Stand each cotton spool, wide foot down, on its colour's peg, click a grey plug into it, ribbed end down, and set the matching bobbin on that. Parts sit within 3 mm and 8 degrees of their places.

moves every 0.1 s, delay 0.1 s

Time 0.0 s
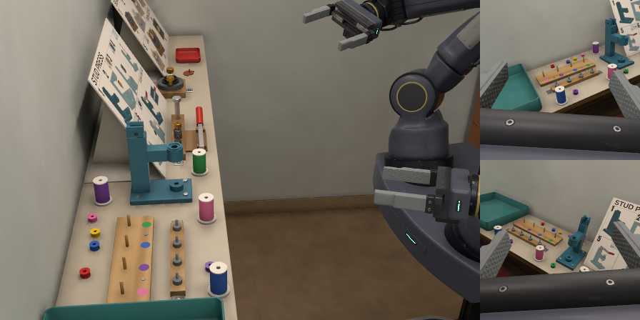C531 R550618577419507441442476577110e659587572 L560635450405507531532523592110e655574469

hold
B504497500
B513491500
B526482500
B536475500
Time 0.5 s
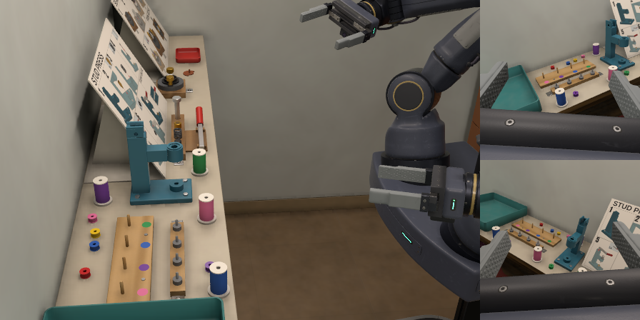C531 R545618579419507441442475578110e653587574 L554635453405507531532523592110e648574472

B544470500
B545469500
B543470500
B536475500
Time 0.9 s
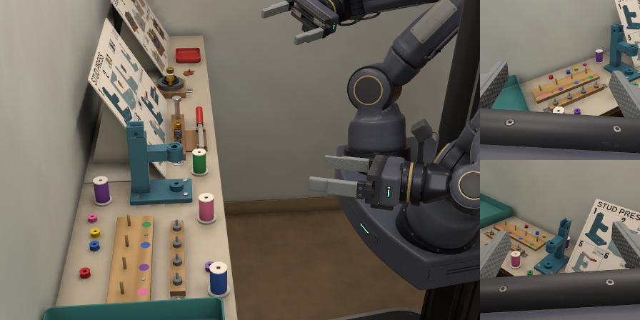C531 R522618588419507441442476577110e631587582 L531635461405507531532523592110e627574480

B529481500
B516489500
hold
hold
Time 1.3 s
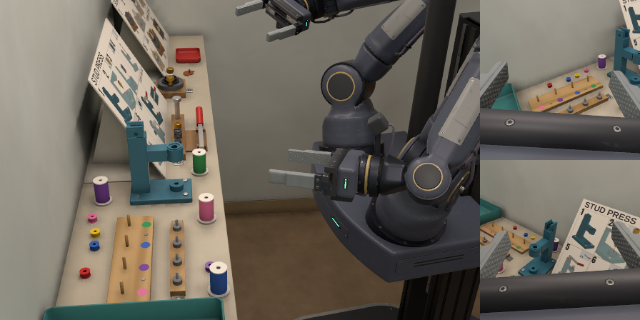C531 R513618591419507441441476577110e622587586 L522635465405507531532523592110e618574483

hold
hold
hold
hold
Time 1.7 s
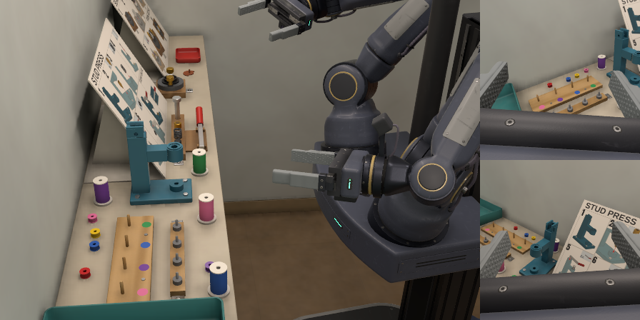C531 R513618591419507441442476577110e622587586 L523635464405507531532523592110e618574483

hold
L495503502500500496460
L489506504500499492460
L482510509501498488460
L477514513502497485500
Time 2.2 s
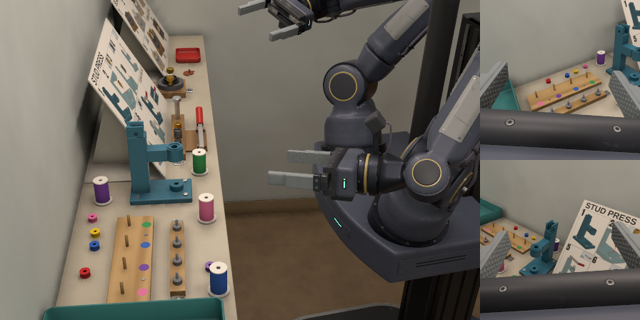C531 R513618591419507441442476577110e622587585 L520637466406515530533520592105e619574483

L475517517501497483460
L474520521501497483463
L473523524502496483500
L473525527502495483500
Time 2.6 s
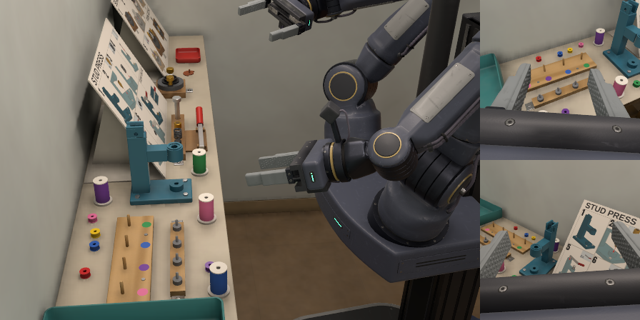C531 R513618591419507441442476577110e622587585 L508645474411537527533510594048e617575478

L474526531501494484500
L476527533501494485500
L478528533501494485500
L479529534501494485500
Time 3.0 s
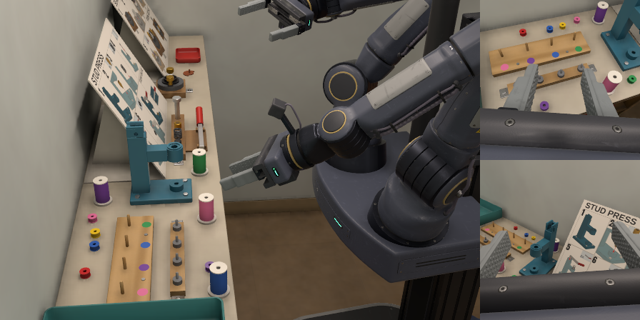C531 R513618591419507441442476577110e622587585 L497657487420557521526501597046e603576465

L481529536501493486500
L483529537500493487500
L485529537499492487500
L489529535498491487500
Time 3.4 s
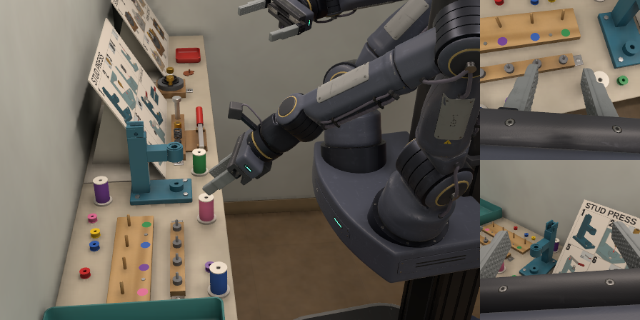C531 R513618591419507441442476578110e622587585 L489669503432572514515496599046e576581459

L493529535497491487500
L497526533496491487500
L501519524497493490500
L503511513498496494500
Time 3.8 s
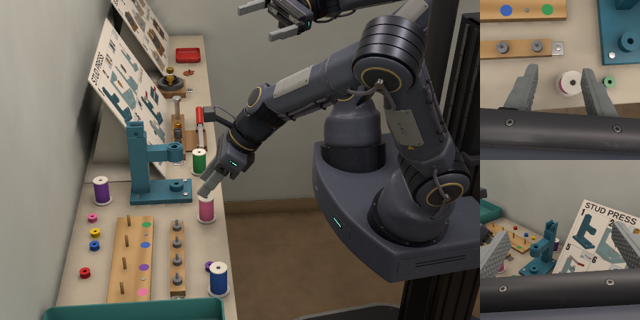C531 R513618591419507441442476578110e622587585 L486682518447585502501499600046e554588465

L502504505499498497500
hold
hold
hold
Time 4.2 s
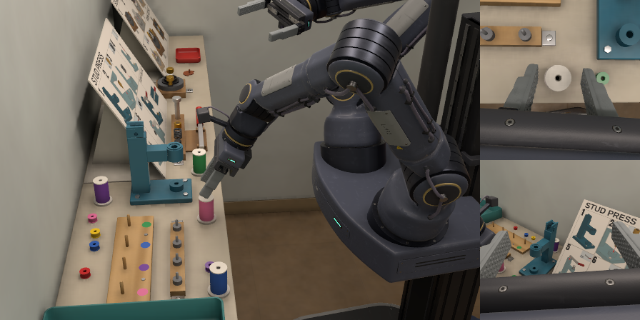C531 R513618591419507441442476577110e622587585 L487683520450587499498500600046e552589467

hold
hold
L502499499
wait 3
L500502500500500500496
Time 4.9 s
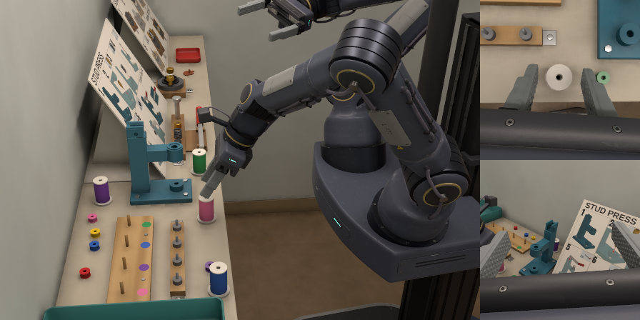C531 R513618591419507441442476577110e622587586 L487683519450587499499500600046e553588467

L500505500
L500507500
L500509500
L500511500
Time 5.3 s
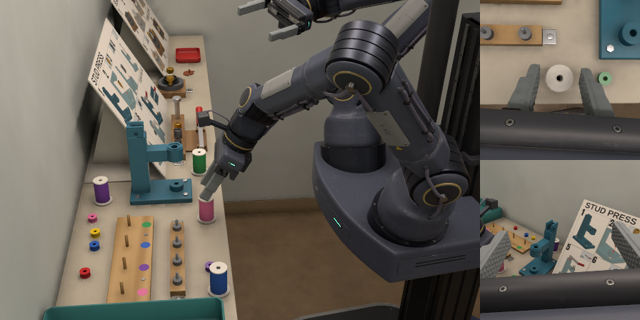C531 R513618591419507441442476577110e622587585 L486687519450587499498500600042e551590467

L501512500
L501512500
L501511500
L501508500
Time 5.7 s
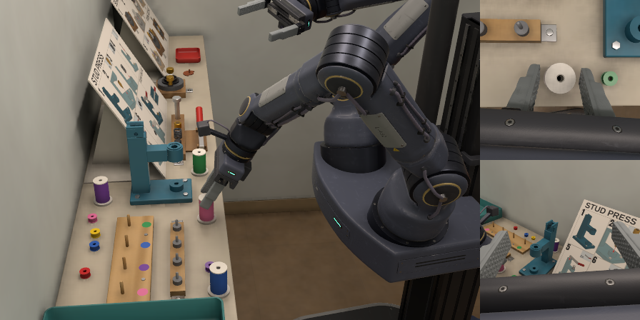C531 R513618591419507441442476577110e622587585 L486692519450587499499500600042e547592468

L500505500
L500503500
hold
hold
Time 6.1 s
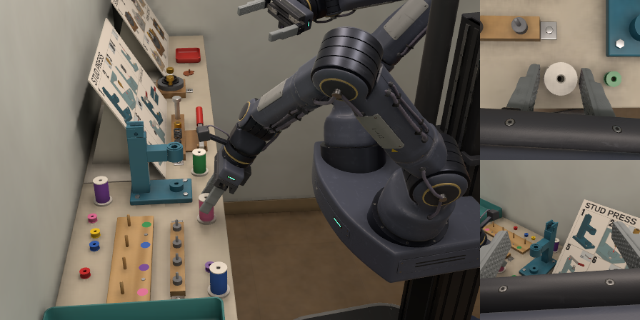C531 R513618591419507441442476577110e622587585 L486694519450587499498500600042e546592468

L501499500500500501460
L501499500500500501460
L501499500500500500460
hold
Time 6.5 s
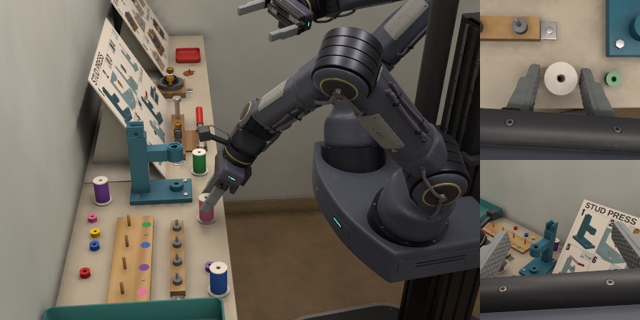C531 R513618591419507441442476577110e622587585 L486694519450586499499500600042e546592469

hold
hold
L501500500500500500460
hold
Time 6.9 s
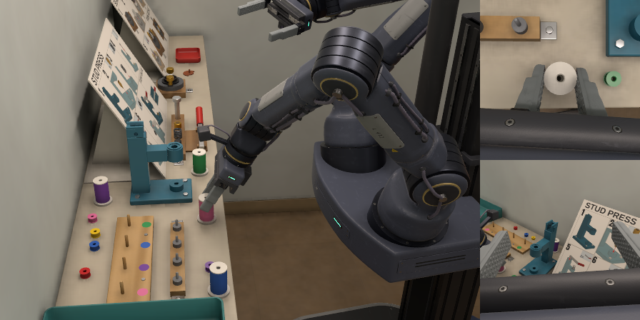C531 R513618591419507441442476577110e622587585 L486693519450587499499500600031e546592469

L501499500
L500494500
L499488498
L495480490
L490475481500499500500
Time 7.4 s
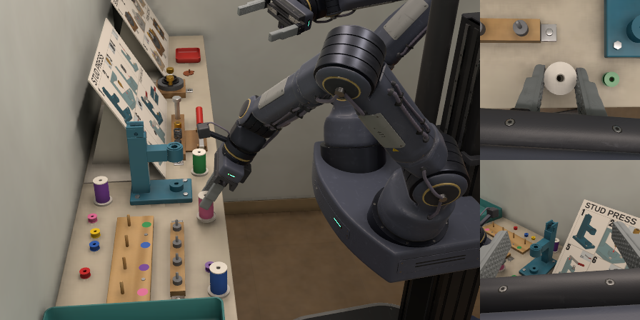C531 R513618591419507441442476577110e622587586 L486690519450587499499500600031e550590467

L484476470500498500500
L479482462500498500500
L476487457500498500500
L476492457500498501500
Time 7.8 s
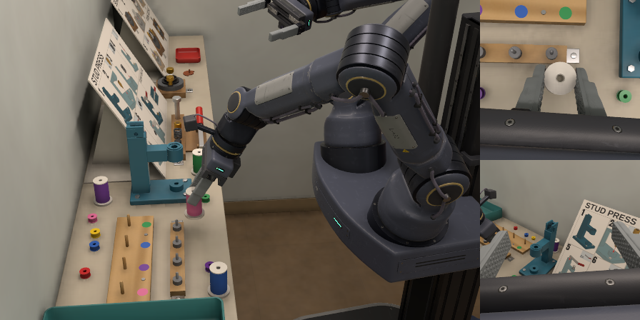C531 R513618591419507441442476577110e622587586 L478681505450587498496500600031e556590459

L476495457500498501500
L475497456500497500500
L475498455
L476499456499498500500
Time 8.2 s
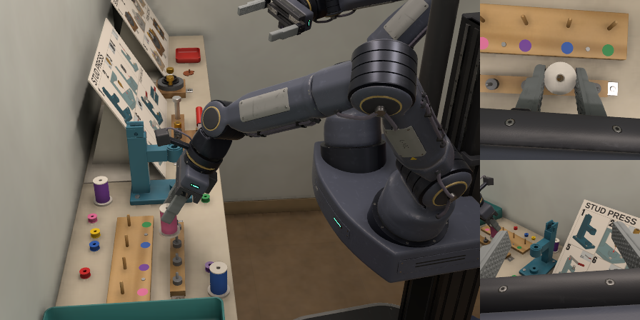C531 R513618591419507441442476577110e622587586 L467679486450587497493500600031e556594452

L476499456499497501500
L476499457500497501500
L478499460
L481500466500498500500
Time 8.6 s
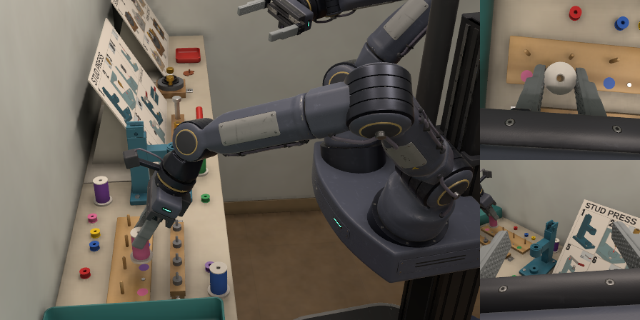C531 R513618591419507441442476577110e622587585 L456679466450587495489500599031e554601446

L488502478
L494504488
L498503496
hold
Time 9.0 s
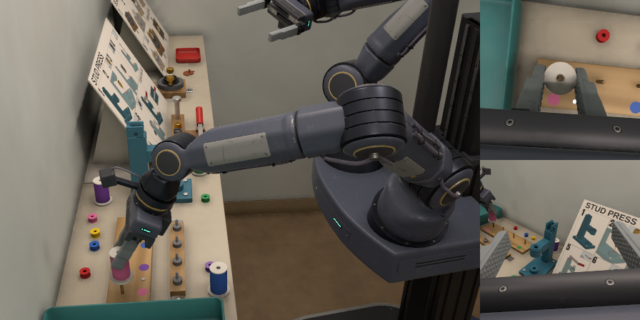C531 R513618591419507441442476577110e622587585 L451681458451587494488500599031e552604444

hold
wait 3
L501498501
hold
hold
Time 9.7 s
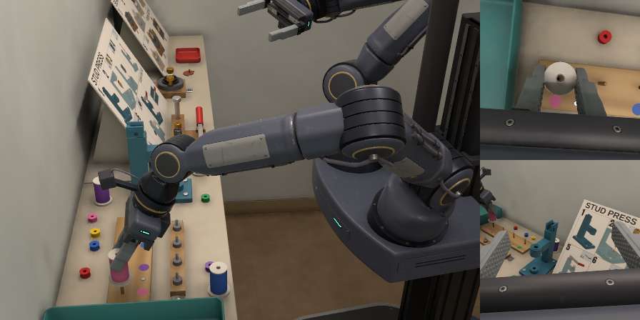C531 R513618591419507441442476577110e622587585 L451681458450587494488500599031e552604444

L501499501
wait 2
L501501501
L502503501
L502506501
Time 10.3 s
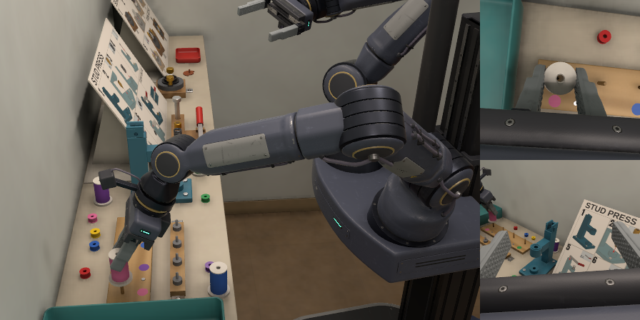C531 R513618591419507441442476577110e622587585 L451682458450587494488500599031e552604444

L501507500
L501510500
L501512501
L501512501
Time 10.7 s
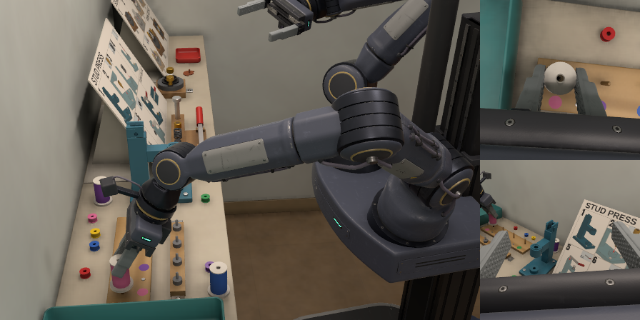C531 R513618591419507441442476577110e622587585 L451686458450586494488500599031e550605444

L501510501500500500500
L501507501
L501504501
L501502501
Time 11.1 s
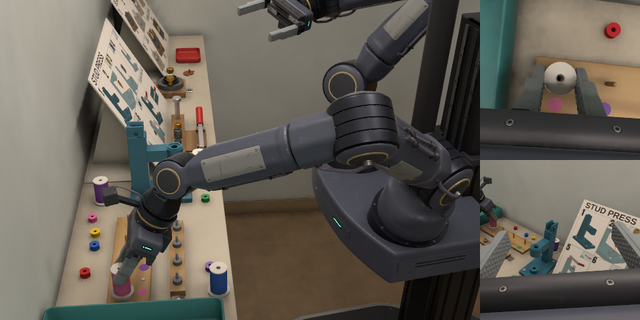C531 R513618591419507441442476577110e622587585 L451690458450586494488500599031e549607444

hold
hold
L501499501
hold
hold
hold
L501499501500500500511
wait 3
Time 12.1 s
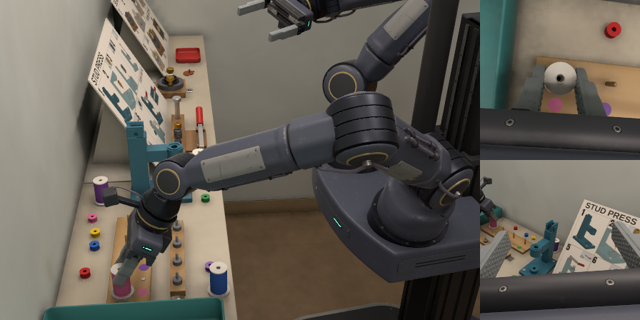C531 R513618591419507441442476577110e622587585 L451690458450586494488500599041e549607444

hold
hold
L501497500
L501493500
L501487500
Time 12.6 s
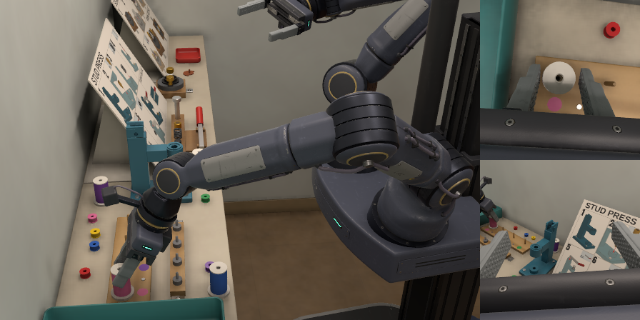C531 R513618591419507441442476577110e622587585 L451689458450587494488500599042e550606444

L502480501
L506480502500499500486
L515488504500498500500
L525498508500497501500
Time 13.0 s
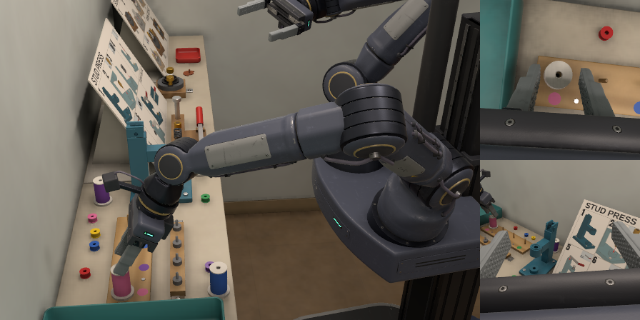C531 R513618591419507441442476577110e622587586 L454682459450587493486500599042e554602444

L535508510500495501500
L540515512500495501500
L538517511500495500500
L531516509500496500500
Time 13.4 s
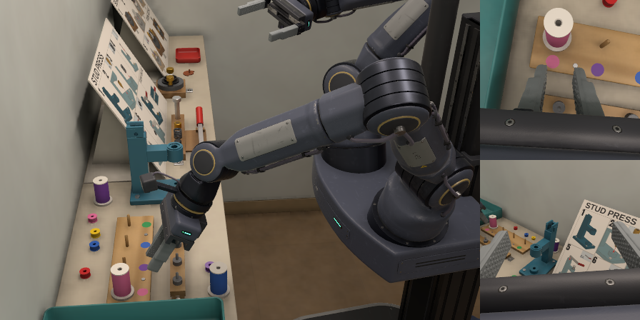C531 R513618591419507441442476577110e622587586 L470687463450586489479500598028e561594448

L519513506
L510509503500499500500
L504504501
hold
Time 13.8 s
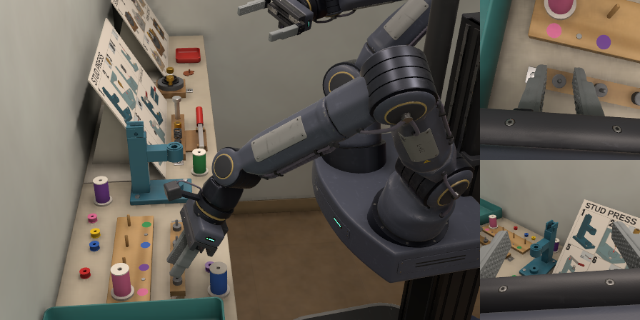C531 R513618591419507441442476577110e622587585 L475692465450586488477500597028e561592450

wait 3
L501500500
hold
L500500500
hold
hold
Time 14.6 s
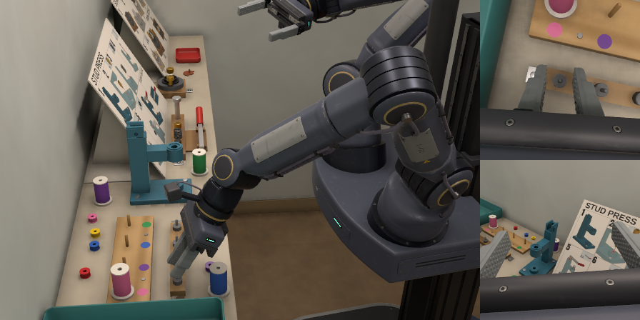C531 R513618591419507441442476577110e622587585 L475692465450586488477500597028e561593450

L501504501
L501509501
L501512501
L501511501
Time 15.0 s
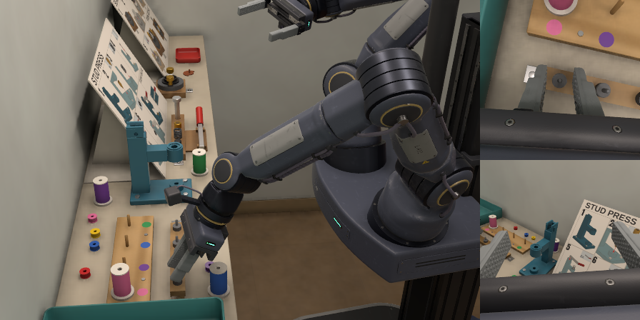C531 R513618591419507441442476577110e622587585 L475695465450586488477500597028e559594450

L500509501
L500506500
hold
L501500500
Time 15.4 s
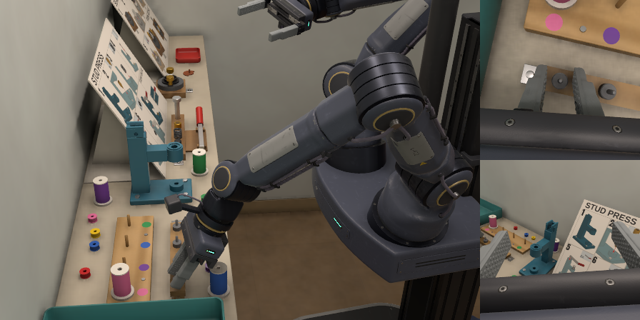C531 R513618591419507441442476577110e622587585 L475698465450586488477500597028e557595450

L501499501500500500472
hold
hold
hold
hold
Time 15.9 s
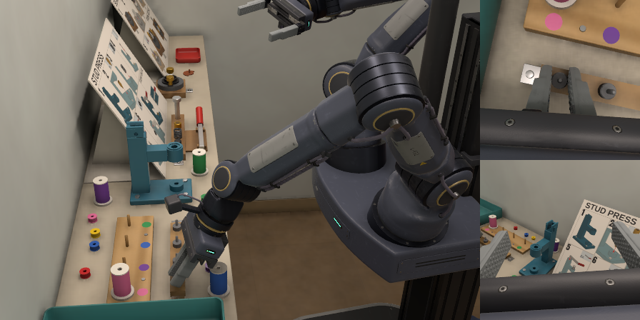C531 R513618591419507441442476577110e622587585 L475698465450586488477500597017e557595450

hold
L501499500
L501495500
L501489500
L499479500
L495471499
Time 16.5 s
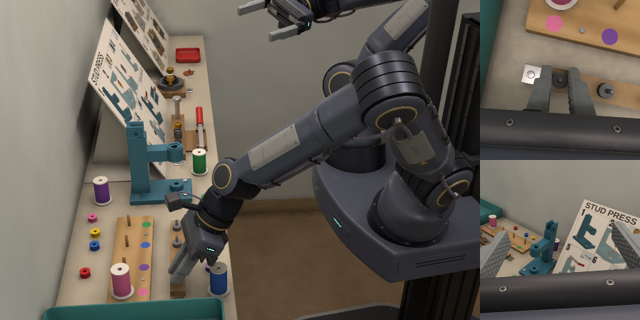C531 R513618591419507441442476577110e622587586 L475695465450586488477500597017e560593450

L485467496
L475469492500499500500
L466475490
L461481489
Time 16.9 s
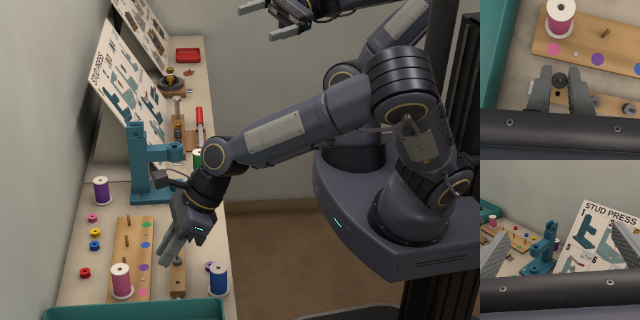C531 R513618591419507441442476577110e622587585 L467682462450586488476500597017e560594449

L464488489
L471494491
L481499494
L491503497
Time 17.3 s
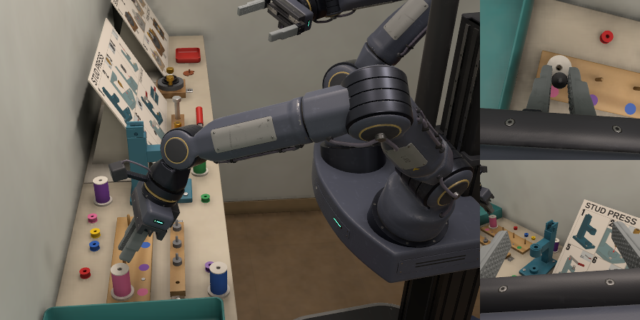C531 R513618591419507441442476577110e622587585 L452678458450586488476500597017e552600448

L497503499
hold
hold
hold
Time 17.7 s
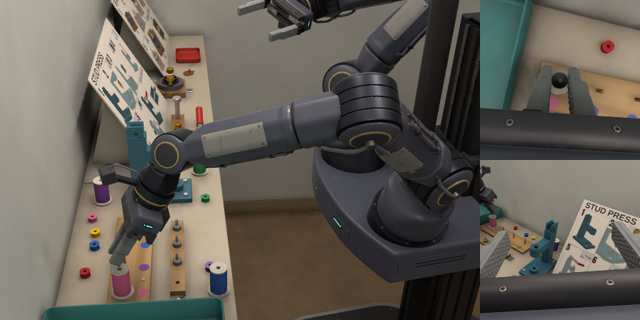C531 R513618591419507441442476577110e622587585 L450679458450586488476500597017e551601448

hold
hold
L502499501
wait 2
L501498500
hold
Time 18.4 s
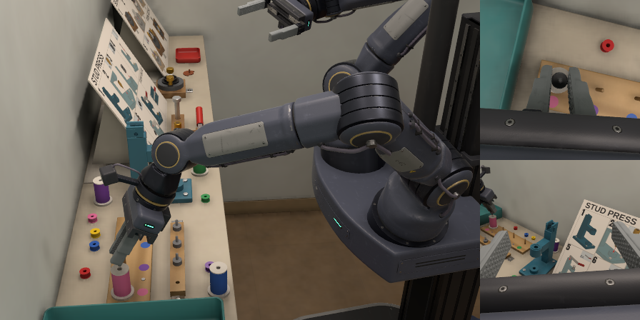C531 R513618591419507441442476577110e622587586 L451679458450586488476500597017e551601448

L501499500
L501501500
L501503501
L501505501
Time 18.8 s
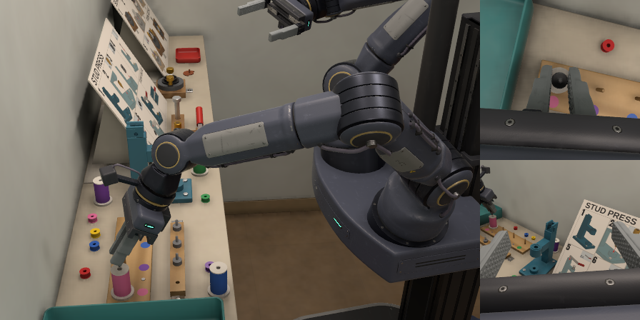C531 R513618591419507441442476577110e622587585 L451680458450586488476500597017e551601448

L501507501
L501509500
L501509500
L501511500
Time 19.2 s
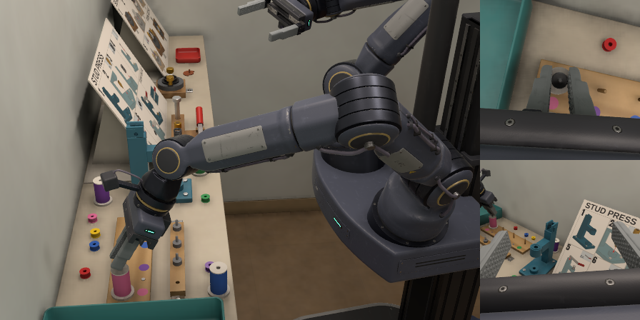C531 R513618591419507441442476577110e622587586 L451682458449585488476500597017e550602448

L501511500
L501511500
hold
L501503500
L501500500
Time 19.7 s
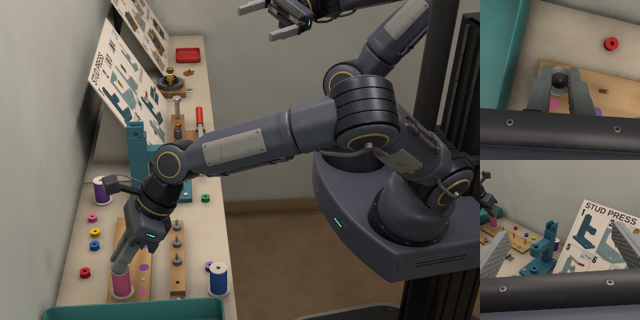C531 R513618591419507441442476577110e622587586 L451684458449585487476500597017e550602448

L501499500
hold
hold
L501499501500500500510
hold
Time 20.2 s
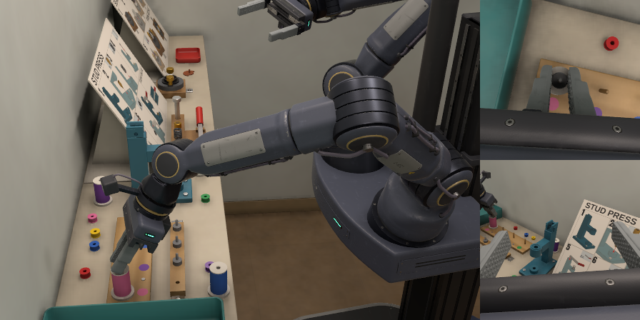C531 R513618591419507441442476577110e622587585 L451684458450586488476500597017e550602447

hold
hold
hold
hold
L501496500
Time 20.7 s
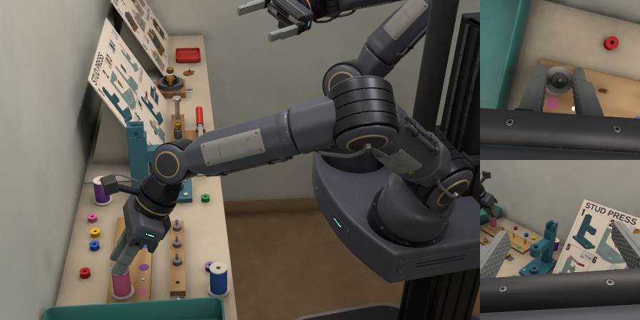C531 R513618591419507441442476577110e622587585 L451684458450586488476500597027e550602447

L501491501
L499484505
L496478512500501500500
L491481522500503500504
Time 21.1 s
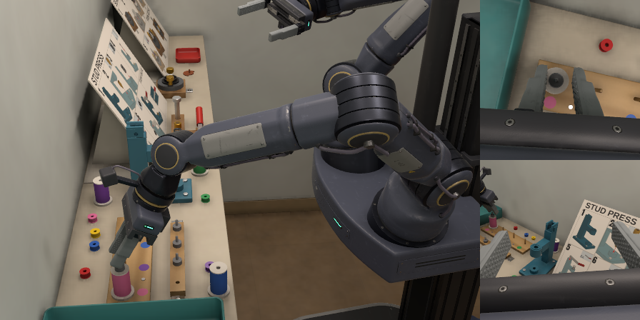C531 R513618591419507441442476577110e622587585 L450678460450586488476500597027e550601449

L486489535500504501500
L482499542499505501500
L481507545499506501500
L481514544500506502500
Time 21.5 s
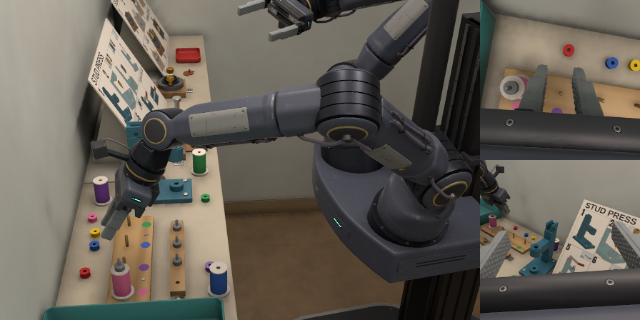C531 R513618591419507441442476577110e622587585 L442677477449585491484500599031e542603455

L481517544500505502500
L482518544500505501500
L482519544500506502500
L482519543500506502500
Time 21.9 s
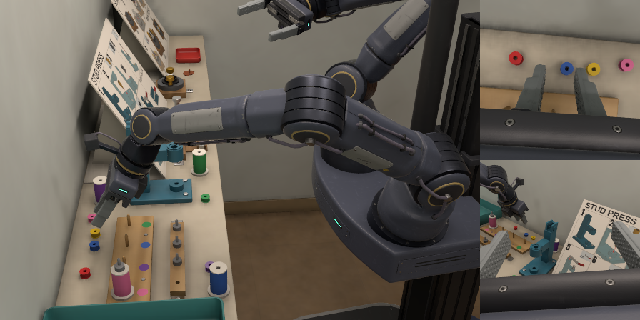C531 R513618591419507441442476578110e622587585 L434685496446584496492500600031e531610465

L482519543500505502500
L484518540500505502500
L486518536500505501500
L489515527500503501500
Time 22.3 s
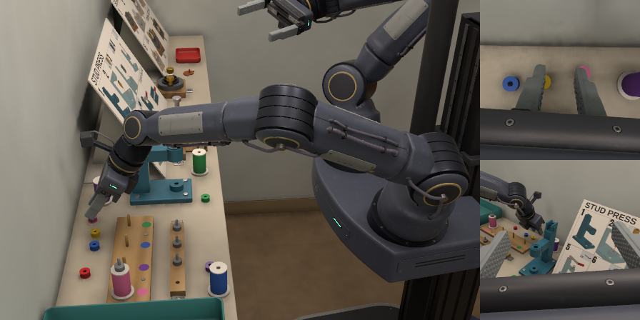C531 R513618591419507441442476578110e622587585 L426694513445583500500500600031e522619475

L494511516500502501500
L498506507
L500502502
hold
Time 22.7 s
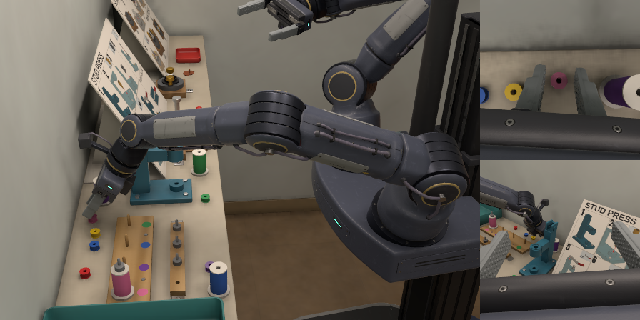C531 R513618591419507441442476577110e622587585 L424697518444583500501500600031e520622479

hold
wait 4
L501499499
hold
hold
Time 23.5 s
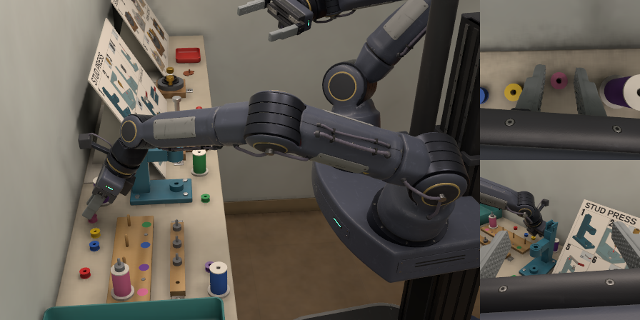C531 R513618591419507441442476577110e622587585 L424697518444583501501500600031e520622479

hold
L501504500
L501509500
L501510500
L501507500
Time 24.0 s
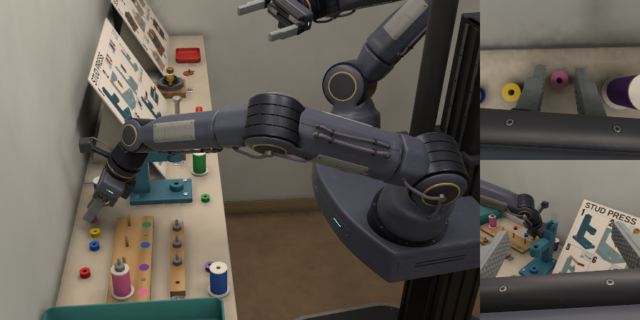C531 R513618591419507441442476577110e622587585 L424700518444583501501500600031e520624479

L501504500
hold
hold
L501499500500500500469
hold
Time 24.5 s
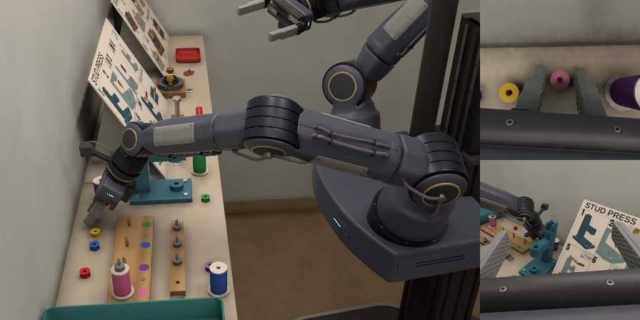C531 R513618591419507441442476577110e622587585 L424702518444583500501500600031e519624479

hold
hold
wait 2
L501498499
L501493498
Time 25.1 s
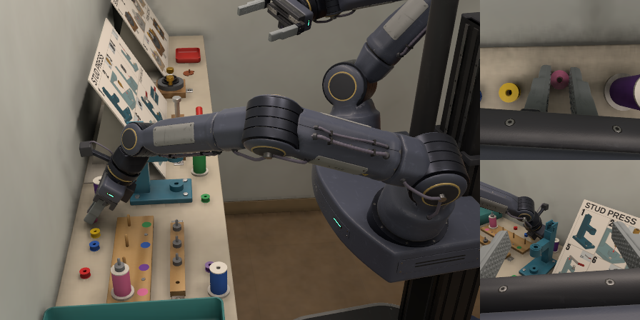C531 R513618591419507441442476577110e622587585 L424702518444583500501500600019e519624479

L503487495
L508481485500499500500
L513479472500498500500
L518479460500497500500
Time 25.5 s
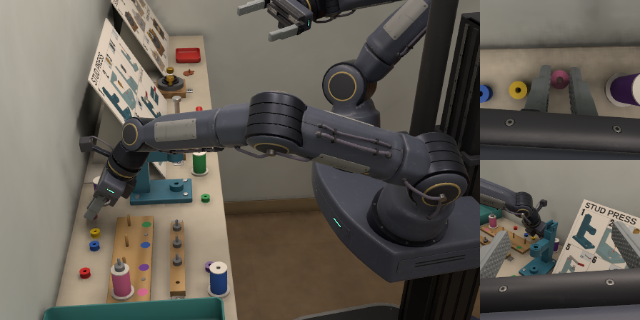C531 R513618591419507441442476577110e622587585 L426696513444583500500500600019e523619474

L521481455500497500500
L522481452500497500500
L521482454501497500500
L522481452500497500500
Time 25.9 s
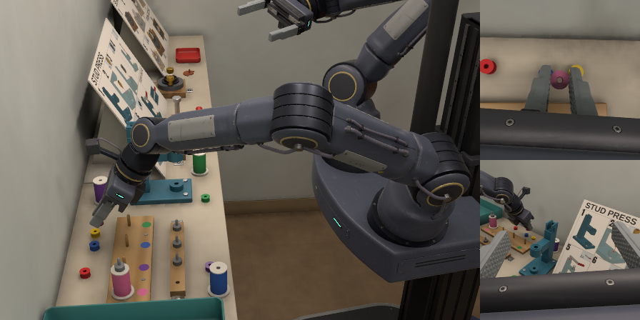C531 R513618591419507441442476577110e622587586 L435688494444583498496500600019e534609460

L522481452500497499500
L522481452500497499500
L521483455500497500500
L520484458500497500500
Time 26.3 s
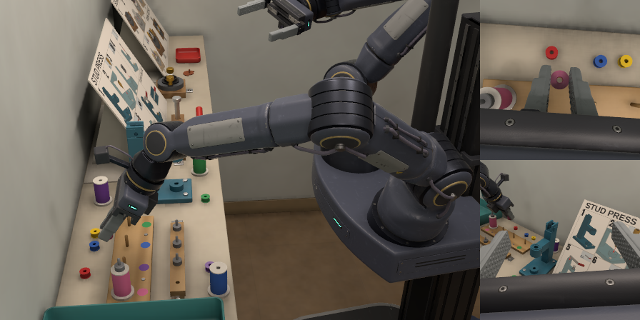C531 R513618591419507441442476577110e622587586 L444680473444583495491500600019e547603449

L518486462500497500500
L512493475
L507499486500499500500
L503501493
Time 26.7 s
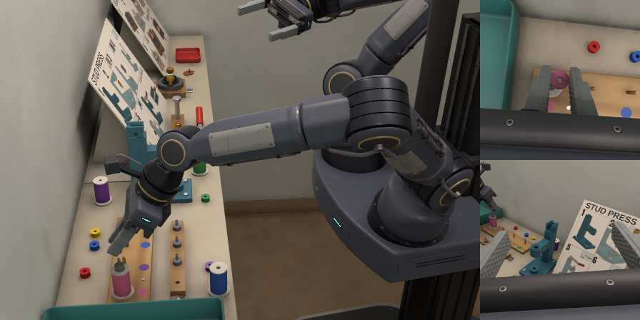C531 R513618591419507441442476577110e622587586 L450675459444583494488500599019e555601444

L502500498
hold
hold
hold
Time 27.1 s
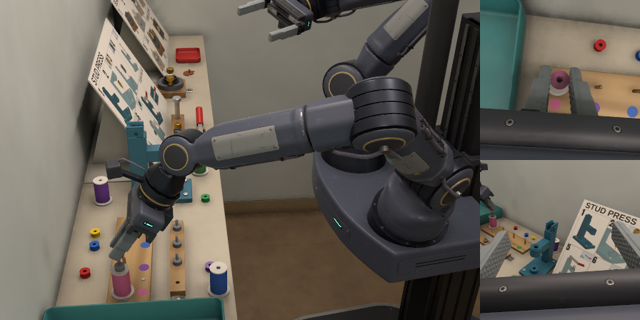C531 R513618591419507441442476577110e622587586 L451676458444583493488500599019e555601444

hold
L500499501
hold
hold
L501499501
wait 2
L501501501
L501503501
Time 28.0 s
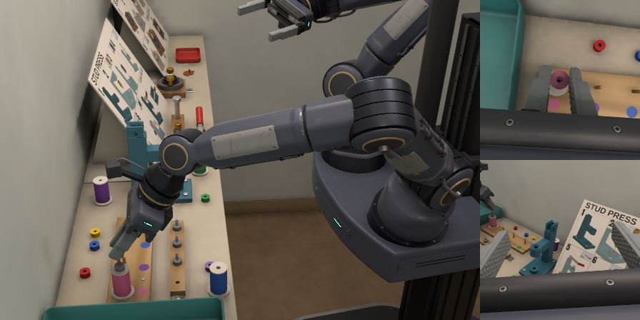C531 R513618591419507441442476577110e622587585 L451676458444583493488500599019e555601444

L501505501
L501506501
L501507501
L501507500
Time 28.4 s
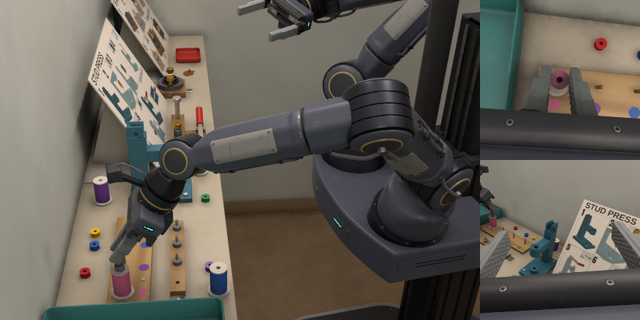C531 R513618591419507441442476577110e622587585 L451679458444583493488500599019e554602444

L501506500
L501504500
L501502501
hold
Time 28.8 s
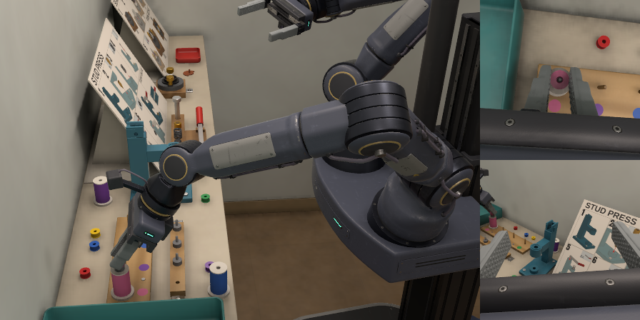C531 R513618591419507441442476577110e622587585 L451681458444583493488500599019e553602444

hold
hold
L501500500500500500511
hold
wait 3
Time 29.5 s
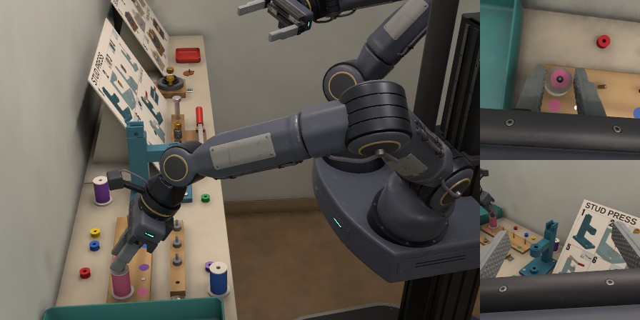C531 R513618591419507441442476577110e622587585 L451682458444583493488500599030e553602444

hold
L500495501500500500512
L500489501
L503481501
L507473501
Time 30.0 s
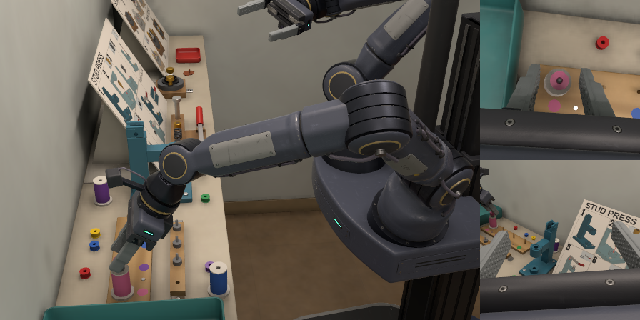C531 R513618591419507441442476577110e622587585 L451679458444583493488500599042e555601444

L516476502500499499500
L528488504
L539502505500499498500
L546512506500499497500
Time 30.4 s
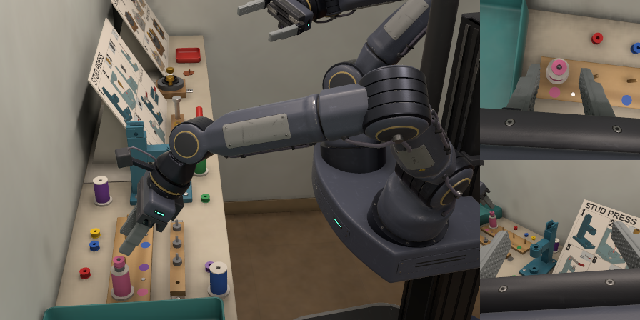C531 R513618591419507441442476577110e622587586 L460671459445583493487500599042e564594445

L551517507500498497500
L553519506501498497500
L551519506501498497500
L547519506
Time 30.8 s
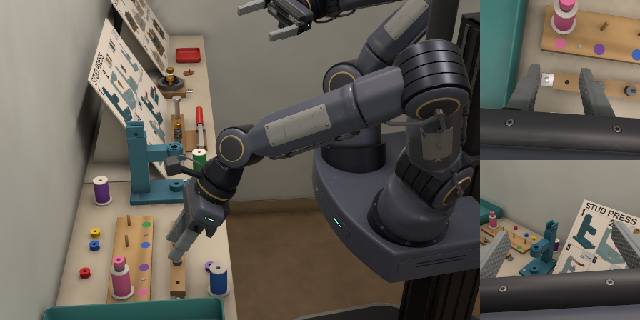C531 R513618591419507441442476577110e622587586 L481679462449586492484500599042e577587449

L536516505500499498500
L521512503
L510508502
L504504501500500499500
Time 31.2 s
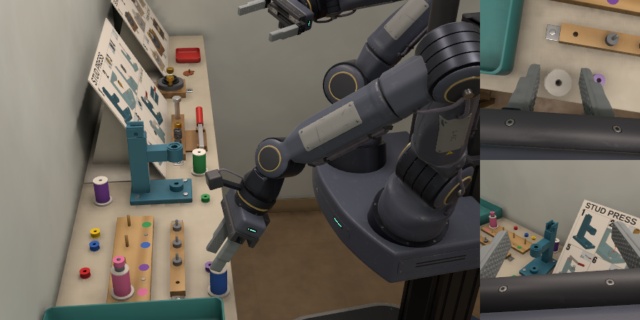C531 R513618591419507441442476577110e622587586 L494685463451587491483500598042e581584451

hold
hold
hold
L500504500
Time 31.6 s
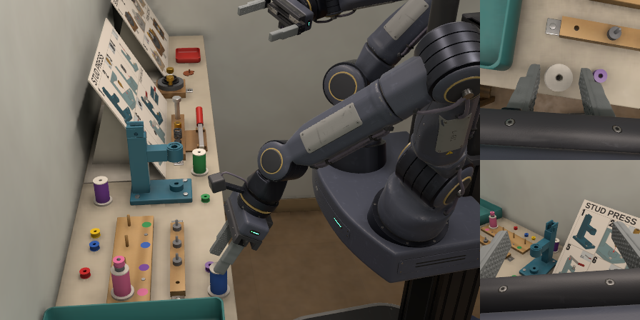C531 R513618591419507441442476577110e622587585 L495686463451587491483500598042e580584451

L499510500
L500513500
L500514500
L500511501
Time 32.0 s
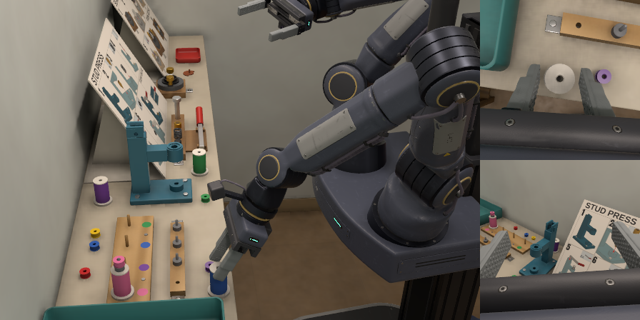C531 R513618591419507441442476577110e622587585 L495691463451587491483500598042e576586450

L501507501
hold
hold
hold
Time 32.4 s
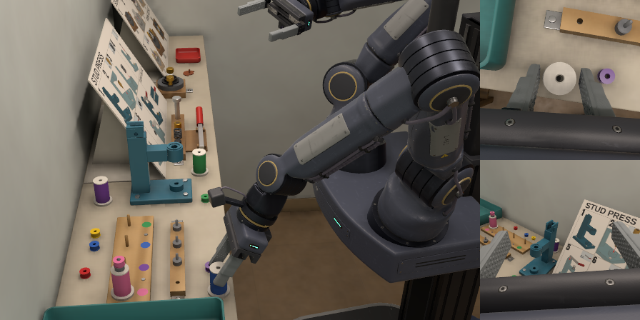C531 R513618591419507441442476577110e622587585 L495693463451587491483500598042e575587449

L500500500500500500460
L500500500500500500460
L500499500500500500460
hold
L501499500500500500490
L501500500500500500490
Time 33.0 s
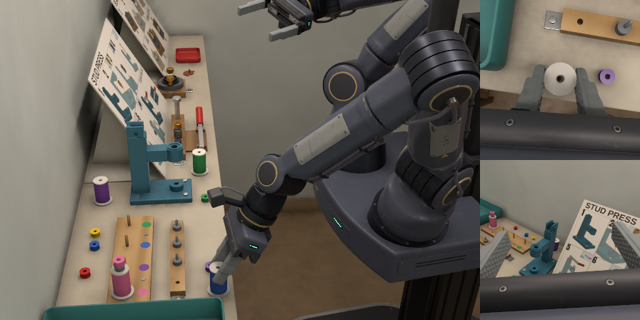C531 R513618591419507441442476577110e622587585 L495693463452587491483500599031e575587449

L500496501500500500490
L499490502
L492483505
L482477511
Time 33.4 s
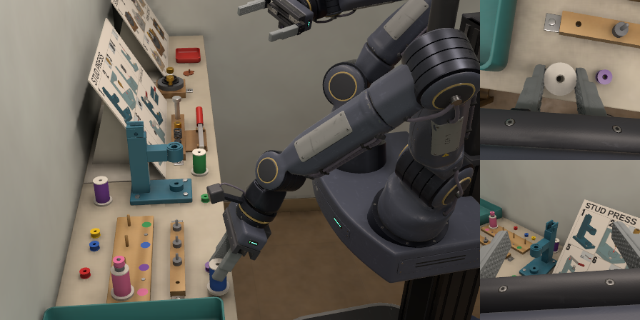C531 R513618591419507441442476577110e622587585 L493689464451587491483500598031e576586450

L472477518
L462481524500501500500
L456487528
L455492528500501501500
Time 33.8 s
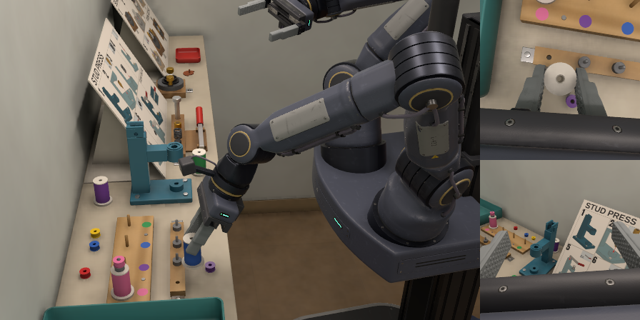C531 R513618591419507441442476577110e622587585 L478681473452587492484500599031e566589451

L454494529500501501500
L455496528500501501500
L457497526500501501500
L460497524500501501500
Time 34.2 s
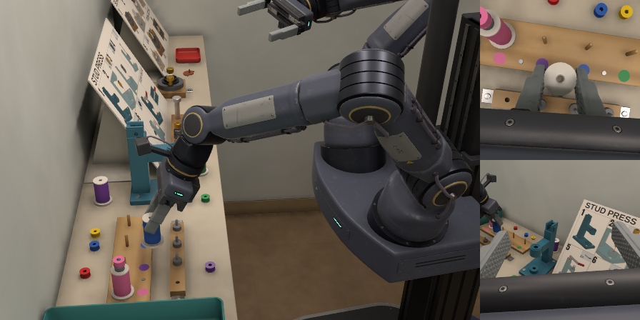C531 R513618591419507441442476578110e622587585 L458680486452587493485500599031e549597455

L469499519500501501500
L481502513
L491503506
hold
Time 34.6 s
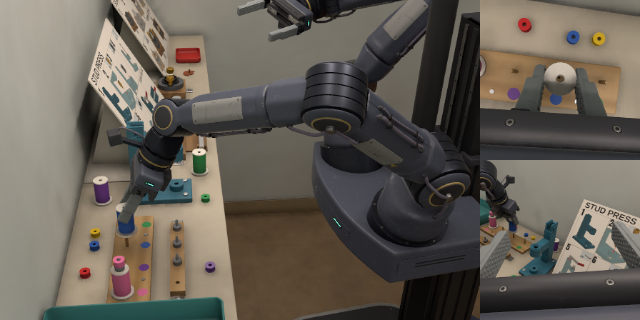C531 R513618591419507441442476577110e622587585 L448681492451587493486500599031e540602460

hold
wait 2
L501501500
L501503500
L501506500
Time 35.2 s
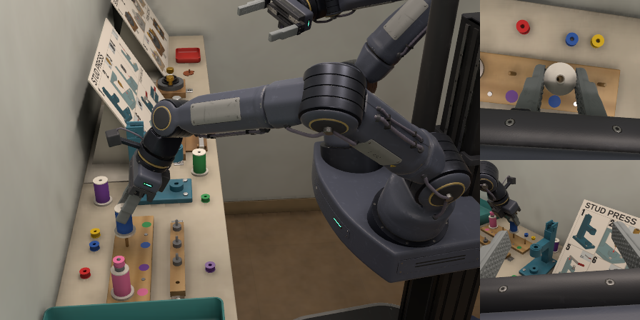C531 R513618591419507441442476577110e622587586 L448681492451587493486500599031e540603460

L501507501
L501509501
L501511500500501500500
L501513500
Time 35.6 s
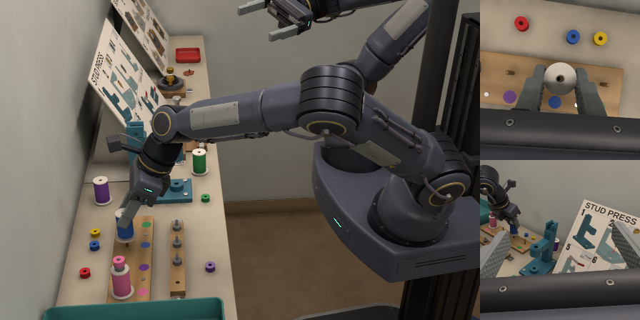C531 R513618591419507441442476577110e622587586 L448685492451587493486500599031e539604460

L501511500
L501507501
L501503500
L501501500
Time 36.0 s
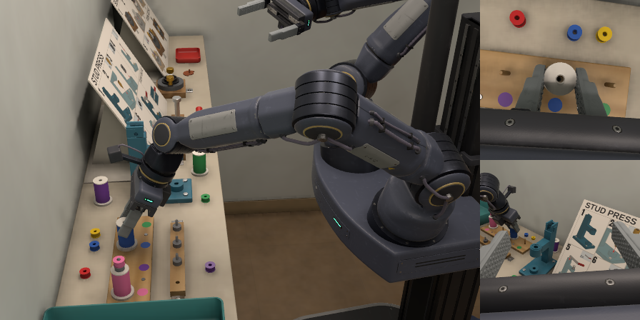C531 R513618591419507441442476577110e622587585 L448690492451587493487500599031e538605460

hold
hold
L501500500500499500511
hold
hold
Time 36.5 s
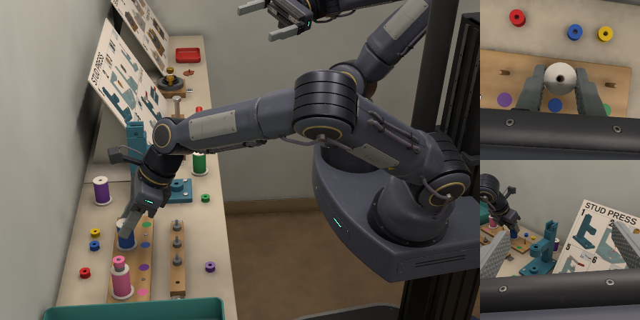C531 R513618591419507441442476577110e622587585 L448690492451587493486500599031e537605460

hold
hold
hold
L501496501
L501490501
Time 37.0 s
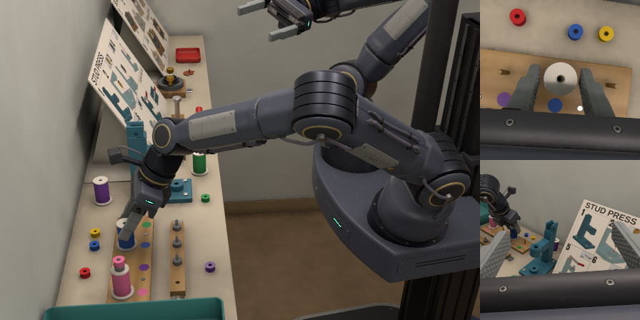C531 R513618591419507441442476577110e622587585 L448690492451587493486500599042e537605460

L501484500
L502478500500501500500
L508481500500501500486
L518490500500502500500
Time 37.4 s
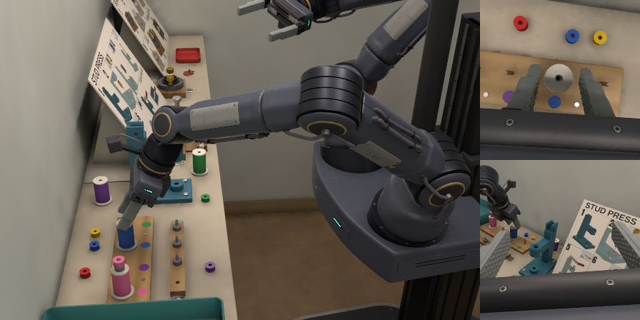C531 R513618591419507441442476577110e622587586 L449682492451587493487500599042e541602459

L528501501500504500500
L537510501500505501500
L541516502500506501500
L540518502500506501500
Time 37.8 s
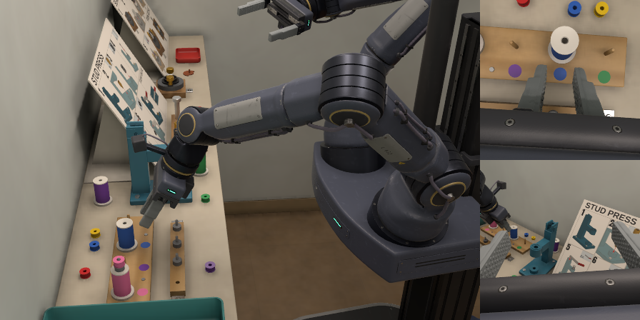C531 R513618591419507441442476577110e622587586 L463686492450586497494500600028e549596456

L530516501500504500500
L518512501500502500500
L509508500500501500500
hold
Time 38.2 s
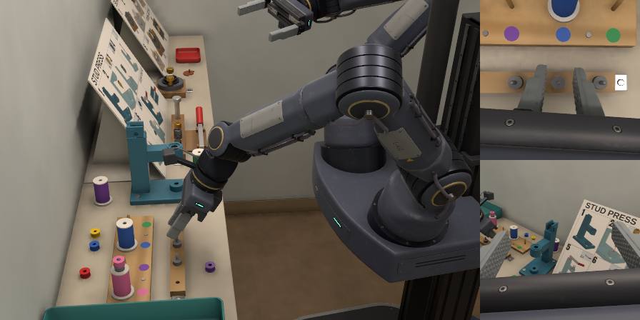C531 R513618591419507441442476577110e622587586 L472691493449586499498500600028e552594456

hold
hold
L501504501
L501509501
L500512501
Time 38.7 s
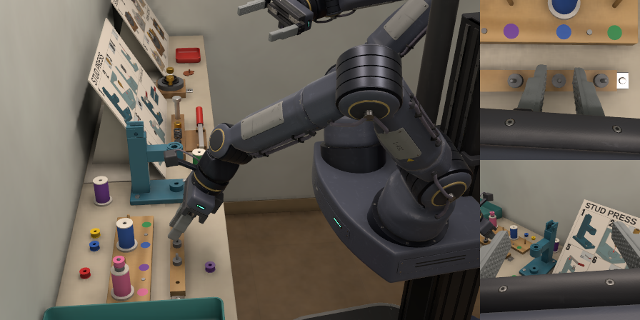C531 R513618591419507441442476577110e622587585 L472693493449586499498500600028e551595456

L500512500
L501509500
L501506500
L501503500
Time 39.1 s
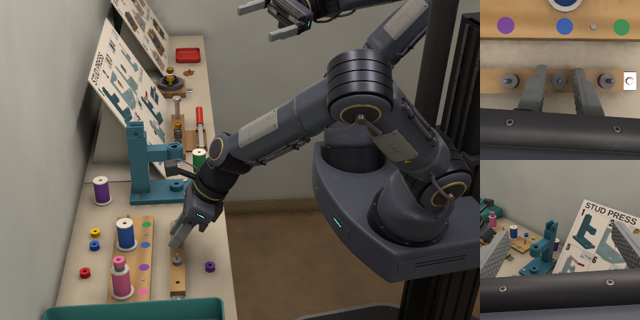C531 R513618591419507441442476577110e622587585 L472698493449586499498500600028e549596456

hold
hold
L500499500500500500472
hold
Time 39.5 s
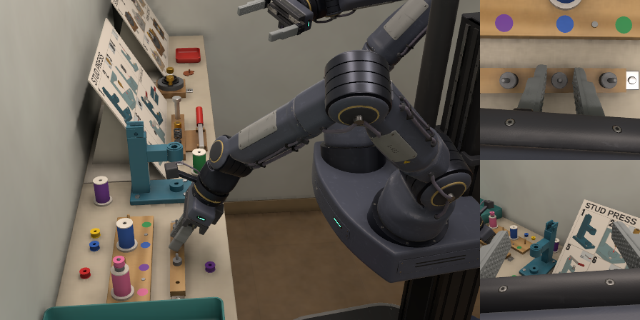C531 R513618591419507441442476577110e622587585 L472698493449586499498500600028e549597456

hold
hold
hold
hold
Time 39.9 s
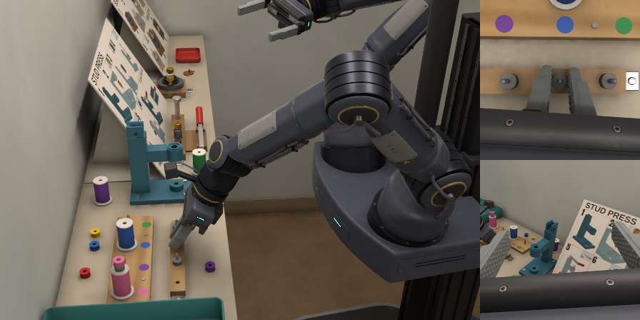C531 R513618591419507441442476577110e622587585 L472698493449586499498500600017e549597456

L501498500
L501494500
L501489501
L499480501
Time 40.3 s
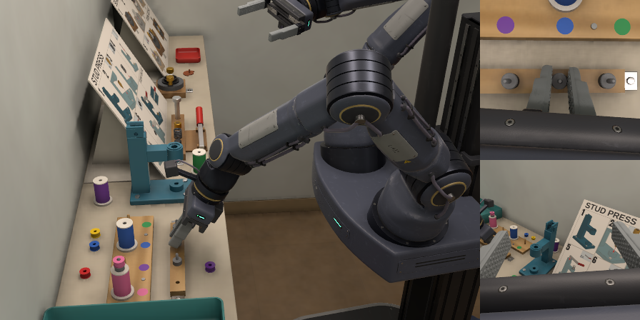C531 R513618591419507441442476577110e622587586 L472696493449586499498500600017e550596456

L496471500
L486468499
L474469499
L465475499
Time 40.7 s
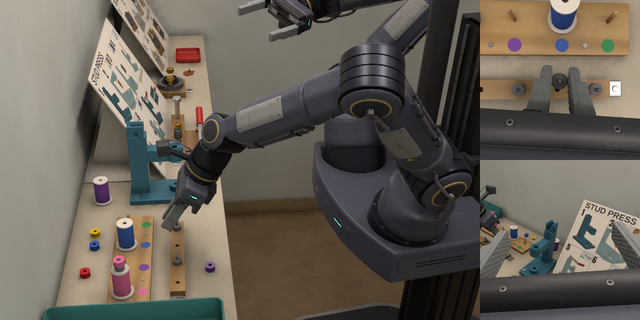C531 R513618591419507441442476577110e622587586 L466683492449586499498500600017e553594455

L460481499
L463488499
L469493500
L481500500
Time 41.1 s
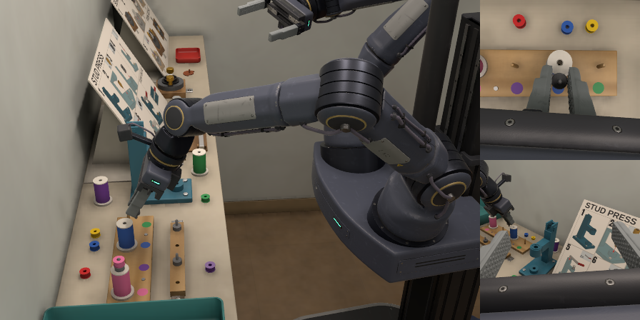C531 R513618591419507441442476577110e622587585 L450678492450586499498500600017e544601457

L491504500
hold
L500500500
hold
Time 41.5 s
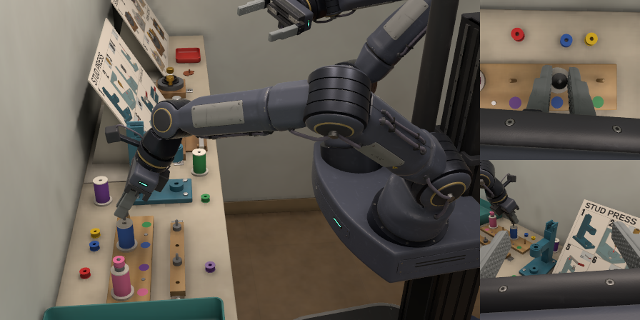C531 R513618591419507441442476577110e622587585 L447679492449586499498500600017e542602457

hold
L501501500
L501503500
L501505500
L501507500
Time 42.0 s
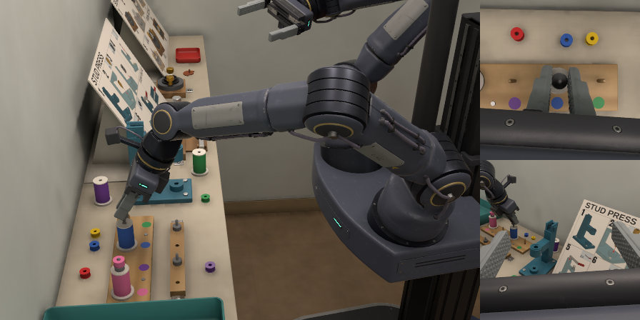C531 R513618591419507441442476577110e622587585 L447680492449586499498500600017e541603457

L501509500
L501509500
L501511500
L501511500
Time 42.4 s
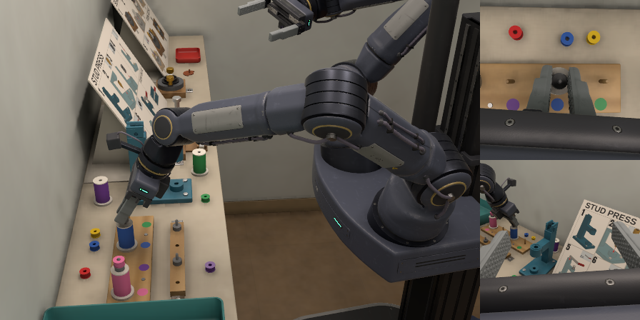C531 R513618591419507441442476577110e622587586 L447683492448586499498500600017e541603457

L501511500
hold
L501503500
L501500500
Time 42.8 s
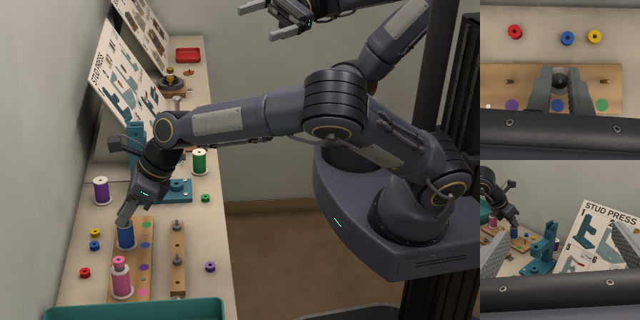C531 R513618591419507441442476577110e622587586 L447684492448586499498500600017e540604457

L501499500
hold
hold
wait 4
L502499500500500500511
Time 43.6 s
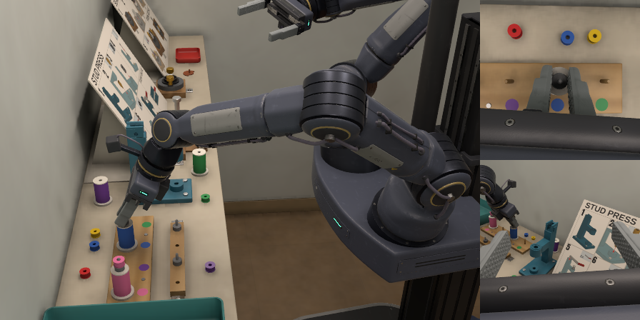C531 R513618591419507441442476577110e622587585 L447684492449586499498500600017e540604457

hold
L501499500
hold
hold
hold
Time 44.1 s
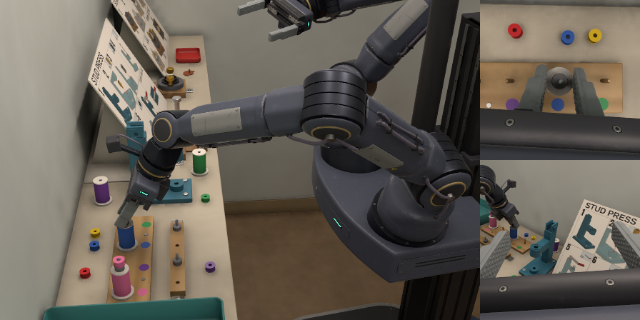C531 R513618591419507441442476577110e622587585 L447684492449586499498500600028e540604457

L501496500
L501490500
L501483500500499501503
L500477501500498500500
L497478501500494500500
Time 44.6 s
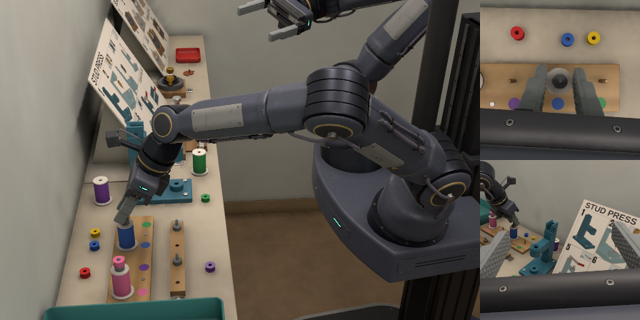C531 R513618591419507441442476577110e622587585 L447679492449586499497500600028e542602457

L494486500500489501500
L492496501499485501500
L491503501499483501500
L491508501500482501500
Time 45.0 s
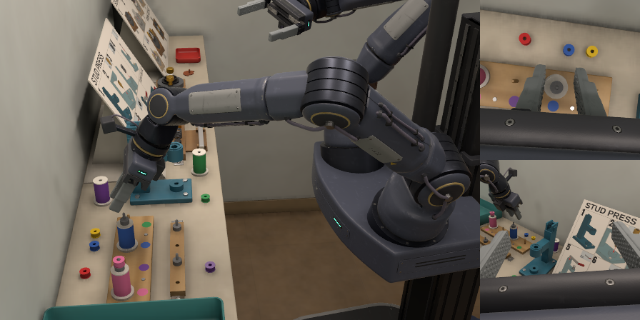C531 R513618591419507441442476577110e622587585 L444674492449586489480500598031e539601464

L491511500500482501500
L491511500499482501500
L492511501499482501500
L492512501499482501500
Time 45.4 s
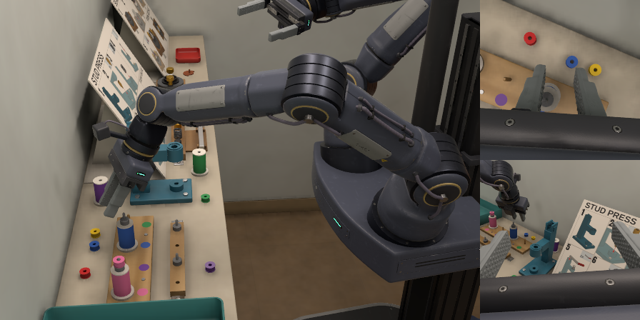C531 R513618591419507441442476577110e622587585 L440679492453585475453500588031e532605473

L493512500499482501500
L493512500500482501500
L492511501500482501500
L492512501499483501500
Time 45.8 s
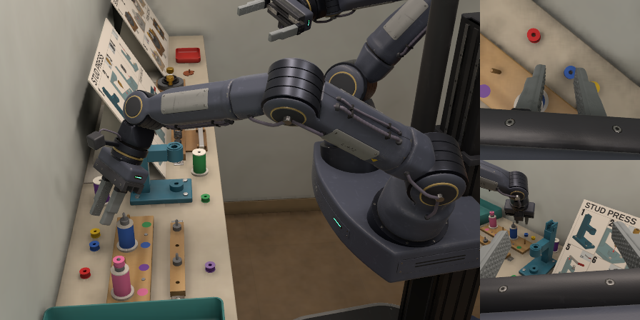C531 R513618591419507441442476577110e622587585 L436685492461584463431500573031e525612482

L492513501499482501500
L493514500499483500500
L495517501499486500500
L497518501499490501500
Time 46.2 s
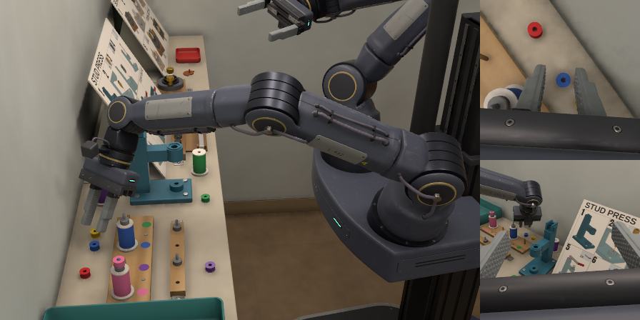C531 R513618591419507441442476578110e622587585 L432691493472584453415500552031e518624492

L498515500500495501500
L500510500500498500500
hold
L501500500
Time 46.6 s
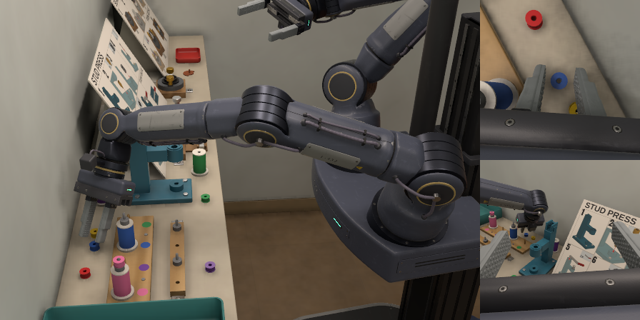C531 R513618591419507441442476577110e622587585 L431697493475583451411500546031e516628494

hold
hold
L501504500
L501509500
L501510499
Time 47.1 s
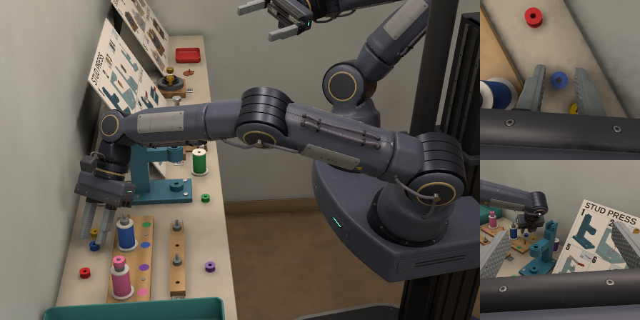C531 R513618591419507441442476577110e622587585 L431699493475583451411500546031e516629494

L500507499
L501504500
hold
hold
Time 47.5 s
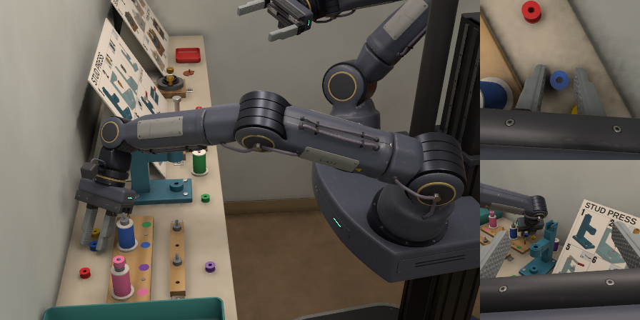C531 R513618591419507441442476577110e622587585 L431702493475583451411500546031e516630494

L501499500500500500470
hold
hold
hold
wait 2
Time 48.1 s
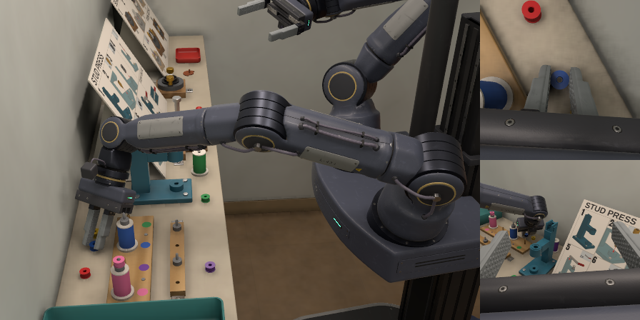C531 R513618591419507441442476577110e622587585 L431702493475583451411500546019e516630494

L501498500
L501493500
L502485499
L505474499500503501500
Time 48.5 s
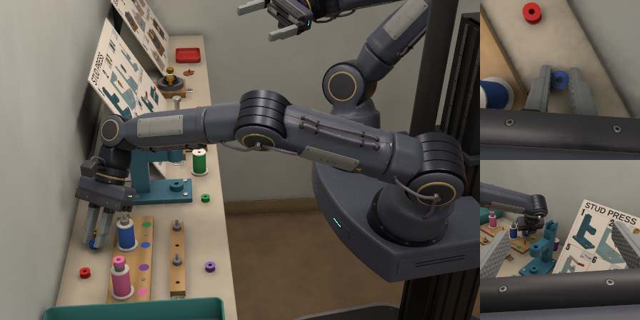C531 R513618591419507441442476577110e622587585 L431699493475583451411500546019e516629494

L508466499500508501500
L512465498500512500500
L516470497500515499500
L517474497501517500500
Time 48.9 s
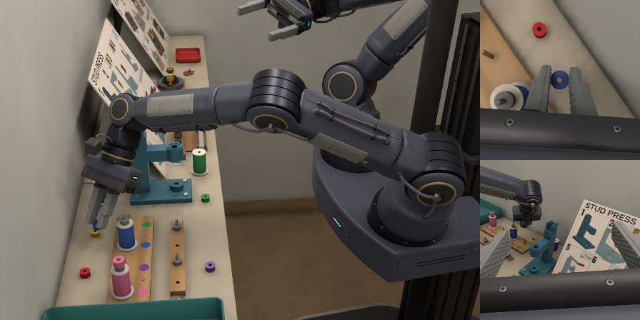C531 R513618591419507441442476577110e622587585 L436685492467583456420500560019e523614486

L518476498501517500500
L518478498500517500500
L518481498500517499500
L517486498500516499500
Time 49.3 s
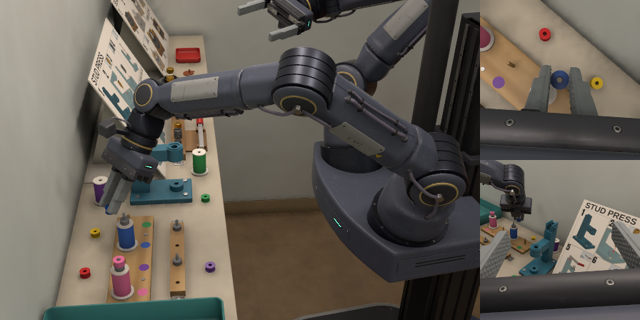C531 R513618591419507441442476577110e622587586 L443676491456583466439500579019e534601475

L515492499500514500500
L510500500500509500500
L506506499500505500500
hold
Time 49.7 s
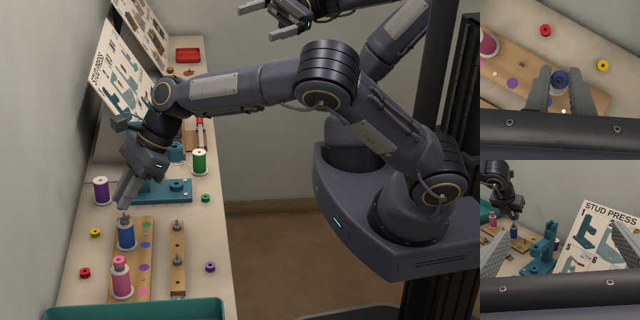C531 R513618591419507441442476577110e622587586 L448675491452583473452500587019e539598470

L501501500
hold
hold
L501501500
L501504500
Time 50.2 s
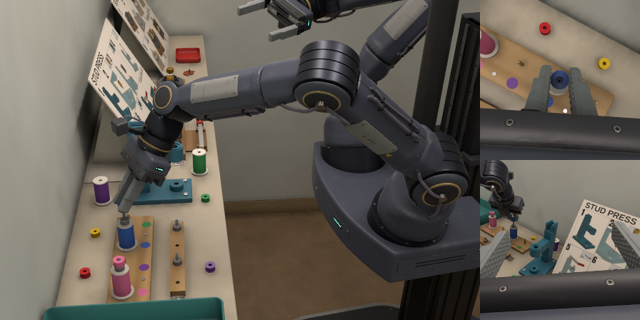C531 R513618591419507441442476577110e622587585 L448676491452583473452500588019e539598470

L501506500
L501506500
L501506500
L501507500
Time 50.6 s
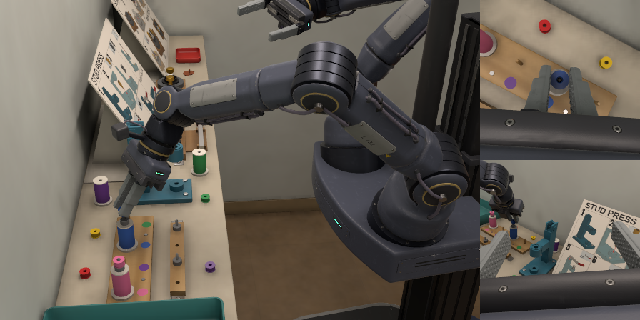C531 R513618591419507441442476577110e622587585 L448679491452583473452500588019e538599470

L501506500
L501504500
L501502500
hold
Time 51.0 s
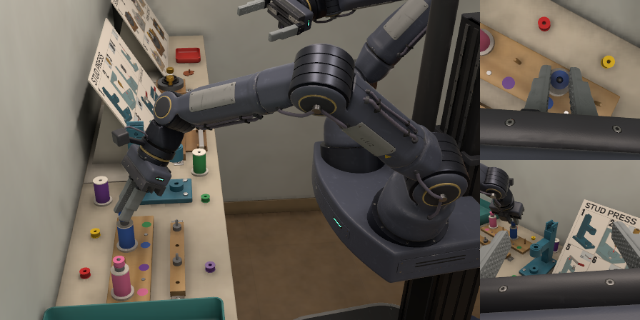C531 R513618591419507441442476577110e622587585 L448681491452583473452500588019e537600470

hold
L501500500500500500511
hold
hold
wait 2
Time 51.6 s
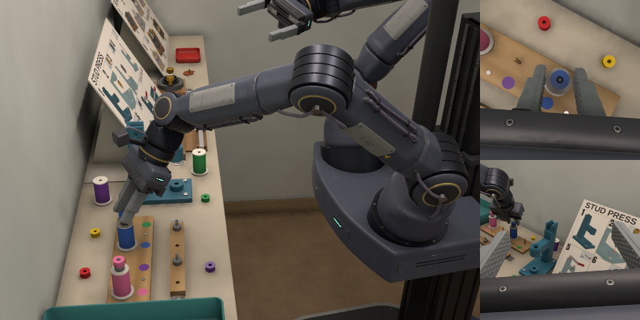C531 R513618591419507441442476577110e622587585 L448681491452583473452500588030e537600470

hold
L501496500500500500512
L501490500
L502481502
L503471505500501500500
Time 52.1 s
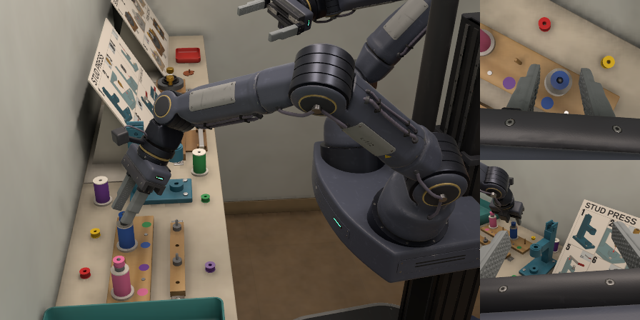C531 R513618591419507441442476577110e622587585 L448679491452584473452500588042e539598470

L506470514500504500500
L511477527500509500500
L517486539500512500500
L520494545500514500500
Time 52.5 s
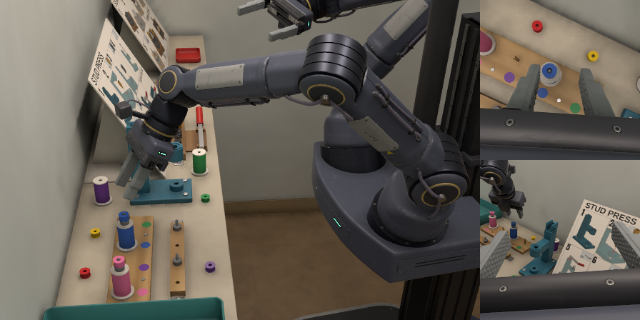C531 R513618591419507441442476577110e622587586 L451668499450583478460500592042e543594472

L521498550500516499500
L522499550501516499500
L522499551501515500500
L522499550500515500500
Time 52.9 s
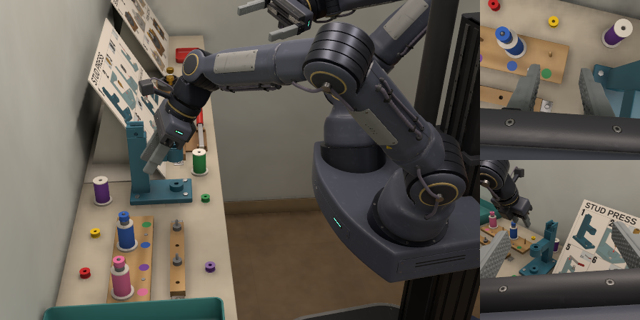C531 R513618591419507441442476577110e622587586 L460667521447584490482500598042e544591476

L522500550500516499500
L522500550500516499500
L522500550500516499500
L523502551500516499500
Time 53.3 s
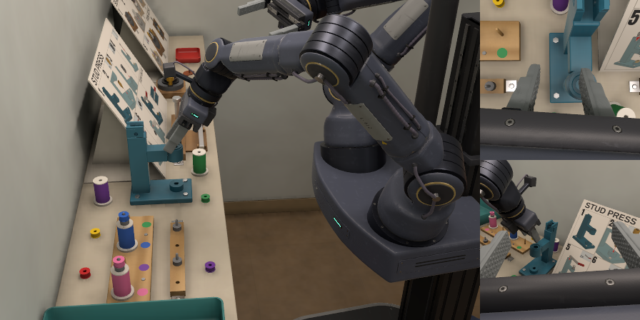C531 R513618591419507441442476577110e622587585 L469667543446584503506501600042e542591482

L522509547501515499500
L520519542501513500500
L516528534500510500500
L510533522500507500500
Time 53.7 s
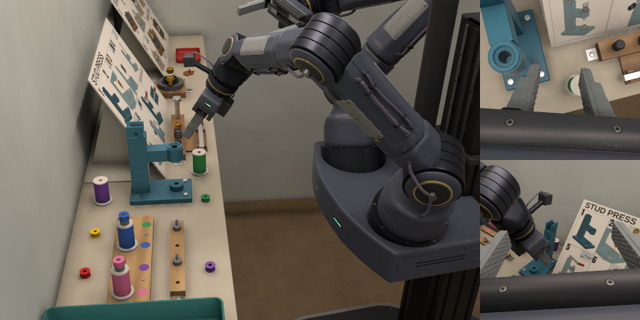C531 R513618591419507441442476577110e622587585 L478673563449585514527500596042e538594490

L505530510500504500500
L503523503
L501512500
hold
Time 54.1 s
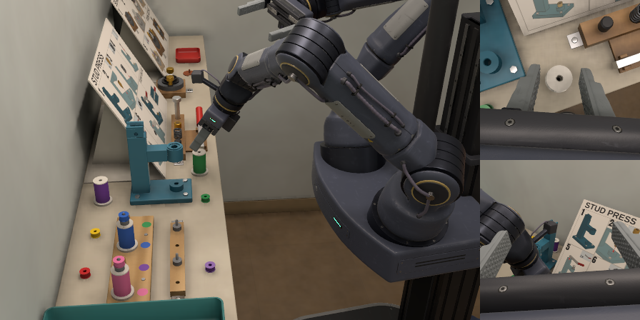C531 R513618591419507441442476577110e622587585 L480685567450585516532500595042e534598494

hold
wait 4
L500499499
hold
hold
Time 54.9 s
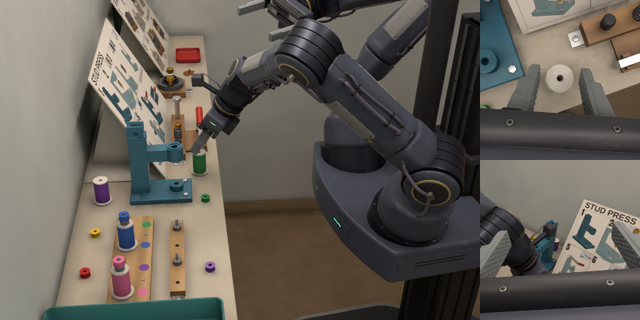C531 R513618591419507441442476577110e622587586 L480686567450585516531500595042e534598494

hold
L501505500
L501511501
L501514501
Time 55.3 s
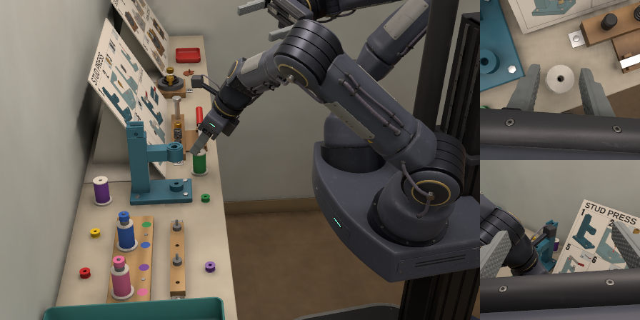C531 R513618591419507441442476577110e622587585 L480688568450585516531500595042e533599495

L501513500
L501510499
L501507500
hold
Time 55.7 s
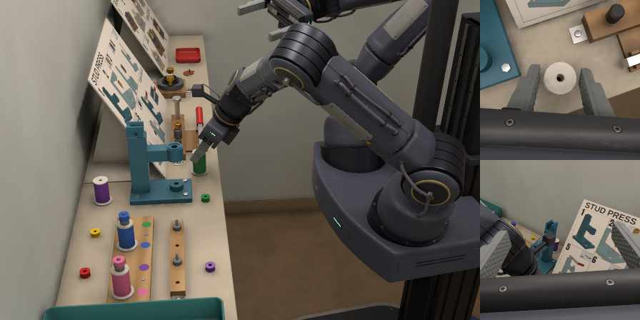C531 R513618591419507441442476577110e622587585 L480693568450585516531500595042e532601496

L501500499
hold
L501499499500500500460
L501499500500500500460
L500499500501500500460
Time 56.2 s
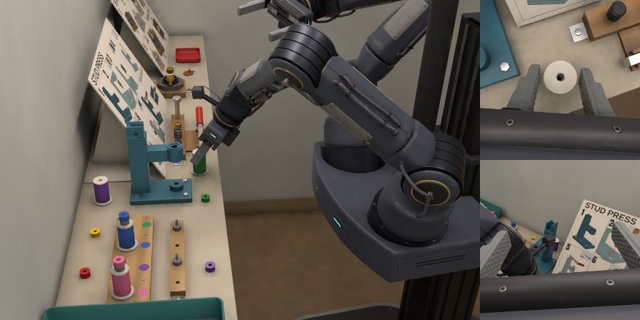C531 R513618591419507441442476577110e622587585 L480693568450585516532500595041e532601496

hold
L501499499500500500490
L501500499500500500490
L501496499500500500490
L501490499
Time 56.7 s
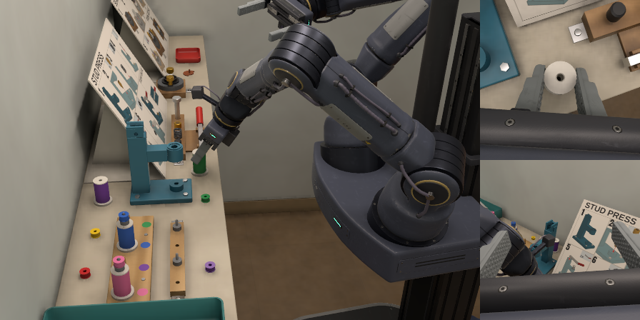C531 R513618591419507441442476577110e622587585 L480693568450585517532500595031e532600496

L501479500
L501467500
L501456499
L501449499
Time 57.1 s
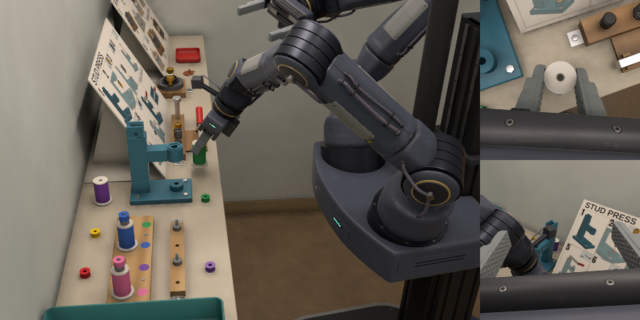C531 R513618591419507441442476577110e622587586 L480682568450585517532500595031e536596492

L497451493500499500500
L491457483500498500500
L484466471500497500500
L479477461500496500500
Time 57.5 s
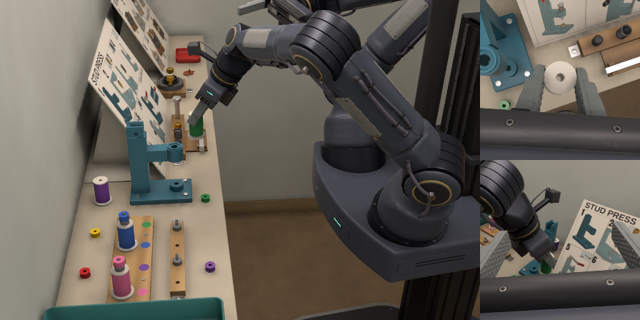C531 R513618591419507441442476577110e622587586 L477662563450585516530500595031e542591485

L475488455500495500500
L474496453500495500500
L473501452500495501500
L474504453500495501500
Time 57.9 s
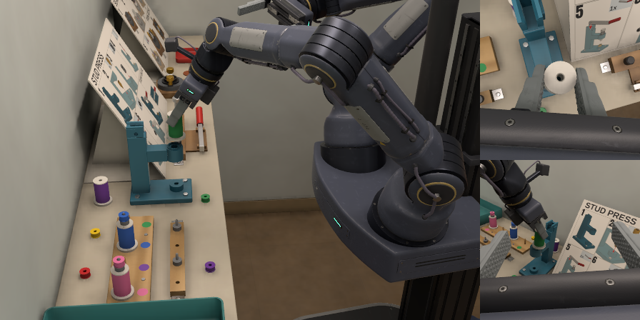C531 R513618591419507441442476577110e622587586 L466658543449585513523499597031e543592474

L474507453499494500500
L474511453500494500500
L476517457500495501500
L477524458500496501500
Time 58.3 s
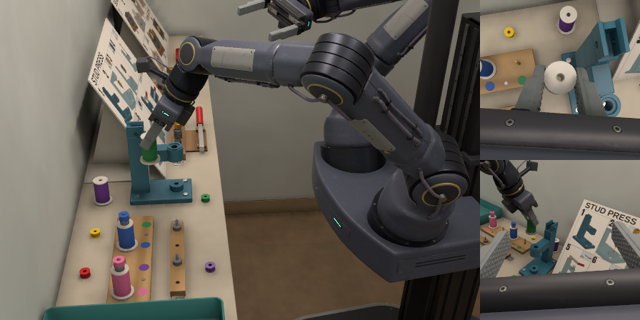C531 R513618591419507441442476577110e622587586 L454662522448585508515500599031e542597467

L481529466500497500500
L487534476500497500500
L493531486
L498523494
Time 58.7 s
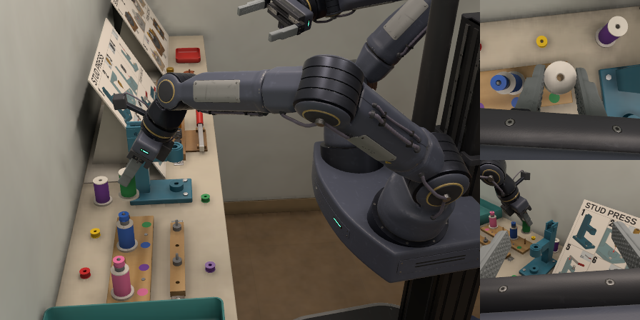C531 R513618591419507441442476577110e622587585 L446676509448585506510500599031e538603463

L501512499
hold
hold
hold
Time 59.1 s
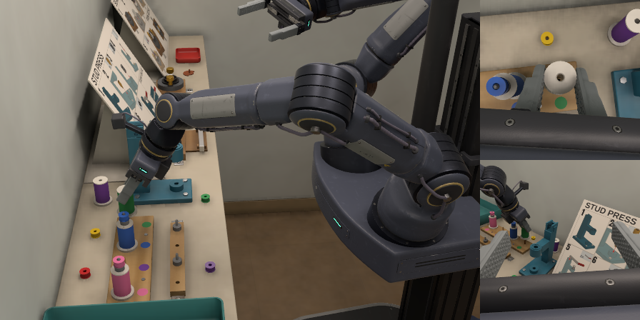C531 R513618591419507441442476577110e622587585 L446681509448585505510500599031e537604463

hold
hold
hold
L501499501
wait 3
L502500500
L502503500
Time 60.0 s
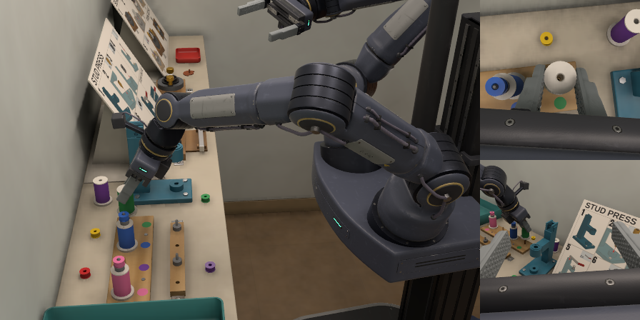C531 R513618591419507441442476577110e622587585 L446681509448585506510500599031e537604463

L502505500
L502507501
L501510501
L501512500
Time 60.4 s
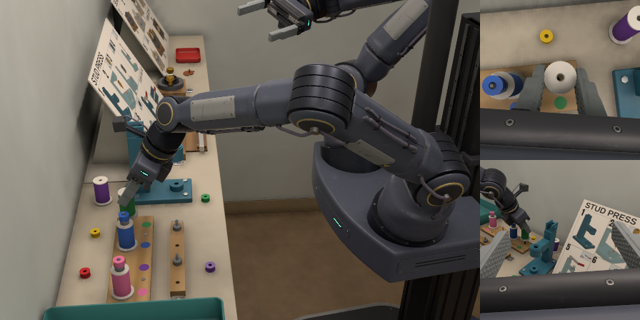C531 R513618591419507441442476577110e622587585 L446684509447585506510500600031e536605463

L501512500
L501510500
L501507500
L501504500
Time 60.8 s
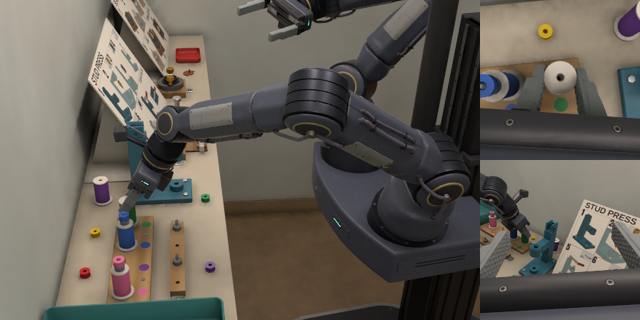C531 R513618591419507441442476577110e622587585 L446689509448585505510500599031e535606464

hold
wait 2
L501500500500500500511
hold
hold
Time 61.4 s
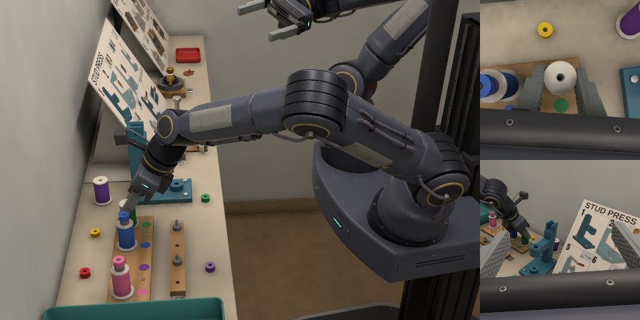C531 R513618591419507441442476577110e622587586 L446690509447585505510500599031e534606464

hold
hold
hold
L501496500
L501491500
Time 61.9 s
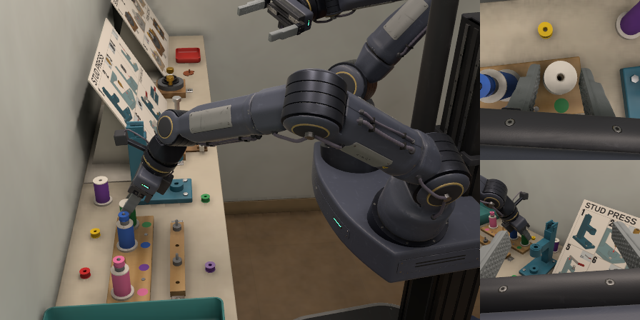C531 R513618591419507441442476577110e622587585 L446690509448585505510500599042e534606464

L502484500
L502478500
L508480499500500500486
L517490498
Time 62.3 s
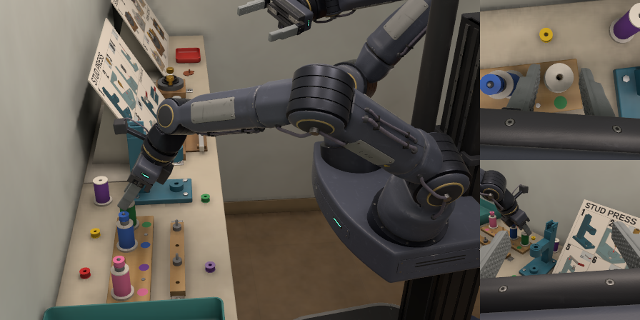C531 R513618591419507441442476577110e622587586 L448682509448585506510500599042e538603463

L528501497
L538511496500499499500
L542516496
L539518496
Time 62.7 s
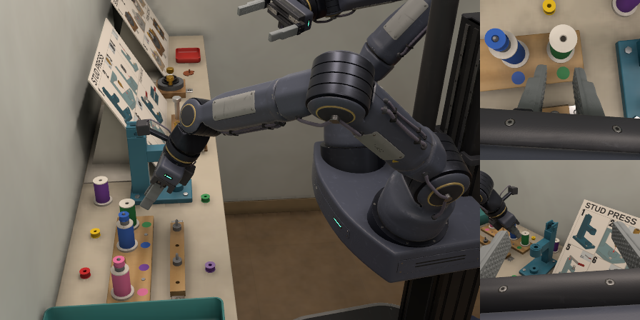C531 R513618591419507441442476577110e622587586 L462686507448585505509500600028e545597461

L531516497
L518512499
L509508499
hold
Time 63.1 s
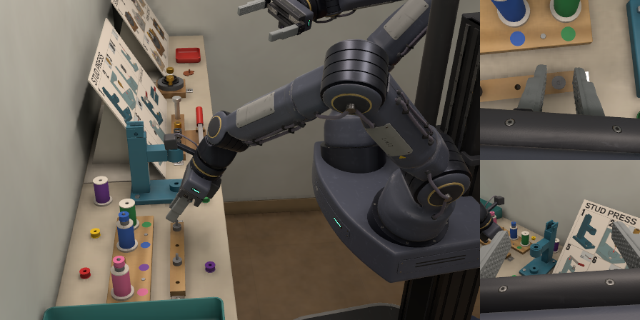C531 R513618591419507441442476577110e622587586 L471691506448585505509500600028e548594461

L501500500500500499500
hold
hold
hold
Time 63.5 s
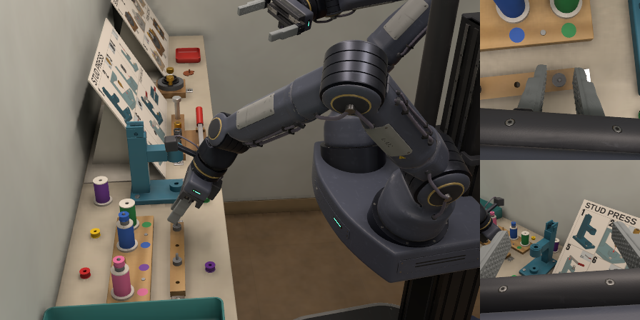C531 R513618591419507441442476577110e622587585 L471692506449586505509499600028e548595461

L501504501e496504498
L500509501
L500512500
L501512500
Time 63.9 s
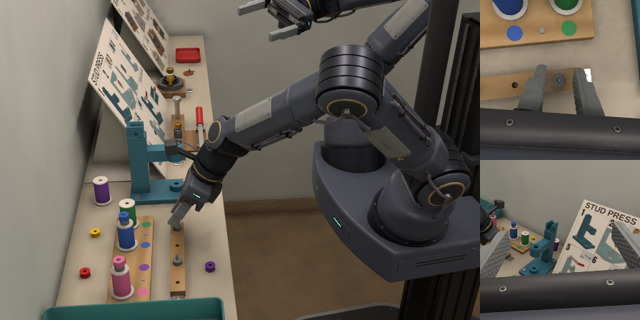C531 R513618591419507441442476577110e622587586 L471695506449586505509500600028e546596461

L501509500
L501506500
hold
hold
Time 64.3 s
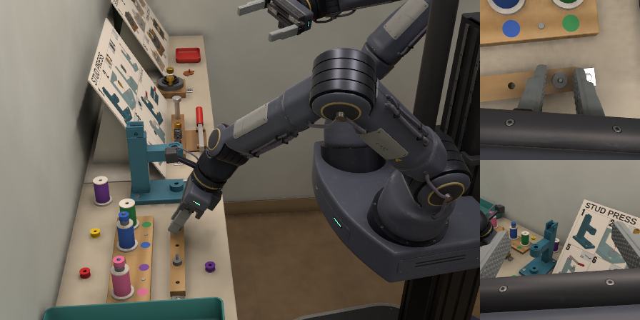C531 R513618591419507441442476577110e622587586 L471698506449586505509500600028e544598461

hold
L501499500499500500472
hold
hold
hold
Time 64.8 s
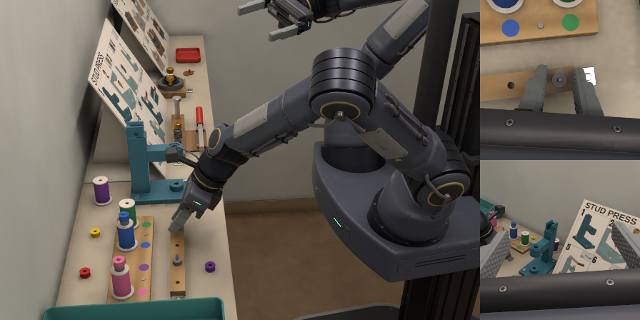C531 R513618591419507441442476577110e622587586 L471698506449586504509500600017e544597461

hold
hold
L500497500
L500493500
L500484500
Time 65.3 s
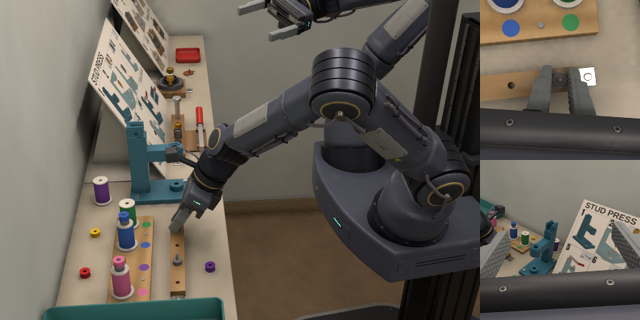C531 R513618591419507441442476577110e622587586 L471697506449586504509500600017e544597461

L498474500
L491468501
L479468503
L469473504
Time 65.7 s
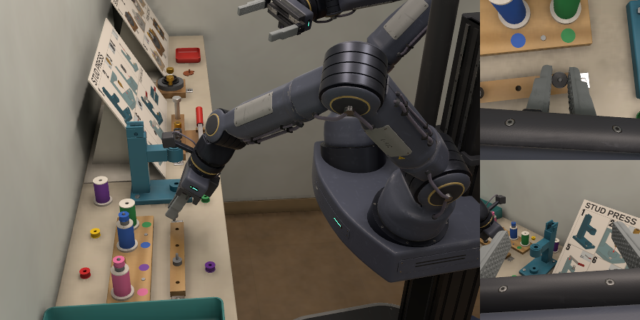C531 R513618591419507441442476577110e622587586 L468686506449586504509500600017e548595460

L461478504
L461484504
L466490504
L474496503
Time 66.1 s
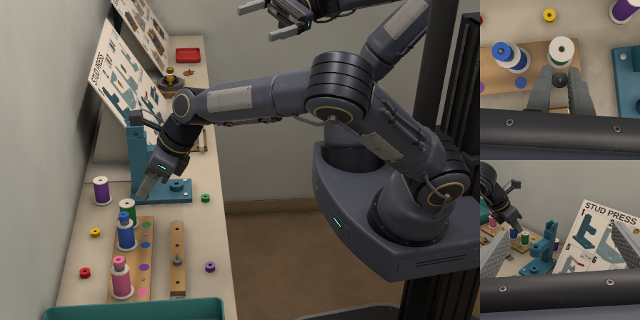C531 R513618591419507441442476577110e622587586 L452678508450586505509500600017e540601463

L485502501
L494504500
L499502500500501501500
hold
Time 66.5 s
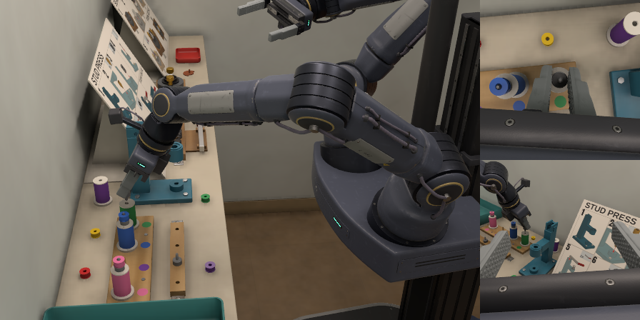C531 R513618591419507441442476577110e622587586 L446679509449586505510500600017e537604464

hold
L502501500
L502503501
L502505500
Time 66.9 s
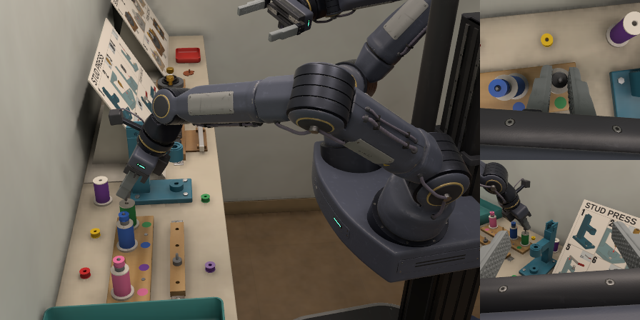C531 R513618591419507441442476577110e622587586 L446680509449586505510500599017e536604464

L502506500
L501508500
L501510500
L501511500
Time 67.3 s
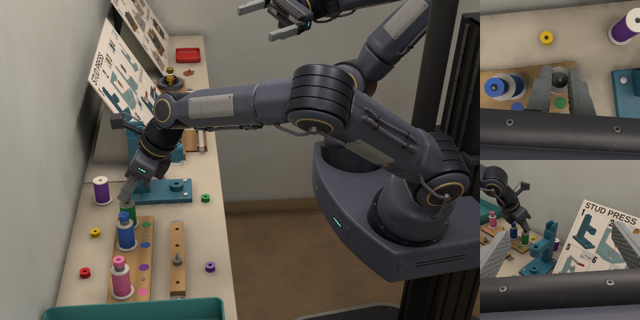C531 R513618591419507441442476577110e622587586 L446682509448586505510500599017e536605464

L501512500
L501511500
hold
L501503500
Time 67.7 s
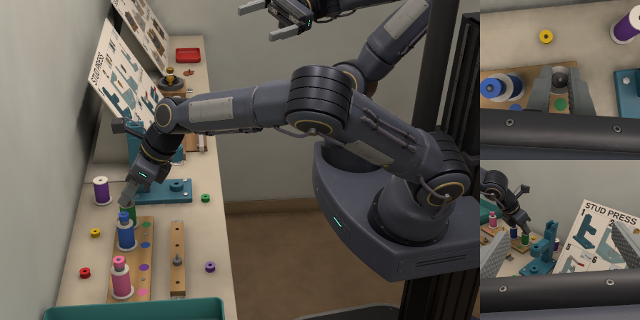C531 R513618591419507441442476577110e622587586 L446684509448585505510500599017e536605464

L502500500
L502499500
hold
hold
L501499500500499500510
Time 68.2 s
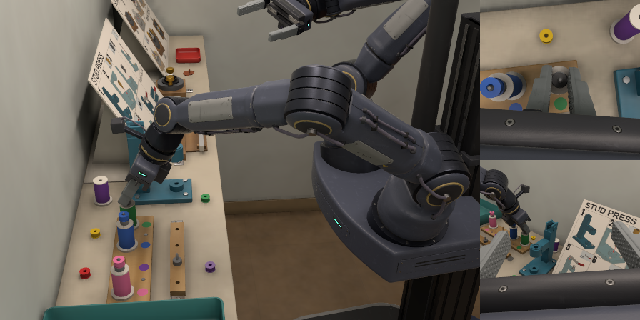C531 R513618591419507441442476577110e622587586 L446684509449586505510500599017e536605464

hold
hold
hold
hold
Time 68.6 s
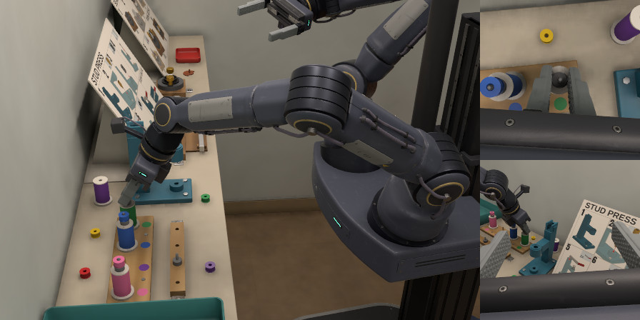C531 R513618591419507441442476577110e622587586 L446684509449586504509500600027e536605464

hold
L502496501
L502491501
L507487505500501500504
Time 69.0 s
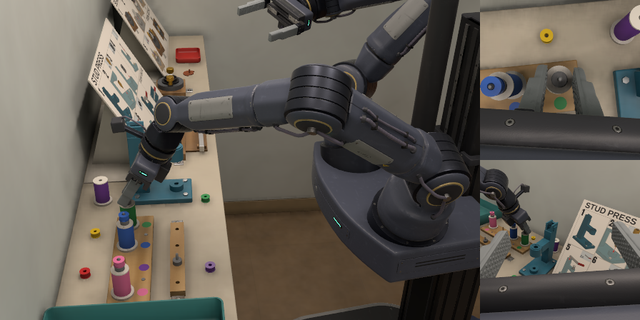C531 R513618591419507441442476577110e622587586 L446682509449586504509500600027e536604464

L516486511
L526492518
L534503525500501500500
L537513528
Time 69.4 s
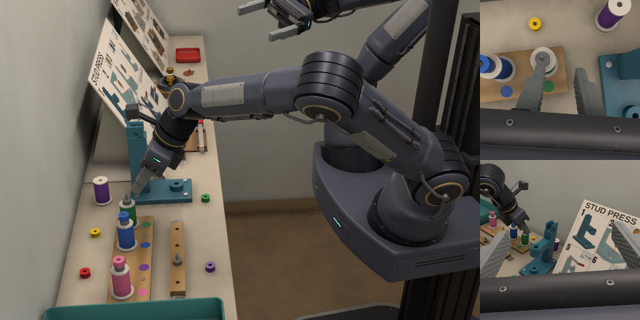C531 R513618591419507441442476577110e622587586 L456680516449586505511500599031e540598466

L540518529
L539521528500501500500
L539522528
L537522527500501499500
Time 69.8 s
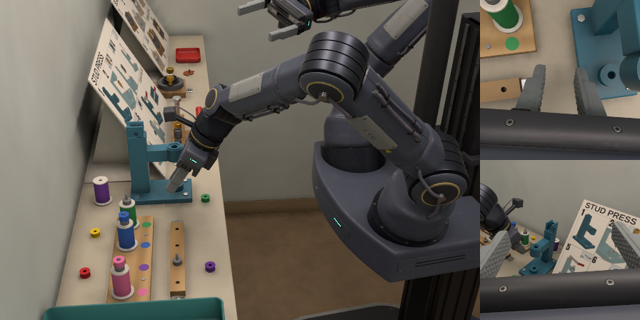C531 R513618591419507441442476577110e622587586 L473689529449586506512500599031e542594474

L532520523
L525517518
L516513511
L508508505
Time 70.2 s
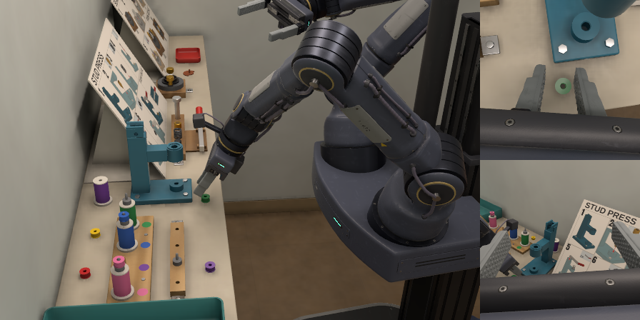C531 R513618591419507441442476577110e622587586 L484696537449586506512500599031e540594481

hold
hold
hold
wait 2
L500500499
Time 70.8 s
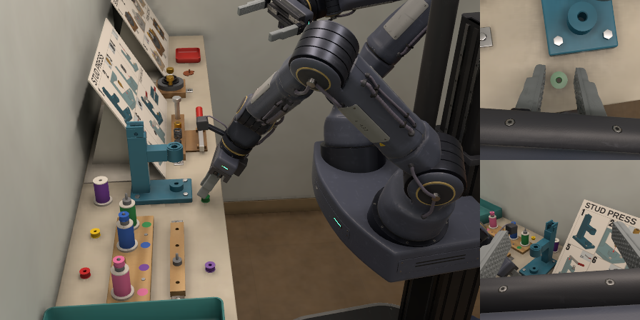C531 R513618591419507441442476577110e622587586 L484697537449586506512500599031e539594482

hold
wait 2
L501505500
L501510500500501500500
L501510500
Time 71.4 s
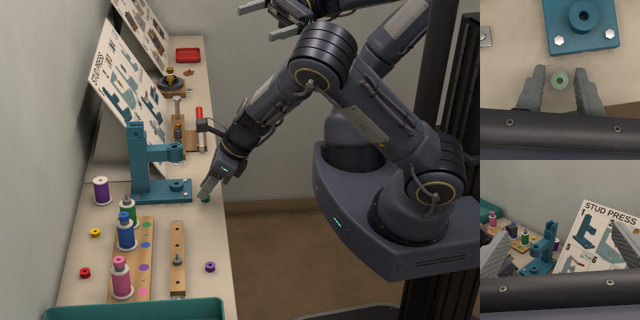C531 R513618591419507441442476577110e622587586 L484700537450586506513500599031e538595482

L501507500
L501504500
hold
hold
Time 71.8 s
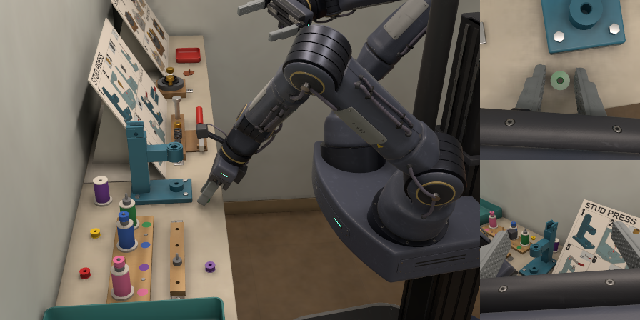C531 R513618591419507441442476577110e622587586 L484702537450586506513500599031e537596483

L501499500500500500469
hold
hold
hold
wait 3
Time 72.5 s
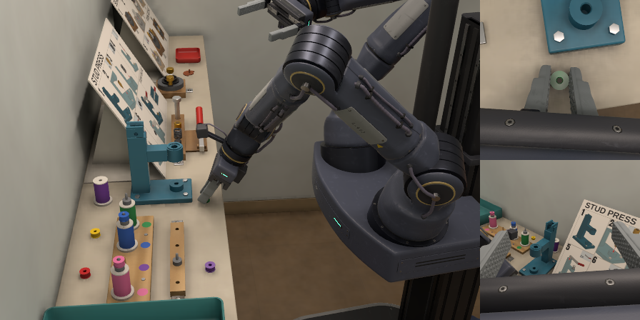C531 R513618591419507441442476577110e622587586 L484702537450586506513500599019e537596483

L500494500
L498487498
L492477493
L484471487500499500500
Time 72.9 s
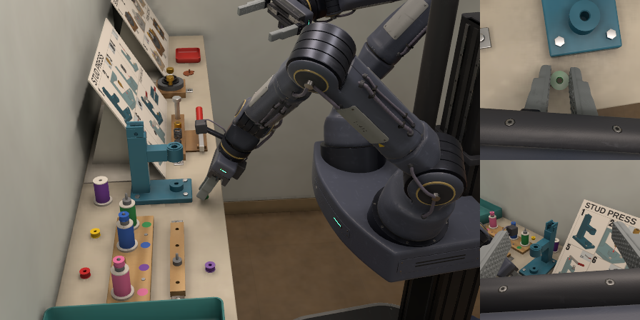C531 R513618591419507441442476577110e622587586 L483696536450586506513500599019e540594480

L475469480
L468471475e506502476
L463475472500499500500
L462480471
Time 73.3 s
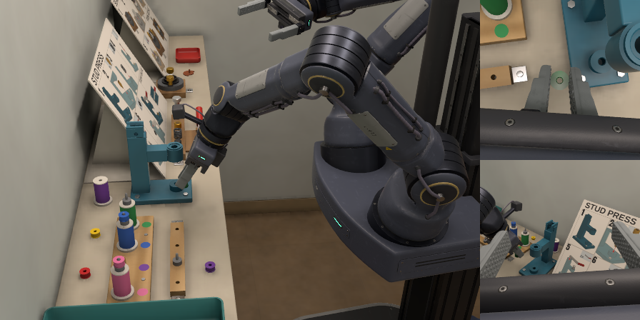C531 R513618591419507441442476577110e622587586 L469684526450586506512500599019e542594471

L460482470500499501500
L461483470
L464484473500499501500
L470487477
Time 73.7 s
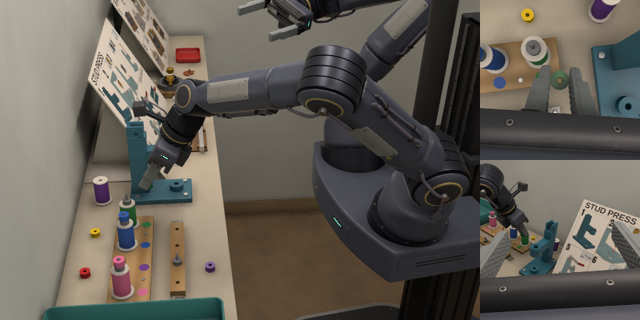C531 R513618591419507441442476577110e622587586 L452677514450586505510500599019e540600465

L480494484
L488500491
L495500496
hold
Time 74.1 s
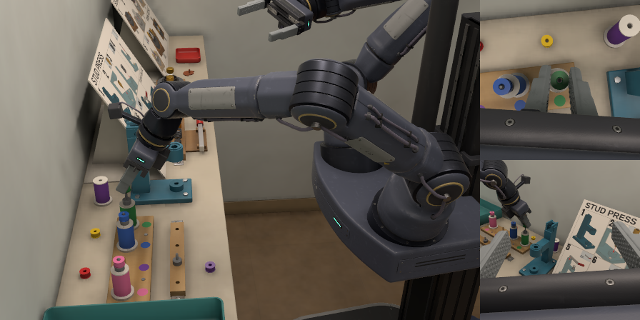C531 R513618591419507441442476577110e622587586 L445676509449586505510500599019e537603464

hold
hold
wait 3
L501499501
hold
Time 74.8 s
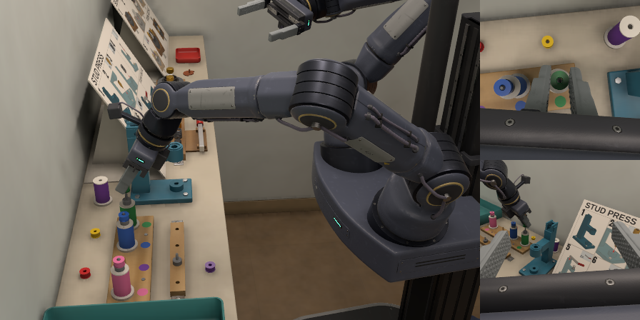C531 R513618591419507441442476577110e622587586 L446676509449586505510500599019e538603464

hold
hold
L502501500
L502503501
L501505500
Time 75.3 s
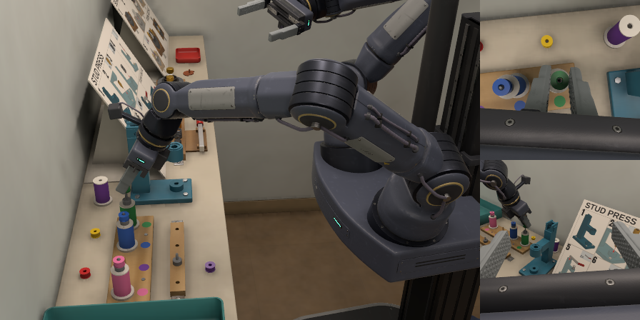C531 R513618591419507441442476577110e622587586 L446677509449586505510500599019e537603464

L501506500
L501507500
L501507500
L501506500
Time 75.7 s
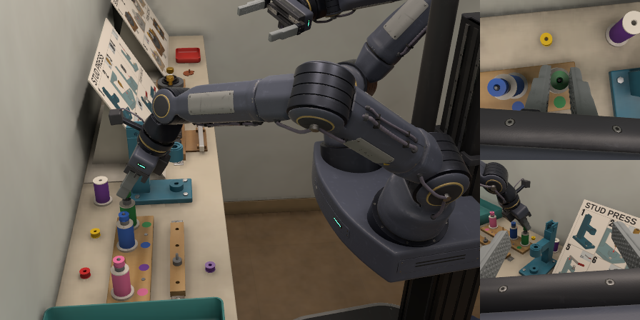C531 R513618591419507441442476577110e622587586 L446680509449586505510500599019e536604464

L501504500
L501502500
hold
hold
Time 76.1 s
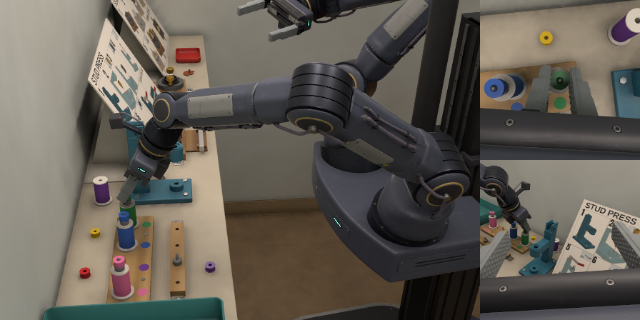C531 R513618591419507441442476577110e622587586 L446681509449586505510500599019e536604464

L502500500500499500511
hold
hold
hold
hold
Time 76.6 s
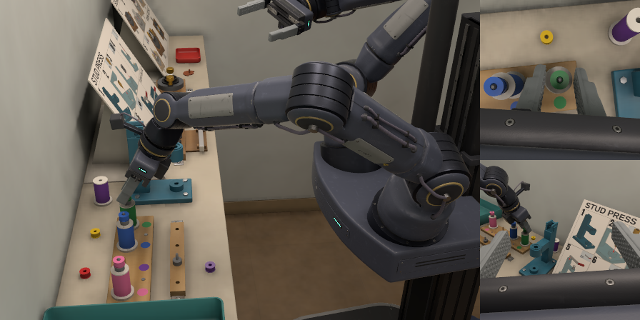C531 R513618591419507441442476577110e622587586 L446682509449586505509500600030e536604464

hold
L500495500500501500512
L500489500
L500479501
L500467502500502500500
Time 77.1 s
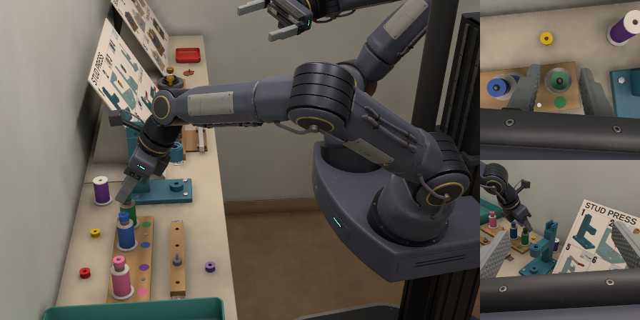C531 R513618591419507441442476577110e622587586 L446677509449586505510500599042e537603464

L498465504500506501500
L495473507501511501500
L493485509501515502500
L492498511500517502500
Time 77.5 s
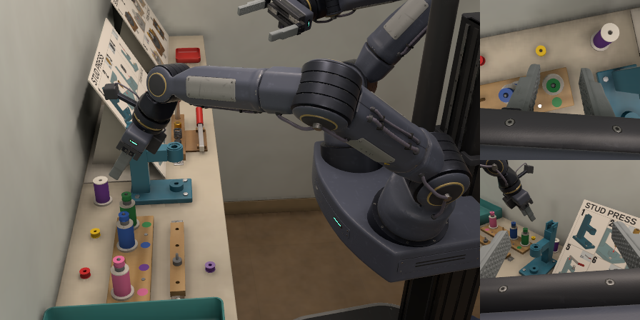C531 R513618591419507441442476577110e622587586 L443666512449585514525500597042e538603462

L491507512500518502500
L491510512501518502500
L492512512502518502500
L492512512502518503500
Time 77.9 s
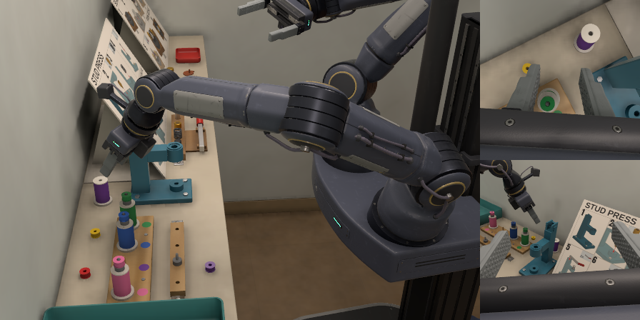C531 R513618591419507441442476577110e622587586 L439670517453584528551500586042e533612459

L492512512501518503500
L492512512501519502500
L492511512502518501500
L493511511502518502500
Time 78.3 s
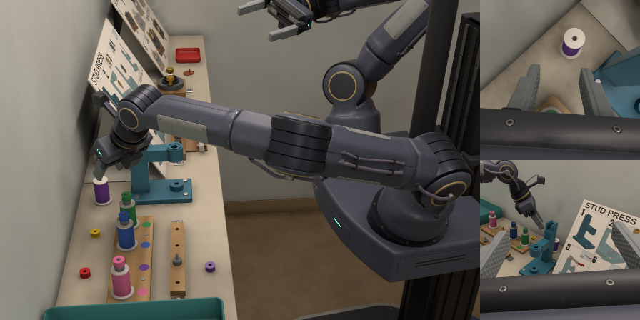C531 R513618591419507441442476577110e622587585 L435676523461582542572500569042e526625459

L493512511502518502500
L493512512502519502500
L493511511501518501500
L494511510501516501500
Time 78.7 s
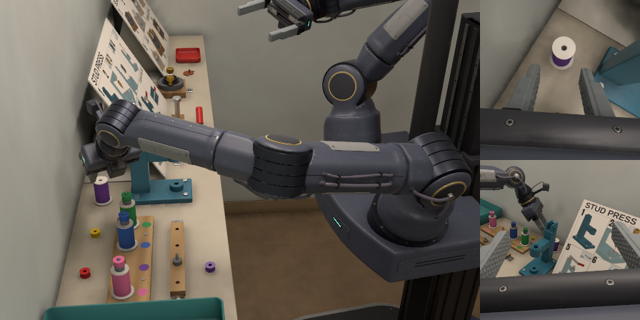C531 R513618591419507441442476577110e622587585 L432681527472580554589500546042e520636464

L496511508501512501500
L498509505501507501500
L500506502501504501500
L501502501
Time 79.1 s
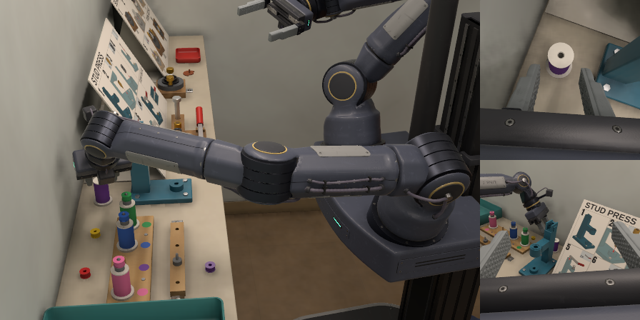C531 R513618591419507441442476577110e622587585 L430685530479579558594500534042e517642469

L501500500500500500500
hold
hold
L498504505
L496510510
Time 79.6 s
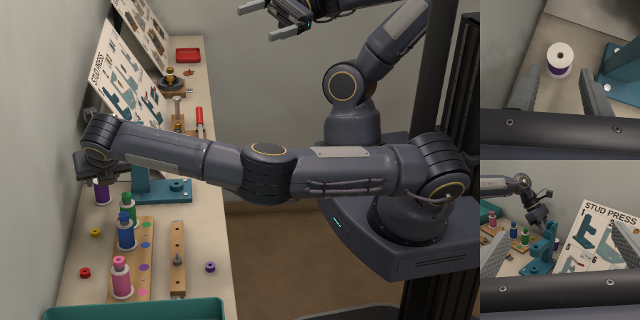C531 R513618591419507441442476577110e622587585 L430686530479579558594500534042e516643470

L496514514
L496513513
L498510511
L499506506
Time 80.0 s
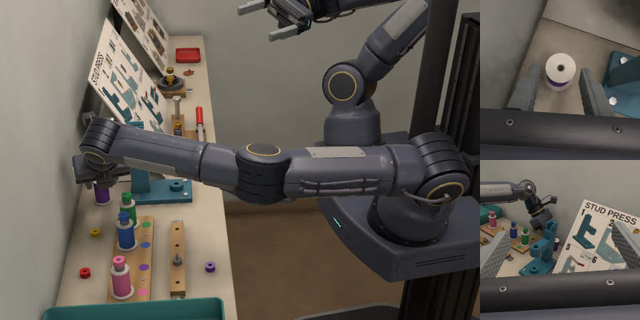C531 R513618591419507441442476577110e622587585 L428692535479579558594500534042e514646476

L500503503
hold
hold
L501499500500500500460
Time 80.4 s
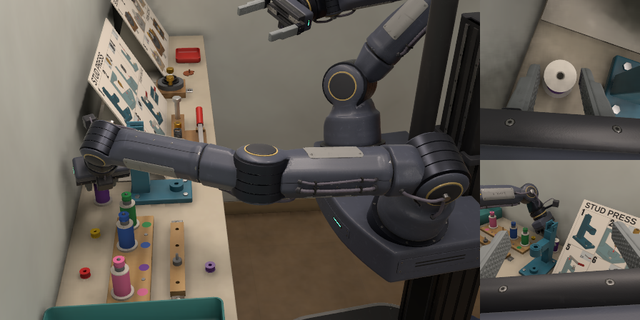C531 R513618591419507441442476577110e622587585 L428693537479579558594500534042e514647477

L501499500500500500460
L501499500500500500460
hold
hold
L501499500500500500490
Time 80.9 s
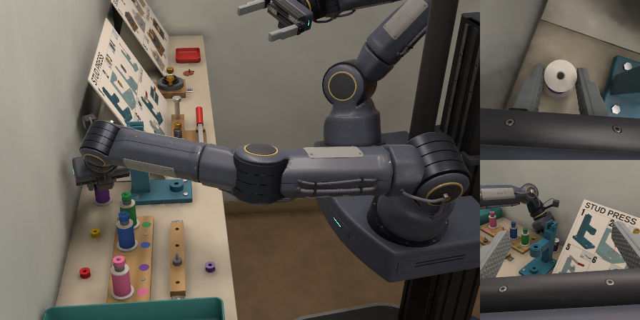C531 R513618591419507441442476577110e622587585 L428693537479579558594500534031e514647477

L501499499500500500490
L502495497500500500490
L504491493
L505487489
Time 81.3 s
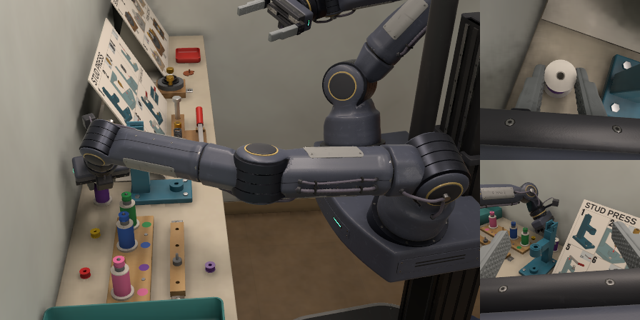C531 R513618591419507441442476577110e622587585 L428691535479579558594500534031e515646475

L506485486
L506486488
L505487490
L503488494
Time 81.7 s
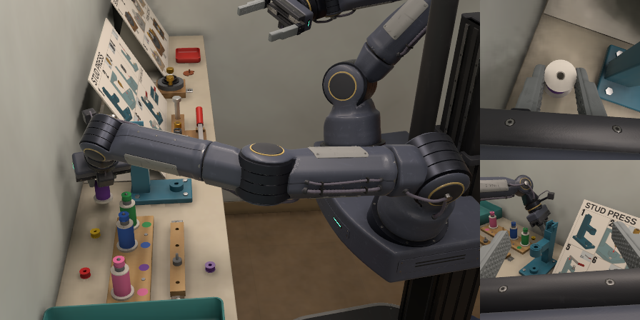C531 R513618591419507441442476577110e622587585 L430686530479579558594500534031e516643470

L502486496500499500500
L504480493500497500500
L507473485500493500500
L509472476500489500500
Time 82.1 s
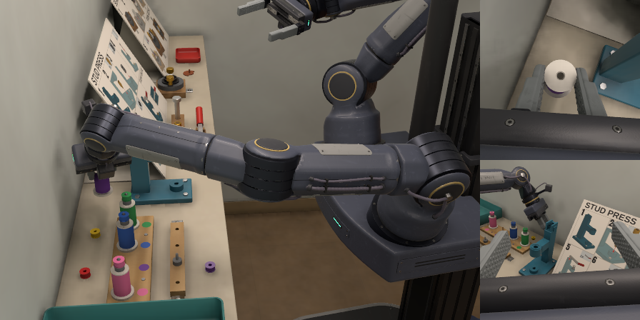C531 R513618591419507441442476577110e622587586 L431677526476579557592500540031e519637466

L511476470500486500500
L513481465500485500500
L514485463500484500500e528475468
L514489463500483500500
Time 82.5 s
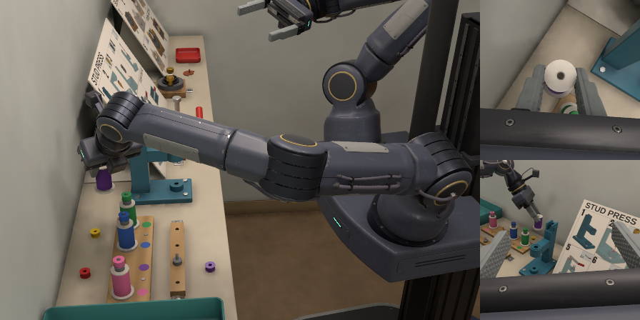C531 R513618591419507441442476577110e622587586 L436669512463579550581500559031e529627451

L515491463500483500500
L515493463500483500500
L514494462500483500500
L514498462500483500500
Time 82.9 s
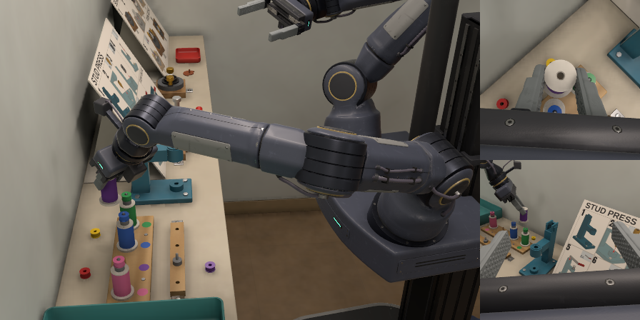C531 R513618591419507441442476577110e622587586 L442666495451579538562500578031e542617441

L515502462500483499500
L514509464500484500500
L513516467499485500500
L510524476500489500500
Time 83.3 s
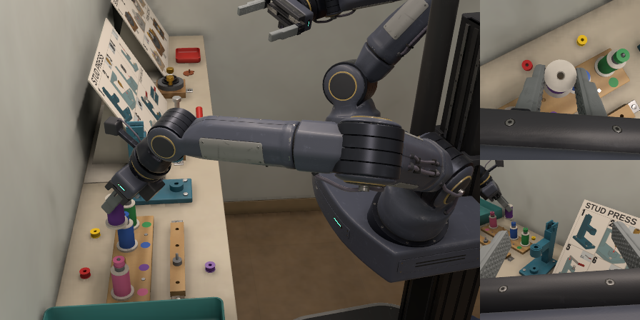C531 R513618591419507441442476577110e622587586 L448670479444579525541500591031e553611437

L507527485500493500500
L504523493500496500500
L501514498
L501507500
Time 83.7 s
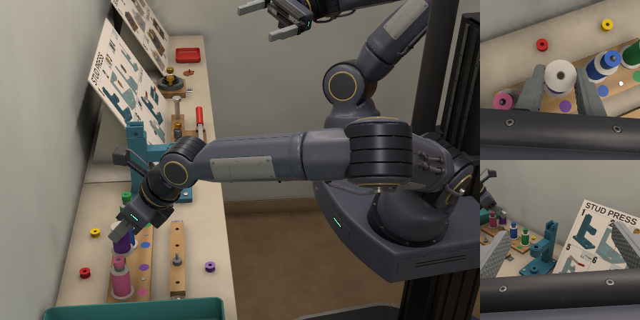C531 R513618591419507441442476577110e622587586 L450680475442579522535500594031e554612435

hold
L501499501
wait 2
L501501501
L501503501
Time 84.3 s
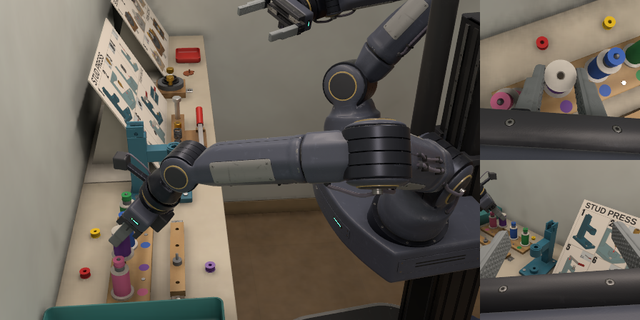C531 R513618591419507441442476577110e622587586 L450681475442579522535500594031e553612435

L501505501
L501506501
L501509501
L501512501
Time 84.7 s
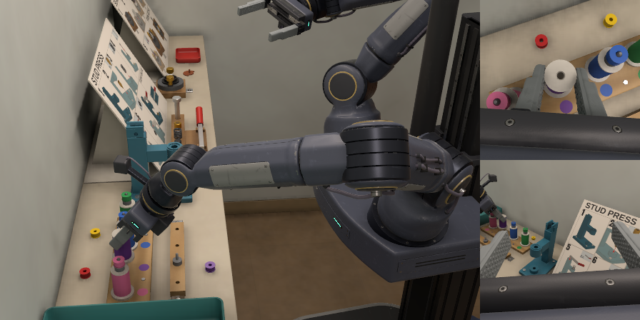C531 R513618591419507441442476577110e622587586 L450683475442579522535500594031e553613435

L501512501
L501510501
L501507500
L501505500
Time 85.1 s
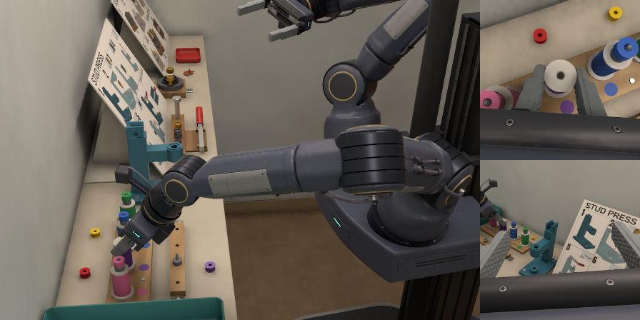C531 R513618591419507441442476577110e622587586 L450689475442579522535500594031e551615435

hold
hold
L501500500500500500511
hold
hold
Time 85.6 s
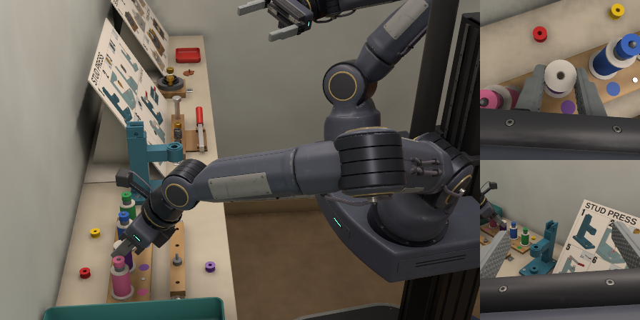C531 R513618591419507441442476577110e622587586 L450689475442578522535500594031e551615435

hold
hold
hold
L500498501
L501493501
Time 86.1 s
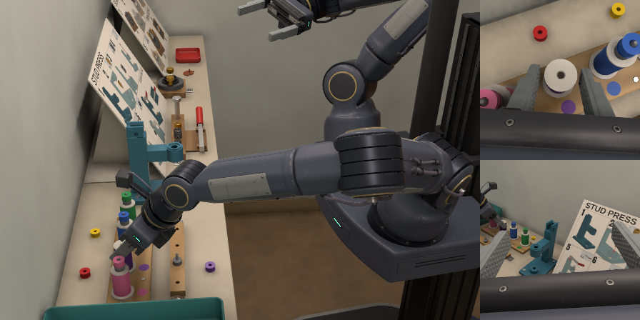C531 R513618591419507441442476577110e622587586 L450690475442579522535500594042e551615435

L501488501
L502481500
L504479501499499499486
L512485503499497498500
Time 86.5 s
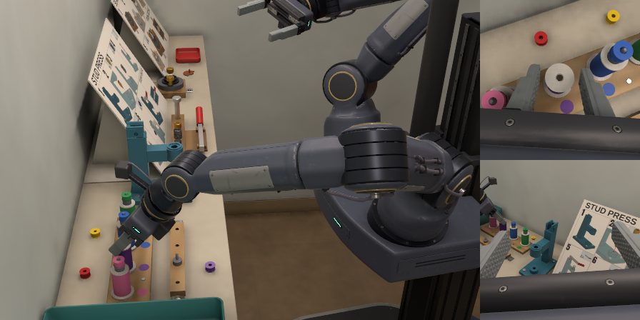C531 R513618591419507441442476577110e622587586 L450683475442579521534500594042e553612436

L521495504499494497500
L532506505499491496500
L540514507498489494500
L539518508498489494500
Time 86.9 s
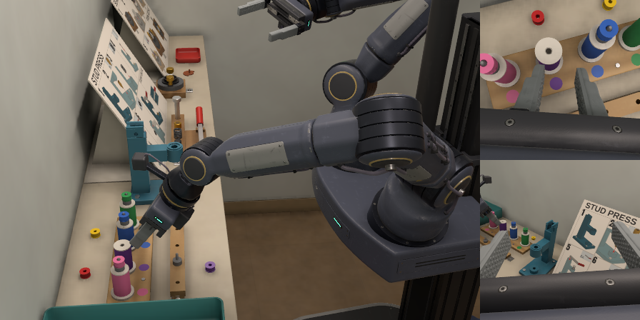C531 R513618591419507441442476577110e622587586 L463685477445583512522500597028e559601441

L534517507499491495500
L523514504500494496500
L513511502500497497500
L506505501
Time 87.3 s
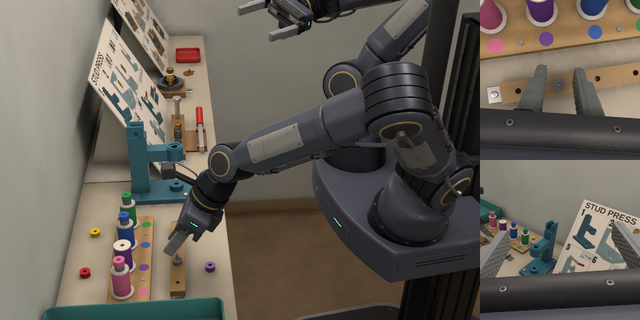C531 R513618591419507441442476577110e622587586 L473691479449586507513500599028e560596446

L502501501
hold
hold
hold
L501504500500499500500
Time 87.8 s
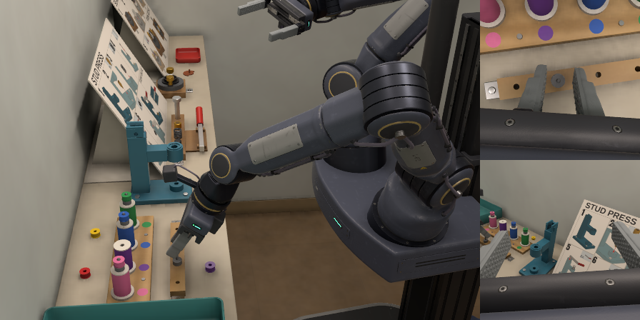C531 R513618591419507441442476577110e622587586 L474692479450586507513500599028e560596446

L501509500
L500512500
L500512500
L501510500
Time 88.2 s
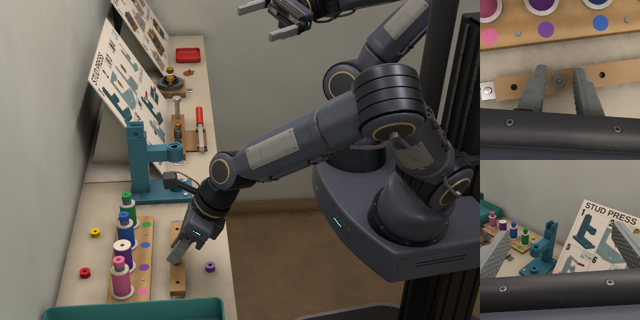C531 R513618591419507441442476577110e622587586 L473696479450586506512500599028e557598446

L501506500
L501502501
hold
hold
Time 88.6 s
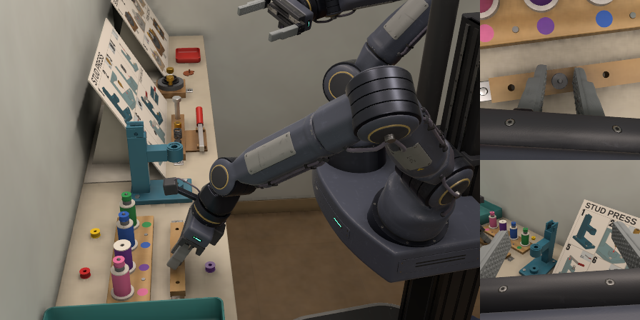C531 R513618591419507441442476577110e622587586 L474698479450586506512500599028e556598446

L501499500500500500472
hold
hold
hold
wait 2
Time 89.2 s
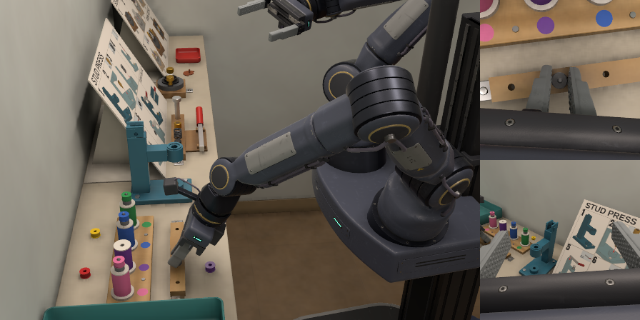C531 R513618591419507441442476577110e622587586 L474698479450586506512500599017e556598446

hold
L500495501
L500489501
L499479500
L496471499
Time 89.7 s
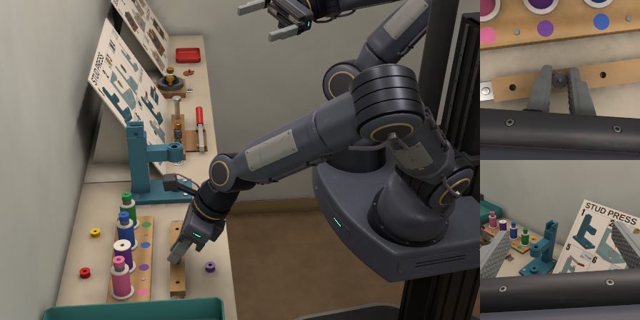C531 R513618591419507441442476577110e622587586 L473693479450586506512500599017e559597446

L486468497500498500500
L474469495500496500500
L465475495500495500500
L461480494500494501500
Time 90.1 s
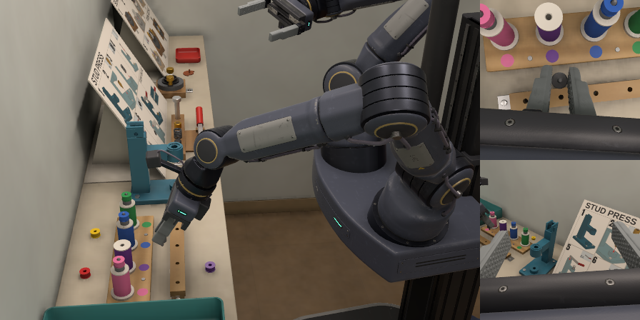C531 R513618591419507441442476577110e622587586 L463681477450586504507500600017e557598446

L464488494500494501500
L470494494500495500500
L480500496499497500500
L491503498499498501500
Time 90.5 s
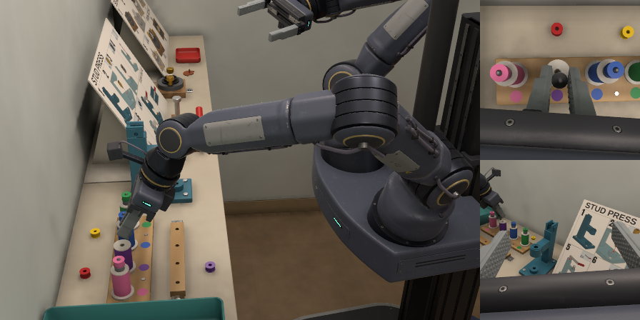C531 R513618591419507441442476577110e622587586 L450678475450586500500500600017e549603448

L498502500
hold
hold
L501502501
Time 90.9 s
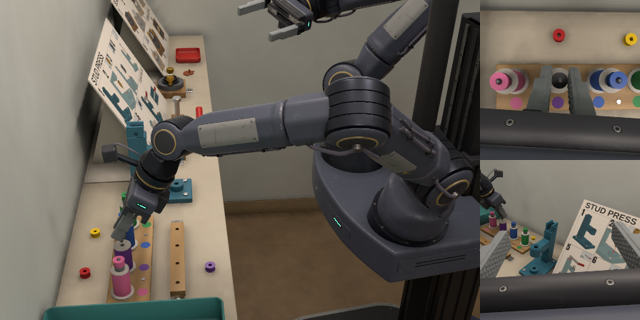C531 R513618591419507441442476577110e622587586 L449679475449586499499500600017e548603449

L501504501
L501505501
L501506500
L501508500
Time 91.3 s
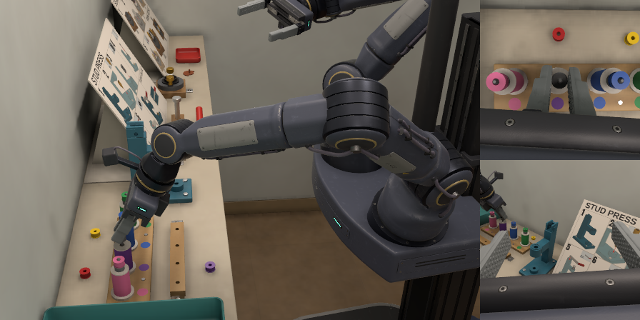C531 R513618591419507441442476577110e622587586 L449681475449586499499500600017e547604449

L501510500
L501511500
L501512500
hold
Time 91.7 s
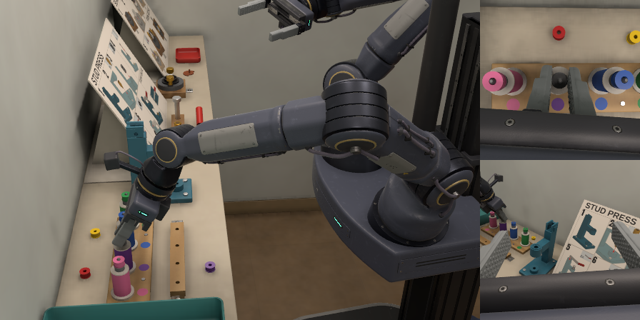C531 R513618591419507441442476577110e622587586 L449684475448585499499500600017e547604449

hold
L501504500
L501500500
hold
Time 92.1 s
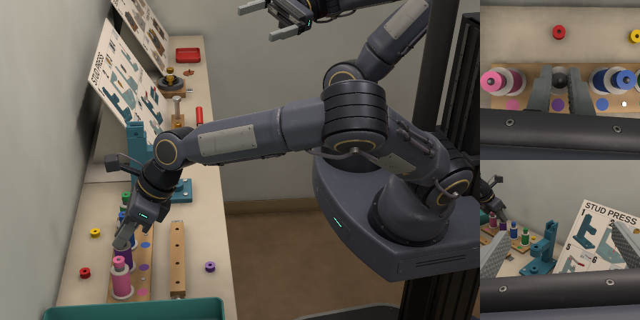C531 R513618591419507441442476577110e622587586 L449684475448586499499500600017e547604449

hold
hold
L501500500500500500510
hold
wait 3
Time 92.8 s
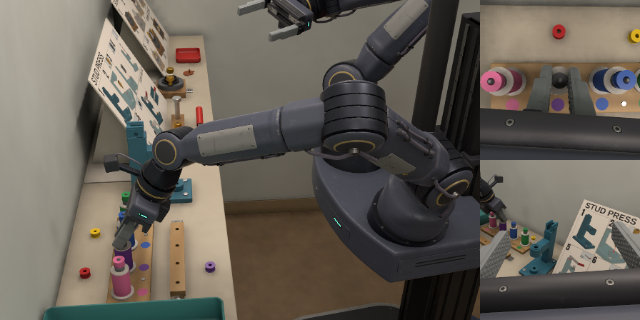C531 R513618591419507441442476577110e622587586 L449684475449586499499500600023e547604448

hold
L503497501
L506494501
L515496502500499500500
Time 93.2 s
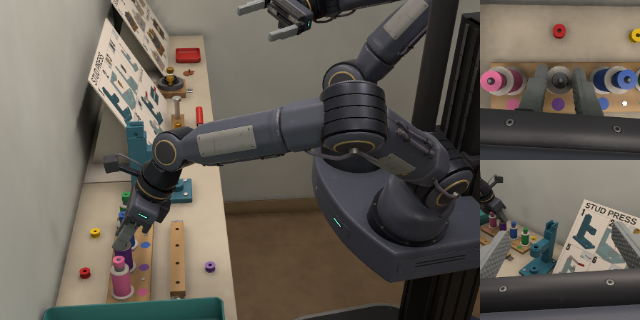C531 R513618591419507441442476577110e622587586 L450683475449586499499500600027e548603448

L527502503500497499500
L537509503500496499504
L545513504500496500500
L549516504500495500500
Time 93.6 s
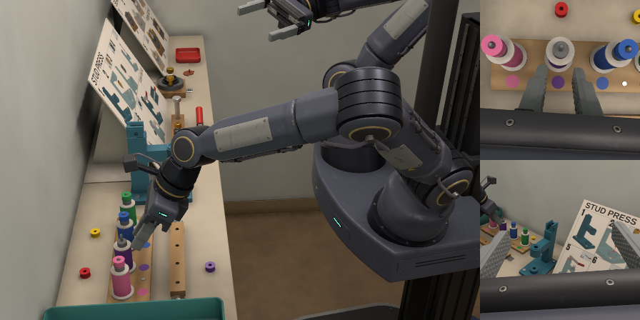C531 R513618591419507441442476577110e622587586 L462686476450586497495500600027e555596450

L549517505500495499500
L545517504500496499500
L540515504500496499500
L532514503501497499500
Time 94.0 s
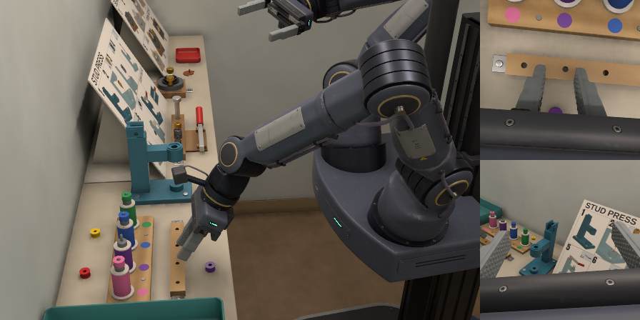C531 R513618591419507441442476577110e622587586 L482693477450586494488500599031e563589453

L519511502501498499500
L510508501
hold
hold
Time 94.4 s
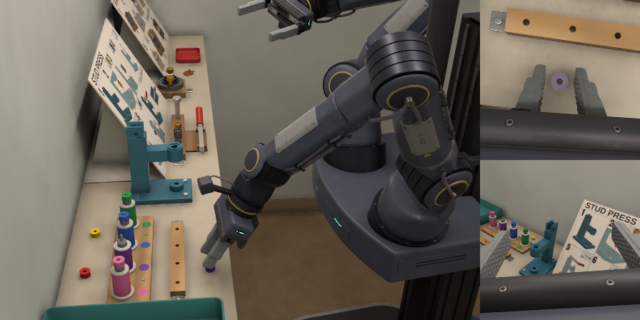C531 R513618591419507441442476577110e622587586 L490697478451587493485499599031e563589454

hold
hold
hold
L500500499
hold
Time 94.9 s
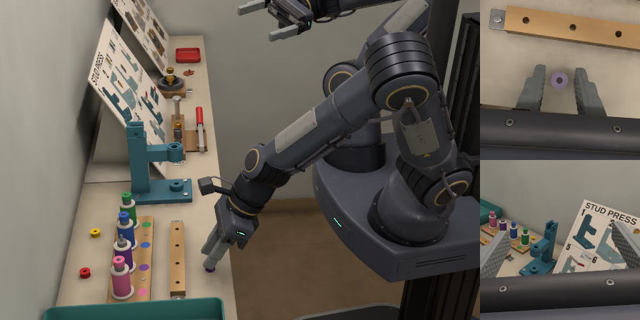C531 R513618591419507441442476577110e622587586 L489697478451587493485499599031e563589454

hold
hold
L501505501
L501509502
L500510502
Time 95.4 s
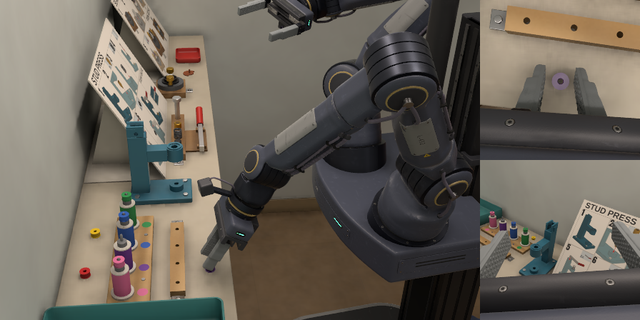C531 R513618591419507441442476577110e622587586 L490699478451587493485499599031e561590453

L500507501
L501504500
L501501500
hold
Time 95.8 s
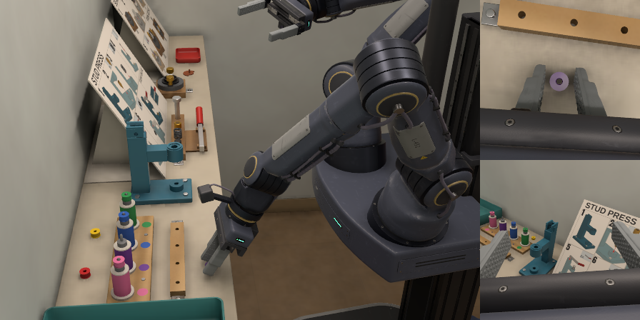C531 R513618591419507441442476577110e622587586 L489702478451587493485499599031e559591453

L500499500499500500469
hold
hold
hold
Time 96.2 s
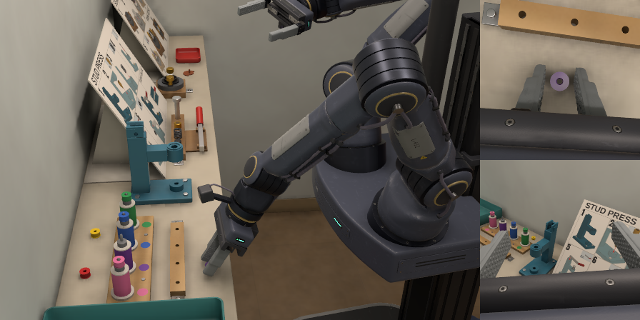C531 R513618591419507441442476577110e622587586 L489702478451587492485500599031e559591453

hold
L501500501
L501499501
L500495500
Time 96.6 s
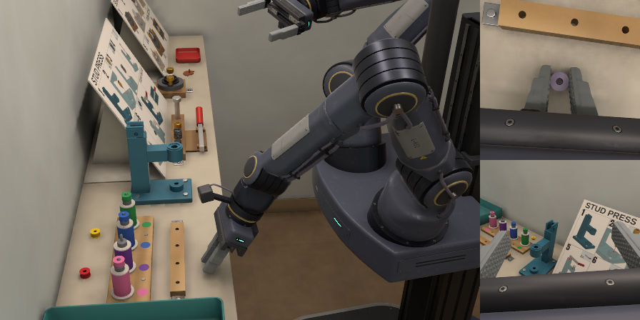C531 R513618591419507441442476577110e622587586 L489702478451587492485500599019e559591453

L497489500
L489482499
L479476498
L469473498
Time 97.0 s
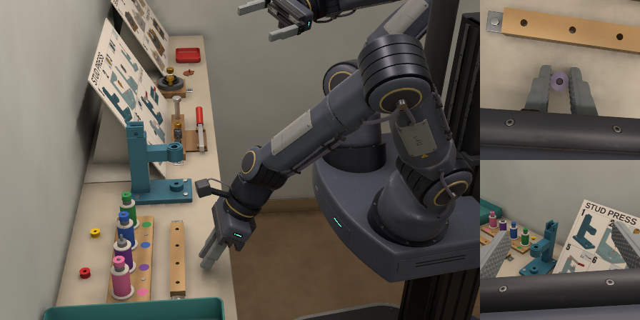C531 R513618591419507441442476577110e622587586 L486696478451587492485500599019e562589454

L463473497
L460474496500501501500
L458474496
L459474496
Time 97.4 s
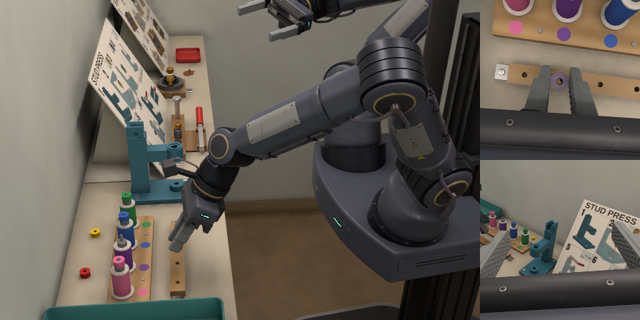C531 R513618591419507441442476577110e622587586 L469685477451587493486500599019e557593453

L461476496
L465480497
L471486498500501500500
L482495498
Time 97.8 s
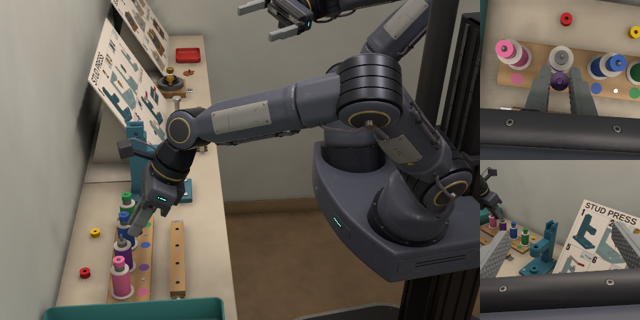C531 R513618591419507441442476577110e622587586 L453676475451587493486500599019e549598453

L492502499
L497502500
hold
hold
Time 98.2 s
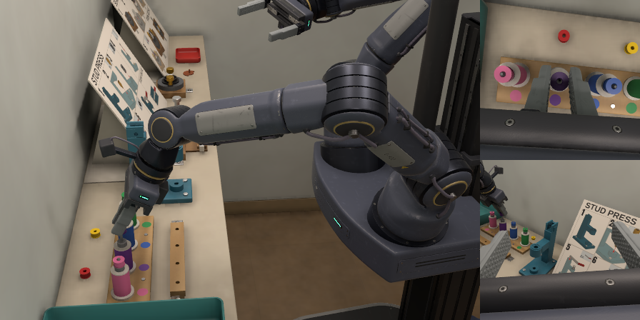C531 R513618591419507441442476577110e622587586 L449676475451587494487500599019e547600453

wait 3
L502499501
hold
hold
L501499500
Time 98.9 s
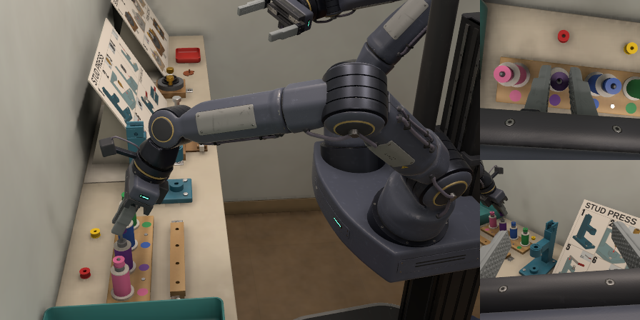C531 R513618591419507441442476577110e622587586 L449676475451587494487500599019e547600453

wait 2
L501501500
L500503500
L500505501
L501506501
L502507501
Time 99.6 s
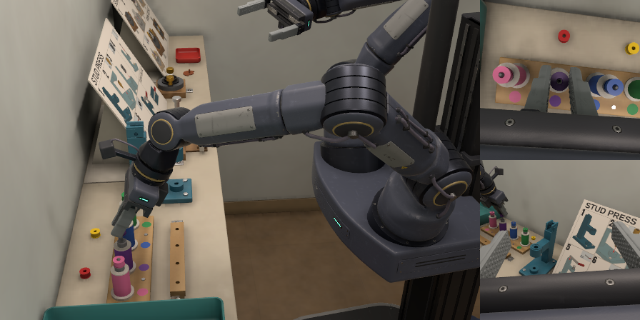C531 R513618591419507441442476577110e622587586 L449678475451587494487500599019e547600453

L501508500
L501507500
L501505500
hold
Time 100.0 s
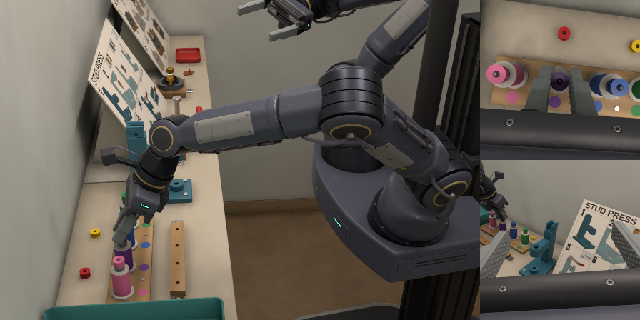C531 R513618591419507441442476577110e622587586 L449681475451587494487500599019e546601453

hold
L501499500500500500511
hold
hold
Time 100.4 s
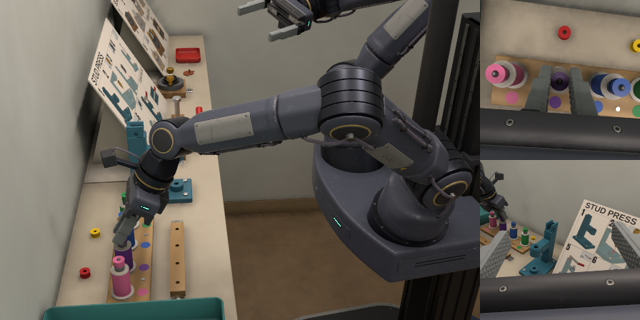C531 R513618591419507441442476577110e622587586 L449681475451587493487500599027e546601453

hold
L501498501500500501530
L501494501
L501486500
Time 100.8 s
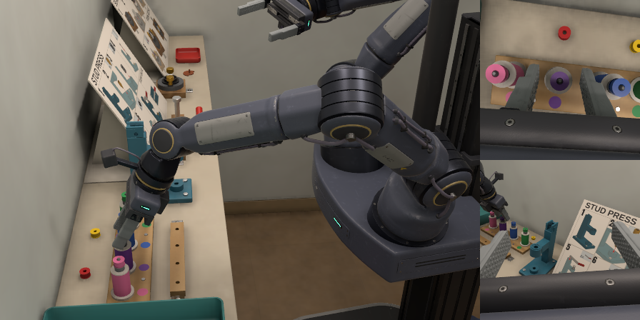C531 R513618591419507441442476577110e622587586 L449680475451587493487500599058e546601453

L503474501
L509466501500500501500
L520462503499500503500
L532464504499500505500
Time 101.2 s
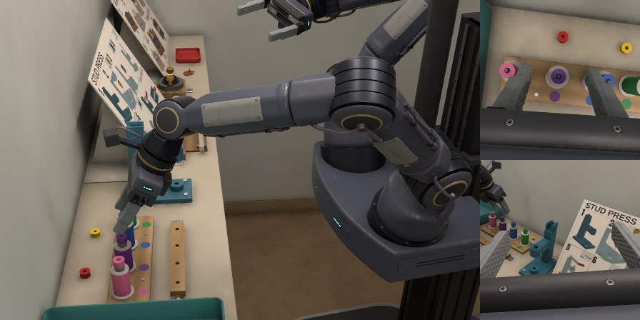C531 R513618591419507441442476577110e622587586 L453667475449586493487500599060e553595453

L540468506499500507500
L544473506499500508500
L540478506499500507500
L535482505500500506500
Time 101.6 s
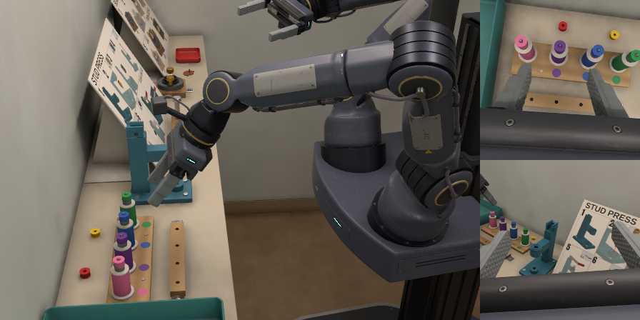C531 R513618591419507441442476577110e622587586 L471655478439579492487500599060e575583456

L524491503500500504500
L514498502
hold
L501500501500500500500
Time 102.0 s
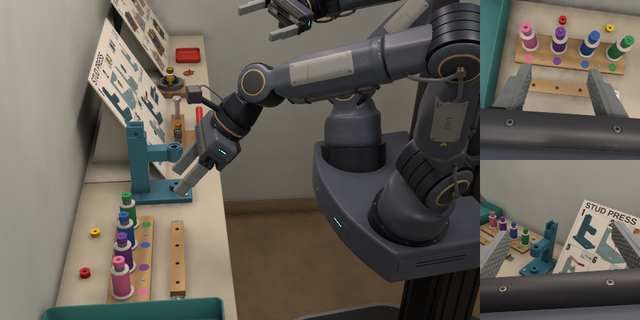C531 R513618591419507441442476577110e622587586 L478653478436577492487500599060e583580458

hold
hold
L501500500
hold
hold
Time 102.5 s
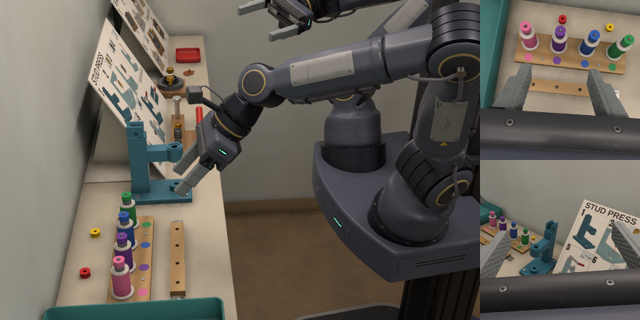C531 R513618591419507441442476577110e622587586 L478653479436577492487500599060e583580458

hold
hold
hold
hold
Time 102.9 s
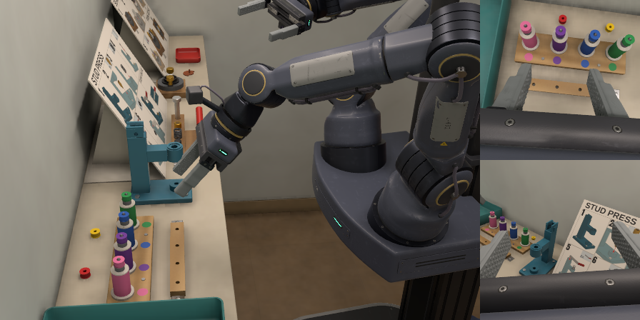C531 R513618591419507441442476577110e622587586 L478653478436577492487500599060e583580458

hold
hold
hold
hold
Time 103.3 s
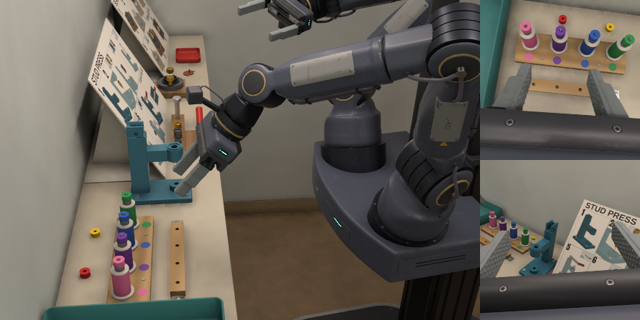C531 R513618591419507441442476577110e622587586 L478653478436577492487500599060e583580458

done
